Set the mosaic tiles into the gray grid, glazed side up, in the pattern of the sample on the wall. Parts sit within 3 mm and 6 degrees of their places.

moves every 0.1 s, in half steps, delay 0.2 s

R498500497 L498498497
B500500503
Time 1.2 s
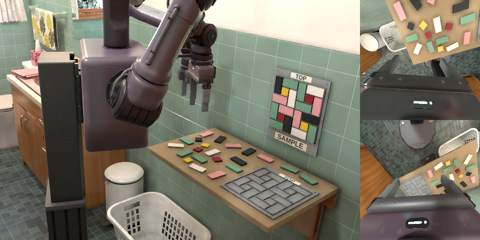C521 R521590524500600500473500596110e512498447 L515615609500600500528500404110e444524622

B500500509
B501501519
B502501528
B502502537
B502502545
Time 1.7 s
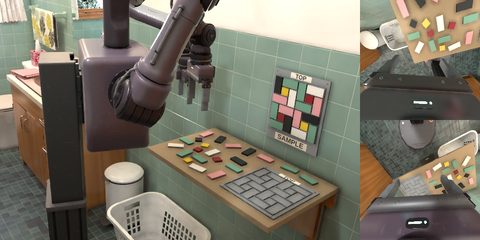C521 R520590528500600500468500595110e515498451 L509615612500600500533500405110e438524622

B502502552
R498498497 B502502559
B503503565
B503503570
B503503573
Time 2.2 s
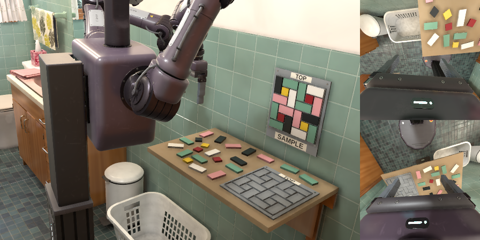C521 R514590544500600500448500586110e525498468 L485615624500600500552500415110e414524619

B503504576
B504504578
B504503579
B503503578
B503504577
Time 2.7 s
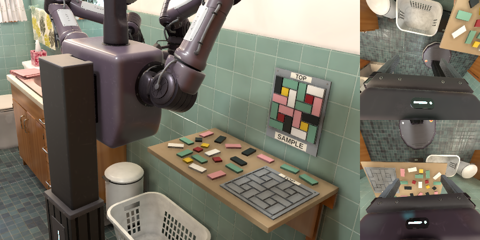C521 R499590565500600500425500567110e533498494 L448615633500600499575499434110e381524606

B503503574
B503503570
B503503565
B503503560
B502502553
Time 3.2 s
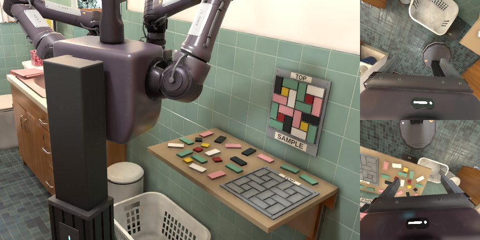C521 R480590578500600500410500543110e532498520 L413615629500600500590499457110e356524586

B502502546
B502501538
B501501529
B501501520
B501501511
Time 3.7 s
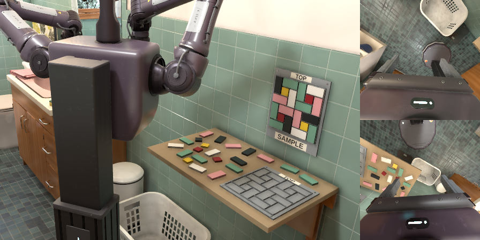C521 R467590584500600500404500528110e528498535 L392615623500600500596499473110e344524570

hold
hold
hold
hold
hold
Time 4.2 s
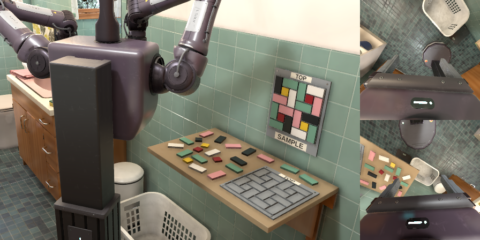C521 R466590585500600500403500526110e528498537 L390615622500600500597500475110e342524569

hold
R509506499500510500460
R519516505500520500460
R532528511500526500460
R545540513500532500500
R554550516500536500460
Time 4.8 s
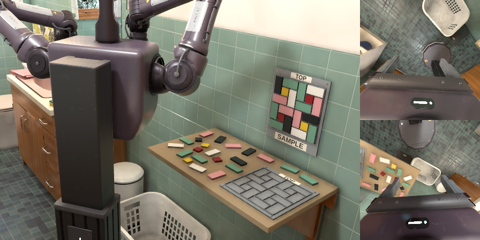C521 R469593586500600500406500535110e530499539 L390615622500600500597500475110e342524569

R558554519500536500460
R559556520502534499464
R561558519503534501500
R561558519501536502500
R562556521500536500500
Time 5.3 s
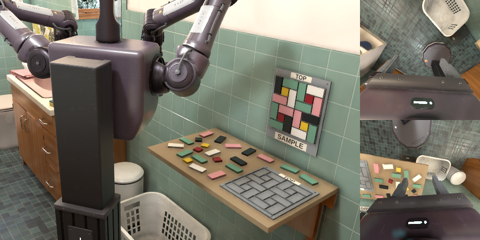C521 R484607592500600500424500564051e538506545 L390615622500600500597500475110e342524568

R560556522502534499500e534540529
R559556520502534499500e547556532
R561556519500536500500e558572530
R562556521500536500500e560582527
R562558521502534499500e554578519
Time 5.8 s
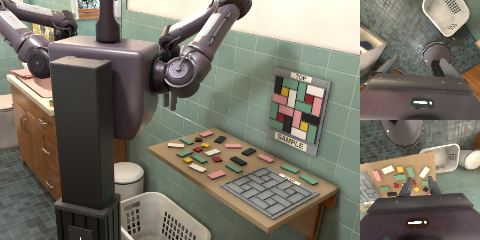C521 R500624598500600500450500587042e551519553 L390615622500600500597500475110e342524568

R561556519502534499500e544572511
R559556520502536499500e535564507
R559556520502536499500e529566506
R560556522500534500500e524554502
R560558522500536500500e516548504
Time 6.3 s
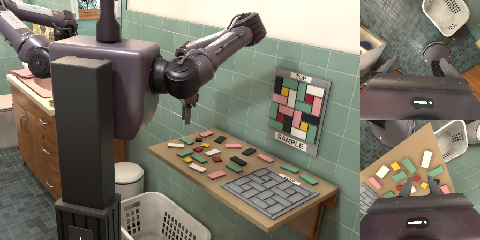C521 R517640605500600500482500598042e563539555 L390615622500600500597500475110e342524568

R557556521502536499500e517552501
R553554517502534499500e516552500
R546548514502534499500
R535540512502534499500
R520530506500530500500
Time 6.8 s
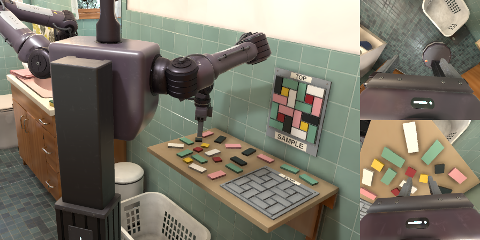C521 R533656611500600500516500599042e568552555 L390615622500600500597500475110e342524568

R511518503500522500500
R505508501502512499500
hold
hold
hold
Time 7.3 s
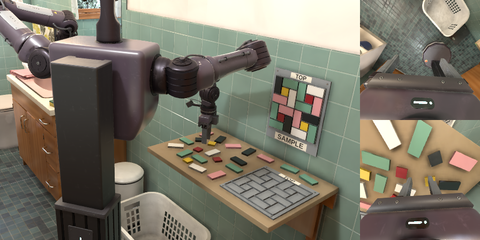C521 R537663613501600500537500593042e568556556 L390615622500600500597500475110e342524568

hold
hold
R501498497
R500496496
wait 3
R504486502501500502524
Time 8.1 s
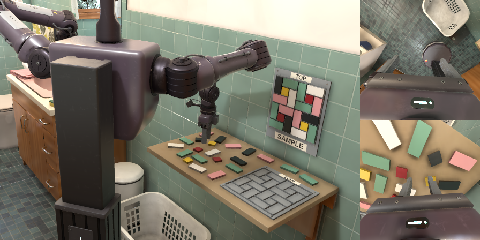C521 R537662612501600500536500593042e568556555 L390615622500600500597500475110e342524568

R510474508
R522472522500500500500
R532476534
R530486534
R520496521
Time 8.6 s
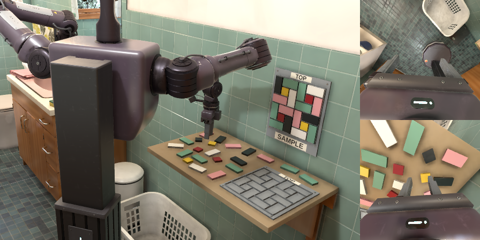C521 R542657617500600500537500593055e567553556 L390615622500600500597500475110e342524568

R510500508
R503498501500500500500
hold
hold
R501500497500510500476
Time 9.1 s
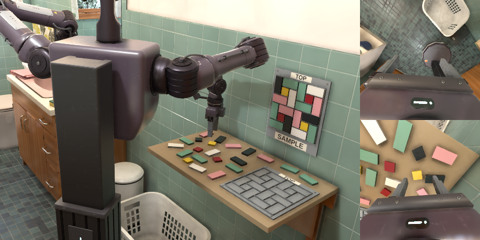C521 R545656621500600500536500593066e566553557 L390615622500600500597500475110e342524568

R501500497500520500500
R501502497500526500500
R501502497500532500500
R501502495500534500500
R501504495500536500500
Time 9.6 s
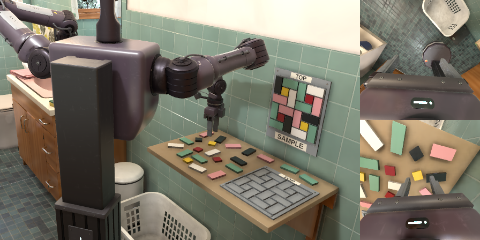C521 R545657621500600500554500584042e567555557 L390615622500600500597500475110e342524568

R500506496500536500500
R500506496502534499500
R501508495502534499500
R501508495500534500500
R501508495500534500500e499508503
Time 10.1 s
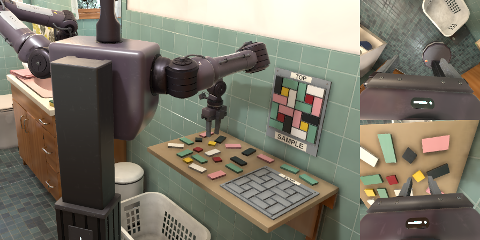C521 R545659620500600500579500561042e568558556 L390615622500600500597500475110e342524568

R500510493500534500500e498506504
R500510493500536500500
R500508496501536502500
R500508496501534502500
R501508495500534500500
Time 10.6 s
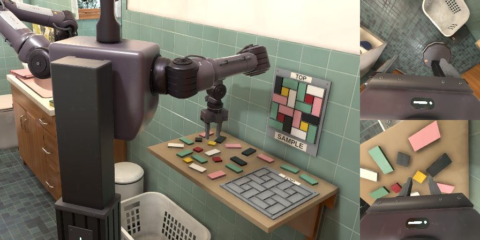C521 R545662619500600500595500531042e568560555 L390615622500600500597500475110e342525568

R501506495500534500500
R501504497500534500500
R500504496500534500500
R500504496500534500500
R500502496500534500500
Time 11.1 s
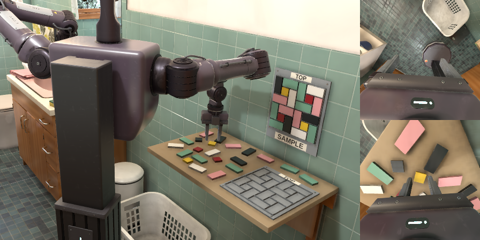C521 R545664618500600500600500498042e569563555 L390615622500600500597500475110e342525568

R501500497500534500500
R501500497500528500500
R501500497500522500500
hold
hold
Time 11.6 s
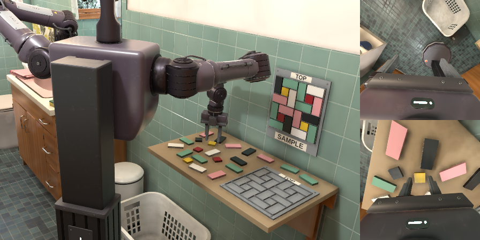C521 R545664618499600500595500469042e570565554 L390615622500600500597500475110e342525568

R499500498500500500500
hold
hold
R501506497
R501514497
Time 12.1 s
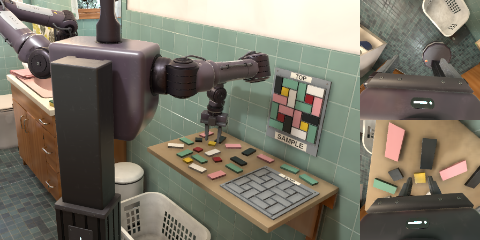C521 R545664618499600500595500468042e569565554 L390615622500600500597500475110e342525568

R499514498
R499508498
hold
hold
R501498497502500499477
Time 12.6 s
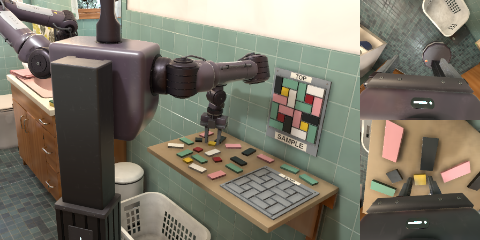C521 R545667618499600500595500468042e569567555 L390615622500600500597500475110e342525568

hold
hold
hold
hold
hold
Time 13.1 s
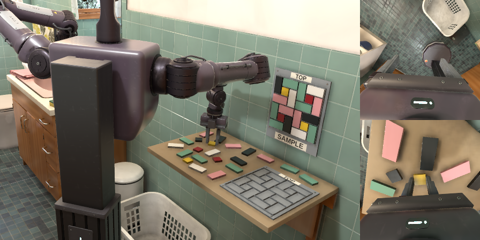C521 R545667618500600500595500468031e569567555 L390615622500600500597500475110e342525568

R501496497
R501482495500498500500
R508468486500494500500
R523466461500484500500e520474467
R540470434500474500500e534476440
R551482418500470500500
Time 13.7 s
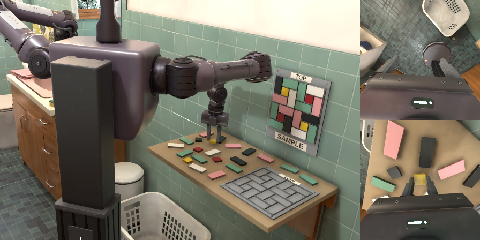C521 R547662614500600500597500474031e572563550 L390615622500600500597500475110e342524568

R556494408498468501500
R558498407498466501500
R558500407500466500500
R556500408500466500500
R557500405500466500500
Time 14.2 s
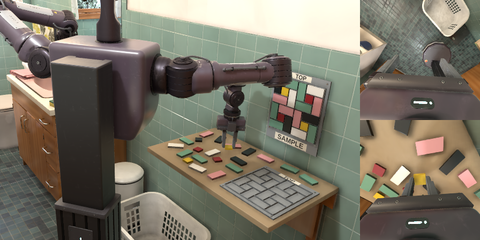C521 R563660590500600500600500505031e582562523 L391615622500600500597500475110e342524568

R557498405500468500500
R557498405499466498500
R556500408499466498500
R554500411500466500500
R550504416500466500500
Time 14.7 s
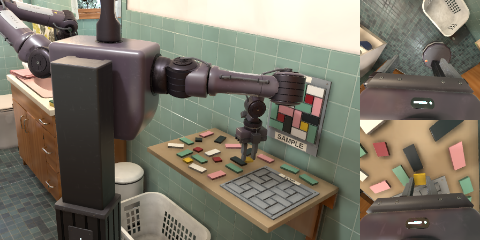C521 R579660564500600501593500537031e580567494 L391615622500600500597500475110e342524569

R543510428499468498500
R530512449499472498500
R517512471500478500500
R507506489500488500500
R500500496
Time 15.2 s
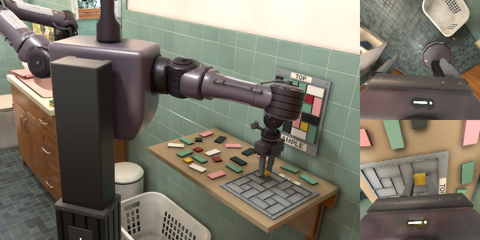C521 R589663547500600500579500561031e575570479 L391615622500600500597500475110e342524569

hold
hold
R499498498
hold
R498502501
R498506501
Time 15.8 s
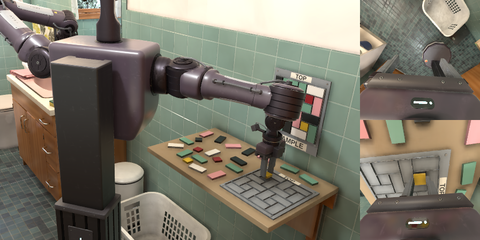C521 R590663546500600500578500562031e575570479 L391615622500600500597500475110e342524569

R499508498
R499510498
R499508498
R499504498
hold
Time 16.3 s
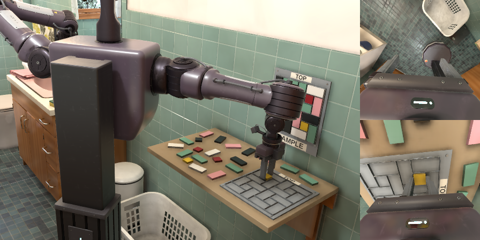C521 R590665547500600500578500562031e575569480 L391615622500600500597500475110e342524569

hold
hold
hold
R497498499
R495498499
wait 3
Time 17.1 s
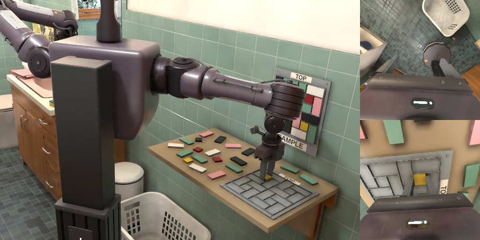C521 R589666547500600500578500562031e575569480 L391615622500600500597500475110e342524569

R499498498500500500511
hold
hold
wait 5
R493486504
R485476509
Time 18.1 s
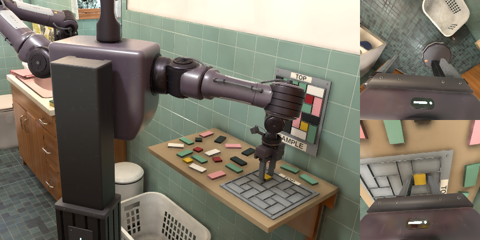C521 R589666547500600500578500562042e575569480 L391615622500600500597500475110e342524569

R460476522
R437482538
R423490546
R418498550
R426506544
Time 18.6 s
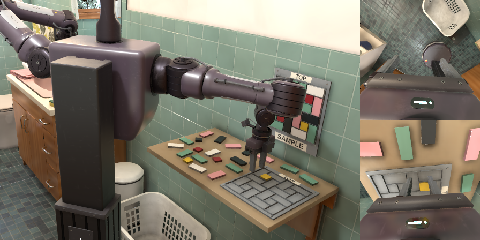C521 R577661555500600500578500562042e578568485 L391615622500600500597500475110e342524569

R440512536
R458514523
R475512513
R490506506
R497500499
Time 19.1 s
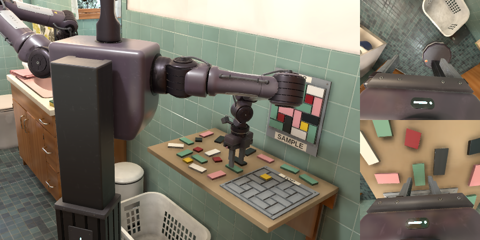C521 R563664564500600500578500562042e581567498 L390615622500600500597500475110e342524569

R499498498
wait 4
R502498499
hold
hold
hold
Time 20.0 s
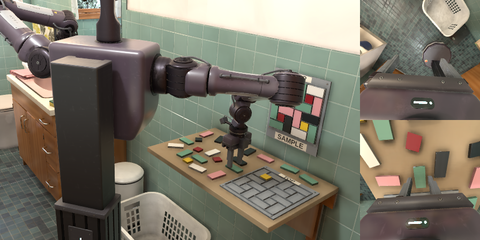C521 R563664565500600500578500562042e581567499 L390615622500600500597500475110e342524569

R498508497
R498516497
R499512498
R499506498
hold
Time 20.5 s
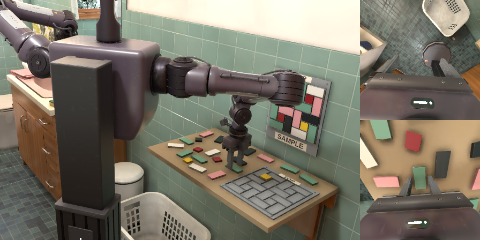C521 R563667564500600500578500562042e582567500 L390615622500600500597500475110e342524569

hold
R499500498500500500477
hold
hold
hold
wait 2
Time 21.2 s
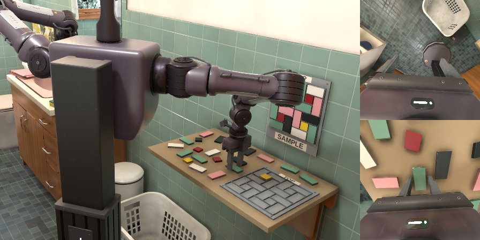C521 R563667564500600500578500562032e582567500 L390615622500600500597500475110e342524569

R499496498
R497486495
R498476489
R496466470
R494462448
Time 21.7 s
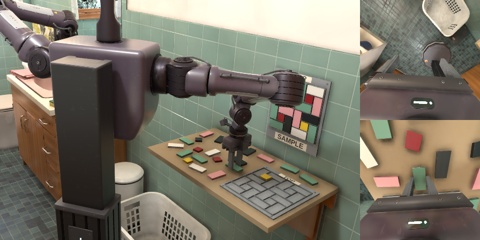C521 R562665563500600500578500562031e581567498 L391615622500600500597500475110e342524569

R492476425
R488492411
R488500407
R490500410e455478417
R493506422e457476433
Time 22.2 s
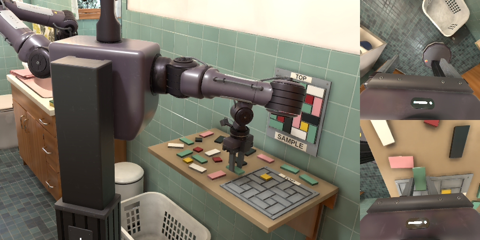C521 R560660543500600500578500562031e572567474 L390615622500600500597500475110e342524569

R493512439
R494512459
R496510474
R499506487
hold
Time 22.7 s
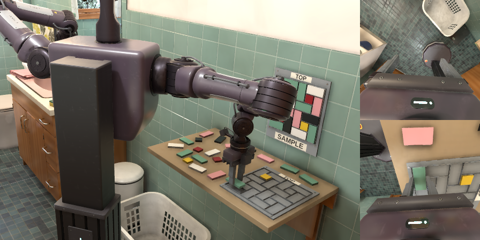C521 R559662528500600500578500562031e563563461 L390615622500600500597500475110e342524569

hold
hold
R498504497
R498508497
R499512498
R500512500
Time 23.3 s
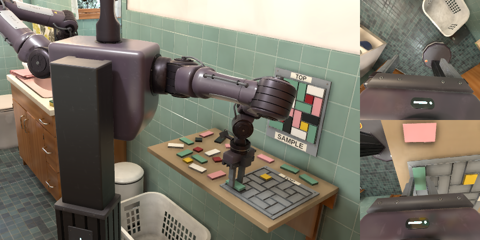C521 R558664528500600500578500562031e563562461 L390615622500600500597500475110e342524569

hold
R499500498
hold
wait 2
R499500498500498500511
hold
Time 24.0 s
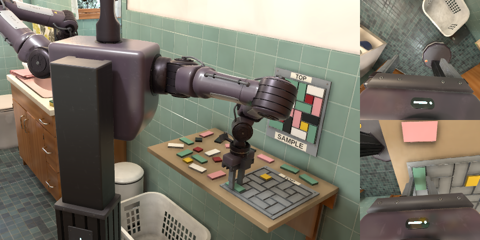C521 R559665528500600500578500562031e563562462 L390615622500600500597500475110e342524569

hold
hold
hold
hold
hold
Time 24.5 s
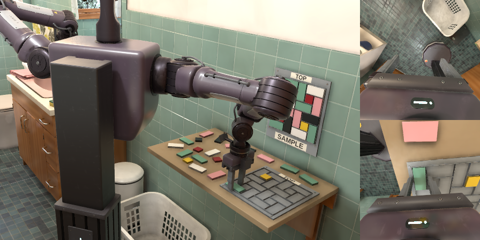C521 R559666528500600500578500563042e564562462 L390615622500600500597500475110e342524569

hold
R494486506500502500500
R487474517500504500536
R471476541500510500500
R454486567500518500500
R445494582500520500500
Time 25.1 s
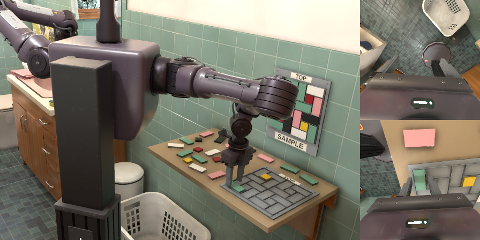C521 R555662533500600500580500559048e567563466 L390615622500600500597500475110e342524569

R441498587500522500500
R439498588500522500500
R439498588500522500500
R438498587500522500500e516508651
R438498587500522500500e500502647
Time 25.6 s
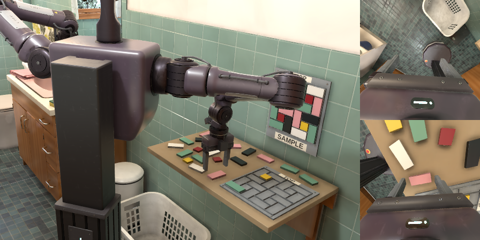C521 R539661557500600500591500542078e582568503 L391615622500600500597500475110e342524569

R439498588502522499500e487502637
R439500588500522500500e474506628
R439500588501522502500e461492622
R438498587501522502500e452488613
R439496586502522499500e446482605
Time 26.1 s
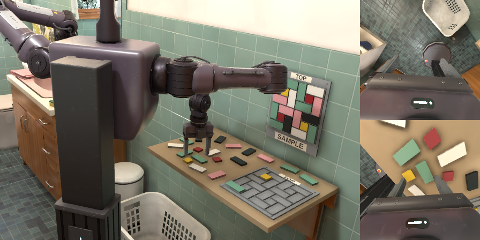C521 R522661582500600499598500522078e577568540 L390615622500600500597500475110e342524568

R441500585502522499500e440482594
R449504578501522502500e440492576
R457510564501522502500
R470514544502518499500
R482514525502512499500
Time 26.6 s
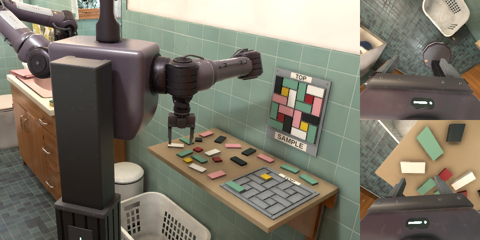C521 R507662605500600499600500500078e562565564 L390615622500600500597500475110e342524568

R493506511501506502500
R500500500501502502500
hold
hold
hold
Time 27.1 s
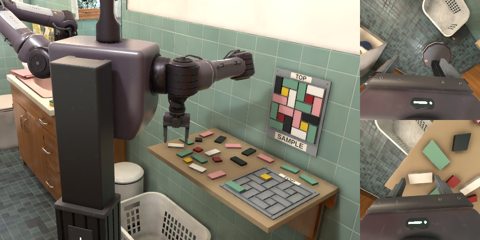C521 R505664609500600500600500494078e559567567 L390615622500600500597500475110e342524568

hold
hold
R502500496
hold
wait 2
R501506497
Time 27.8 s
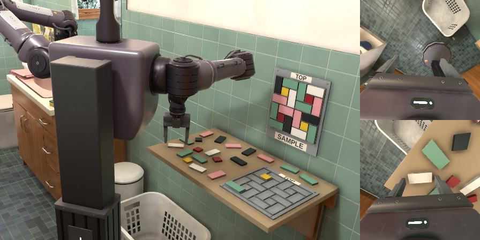C521 R505664609500600500600500494078e559567567 L390615622500600500597500475110e342524568

R501514497
R501512497
R502506499
hold
R501500497
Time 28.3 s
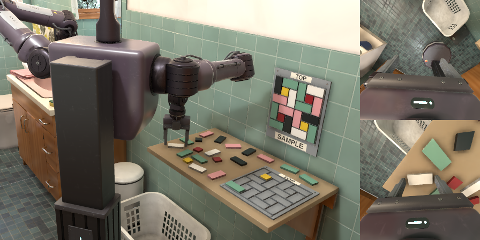C521 R505667609500600500600500494078e559568567 L390615622500600500597500475110e342524568

R501500497500500500477
hold
hold
hold
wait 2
R502496496
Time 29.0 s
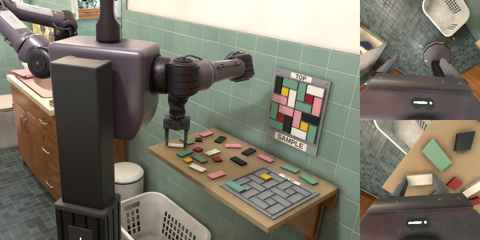C521 R505667609500600500600500494067e558569567 L390615622500600500597500475110e342524568

R505482492500502500500
R510468485500504500500
R527464460500510500500
R546470433500516500500
R559482415500518500500
R564494408500520500500
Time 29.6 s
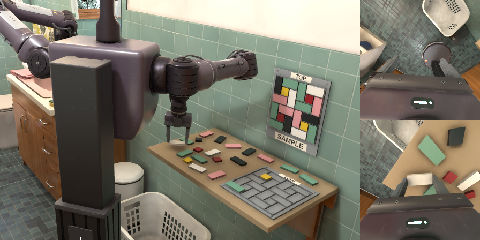C521 R509661603500600500599500488067e566566559 L390615622500600500597499475110e342524568

R564500408500520500500
R564500408498520501500
R564500408498520501500
R563500406499520498500
R563500406499520498500
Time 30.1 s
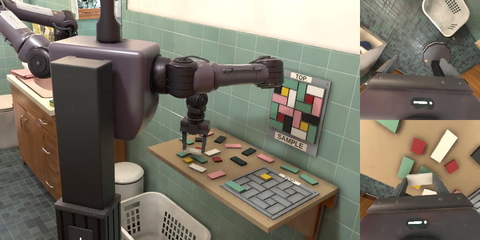C521 R527660578499600500595501469067e581566529 L390615622500600500597500475110e342524568

R564498408500520500500
R564498408500520500500
R563500406500520500500
R563500406500520500500
R563500406499520498500
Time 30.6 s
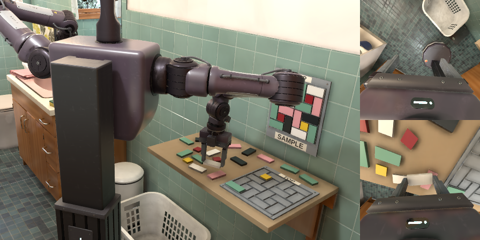C521 R544660552499600500588501452067e578567488 L390615622500600500597500475110e342524569

R563498406499520498500e431474390
R564498408499522498500
R564498408500522500500
R562500409500520500500e424484432
R557504417499520498500
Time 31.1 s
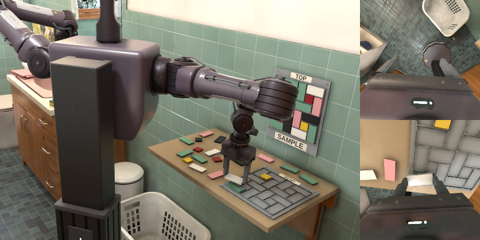C521 R562660526500600500576500435067e558561457 L390615622500600500597500475110e342524569

R548510429499520498500
R535512449500516500500
R521512469500512500500
R508508486
hold
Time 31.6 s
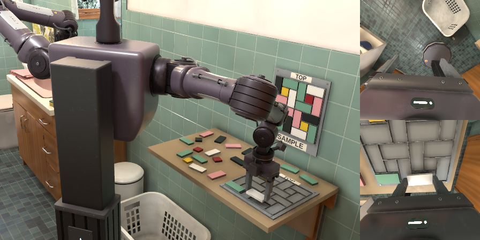C521 R575662508500600500564500423067e547558449 L390615622500600500597500475110e343524569

R499498498500502500500
hold
hold
hold
hold
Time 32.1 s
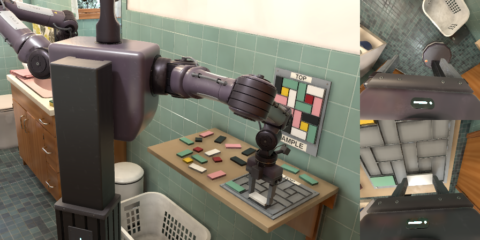C521 R576663507500600500562500422067e547558449 L390615622500600500597500475110e342524569

R497500499
R496500500
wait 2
R499498498
hold
R499500498
R499506498
R499512498e502510499
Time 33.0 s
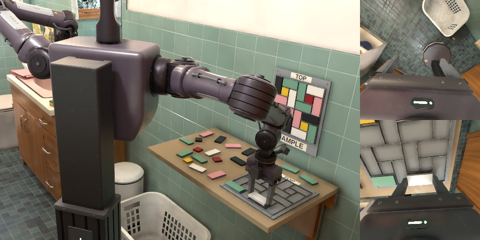C521 R575663507500600500562500422067e547558449 L390615622500600500597500475110e342524569

R499512498
R499508498
hold
R499500498
hold
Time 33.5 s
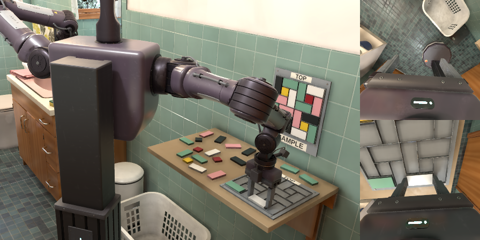C521 R575666507500600500562500422067e548560449 L390615622500600500597500475110e342524569

hold
R499498498500498500510
hold
R499500498500500500500
hold
R499498498
hold
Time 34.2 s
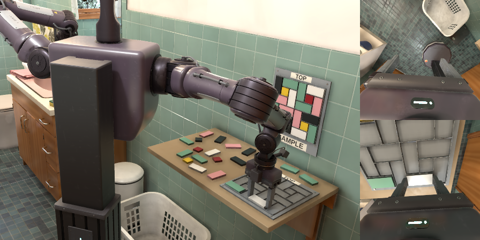C521 R576666507500600500563500422075e548560449 L390615622500600500597500475110e342524569

hold
hold
R495488503
R487476513500500500465
R469476533
R450484556e530512519
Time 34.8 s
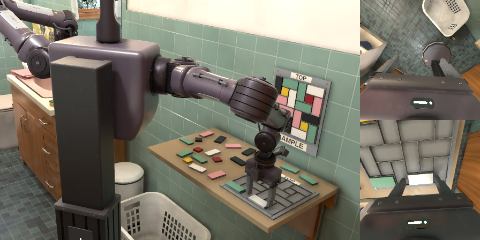C521 R574663508500600500562500422077e548559449 L391615622500600500597500475110e342524569

R440492571e544522530
R436498576
R433500575
R433498575
R433500575
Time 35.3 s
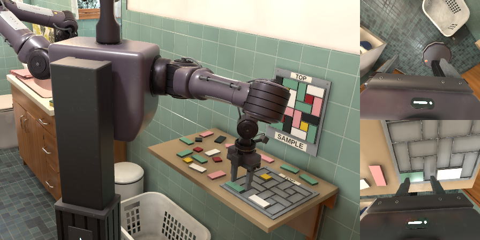C521 R558661527500600499563500422042e562563460 L390615622500600500597500475110e343525569

R433500575500502500500
R434498577
R433498578
R432498576e536510649
R433498575e518504650
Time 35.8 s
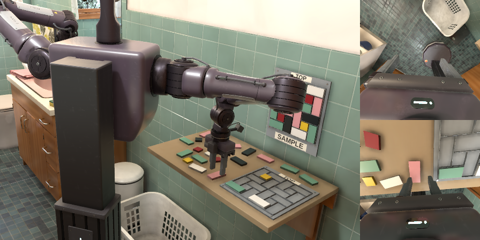C521 R540661549500600499562499422042e580568494 L391615622500600500597500475110e342525568

R434500577e502502646
R435500574e486502639
R440506564
R453510554
R466512537
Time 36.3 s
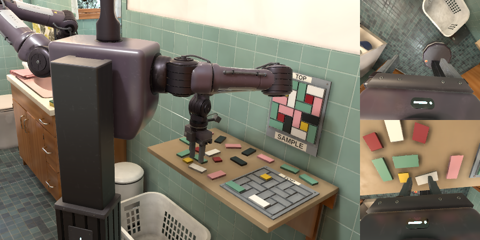C521 R522662570500600499562499421042e580569532 L390615622500600500597500475110e342524569

R479512520
R492506507
R500500500503502501500
hold
hold
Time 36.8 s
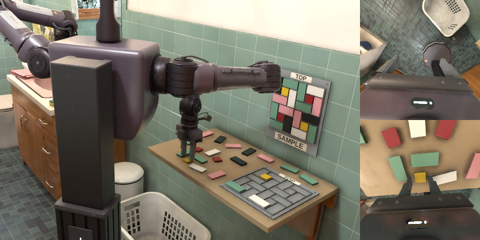C521 R517664576500600500561500421042e577571541 L390615622500600500597500475110e342524568

R499500498
hold
R502504499
R502512499
R502514499
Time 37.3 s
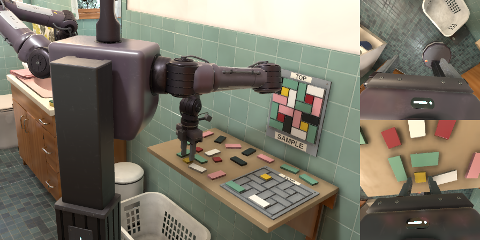C521 R517665576500600500561500421042e577571541 L390615622500600500597500475110e342524568

R501510497
R501506497
hold
hold
R499498498500500500477
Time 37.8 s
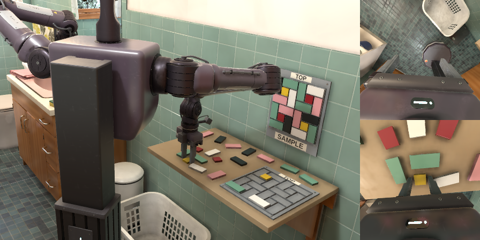C521 R518667576500600500561500421042e576572541 L390615622500600500597500475110e342524568

hold
hold
hold
hold
hold
R502496496
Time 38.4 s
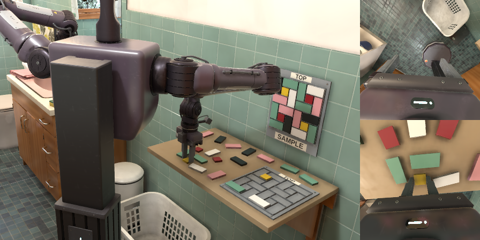C521 R517667576500600500561500421031e576572541 L390615622500600500597500475110e342524568

R504484495
R510470489
R531466467
R553470445
R568482431
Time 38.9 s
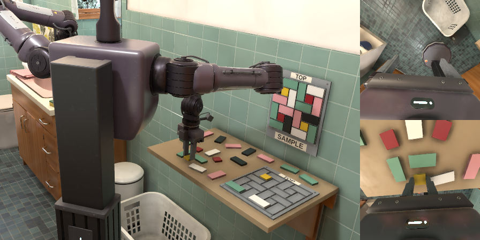C521 R521662573500600500561500421031e579570535 L390615622500600500597500475110e342524568

R576494424
R576498421500498500500
R576500421
R576500421
R575500422e452496366
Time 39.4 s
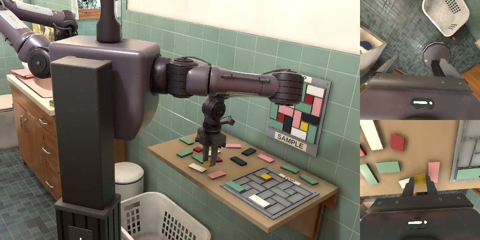C521 R541660553500600500562501421031e581567495 L391615622500600500597500475110e342524569

R575500422e442490381
R576498424e441480402
R577498423e441476421
R577500423e442484435
R576498421e446484446
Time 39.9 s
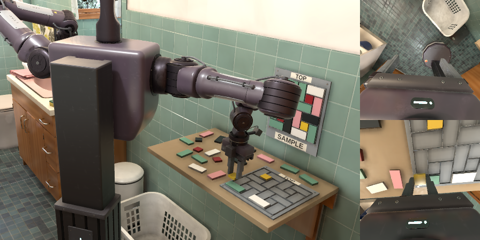C521 R563660531500600500562500421031e565563463 L390615622500600500597500475110e342524569

R573500423e455484460
R566506432e467488473
R557510440e479494485
R541510459e492496495
R522512475e496502498
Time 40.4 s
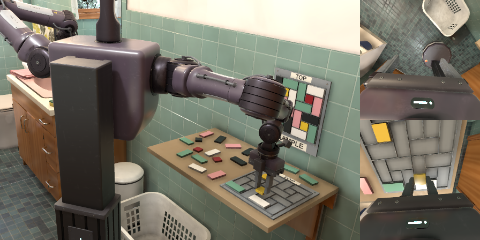C521 R582661512500600500562501421031e553559452 L390615622500600500597500475110e342524569

R510506489
hold
hold
R496500498
hold
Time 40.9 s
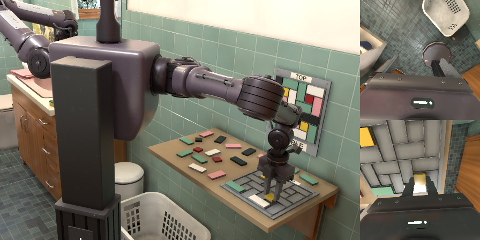C521 R585663509500600500562500421031e552559452 L391615622500600500597500475110e342524569

R497504499
R497510499
R499512498
R499512498
hold
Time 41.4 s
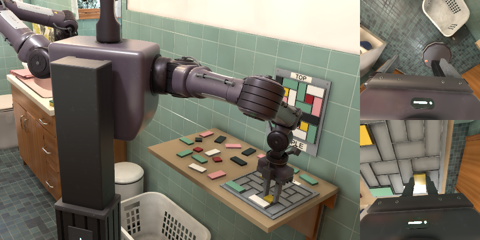C521 R585665509500600500562500421031e553560453 L391615622500600500597500475110e342524569

hold
hold
R499500498500500500511
hold
hold
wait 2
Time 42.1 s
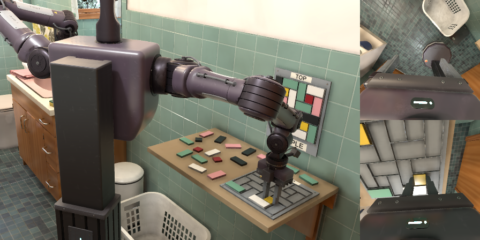C521 R585666509500600500562500421040e553560453 L390615622500600500597500475110e342524569

hold
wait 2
R494486506
R489474516
R475476541500506500500
R463484567500510500500e532518525
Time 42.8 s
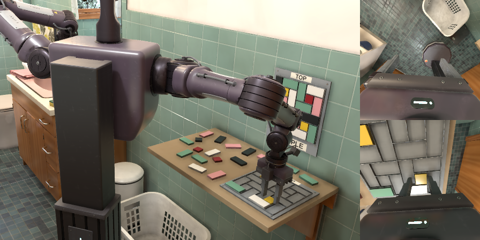C521 R584663510500600500562500421042e553559453 L391615622500600500597500475110e342524569

R455492583500510500500e549526543
R451496590500512500500e558520558
R450500591500512500500e560514569
R450500588500512500500e561518578
R450498591500512500500
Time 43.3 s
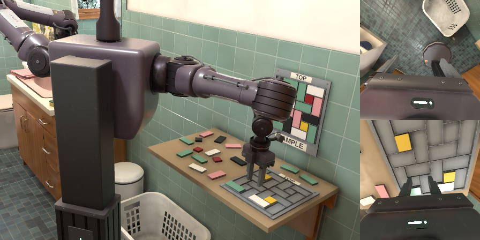C521 R572661533500600500553500415042e567564466 L391615622500600500597500475110e342524569

R450498591500512500500
R450498591500512500500
R451498590500512500500
R451500590501514502500
R450500588503514501500
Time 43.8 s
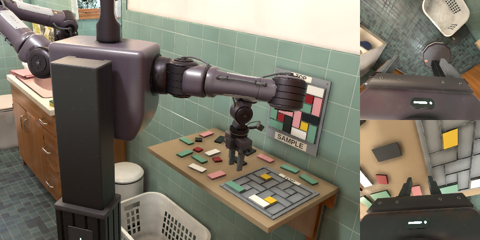C521 R559661559500600499543499410042e580567494 L391615622500600500597500475110e342524569

R456504578502512499500
R464510564500510500500
R475512543500510500500
R485512525502508499500
R495508510
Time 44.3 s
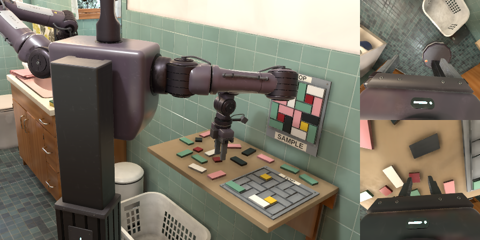C521 R548663579500600499533499405042e582569519 L390615622500600500597500475110e342524568

hold
hold
R499498498
hold
R499506498
R501512497e500496507
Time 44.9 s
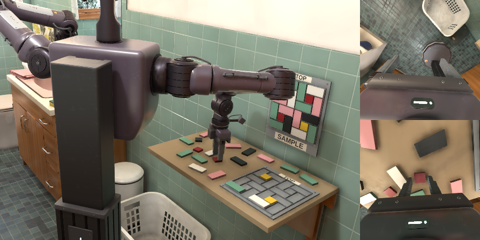C521 R547664581500600500531500405042e582570521 L390615622500600500597500475110e342524568

R501512497
R501508497
R500504496
hold
R499498498500500500477
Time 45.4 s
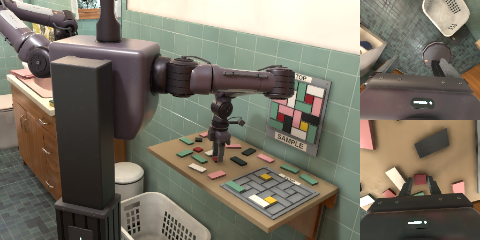C521 R547667581500600500531500405042e582569522 L390615622500600500597500475110e342524569

hold
hold
hold
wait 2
R501498497
R502484496
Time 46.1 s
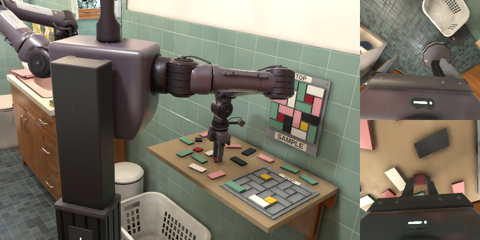C521 R547667581500600500531500405031e582569522 L390615622500600500597500475110e342524569

R508470490500498500500
R529466471500494500500
R552468450500490500500
R566480435501490502500
R573494428500488500500
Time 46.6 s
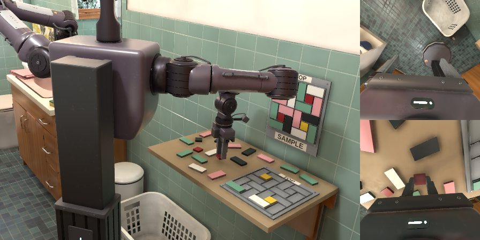C521 R554660575500600500535500406031e583567511 L390615622500600500597500475110e342524569

R578500427500488500500
R578500427500488500500
R575500427499488498500e474500422
R575498427499488498500e473500432
R576498428500488500500e471500440
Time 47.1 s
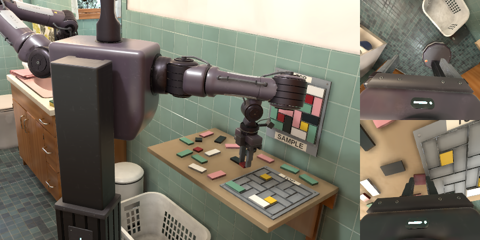C521 R575660555500600500546500411031e578566485 L391615622500600500597500475110e342524569

R576498428500488500500e473498448
R577500426500488500500
R573500428500488500500e480482470
R565504437499488498500
R556508445499488498500
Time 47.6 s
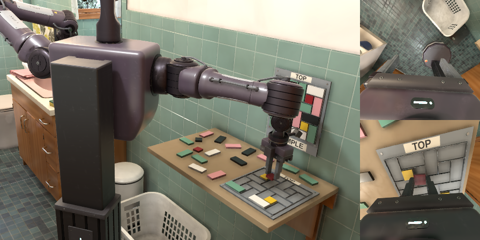C521 R597660535499600500556501417031e571564471 L391615622500600500597500475110e342524569

R538510463502490499500
R522512478500492500500
R508506490499496498500
R501500497
hold
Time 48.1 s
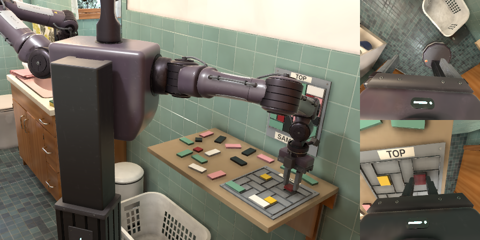C521 R607663526500600500562500422031e570563470 L391615622500600500597500475110e342524569

hold
hold
R497504499
R496508498
R496510498
R497510499
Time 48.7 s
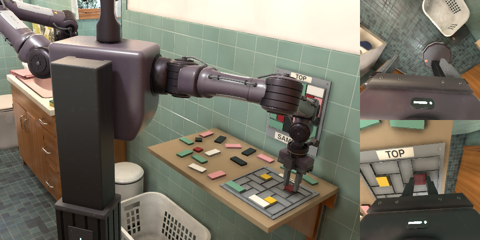C521 R606664526500600500562500422031e570563470 L391615622500600500597500475110e342524569

R499506498
hold
hold
hold
R497500499500500500511
hold
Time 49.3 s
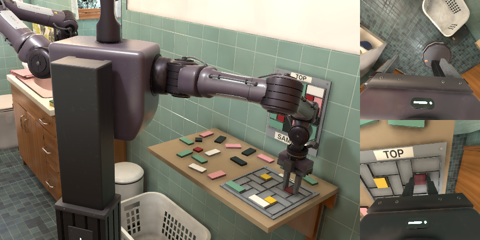C521 R606666526500600500562500422031e570563470 L391615622500600500597500475110e342524569

hold
hold
hold
R499498498
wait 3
R493486504
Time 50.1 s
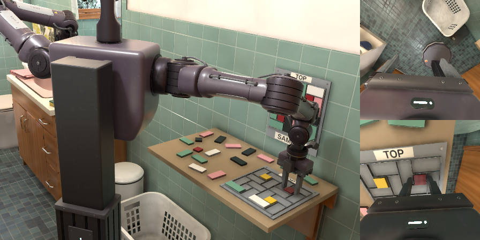C521 R606666526500600500562500422042e570563471 L391615622500600500597500475110e342524569

R488476514500500500536
R472476535
R457482556500502500500
R448490573
R444496581
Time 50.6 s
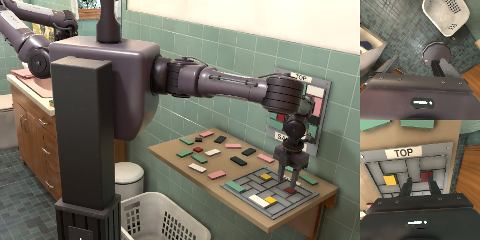C521 R601661533500600500562500421042e571563472 L391615622500600500597500475110e342524569

R442498582500502500500
R441500580
R441500580
R441498580500502500500
R443498579
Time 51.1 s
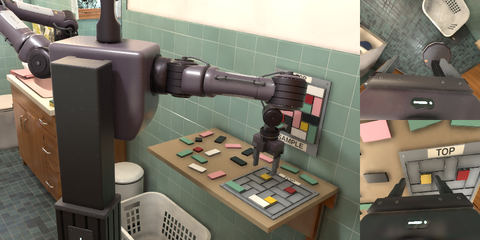C521 R585661556500600500561500420078e579565488 L391615622500600500597500475110e342524569

R442500577
R450506568501502502500
R460510554e507504566
R471512536
R483510522502502499500
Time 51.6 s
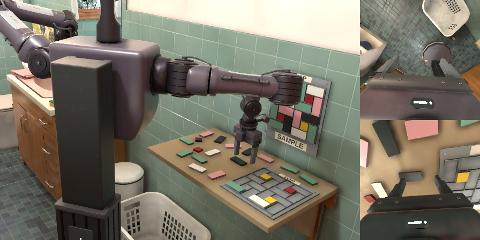C521 R571663576499600499559500419078e582568508 L390615622500600500597500475110e342524569

R492506507
hold
R499498498
hold
R499500498
R499508498
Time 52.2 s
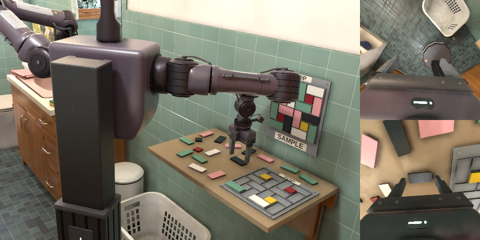C521 R569664579500600500558500419078e582569512 L390615622500600500597500475110e342524569

R501514497
R501512497
R499508498
hold
hold
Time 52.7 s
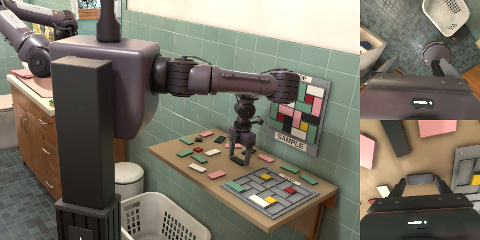C521 R569667579500600500558500419078e582569513 L390615622500600500597500475110e342524569

R499498498500500500477
hold
hold
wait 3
R499496498
R501482495
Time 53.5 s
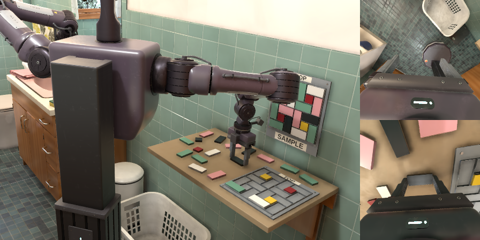C521 R569667579500600500558500419067e582569513 L390615622500600500597500475110e342524569

R505468485
R515464456
R526468426500498500500
R535482407
R539494397500498500500
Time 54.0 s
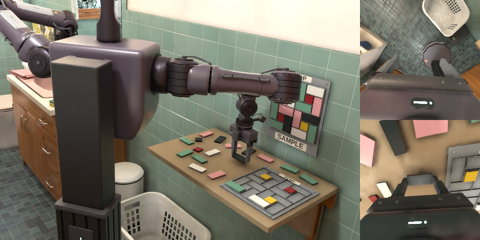C521 R571661573500600500559500419067e582567501 L390615622500600500597500475110e342524569

R539498395500498500500e470492404
R537500396500498500500e464492405
R536500397500498500500e457492414
R537498396e454486423
R537498396500498500500e450486429
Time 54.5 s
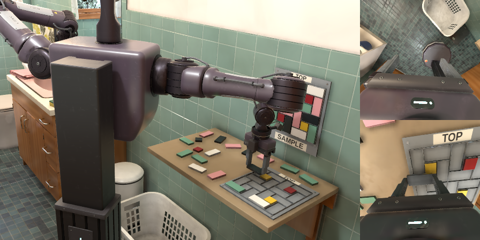C521 R582660544500600500560500420067e572564474 L391614622500600500597500475110e342524569

R539500397e450484437
R535504407499498498500e458488453
R529508420e466488467
R520512444e479494480
R513510467500498500500
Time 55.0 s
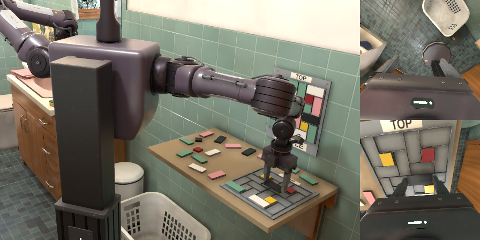C521 R593661517500600500562500421067e559560458 L390615622500600500597500475110e342525569

R504506484
hold
hold
hold
R497504499
R497510499
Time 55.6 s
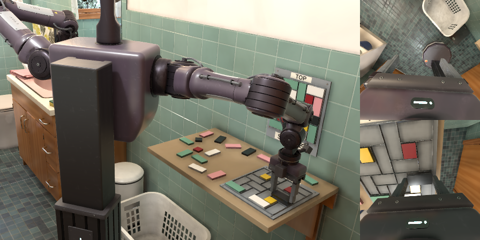C521 R595663511500600500562500422067e558560457 L391615622500600500597500475110e342525568

R499512498
R499510498
R498506501
hold
hold
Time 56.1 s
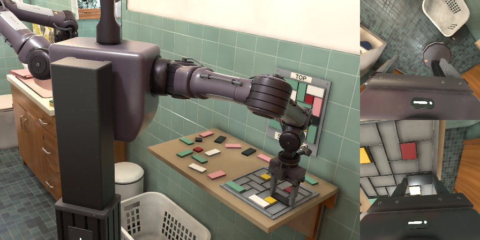C521 R595666511500600500562500422067e559560458 L391615622500600500597500475110e342525568

hold
R499498498500502500510
hold
hold
hold
hold
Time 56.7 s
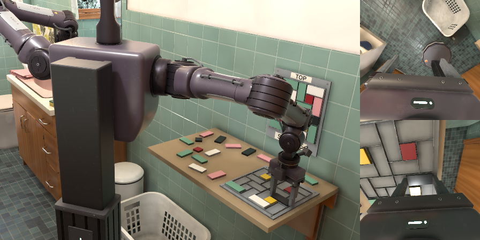C521 R595666511500600500562500421067e559560458 L391615622500600500597500475110e342525568

hold
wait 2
R491484505
R483472518500498500465
R468476543
R448486569500496500500e523512523
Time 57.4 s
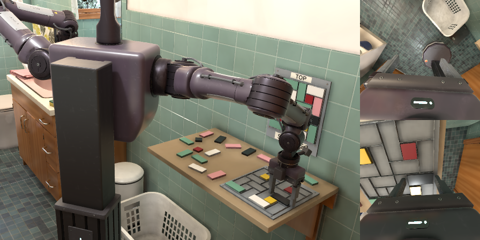C521 R594663512500600500562500421077e559560457 L391615622500600500597500475110e342525568

R437494582500494500500e533518531
R435498586500494500500e542520547
R433498587500496500500
R433500587500496500500
R433498587500496500500
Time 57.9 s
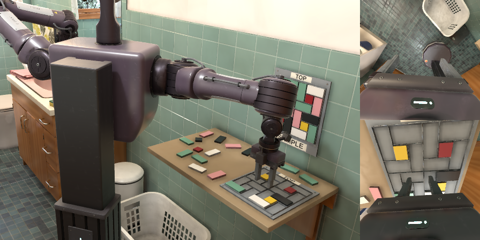C521 R579661533500600500565500424042e569564468 L391615622500600500597500475110e343525568

R433498587500496500500
R433498587501494502500
R433500587503494501500
R433500587502496499500
R435498586500496500500e516512623
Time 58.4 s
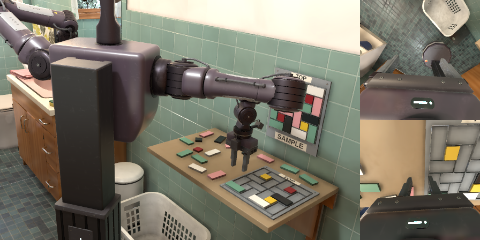C521 R561661558500600500569500427042e580568494 L391615622500600500597500475110e342525568

R433498587500496500500
R433498587500494500500
R432500585
R434500584501496502500e472494617
R440504576501494502500e466482607
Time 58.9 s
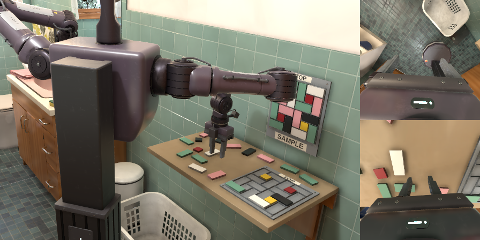C521 R543661583500600499572499430042e581571528 L390615622500600500597500475110e342525568

R451508567502494499500e465484589
R465512547502496499500e472492561
R481512526
R492506510
hold
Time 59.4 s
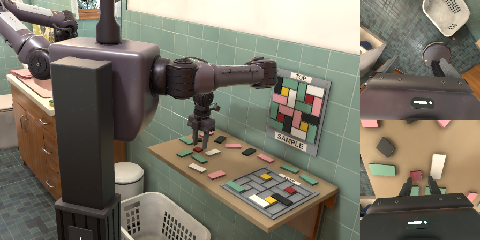C521 R529664601500600499575499433042e573568549 L390615622500600500597500475110e342525568

hold
hold
R499500498500498500500
hold
R502504499
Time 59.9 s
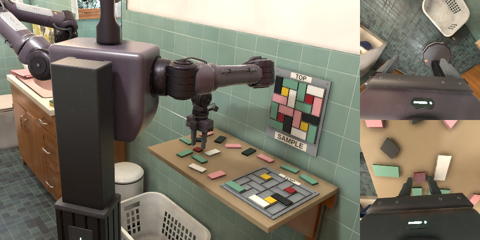C521 R529664602500600500575500434042e573569549 L390615622500600500597500475110e342525568

R502510499
R501512497
R501510497
R501506497
hold
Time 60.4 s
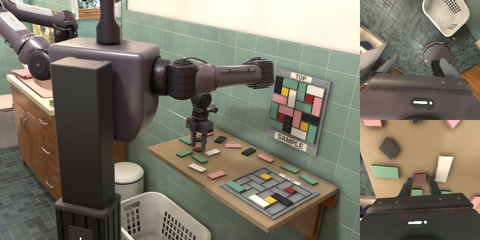C521 R529666602500600500575500434042e572570550 L390615622500600500597500475110e342525568

hold
R502500499500502500477
hold
R499498498
hold
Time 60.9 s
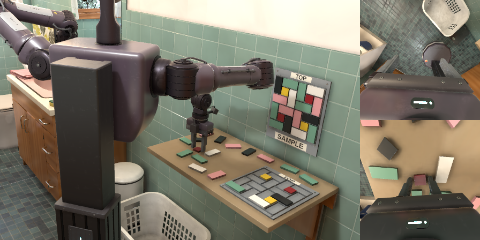C521 R529667602500600499575499433042e572570550 L390615622500600500597500475110e342525568

hold
hold
R501496497
R503484493
R508470486
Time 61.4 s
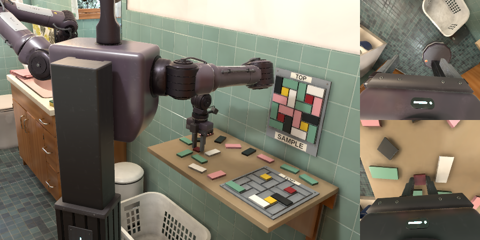C521 R529667602500600499575499433031e572570550 L390615622500600500597500475110e342525568

R519466463501502502500
R533468435500504500500
R545480417500506500500
R551494406500506500500
R553500405500506500500
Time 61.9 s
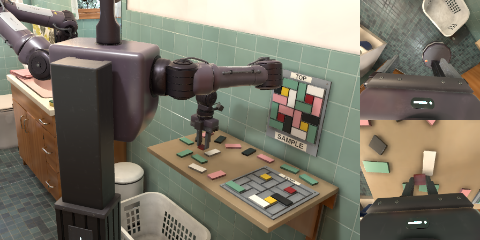C521 R536660589500600500573500431031e579567534 L390615622500600500597500475110e342525568

R553500405500506500500
R553500405500506500500
R550500405500506500500
R550498405499506498500
R552498404497506499500
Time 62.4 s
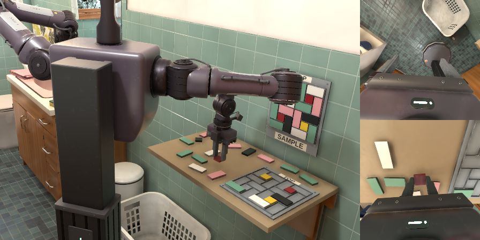C521 R550660563500600501569501427031e582568500 L390615622500600500597500475110e342525568

R550500405498506501500
R549502407500506500500e450484394
R545504417500506500500e450468418
R539508430499506498500e459470440
R527512451499506498500e471488459
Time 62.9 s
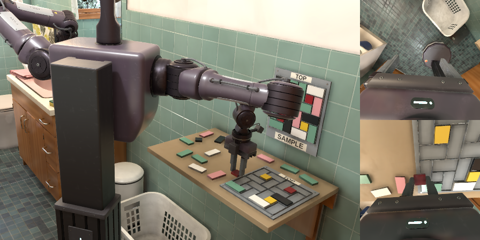C521 R564660537499600500564500424031e569564469 L391615622500600500597500475110e342525568

R515512470e483498480
R508508486e494498494
Re500502500
hold
hold
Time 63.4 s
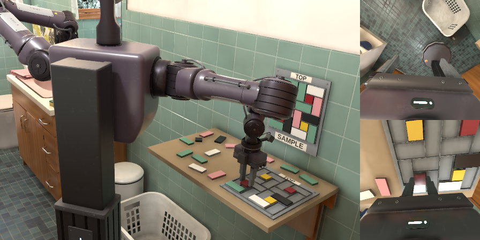C521 R569663530500600500562500422031e565563463 L391615622500600500597500475110e343525568

R499504498
R499508498
R499512498
R499512498
R499508498
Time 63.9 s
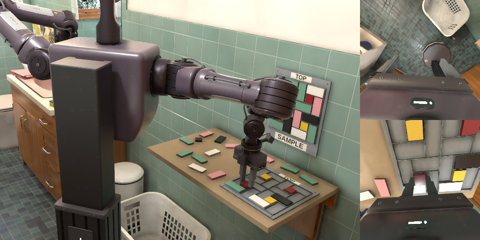C521 R569665530500600500562500422031e565563464 L390615622500600500597500475110e342525568

hold
hold
R499498498500500500511
hold
hold
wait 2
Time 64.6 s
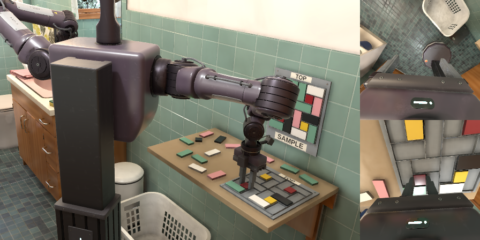C521 R569666530500600499563499422036e566563465 L391615622500600500597500475110e342525568

hold
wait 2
R493486504
R485476514
R465478535
R448484557500498500500
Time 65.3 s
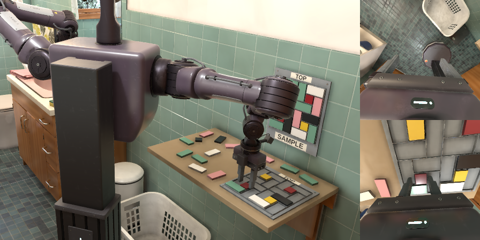C521 R567663531500600500562500422042e566563465 L391615622500600500597500475110e342525568

R436492571500496500500
R432498576500496500500
R430500577
R429498576500496500500
R429498576
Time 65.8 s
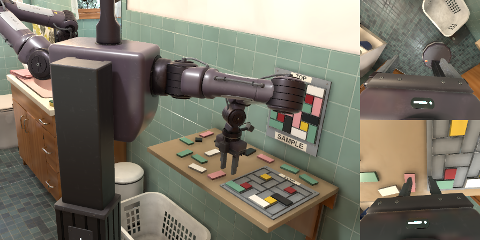C521 R550661551500600499564499423042e579567489 L391615622500600500597500475110e342525568

R430498577503496501500e513514630
R430498577e500506631
R430498577500498500500
R429500576500496500500e476494631
R431500575e465480624
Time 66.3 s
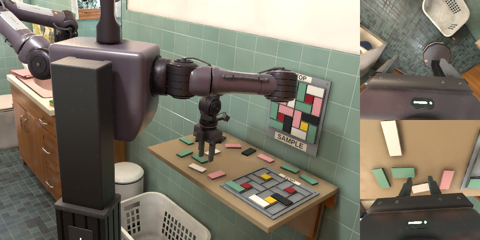C521 R531661573500600500567500425042e581570525 L390615622500600500597500475110e342525568

R440504567500496500500e461482605
R449510554
R465512535501496502500
R480512521
R494508509
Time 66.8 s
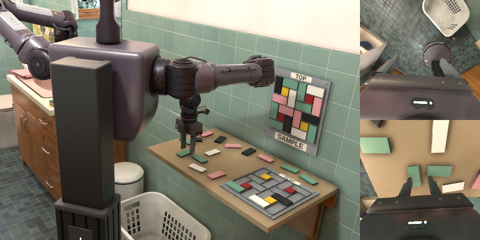C521 R515663590500600499569499428042e572568551 L390615622500600500597500475110e342525568

hold
hold
hold
hold
hold
hold
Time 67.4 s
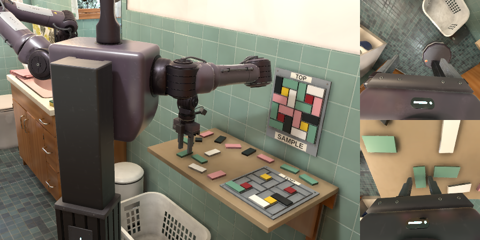C521 R515664592500600500570500428042e571569552 L390615622500600500597500475110e342525568

hold
hold
R502506496
R502514496
R501514497
R499508498
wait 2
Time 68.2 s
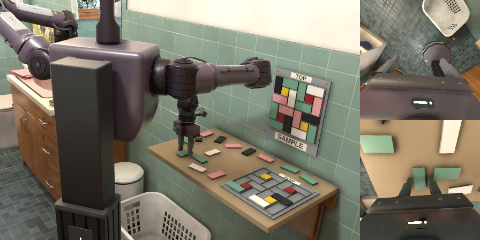C521 R515667591500600500570500428042e571570552 L390615622500600500597500475110e342525568

R501500497502500499477
hold
R501498497500500500500
hold
hold
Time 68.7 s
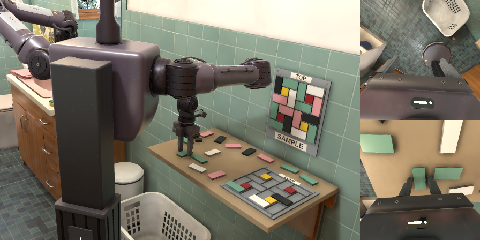C521 R515667591500600500570500428042e571570552 L390615622500600500597500475110e342525568

hold
R501496497
R504484495
R512470488
R531466467500502500500
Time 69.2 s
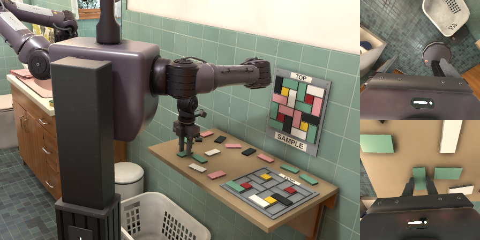C521 R515666591500600500570500428031e571570552 L390615622500600500597500475110e342525568

R555470444
R570482427500504500500
R578494420
R578498420500504500500
R578500420500504500500
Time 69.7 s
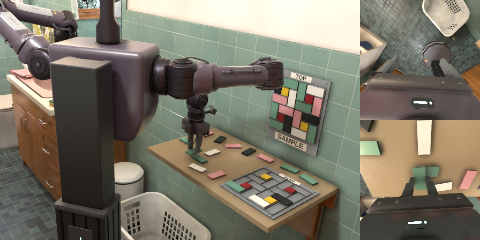C521 R528660578500600500568500427031e581567528 L390615622500600500597500475110e342525568

R578500420500504500500
R578498420499504498500
R578498420499504498500
R575500422500504500500e460506379
R569506428500504500500e460498403
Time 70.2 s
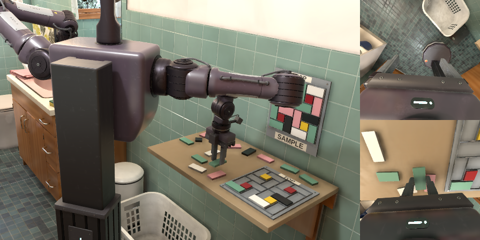C521 R550659556500600500565500424031e579568489 L390615622500600500597500475110e342525568

R559510439500504500500e466486432
R541512456499504498500e480482463
R525512476e491488485
R510506489
hold
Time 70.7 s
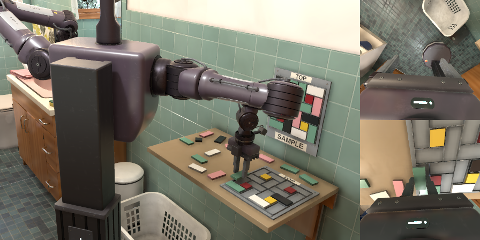C521 R566662540500600500563500422031e571566472 L391615622500600500597500475110e342525568

R499498498
hold
hold
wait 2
R497498499
hold
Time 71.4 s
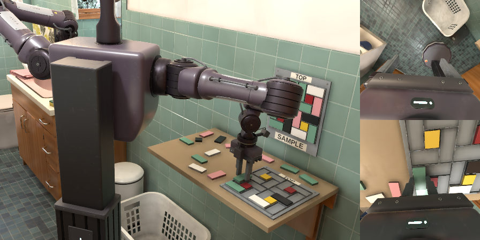C521 R566663540500600500562500422031e571565472 L391615622500600500597500475110e342525568

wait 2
R497504499
R496510498
R499510498
R499506498
R499504498
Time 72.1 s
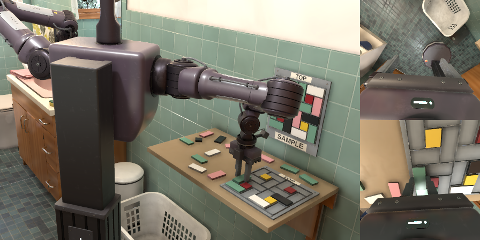C521 R566664540500600500562500422031e571565472 L390615622500600500597500475110e342525568

hold
hold
hold
R499498498500500500511
hold
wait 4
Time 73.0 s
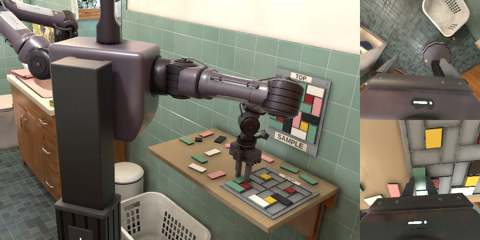C521 R566665540500600500562500422031e572565473 L390615622500600500597500475110e342525568

hold
hold
R491488501500502500500
R478476506
R451478520500504500500
R425490531500506500500
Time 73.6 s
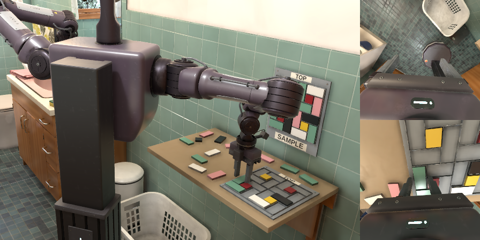C521 R565663540500600500562500421042e572565473 L391615622500600500597500475110e342525568

R420502534500506500500
R430510531500506500500
R450514521500506500500
R468512510501504502500
R485506502
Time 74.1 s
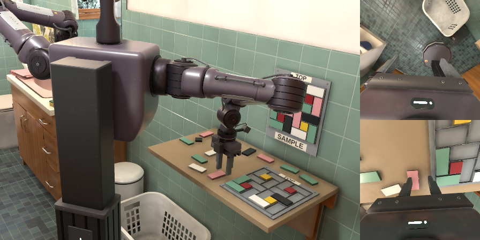C521 R547663549501600500558499418042e579567489 L390615622500600500597500475110e342525568

hold
hold
hold
R502508499
R502514499
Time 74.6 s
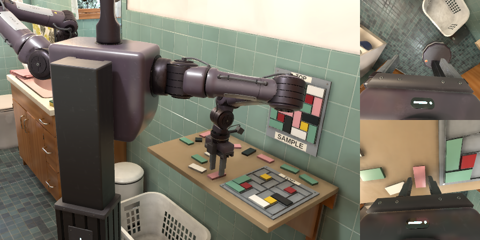C521 R544664549500600500557500418042e580568491 L390615622500600500597500475110e342525568

R499512498
R499508498
hold
hold
R499498498500500500477
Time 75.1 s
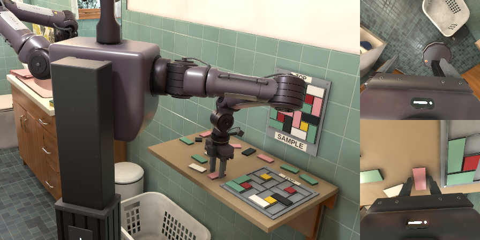C521 R544667550500600500557500418042e580568492 L390615622500600500597500475110e342525568

hold
hold
hold
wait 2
R501498497
R502488496
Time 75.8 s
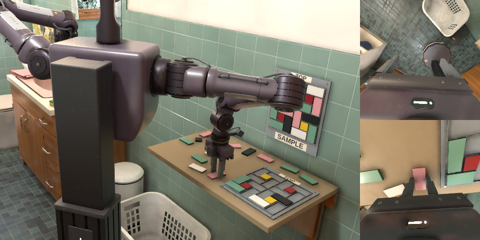C521 R544667550500600500557500418031e580568492 L390615622500600500597500475110e342525568

R506474491
R524466478
R543466463500498500500e471494424
R561478449500496500500e461494412
R570492442500496500500e454492416
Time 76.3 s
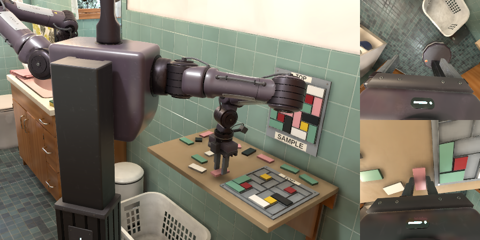C521 R550661545500600500557500418031e576566481 L390615622500600500597500475110e342525568

R575498438e454476432
R576500440499496498500
R576500440
R572500441500496500500
R562504448
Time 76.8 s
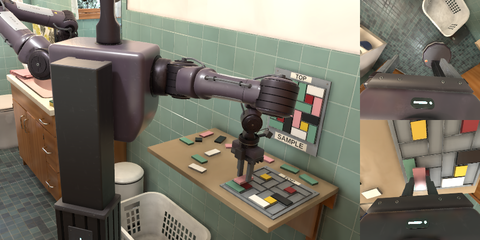C521 R570660529500600500560500420031e563561462 L390615622500600500597500475110e342525568

R551510457502498499500e482496483
R534512470499498498500e492502491
R519510481499498498500
R506506491
R501500497
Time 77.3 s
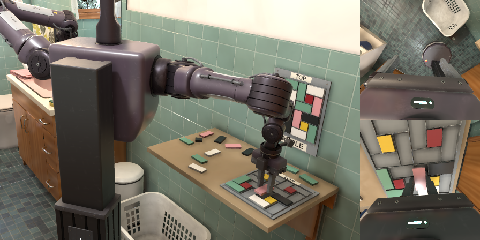C521 R583662519500600500562500421031e559559458 L391615622500600500597500475110e342525568

hold
hold
R497504499
R497510499500498500500
R499510498
R499506498
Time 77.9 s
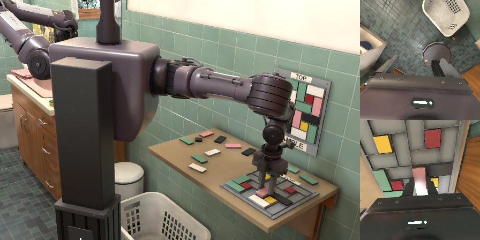C521 R583664519500600500562500422031e560559458 L390615622500600500597500475110e342525568

R499502498
hold
hold
R497498499500500500511
hold
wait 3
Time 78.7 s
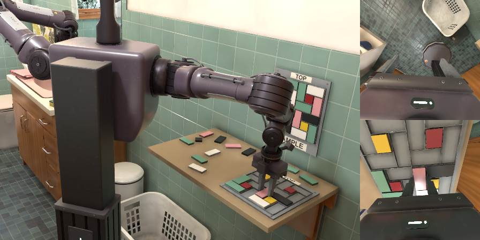C521 R583665519500600500563500422031e560559459 L391615622500600500597500475110e342525568

hold
hold
hold
R494488506500502500500
R486476520500508500500
R468480547500518500500
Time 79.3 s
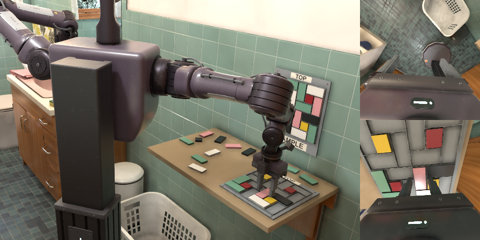C521 R583664519500600500562500422042e560559459 L391615622500600500597500475110e342525568

R454488570500530500500
R445494582500536500500e547528555
R442498589500536500500
R440500590500538500500
R439498588502540499500
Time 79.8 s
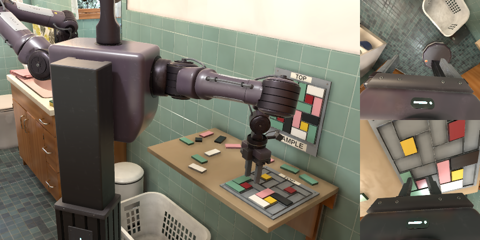C521 R570661539500600499539500408042e570564471 L390615622500600500597500475110e343525568

R439498588502538499500
R439498588500538500500
R442498589501540502500
R442500589501540502500e516508623
R439500588500538500500
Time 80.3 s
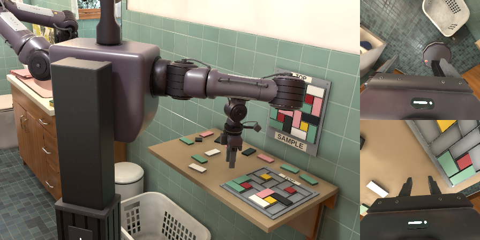C521 R554661564500600500503500400042e582569500 L390615622500600500597500475110e342525568

R440498590500538500500
R439498588500540500500
R439498588502538499500e474492619
R441498587503538501500e464476615
R443496591502538499500e456478606
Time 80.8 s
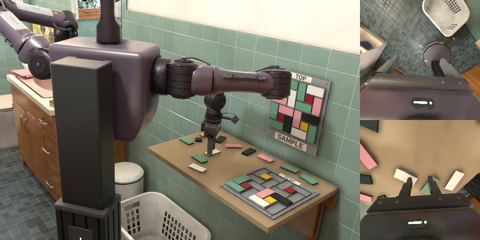C521 R537661590500600499466499406042e579570534 L390615622500600500597500475110e342525568

R442498589500538500500e445484603
R442500586500538500500e440494594
R447504579501538502500e443506576
R455512565501538502500e446504565
R471512545502532499500e455496546
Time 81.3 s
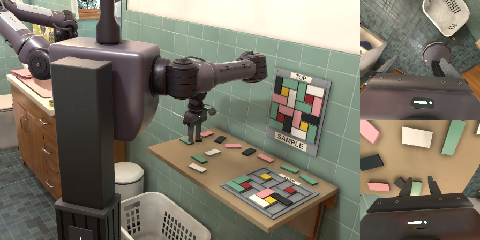C521 R521662614500600499434499425042e565567561 L390615622500600500597500475110e342525568

R482512525502524499500e471502529
R492506510e485502514
R500500500e496504505
R503498498501500502500e501502502
hold
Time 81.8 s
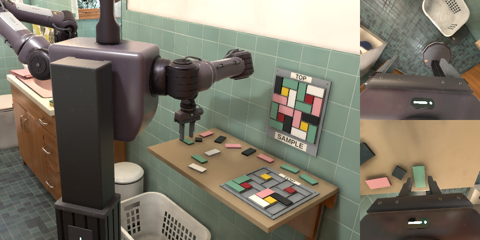C521 R516664622500600500422500438042e558567568 L390615622500600500597500475110e342525568

hold
R501500497
hold
R502500496
hold
R502500496
hold
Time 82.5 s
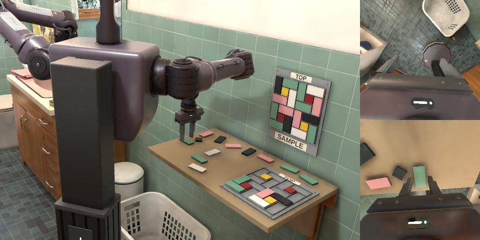C521 R517664622500600500422500438042e558567567 L390615622500600500597500475110e342525568

hold
R501498497
R501502497
R501510497
R501512497
R501510497
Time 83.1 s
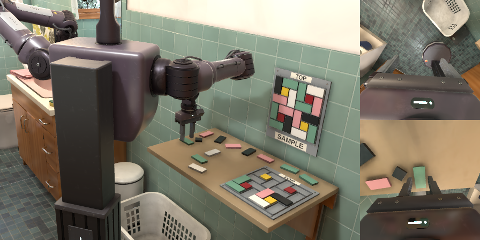C521 R517666622500600500422500438042e558567567 L390615622500600500597500475110e342525568

R501506497
hold
hold
R501498497500500500477
hold
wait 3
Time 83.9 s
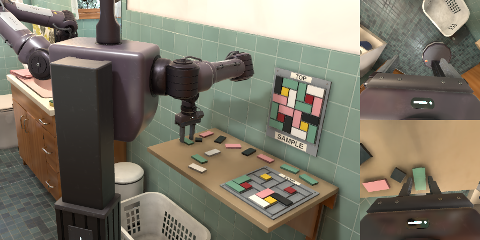C521 R517667622500600500422500438042e558568567 L390615622500600500597500475110e342525568

hold
R501496497
R503484493500502500500
R510470485500506500500
R523466461500516500500
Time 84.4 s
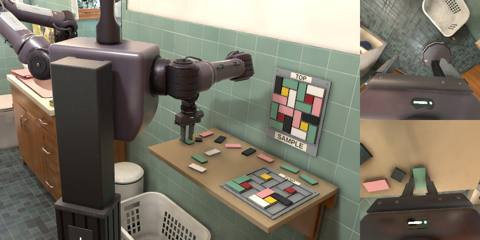C521 R517666621500600500421500438031e558568567 L390615622500600500597500475110e342525568

R538468435500526500500e544468453 Le504498507
R548480417500530500500e552472436
R552492408500530500500e556494422
R554500404500532500500e550506416
R554500407500532500500e546504409
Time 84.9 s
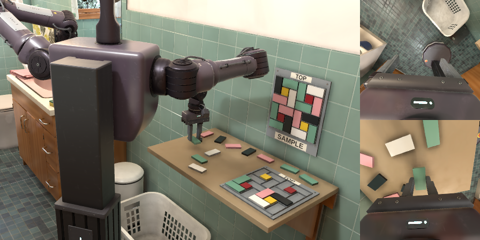C521 R527660604500600500409500458031e571563551 L390615622500600500597500475110e342526568

R554500407500532500500e541506401
R553500405498532501500e532510394
R553500405498530501500e523510391
R552498408500530500500
R552498408500532500500
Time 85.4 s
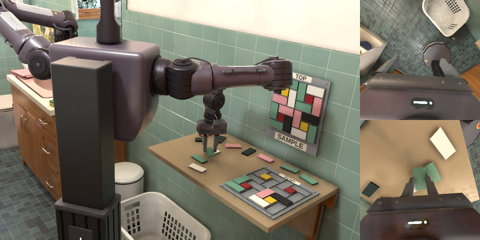C521 R542660578500600500401500488031e582565521 L390615622500600500597500475110e342526568

R553500405499532498500
R553500405499532498500
R554500407500532500500
R554500407500532500500e455498382
R551500406498532501500e452476401
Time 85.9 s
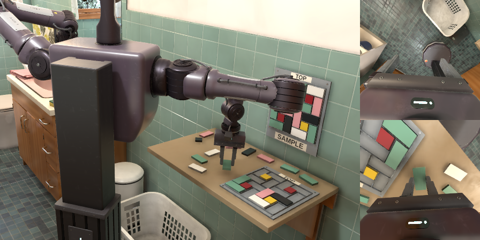C521 R557660552500600501402500519031e577570484 L390615622500600500597500475110e342525568

R551498406497532499500e446458414 Le502498503
R552498408499532498500e443458425
R554498407499530498500
R554498407500530500500
R552498408502532499500
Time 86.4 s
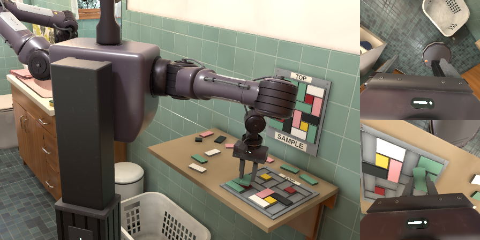C521 R572660526500600500412500548031e561561460 L390615622500600500597500475110e342526568

R550500409500532500500
R545506417500532500500e458496469
R539510430499530498500e470504478
R527512451499526498500
R515512470500520500500
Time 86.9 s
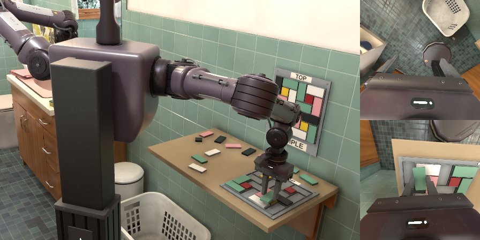C521 R585661503500600500430500572031e547558449 L390615622500600500597500475110e342525569

R507508484500512500500
hold
hold
hold
hold
hold
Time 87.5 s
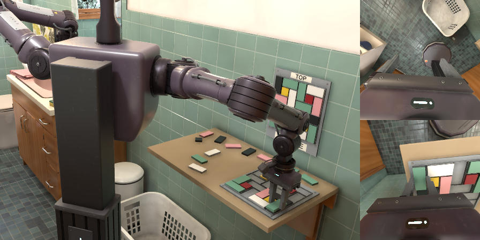C521 R588663499500600500438500579031e547559448 L390615622500600500597500475110e342525569

R497496499
R496496500
hold
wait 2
R500504500
R500510500500498500500
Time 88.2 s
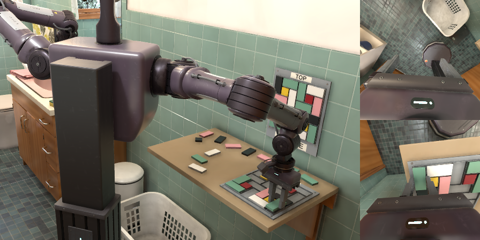C521 R587663499500600500438500579031e546559448 L391615622500600500597500475110e342525569

R500510500
R499506498
hold
R497500499
hold
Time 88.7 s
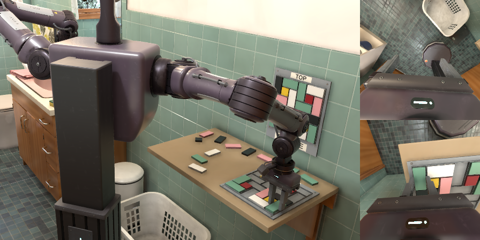C521 R588665499500600500437500578031e547559449 L391615622500600500597500475110e342525569

hold
R499498498500500500511
hold
hold
hold
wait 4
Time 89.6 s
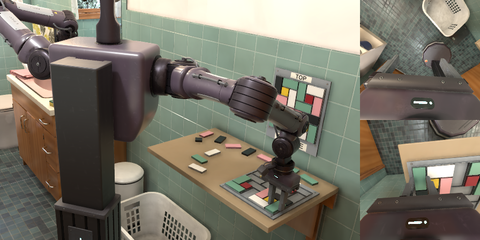C521 R587665499500600500437500578036e548559449 L391615622500600500597500475110e342525569

hold
hold
R504488502
R512478512502502499536
R527480533502504496500
R544486553504504495500
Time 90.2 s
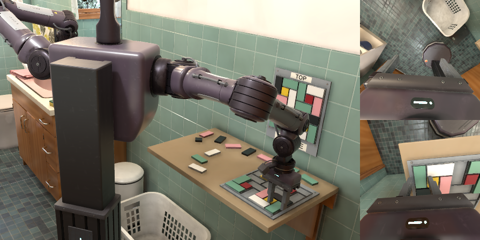C521 R589663500500600500438500578042e548559449 L390615622500600500597500475110e342525569

R556492566504506495500e549522536
R562498572504506495500
R564498576505506492500
R563498574505506492500
R562498572505506492500
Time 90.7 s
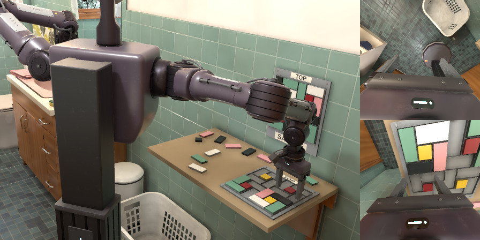C521 R604661519505600504442500582078e562563460 L391615622500600500597500475110e343526568

R562498572505506492500
R562498572505506492500
R559498572505506492500
R552504562505506492500
R542510550503506493500
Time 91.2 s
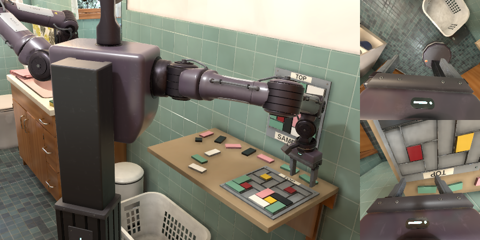C521 R622661539512599508447500585078e574566478 L391615622500600500597500475110e342526568

R529512532503506493500
R516510518
R506504506502502496500
hold
hold
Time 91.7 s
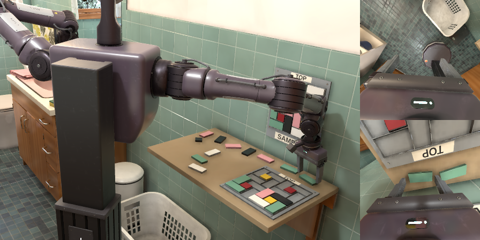C521 R630664548516598510451500587078e578567486 L391615622500600500597500475110e342526568

R497498499
Re504486511 Le501488509
R497506499
R497514499500500500500
R497512499
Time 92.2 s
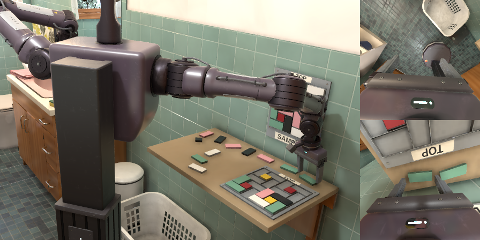C521 R630665548517598510451500587078e578565487 L391614622500600500597500475110e342524569

R497504499
hold
hold
R499498498500500500477
hold
R497498499
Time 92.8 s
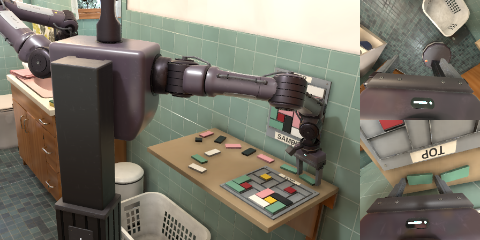C521 R630667548517598509451500587078e579566488 L391615622500600500597500475110e342525569

hold
hold
hold
R497496499
R495484496
R489472493500498500500
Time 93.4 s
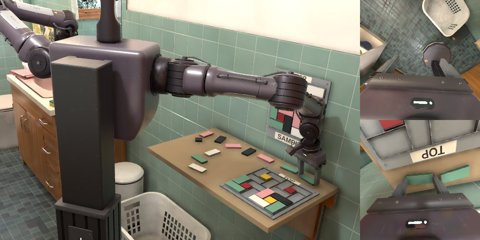C521 R630667548516598509451500587067e579566488 L391615622500600500597500475110e342524569

R469464476500496500500
R448464461500494500500
R431476448500492500500
R422492440500490500500
R418498437500490500500e452488428
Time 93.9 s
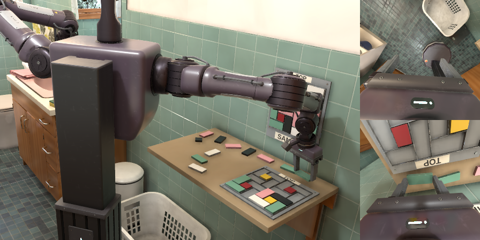C521 R620659541516598510447500585067e573563475 L391615622500600500597500475110e342525569

R420500441500492500500e447488432
R430506449501492502500e455490448
R441510456501492502500
R460512473500492500500
R475512482500494500500
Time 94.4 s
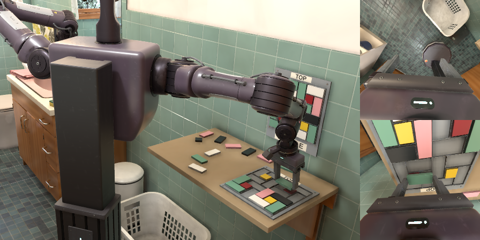C521 R600661526515598512440500580067e559559458 L390614622500600500597500475110e342524569

R489506490
hold
hold
hold
R499504498
R497508499
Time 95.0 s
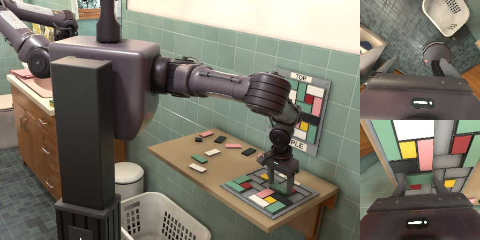C521 R597662524515598512438500578067e557558456 L391615622500600500597500475110e342524569

R497512499
R499512498
hold
hold
hold
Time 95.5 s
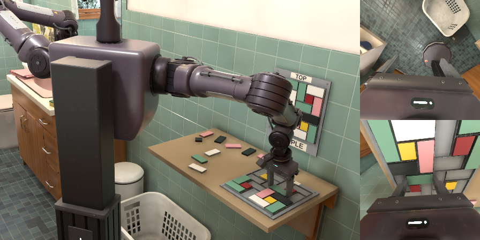C521 R597665524515598512438500578067e559559457 L391615622500600500597500475110e342524569

R498500497500500500511
hold
R499498498
hold
hold
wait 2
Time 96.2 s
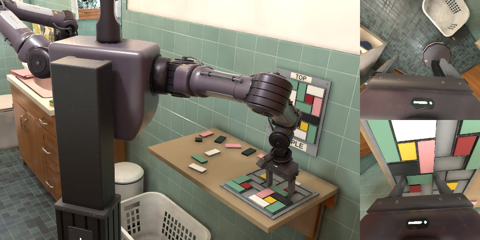C521 R597665523515598512438500578078e559559457 L391615622500600500597500475110e342524569

hold
R501486506
R507474519
R521474546501496497500
R534482573502494496500
R542492589504492495500e551524558
R544498597504492495500
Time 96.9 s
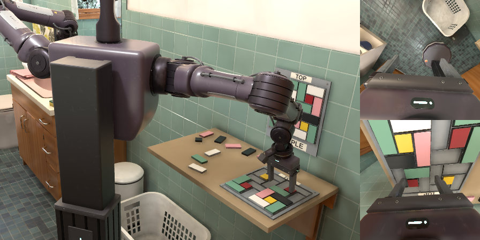C521 R600661531516598513436500577078e564560463 L390615622500600500597500475110e342524569

R544498597504492495500
R542498594504492495500
R538504582504492495500
R533508571504492495500
R523510549504494495500
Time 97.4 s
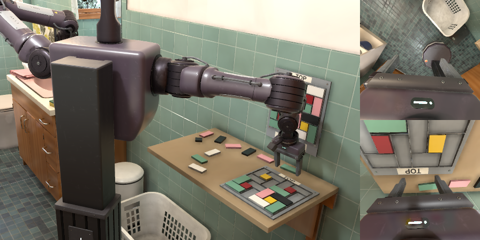C521 R613661558518597518431500572078e577565483 L391615622500600500597500475110e342525569

R512510528504496495500
R503506510
hold
R499498498
hold
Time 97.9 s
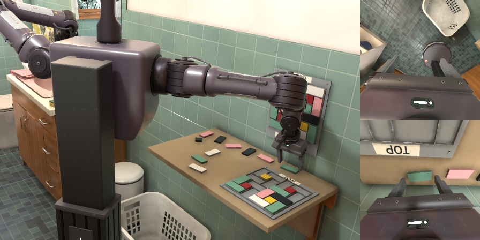C521 R618664567520596521428500569078e579566489 L391615622500600500597500475110e342525568

hold
R499506498
R499512498500498500500
R499510498
R496506498
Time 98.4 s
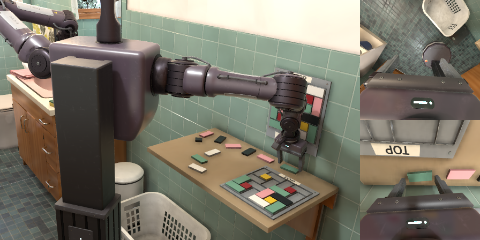C521 R618665568520596521427500569078e579566490 L391615622500600500597500475110e342525569

hold
R497500499
R497498499500500500477
R499498498
hold
hold
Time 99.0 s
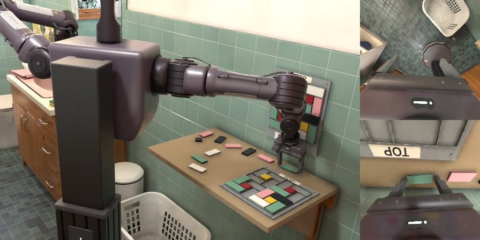C521 R618667567520596521427500568078e579566490 L391615622500600500597500475110e342525569

R497498499
hold
R497496499
R494482494
R487466487502504499500
R463462462500508500500
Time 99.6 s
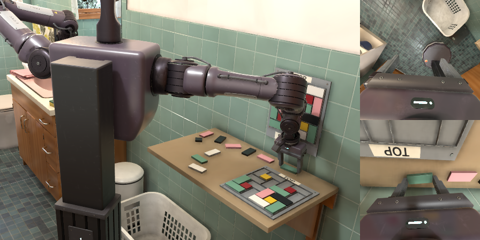C521 R618666567520596521427500568067e579566490 L391615622500600500597500475110e342525569

R439468438500510500500e472490430
R432486429500512500500e467494429
R435504434500514500500
R453512453500512500500
R472514473501508502500
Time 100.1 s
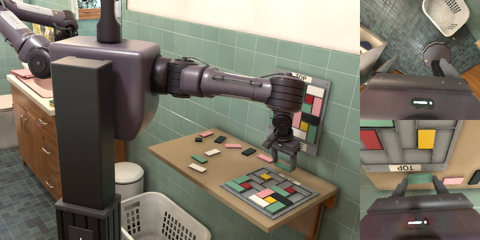C521 R605660554522596520434500575067e571563473 L390615622500600500597500475110e342525569

R487508487
R497502495
hold
hold
R499502498
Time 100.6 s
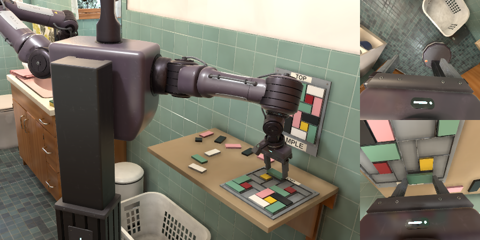C521 R599662549523596519437499578067e570562470 L391615622500600500597500475110e342525569

R499508498
R497512499
R499512498
R499506498500502500500
hold
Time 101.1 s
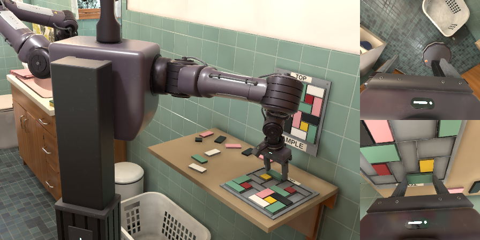C521 R599664549522596519437500578067e570562471 L391615622500600500597500475110e342525569

hold
hold
R499498498500500500511
hold
hold
hold
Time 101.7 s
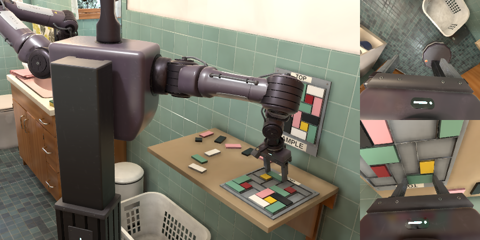C521 R599665549522596518438500579070e571563471 L391615622500600500597500475110e342525569

hold
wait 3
R499488505
R498478515498500501500
R497478537497498502500
R497484560496498505500
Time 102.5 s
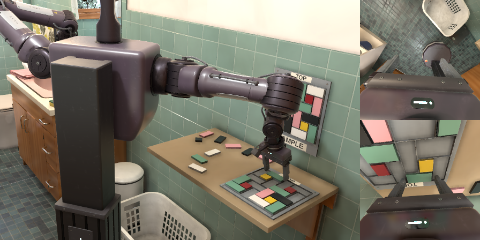C521 R599663550522596518438500578078e571563472 L391615622500600500597500475110e342525569

R495492580495498508500
R495496589494498509500
R495498589492498507500
R493500586494498506500
R493504574494498506500
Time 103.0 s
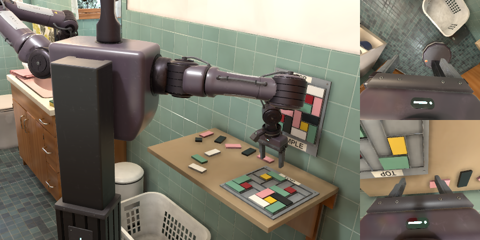C521 R599661572515598513436500577078e580567494 L391615622500600500597500475110e342525569

R495510557494498506500
R498512539496500505500
R499510522496500505500e501498541
R498504508
hold
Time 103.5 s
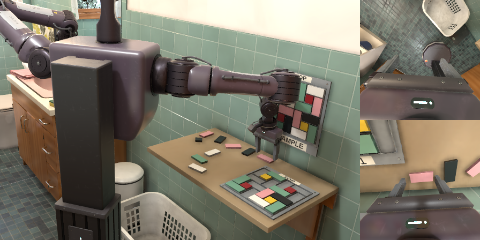C521 R598664587509599508436500576078e582569513 L391615622500600500597500475110e342525568

hold
hold
R499508498
R499514498
R499512498
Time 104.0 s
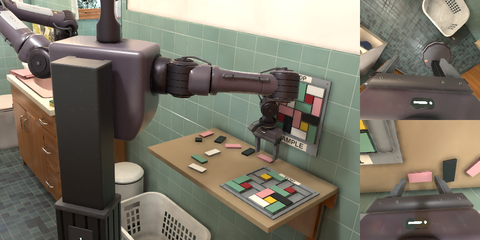C521 R598665587509599508435500576078e582569513 L390615622500600500597500475110e342525569

R499508498
hold
hold
R497498499500500500477
hold
hold
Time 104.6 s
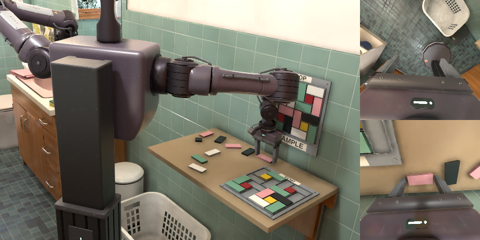C521 R598667587509599508435500576078e582569514 L391615622500600500597500475110e342525569

hold
hold
hold
hold
hold
hold
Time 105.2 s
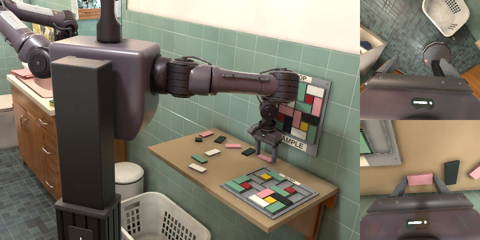C521 R598667587509599507435500576067e582569514 L391615622500600500597500475110e342525569

hold
R499494498
R497482495
R493470485
R482464459
R470466431500502500500
R463478412
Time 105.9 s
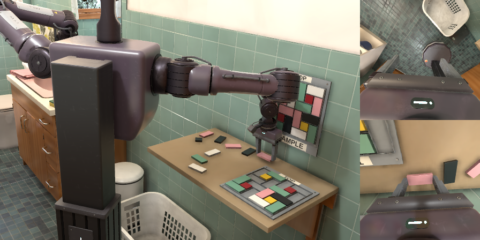C521 R597663585509599508435500576067e582568508 L391615622500600500597500475110e342525568

R457494402
R456500400500502500500
R457500402
R461504412e468492419
R466510425500502500500
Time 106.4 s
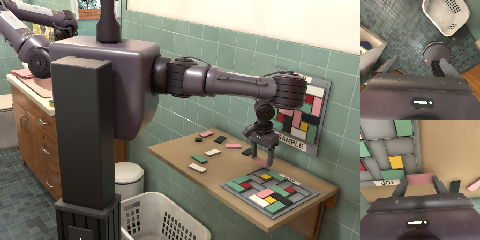C521 R586659560510599508437500577067e577565483 L391615622500600500597500475110e342525569

R478512448
R488512468
R493508485499500503500
hold
hold
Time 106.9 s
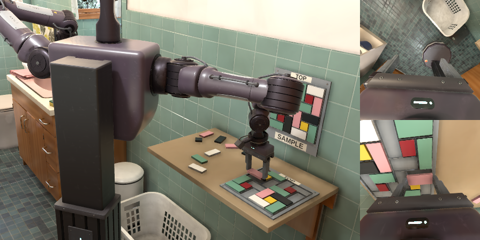C521 R580662545510599508437500578067e571563472 L390615622500600500597500475110e342524569

hold
R497502499498500501500
R496508498496500505500
R499512498
R499512498
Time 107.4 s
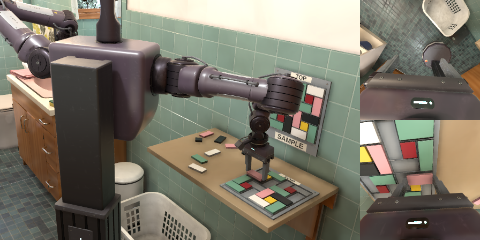C521 R580663545508599507438500578067e572563473 L390615622500600500597500475110e342525569

R499508498
hold
hold
hold
R499498498500500500510
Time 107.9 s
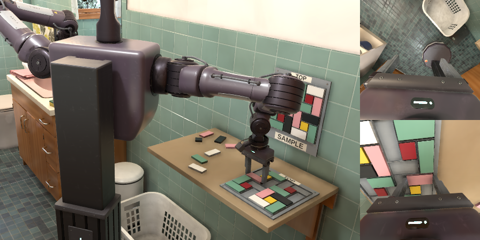C521 R580666545507600506438500578067e572563474 L390615622500600500597500475110e342525569

hold
hold
hold
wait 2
R496486505
R491476517500498500465
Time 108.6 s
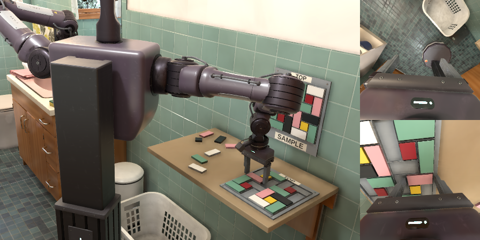C521 R580665545507600506438500578077e572563474 L390615622500600500597500475110e342525569

R485478542498494501500
R479484569498492501500
R475492587498490501500
R472498594498488501500
R471498595499488503500
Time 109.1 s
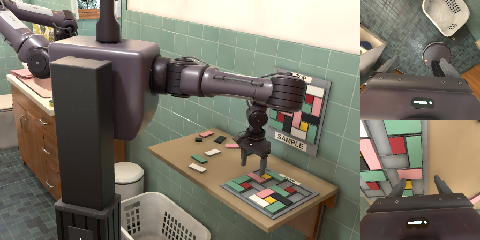C521 R576661556506600505434500575069e578566488 L390615622500600500597500475110e342524569

R470498593499488503500
R470498593498488501500
R471498592498488501500e501508607
R471498595498488501500e493504605
R472498596498488501500e485504603
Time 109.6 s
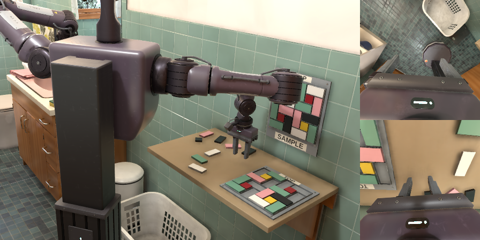C521 R568661583503600503425500567042e582569516 L391615622500600500597500475110e342525569

R471498595498488501500e476506603
R472498594498488501500e469504600
R472498594499488503500e462502595
R473498591501488502500e456502590
R473506579500488500500e450494588
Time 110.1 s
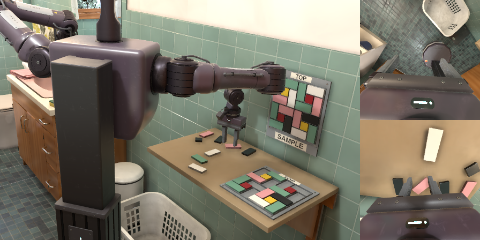C521 R561661611501600501418500557042e575570544 L390615622500600500597500475110e342525568

R480514563498488501500e450494577
R487510545500490500500
R492508526500492500500
R498506508
hold
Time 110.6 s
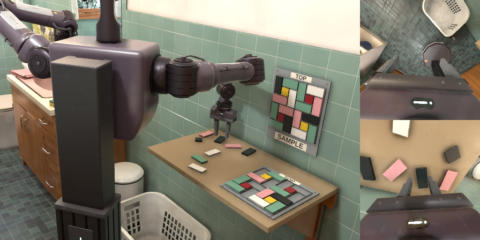C521 R555664629500600500412500548042e565569561 L390615622500600500597500475110e342525568

hold
hold
hold
hold
hold
R501498495
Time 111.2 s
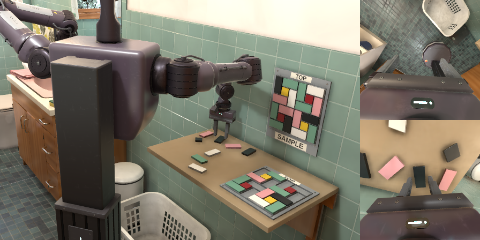C521 R555664630500600500412500547042e564570561 L390615622500600500597500475110e342525568

hold
R501498497
hold
hold
R499508498
R499514498
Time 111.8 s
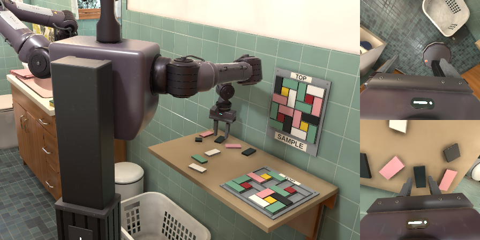C521 R555664630500600500412500547042e565570561 L390615622500600500597500475110e342525568

R499514498
R501508497
hold
hold
R499498498500500500477
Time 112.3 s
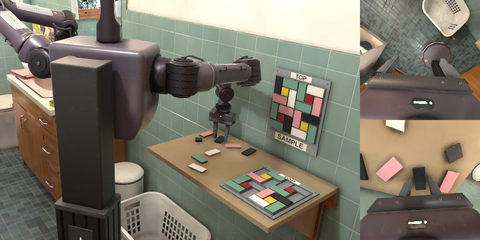C521 R555667630500600500412500547042e564571561 L390615622500600500597500475110e342525568

hold
hold
hold
hold
hold
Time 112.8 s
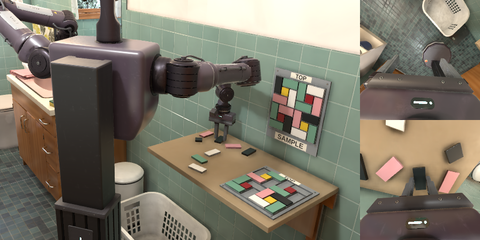C521 R555667630500600500412500547031e564571561 L390615622500600500597500475110e342525568

R500496496
R502484492500502500500
R506470487
R517464462500506500500e525478468
R528468434500510500500e541468447
R537480415501512502500
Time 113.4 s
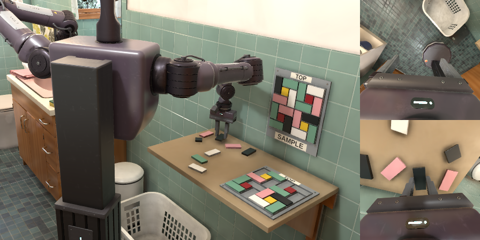C521 R557662626500600500413500550031e568568557 L390615622500600500597500475110e342525568

R542492402500514500500
R542500400498514501500
R542500402498514501500
R542500402500514500500
R542498402500514500500
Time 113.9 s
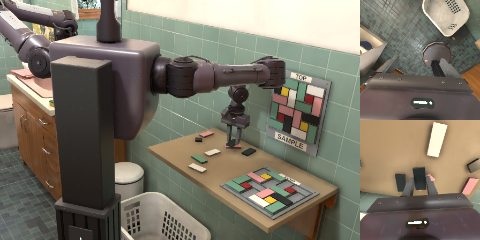C521 R568660601500600500420500561031e580566532 L391615622500600500597500475110e342525568

R542498402500512500500
R542498402500512500500
R542500402500514500500
R541500405500514500500
R535504416497514499500
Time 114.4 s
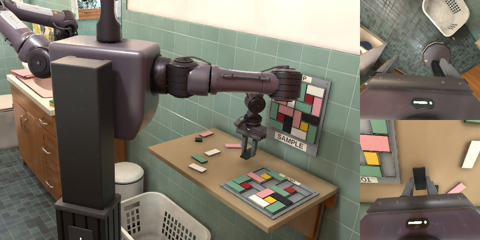C521 R580660574500600501429499570031e582567504 L391615622500600500597500475110e342525569

R529510429497512499500
R519512451500510500500
R512510469500508500500
R504506484
R500502496500502500500
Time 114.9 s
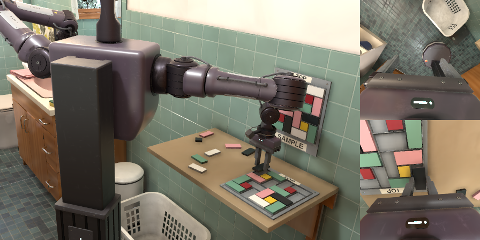C521 R588662557500600500437500578031e579567489 L391615622500600500597500475110e342524569

R497498499
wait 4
R497498499
hold
hold
hold
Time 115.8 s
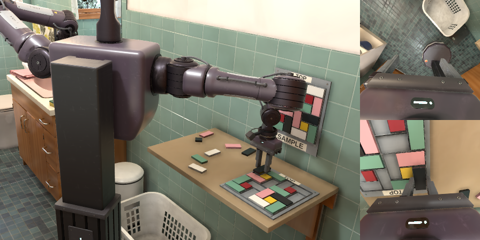C521 R588663556500600500438500578031e579567488 L391615622500600500597500475110e342524569

R498502501
R498508501
R499510498
R499506498
R499502498
hold
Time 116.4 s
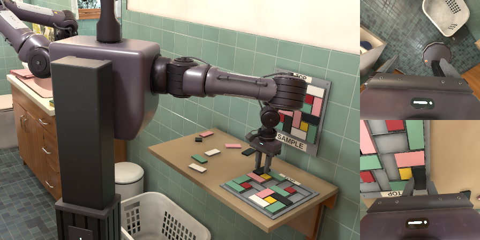C521 R587665557500600500438500578031e579567489 L391615622500600500597500475110e342524569

hold
R499498498500500500511
hold
hold
hold
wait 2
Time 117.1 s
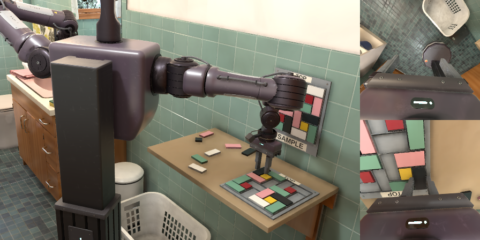C521 R588665557500600500438500578042e579567490 L391615622500600500597500475110e342524569

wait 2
R497486507502498499500
R495476519
R495480545501496497500
R491486573502494496500
R489492591502492496500
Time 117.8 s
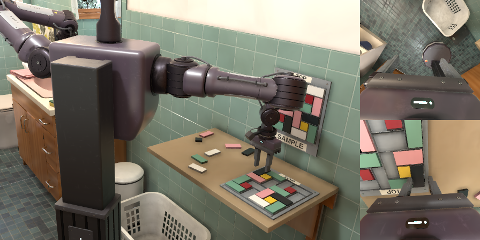C521 R587662560500600501437500577042e580567493 L391615622500600500597500475110e342524569

R487498599502492496500
R488498601504492495500e507496596
R488498596504492495500e500492593
R489504586505492497500
R490510569505492497500
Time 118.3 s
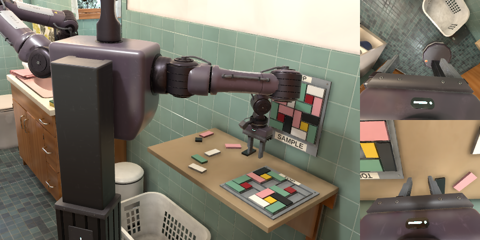C521 R585661587504600503431500572042e582566517 L391615622500600500597500475110e342524569

R493512546503494498500
R498512527503494498500
R499506510
R498500501
hold
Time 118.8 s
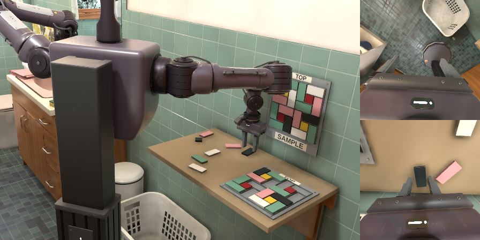C521 R583664601506600506426500568042e581567528 L390615622500600500597500475110e342525568

hold
R499506498
R499514498
R500514496
R500508496
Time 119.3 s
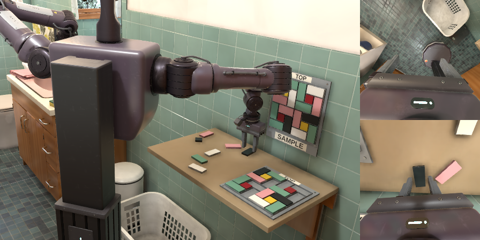C521 R583665602506600507426500568042e581568528 L390615622500600500597500475110e342525568

hold
hold
R499498498500500500477
hold
hold
hold
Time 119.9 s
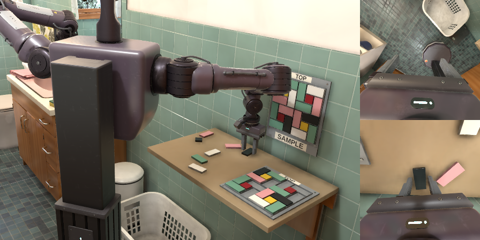C521 R583667601506600507426500568042e581568529 L390615622500600500597500475110e342525568

hold
hold
R499496498
R499484494
R498470485500502500500
R493464457
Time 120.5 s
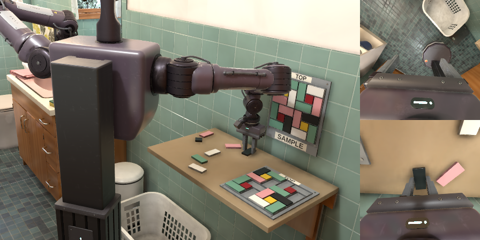C521 R583666601506600507426500568031e581568528 L391615622500600500597500475110e342525568

R487466428500504500500
R484480404500506500500
R483494394500506500500
R483498394500504500500
R483498394500504500500
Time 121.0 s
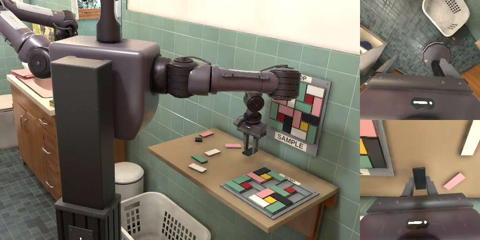C521 R580659581506600507429500571031e582567507 L390615622500600500597500475110e342525568

R483500394498506501500
R483500394498506501500e466504401
R482498392500504500500e454508397
R482498392500504500500e444502396
R483500391500506500500e433496400
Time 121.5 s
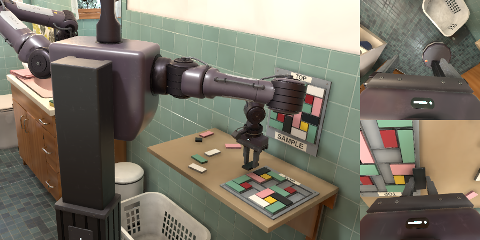C521 R575659551507600506433500574031e574567477 L391615622500600500597500475110e342525568

R484500395500506500500e425490407
R485504406498504501500e428488424
R487508421500504500500e435490439
R490514445500504500500
R495514465499504498500
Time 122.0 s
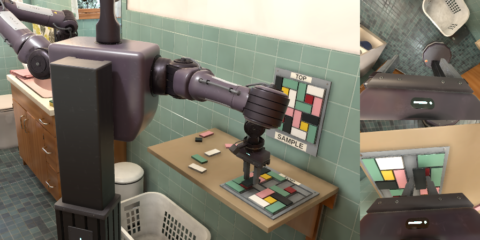C521 R571660524507600506436500577031e554565453 L390615622500600500597500475110e342525569

R497506483
hold
hold
hold
hold
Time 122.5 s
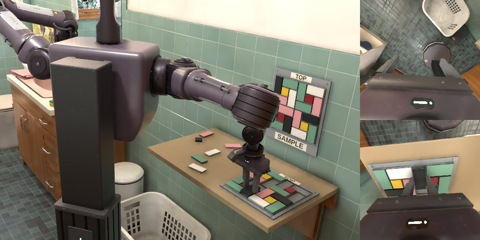C521 R570662520507600505438500578031e550564450 L390615622500600500597500475110e342525569

hold
R501500497
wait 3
R500504500
R500510500
R499510498
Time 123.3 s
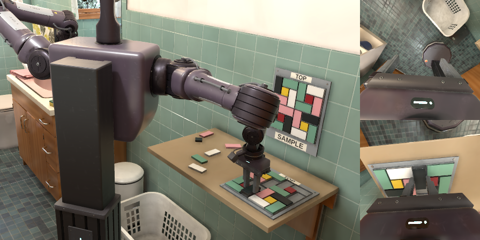C521 R571663520507600505438500578031e550564450 L390615622500600500597500475110e342525569

R499506498
R499502498
hold
hold
R499498498501500502511
hold
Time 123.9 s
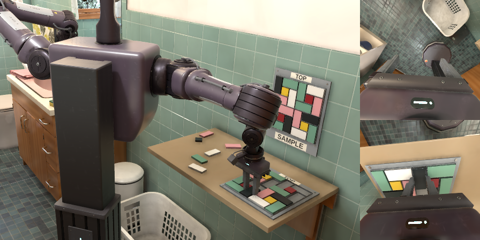C521 R571665520507600505438500578031e551564451 L390615622500600500597500475110e342525569

R499500498500500500500
hold
hold
hold
hold
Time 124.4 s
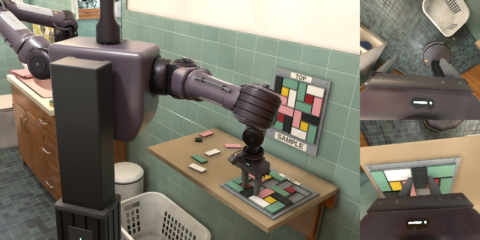C521 R571665520507600506438500578042e551564451 L390615622500600500597500475110e342525569

hold
R497488507500498500500
R494478520500494500536
R487480548500482500500e539508530
R480488575498472501500e567516560
R478496591498466501500e582514581
R476500596498464501500e581510596
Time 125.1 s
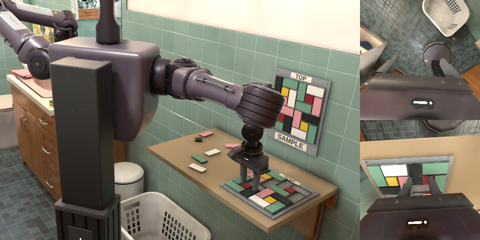C521 R569661528506600506430500572042e560566458 L390615622500600500597500475110e342525569

R474498597498464501500
R474496597498464501500
R472498596498464501500
R472498596498464501500
R474498597500464500500
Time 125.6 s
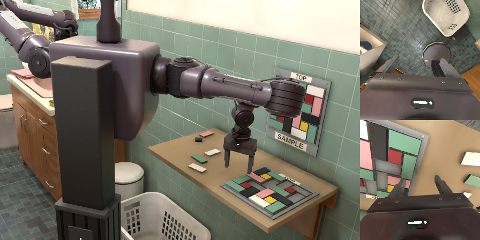C521 R562661555503600505410500543078e579567488 L391615622500600500597500475110e342525569

R474498597500464500500
R474498597498462501500
R474498597498462501500e496492614
R473498598500464500500e487492610
R473498598500464500500e478494607
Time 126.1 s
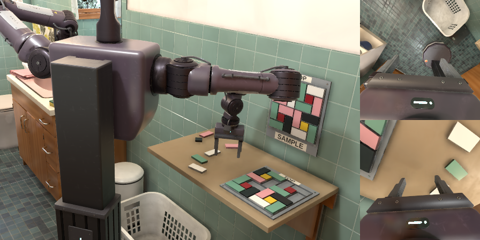C521 R555661583500600504400500509078e582567520 L390615622500600500597500475110e342524569

R475498594500464500500e471496599
R474498597500464500500e462496600
R474498597499464498500e453496601
R474498597499464498500
R476498596499464498500
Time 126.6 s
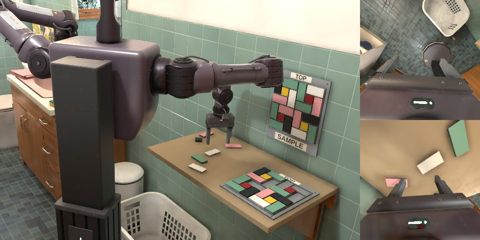C521 R548661611499600502403500474078e573565548 L390615622500600500597500475110e342525568

R477500593499464498500
R478506583500464500500
R483512569500466500500
R490512546499470498500
R495510526501478497500
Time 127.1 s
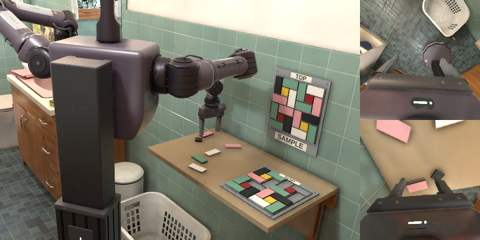C521 R541662637499600500418499442078e555566570 L390615622500600500597500475110e342525568

R497504511502488499500
hold
hold
R502500496
hold
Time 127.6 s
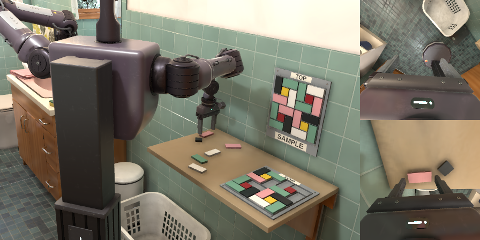C521 R540664643500600500428500431078e550567574 L390615622500600500597500475110e342525568

R501508497
R502514496
R502514496
R502508496
R501502497
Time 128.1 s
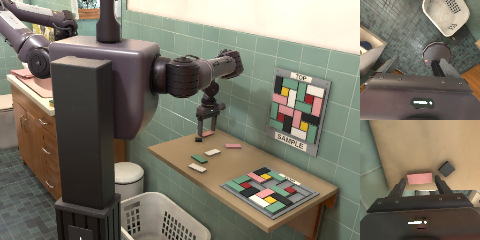C521 R540666643500600500427500431078e549569574 L390615622500600500597500475110e342525568

hold
hold
R501498497500500500477
hold
hold
hold
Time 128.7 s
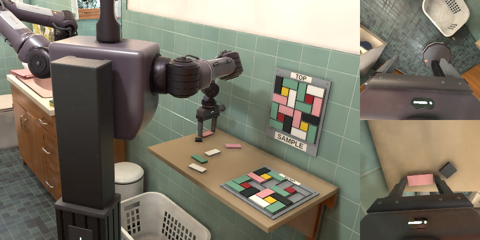C521 R540667643500600500427500431078e549569574 L390615622500600500597500475110e342525568

hold
hold
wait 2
R501496495
R502484492500498500500
R504470484500494500500
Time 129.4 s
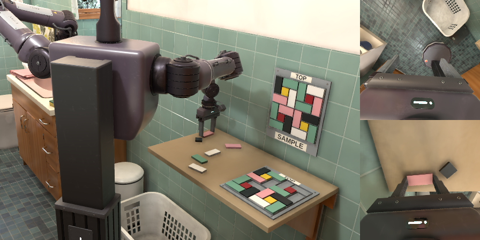C521 R540667643500600500427500431067e549569574 L390615622500600500597500475110e342525568

R514464457501484502500e542466470
R525468429501472502500
R532480410500466500500
R535492399498466501500
R536498397498464501500
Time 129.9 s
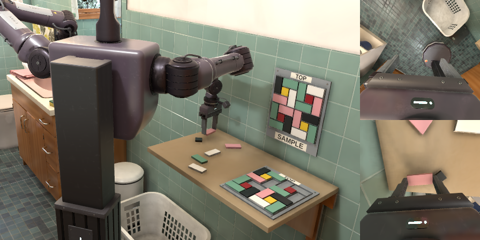C521 R544660632500600501439501420067e563561562 L390615622500600500597500475110e342525568

R534500398500464500500
R534500398500464500500
R535498399500464500500e537492415
R534498398498466501500
R534498398497466499500
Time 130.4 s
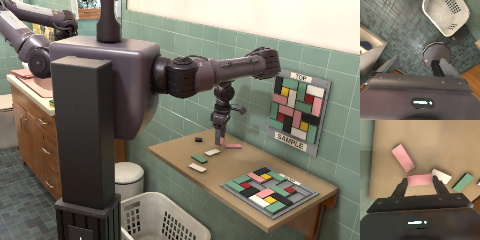C521 R554660604500600501470501404067e578559537 L390615622500600500597500475110e342525568

R534500398499464498500
R534500398500464500500
R532500399500464500500
R532498399500464500500
R534498398498464501500
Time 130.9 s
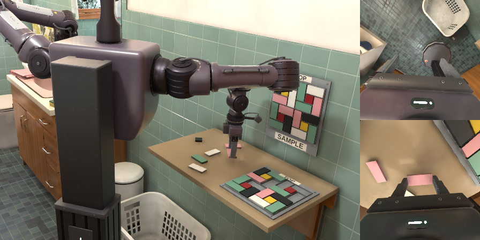C521 R563660576500600500504500400067e582564506 L390615622500600500597500475110e342525568

R532500399498464501500e471522394
R533500400500464500500e463500401
R533500400499464498500e458482406 Le504498502
R530504410499464498500e460472426 Le504500500
R525508424500466500500e465466446
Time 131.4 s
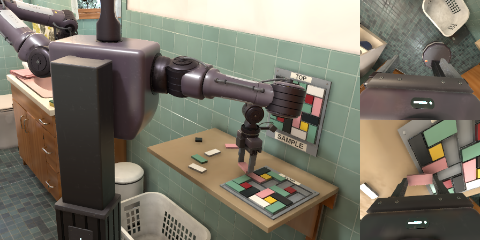C521 R573660548499600500538500408067e573568475 L391615622500600500597500475110e342524569

R517512447500470500500e477472465
R512512469502476499500
R505506485499488498500
hold
R497500499500500500500
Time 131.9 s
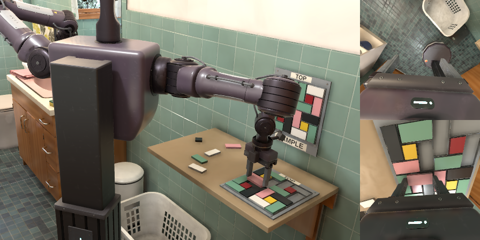C521 R579663532500600500562500421067e567562466 L390615622500600500597500475110e342524569

hold
hold
R499502498
R497508499
R497510499
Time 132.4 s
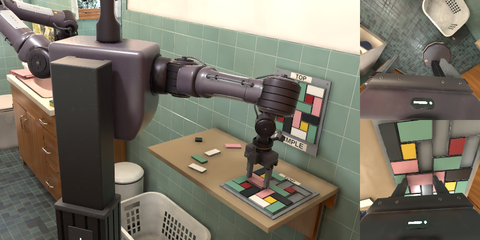C521 R578663532500600500562500422067e567562466 L390615622500600500597500475110e342524569

R499506498
R499502498
hold
hold
R499500498500498500510
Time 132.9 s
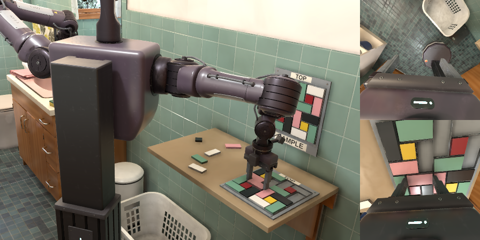C521 R578665532500600500562500421067e568562467 L391615622500600500597500475110e342524569

hold
hold
hold
hold
R497498499
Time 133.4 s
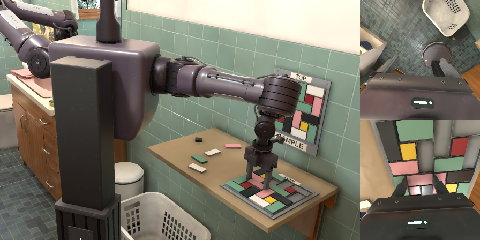C521 R579665532500600500563500422075e568562467 L390615622500600500597500475110e342524569

hold
hold
hold
R494488506
R488478519500500500465
R473480544
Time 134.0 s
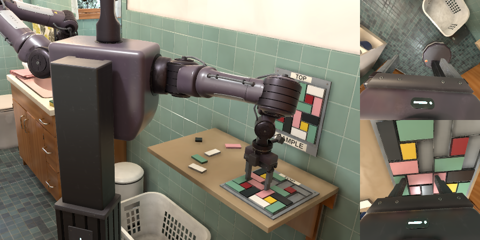C521 R578665532500600500563500422077e568562467 L391615622500600500597500475110e342524569

R459488571
R452494587
R448498592
R447498590
R447498590502498499500
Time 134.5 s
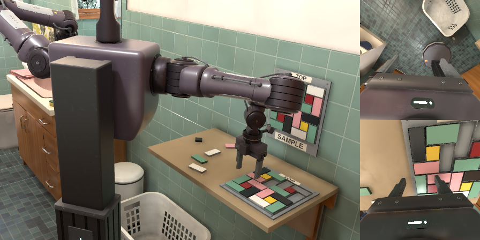C521 R569661550500600499563499422077e578565485 L391615622500600500597500475110e342524569

R447498590
R448498592
R448498592e503504617
R449500589501498502500e493502612
R455504581
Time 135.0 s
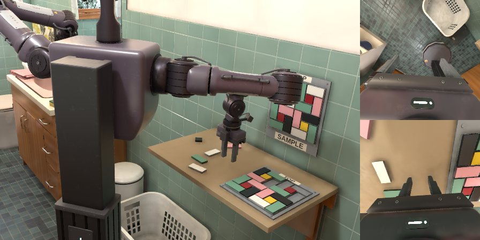C521 R554661576500600500563500423042e582569516 L390615622500600500597500475110e342524569

R460512566
R471512545
R484512524
R494506509
hold
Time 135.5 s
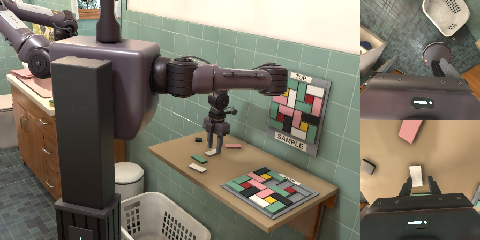C521 R544664595500600500564500423042e579571535 L390615622500600500597500475110e342524568

hold
hold
R500508500
R500514500
R501512497
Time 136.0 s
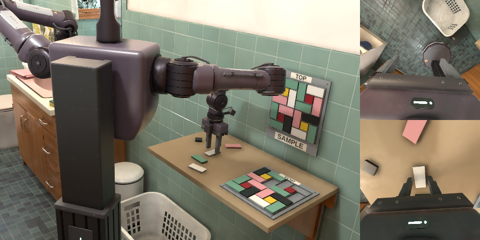C521 R544664595500600500564500423042e579571536 L390615622500600500597500475110e342524568

R501508497
hold
hold
R499498498500500500477
hold
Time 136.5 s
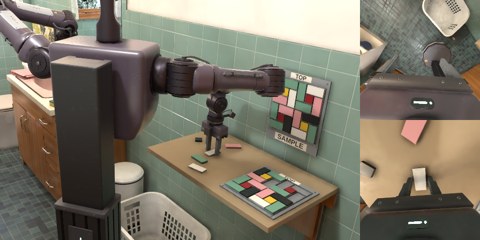C521 R544667595500600500564500423042e578572536 L390615622500600500597500475110e342524568

hold
hold
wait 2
R501496497
R504486495
R507474489
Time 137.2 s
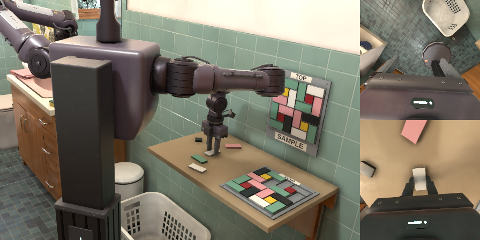C521 R544667595500600500564500423031e578572536 L390615622500600500597500475110e342524568

R522466470
R539466448
R553478433
R561492423
R564498420500502500500
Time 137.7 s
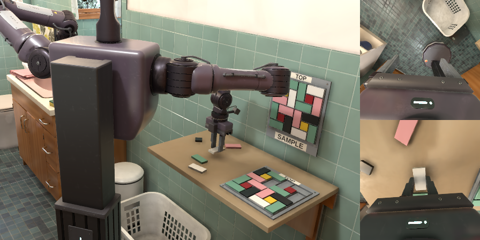C521 R550660588500600500564500423031e582569522 L390615622500600500597500475110e342524568

R564500420
R563500422
R563498422
R562498421
R562498421499502498500
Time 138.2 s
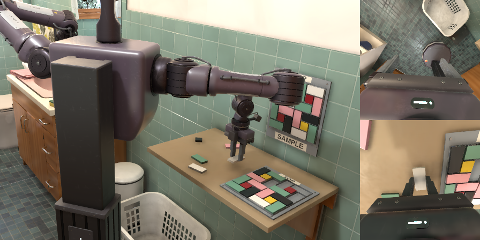C521 R568660566500600500563501423031e581567495 L391615622500600500597500475110e342524568

R563498422e474498429 Le501498502
R561500423
R553506433
R543510444
R529512459
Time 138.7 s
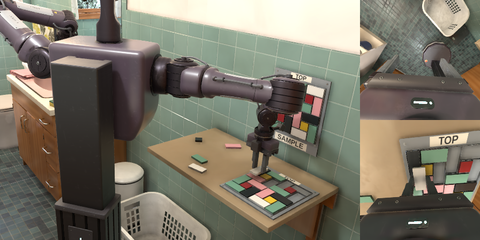C521 R586660544500600500563500422031e573565475 L391615622500600500597500475110e342524569

R518510475
R507504489
R501500497
hold
hold
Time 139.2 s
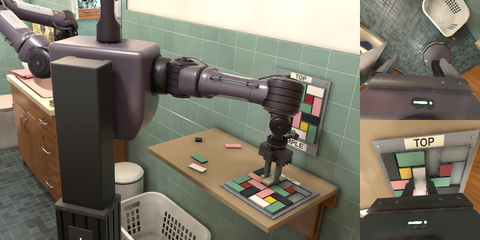C521 R592663537500600500563500422031e571564472 L391615622500600500597500475110e342524569

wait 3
R497498499
hold
R497498499
hold
hold
R499502498
R499508498
R497510499
R497506499
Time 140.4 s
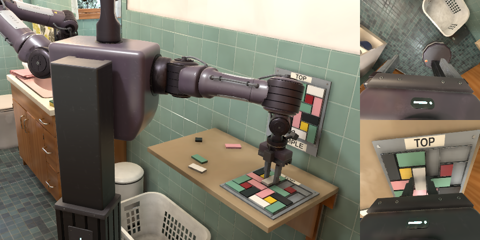C521 R592664537500600500563500422031e572564473 L391615622500600500597500475110e342524569

R499502498
hold
hold
R497498499500500500511
hold
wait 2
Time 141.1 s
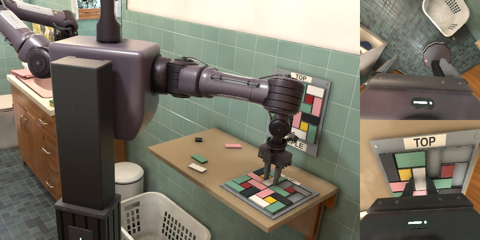C521 R592665537500600500563500422031e572564473 L391615622500600500597500475110e342524569

hold
hold
R490486503
R477476512500502500536
R451478532
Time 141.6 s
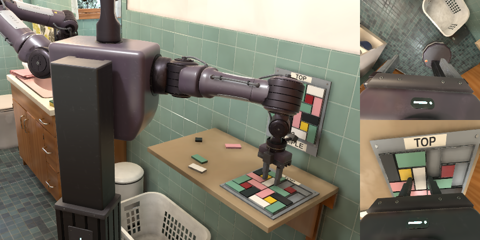C521 R591664538500600500563500422042e572564473 L391615622500600500597500475110e342524569

R427488549
R413496557e524510544
R409498562e528512558
R407498563e529512571
R408498560
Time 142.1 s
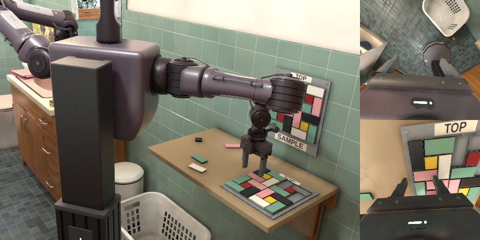C521 R572661551500600500562500421078e577566483 L390615622500600500597500475110e342524569

R409498562
R408500560
R408500560
R410500559501502502500e500504619
R418504554e492502610
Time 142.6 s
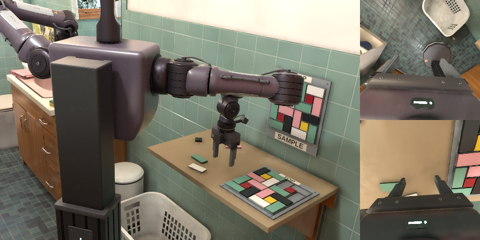C521 R546661569500600499562499422078e582569510 L390615622500600500597500475110e342524568

R431508549e485510595
R451514532
R471514518
R487506506
R497500499
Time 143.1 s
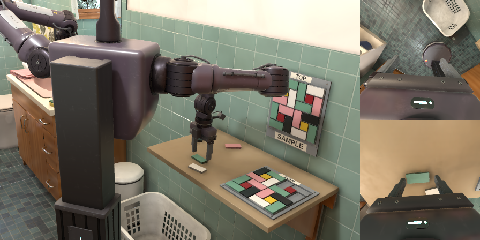C521 R530664580500600500561500421078e580571532 L390615622500600500597500475110e342524568

hold
hold
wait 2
R501500497
hold
hold
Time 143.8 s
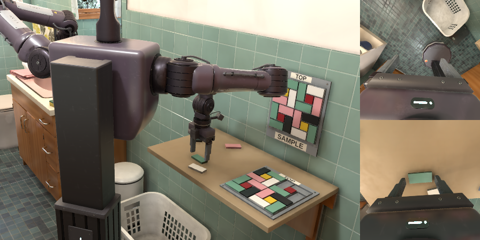C521 R529664580500600500561500421078e580571532 L390615622500600500597500475110e342524568

hold
R501506497
R501514497
R499514498
R500508500
hold
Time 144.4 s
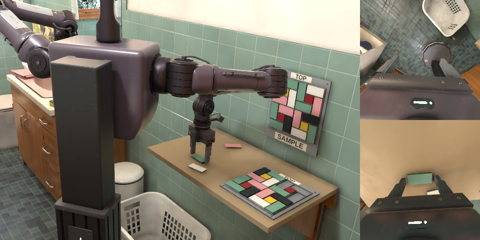C521 R529667580500600500561500421078e579572533 L390615622500600500597500475110e342524568

R501500497
R501500497500502500477
hold
hold
hold
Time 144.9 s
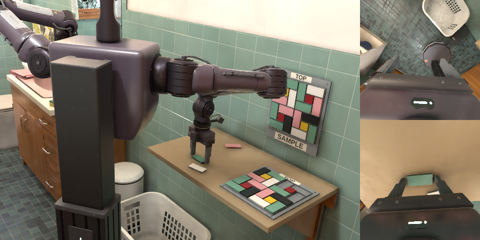C521 R530667580500600500561500420078e579572533 L390615622500600500597500475110e342524568

hold
hold
R501496497
R502488496502502499500
R506478494502506499500
R518468487500518500500
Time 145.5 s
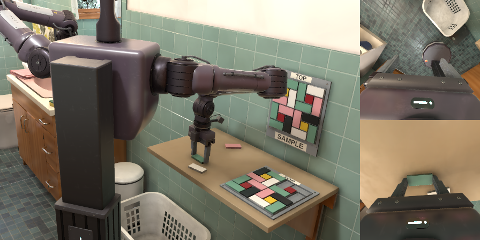C521 R530666580500600500560500420067e580572532 L390615622500600500597500475110e342524568

R532462479500528500500
R550474467500534500500
R566490458500536500500
R574498456500538500500
R574500456500538500500
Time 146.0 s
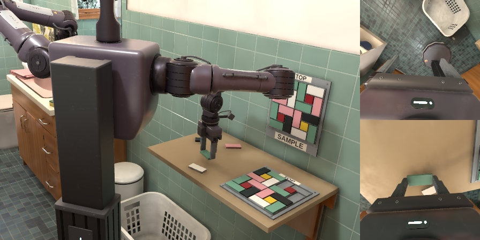C521 R541660574500600500537500407067e582569517 L390615622500600500597500475110e342524568

R571500455500538500500
R571500455499538498500
R571498455499536498500
R571498455500536500500
R572498457500536500500
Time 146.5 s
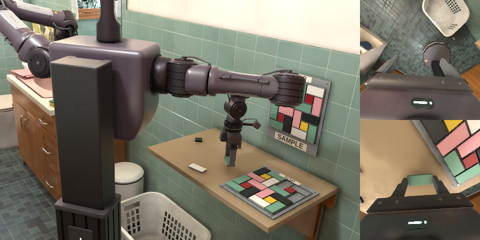C521 R561660561500600500501500400067e581566495 L390615622500600500597500475110e342524569

R572498457500538500500e485498453
R571500455499538498500e485502455
R569500456499536498500e483502461 Le501502502
R570498458500536500500e489500469
R569498456500538500500e489498474
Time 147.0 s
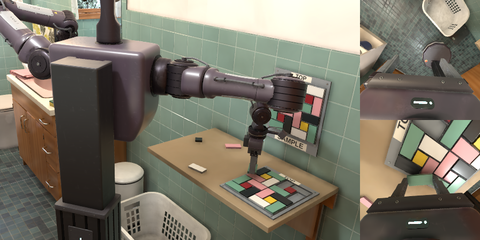C521 R582660549500600500466500406067e576566480 L391615622500600500597500475110e342525568

R567498457500538500500e492498479
R564500459501536497500e492500486
R554506465501536497500
R542512472500536500500
R528510481500532500500
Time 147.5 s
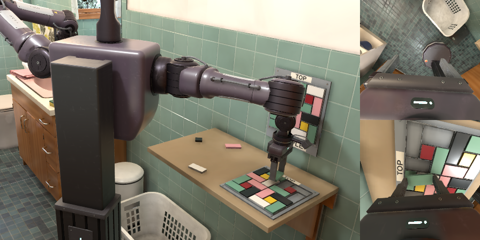C521 R600661538500600500434500425067e573565475 L391615622500600500597500475110e342524569

R517508490500524500500
R506504494500512500500
hold
hold
hold
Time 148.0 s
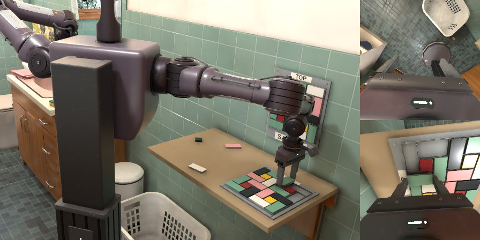C521 R605663535500600500422500438067e573565475 L391615622500600500597500475110e342524569

hold
R497496499
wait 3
R496502498
R496508498
R499510498
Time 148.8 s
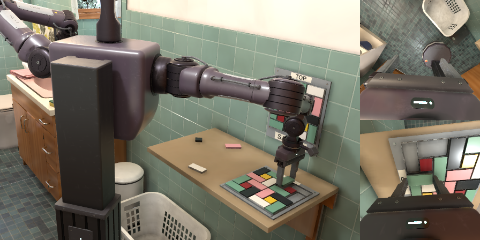C521 R604663535500600500422500438067e573565475 L391615622500600500597500475110e342524569

R499506498
hold
hold
hold
R497498499500502500511
hold
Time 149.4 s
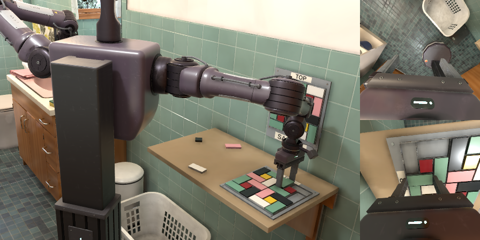C521 R604665535500600500422500438067e573565475 L391615622500600500597500475110e342524569

hold
R499498498
hold
hold
hold
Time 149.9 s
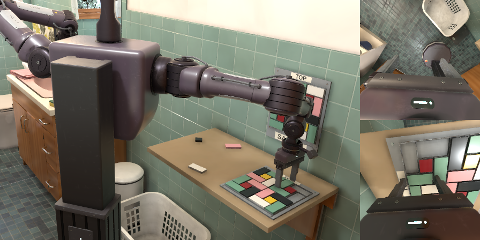C521 R604665535500600500421500438078e573565476 L391615622500600500597500475110e342524569

hold
R494486506
R487476522500502500500
R474480550500510500500
R462488577500516500500
R455494592500518500500
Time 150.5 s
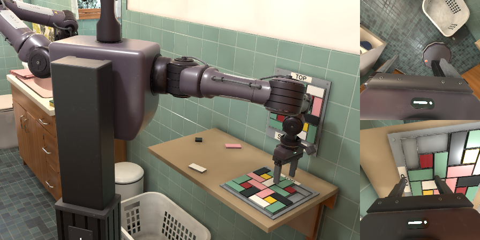C521 R602662541500600500419500441078e575565478 L391615622500600500597500475110e342524569

R453496596500520500500
R451498597500522500500
R450498595500520500500
R450498595500520500500
R453498596502522499500
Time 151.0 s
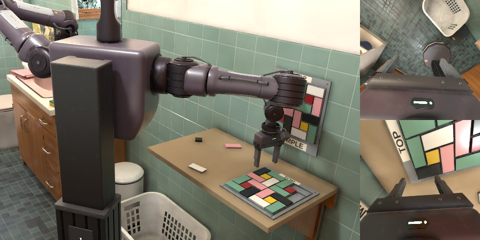C521 R589661568500600500410500457078e582567499 L391615622500600500597500475110e342524569

R453498596502520499500
R453498596500520500500e496498605
R453498596500520500500
R453496596502520499500
R457506584500520500500
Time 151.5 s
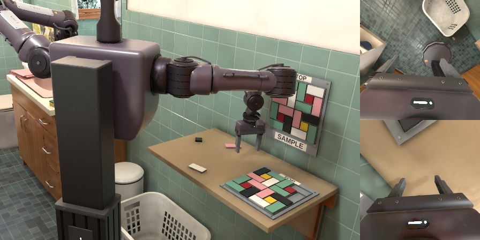C521 R576661596500600500403500476078e581567526 L391615622500600500597500475110e342524568

R463510571500520500500
R474512550502518499500
R484512528502512499500
R495506510501506502500
hold
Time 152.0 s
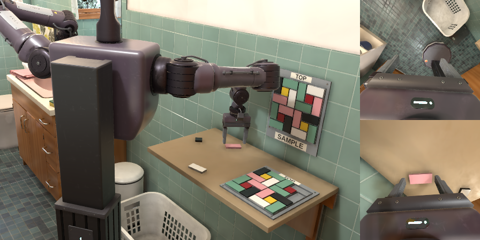C521 R568664613500600500400500493078e575570544 L390615622500600500597500475110e342524568

hold
hold
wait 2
R501500497
hold
hold
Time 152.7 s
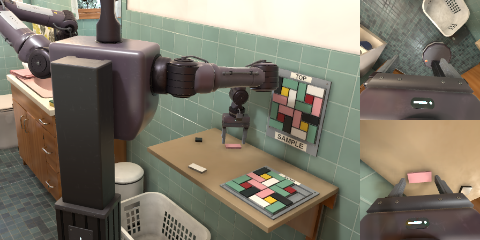C521 R568664614500600500400500494078e575571544 L390615622500600500597500475110e342524568

hold
R500506496
R500514496
R501514497
R499508498
hold
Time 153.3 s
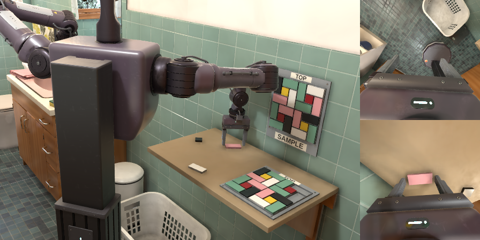C521 R568667614500600500400500494078e575572545 L390615622500600500597500475110e342524568

hold
R499498498502500499477
hold
hold
hold
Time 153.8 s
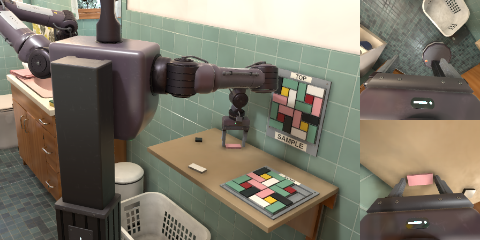C521 R568667614500600500400500494078e575572544 L390615622500600500597500475110e342524568

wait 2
R501496497
R501484495
R505470485500498500500
R515464458500492500500
R526468431500488500500
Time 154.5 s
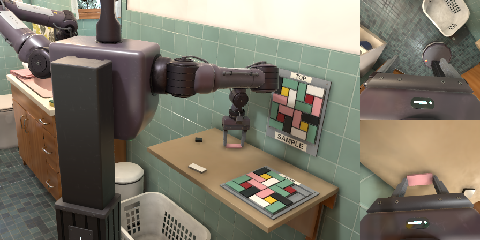C521 R568665613500600501400500494067e576571542 L390615622500600500597500475110e342524568

R535480411500484500500
R541492401498484501500
R542500400498484501500
R541500401500484500500
R539500402500484500500
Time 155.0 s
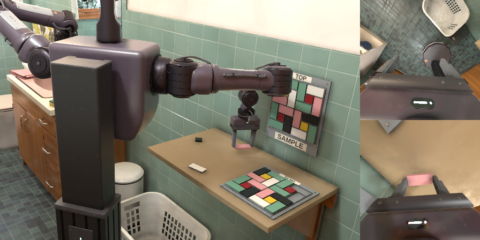C521 R577659592500600500402500481067e582568519 L390615622500600500597500475110e342524568

R539498402499484498500
R540498399499484498500
R540498399500484500500
R541498401500484500500
R539498402500484500500e473500425
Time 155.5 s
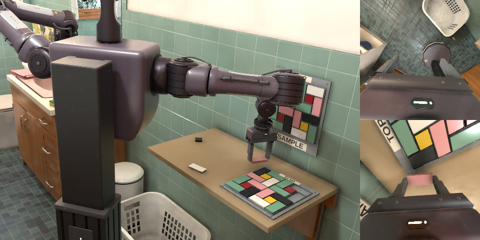C521 R589660564500600500406501465067e580566492 L391615622500600500597500475110e342524568

R539498402498484501500e470502427 Le501502502
R539498402500484500500e468500435
R541498401500484500500
R539500402499484498500e468476451
R535504411499484498500
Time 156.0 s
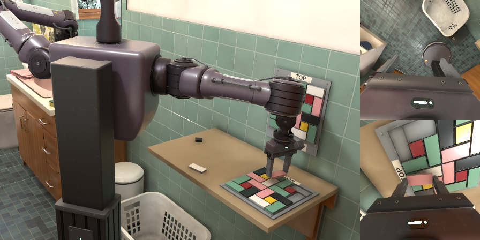C521 R600660536500600500413500451067e571565472 L391614622500600500597500475110e342524569

R530508426499484498500
R520510448500486500500
R511512468500490500500
R503506486500494500500
hold
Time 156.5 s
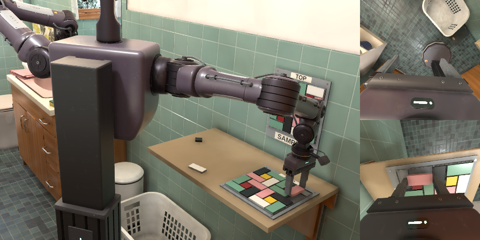C521 R608662517500600500421500439067e566561465 L391615622500600500597500475110e342524569

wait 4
R497498499
hold
hold
R497504499
R496508498
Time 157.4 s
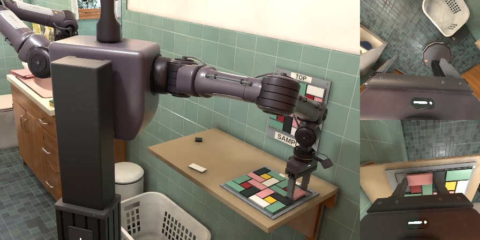C521 R609663516500600500422500438067e566561465 L391615622500600500597500475110e342524569

R499508498
R499506498
hold
R497500499
hold
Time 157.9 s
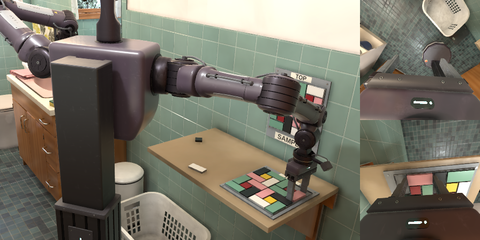C521 R609665516500600500422500438067e566561466 L391615622500600500597500475110e342524569

hold
R497498499500500500510
hold
hold
hold
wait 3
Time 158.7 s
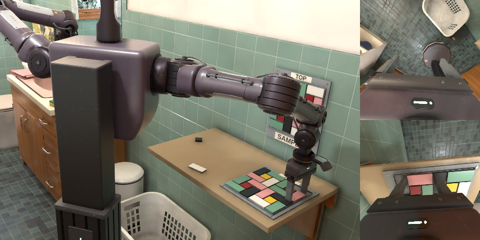C521 R609665516500600500422500438077e567561466 L391615622500600500597500475110e342524569

hold
R489486502
R479476508502498499465
R455478522500496500500
R428486536500496500500e495506496
R415494544500494500500e498508497
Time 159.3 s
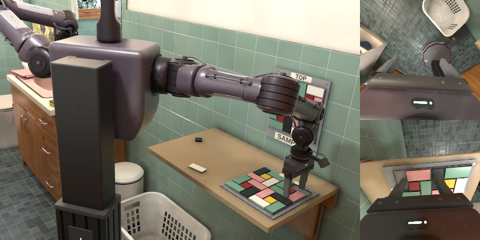C521 R603662519500600500423500437077e565560464 L391615622500600500597500475110e342524569

R411496549500494500500e504508502
R408498549500494500500
R405500548500494500500
R406500550500494500500
R408500549500494500500
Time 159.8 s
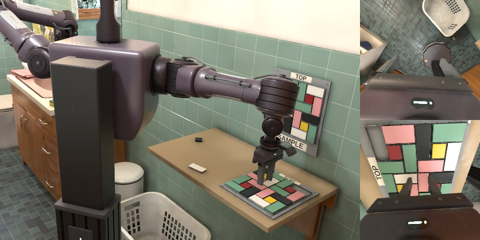C521 R579661532501600500426500433042e567562466 L391615622500600500597500475110e342524569

R408500549501494502500
R408498549501494502500
R408498549500494500500
R408500549500494500500
R408500549501494502500
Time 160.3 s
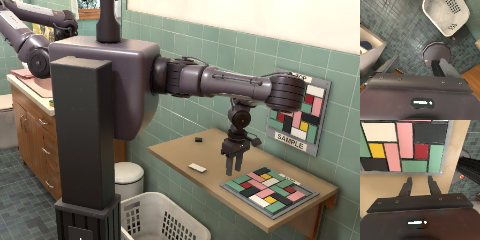C521 R553661546501600500430500428042e577564483 L390615622500600500597500475110e342524569

R410500548501494502500
R420504541500494500500e517518621
R433510536500494500500
R454512525
R472514512500498500500
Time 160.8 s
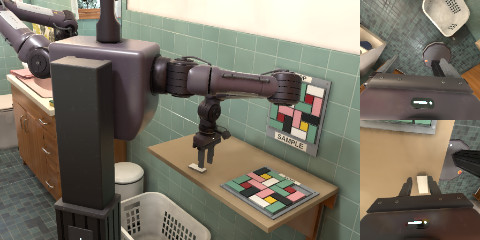C521 R530662559501600500435500424042e582570514 L390615622500600500597500475110e342524569

R488508503
R496502498501498502500
hold
hold
hold
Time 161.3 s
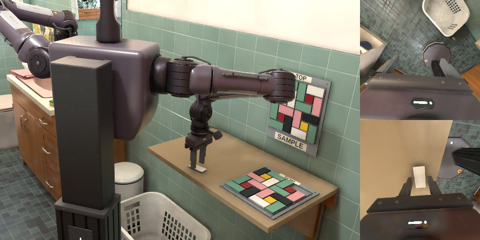C521 R526664561500600500436500423042e582571519 L390615622500600500597500475110e342525569

hold
R502498499
R502500499
R502500499
hold
hold
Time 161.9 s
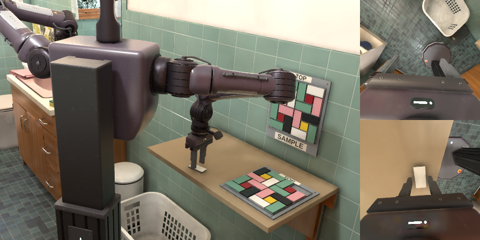C521 R527664561500600500436500423042e582571519 L390615622500600500597500475110e342524569

R499506498
R499514498
R499514498
R501508497
hold
R499500498
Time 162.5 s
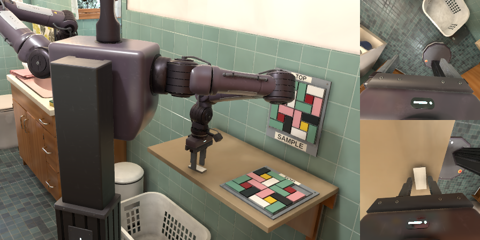C521 R527667561500600500436500423042e582572520 L390615622500600500597500475110e342524569

R499500498500500500477
hold
hold
hold
hold
hold
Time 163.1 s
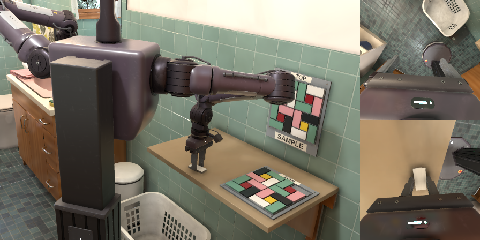C521 R527667561500600500436500423031e582572520 L390615622500600500597500475110e342524569

R501496497
R504482495
R512470493500502500500
R541466482500504500500
R568470473500504500500
R589482465500506500500
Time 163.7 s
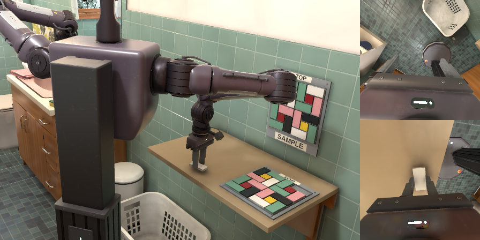C521 R529663560500600500435500424031e582570512 L390615622500600500597500475110e342525569

R600494461500506500500
R602498460500506500500
R601500462499506498500
R601500462501506497500e474494434
R601498462502506499500e474498441
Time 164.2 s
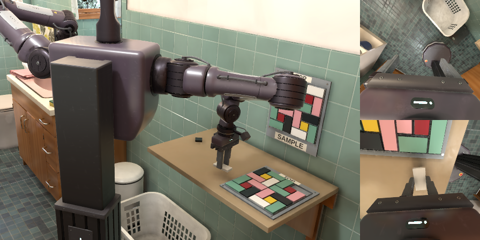C521 R555660550499600500431500428031e577565484 L391615622500600500597500475110e342524569

R600498461500506500500e479500457
R600498461499506498500
R600500461499506498500
R600498461500506500500
R600498461500506500500
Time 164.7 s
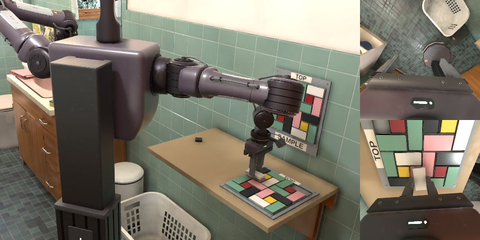C521 R584660540500600500427500432031e571564472 L391615622500600500597500475110e342524569

R597500463501506497500e503504505
R588504468501506497500
R574508472500506500500
R552510478500504500500
R529510487499504498500
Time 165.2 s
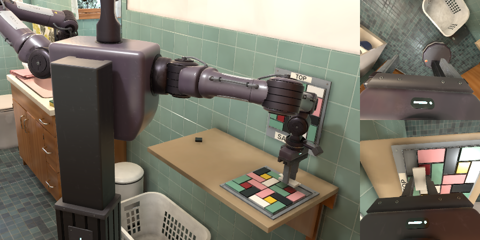C521 R610661530500600500423500436031e572564474 L391615622500600500597500475110e342525569

R512504493
hold
R497498499
hold
hold
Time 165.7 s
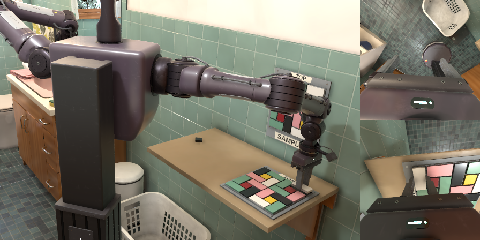C521 R617663528500600500422500438031e573564476 L391615622500600500597500475110e342525569

hold
hold
R495496499
hold
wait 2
R499504498
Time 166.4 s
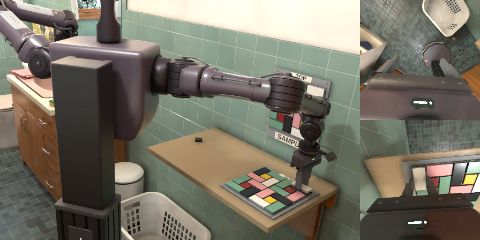C521 R616663528500600500422500438031e573564476 L391615622500600500597500475110e342525569

R499508498
R497508499
R497506499
hold
hold
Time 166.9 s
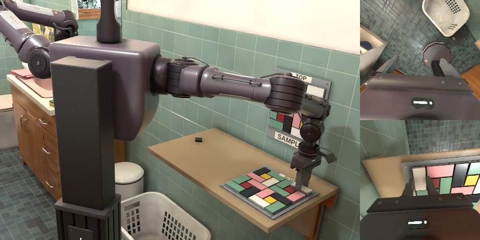C521 R616665528500600500422500438031e574564476 L391615622500600500597500475110e342525569

hold
R497498499502500499511
hold
hold
hold
hold
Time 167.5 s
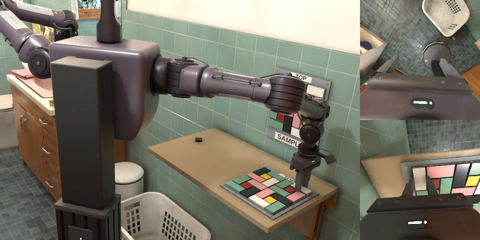C521 R616665528500600500422500438031e573564476 L391615622500600500597500475110e342525569

hold
R499488498
R498472497
R493456497500500500538
R491440496
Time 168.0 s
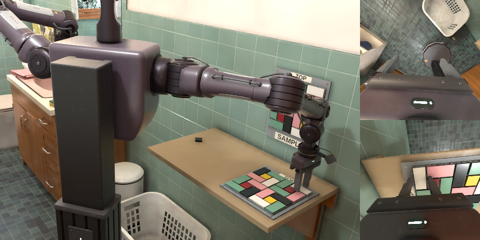C521 R616663528500600500422500438042e573563475 L391615622500600500597500475110e342525569

R485430495e489474486
R474426492e487460487
R469428491e482458483
R469432491e481464481
R472442491e484462489
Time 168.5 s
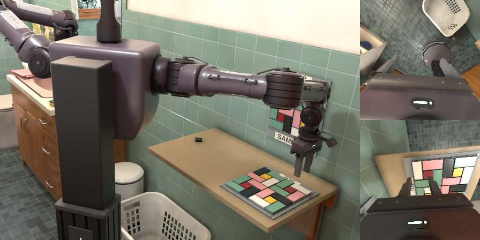C521 R612646527500600500422501438058e569556469 L391615622500600500597500475110e342525569

R477456493e486464492
R484472493e491478496
Re496492498
R497498499
hold
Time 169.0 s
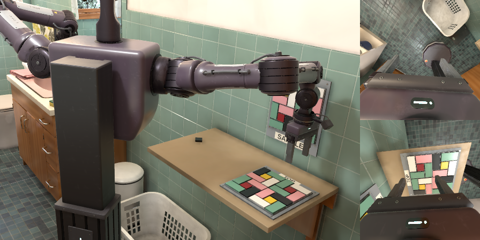C521 R607634525500600500422500438080e565548466 L390615622500600500597500475110e342524569

hold
hold
hold
hold
hold
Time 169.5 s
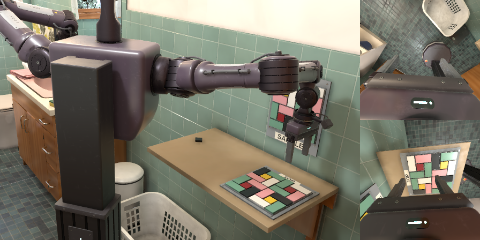C521 R607634525500600500422500438080e565548467 L391615622500600500597500475110e342524569

hold
hold
hold
hold
hold
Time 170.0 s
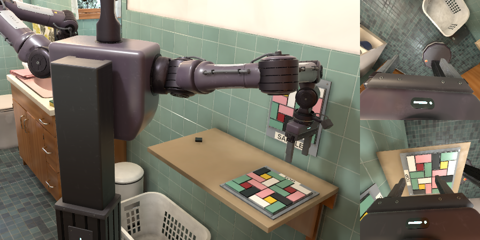C521 R607634525500600500422500438080e565548467 L391615622500600500597500475110e342524569

done
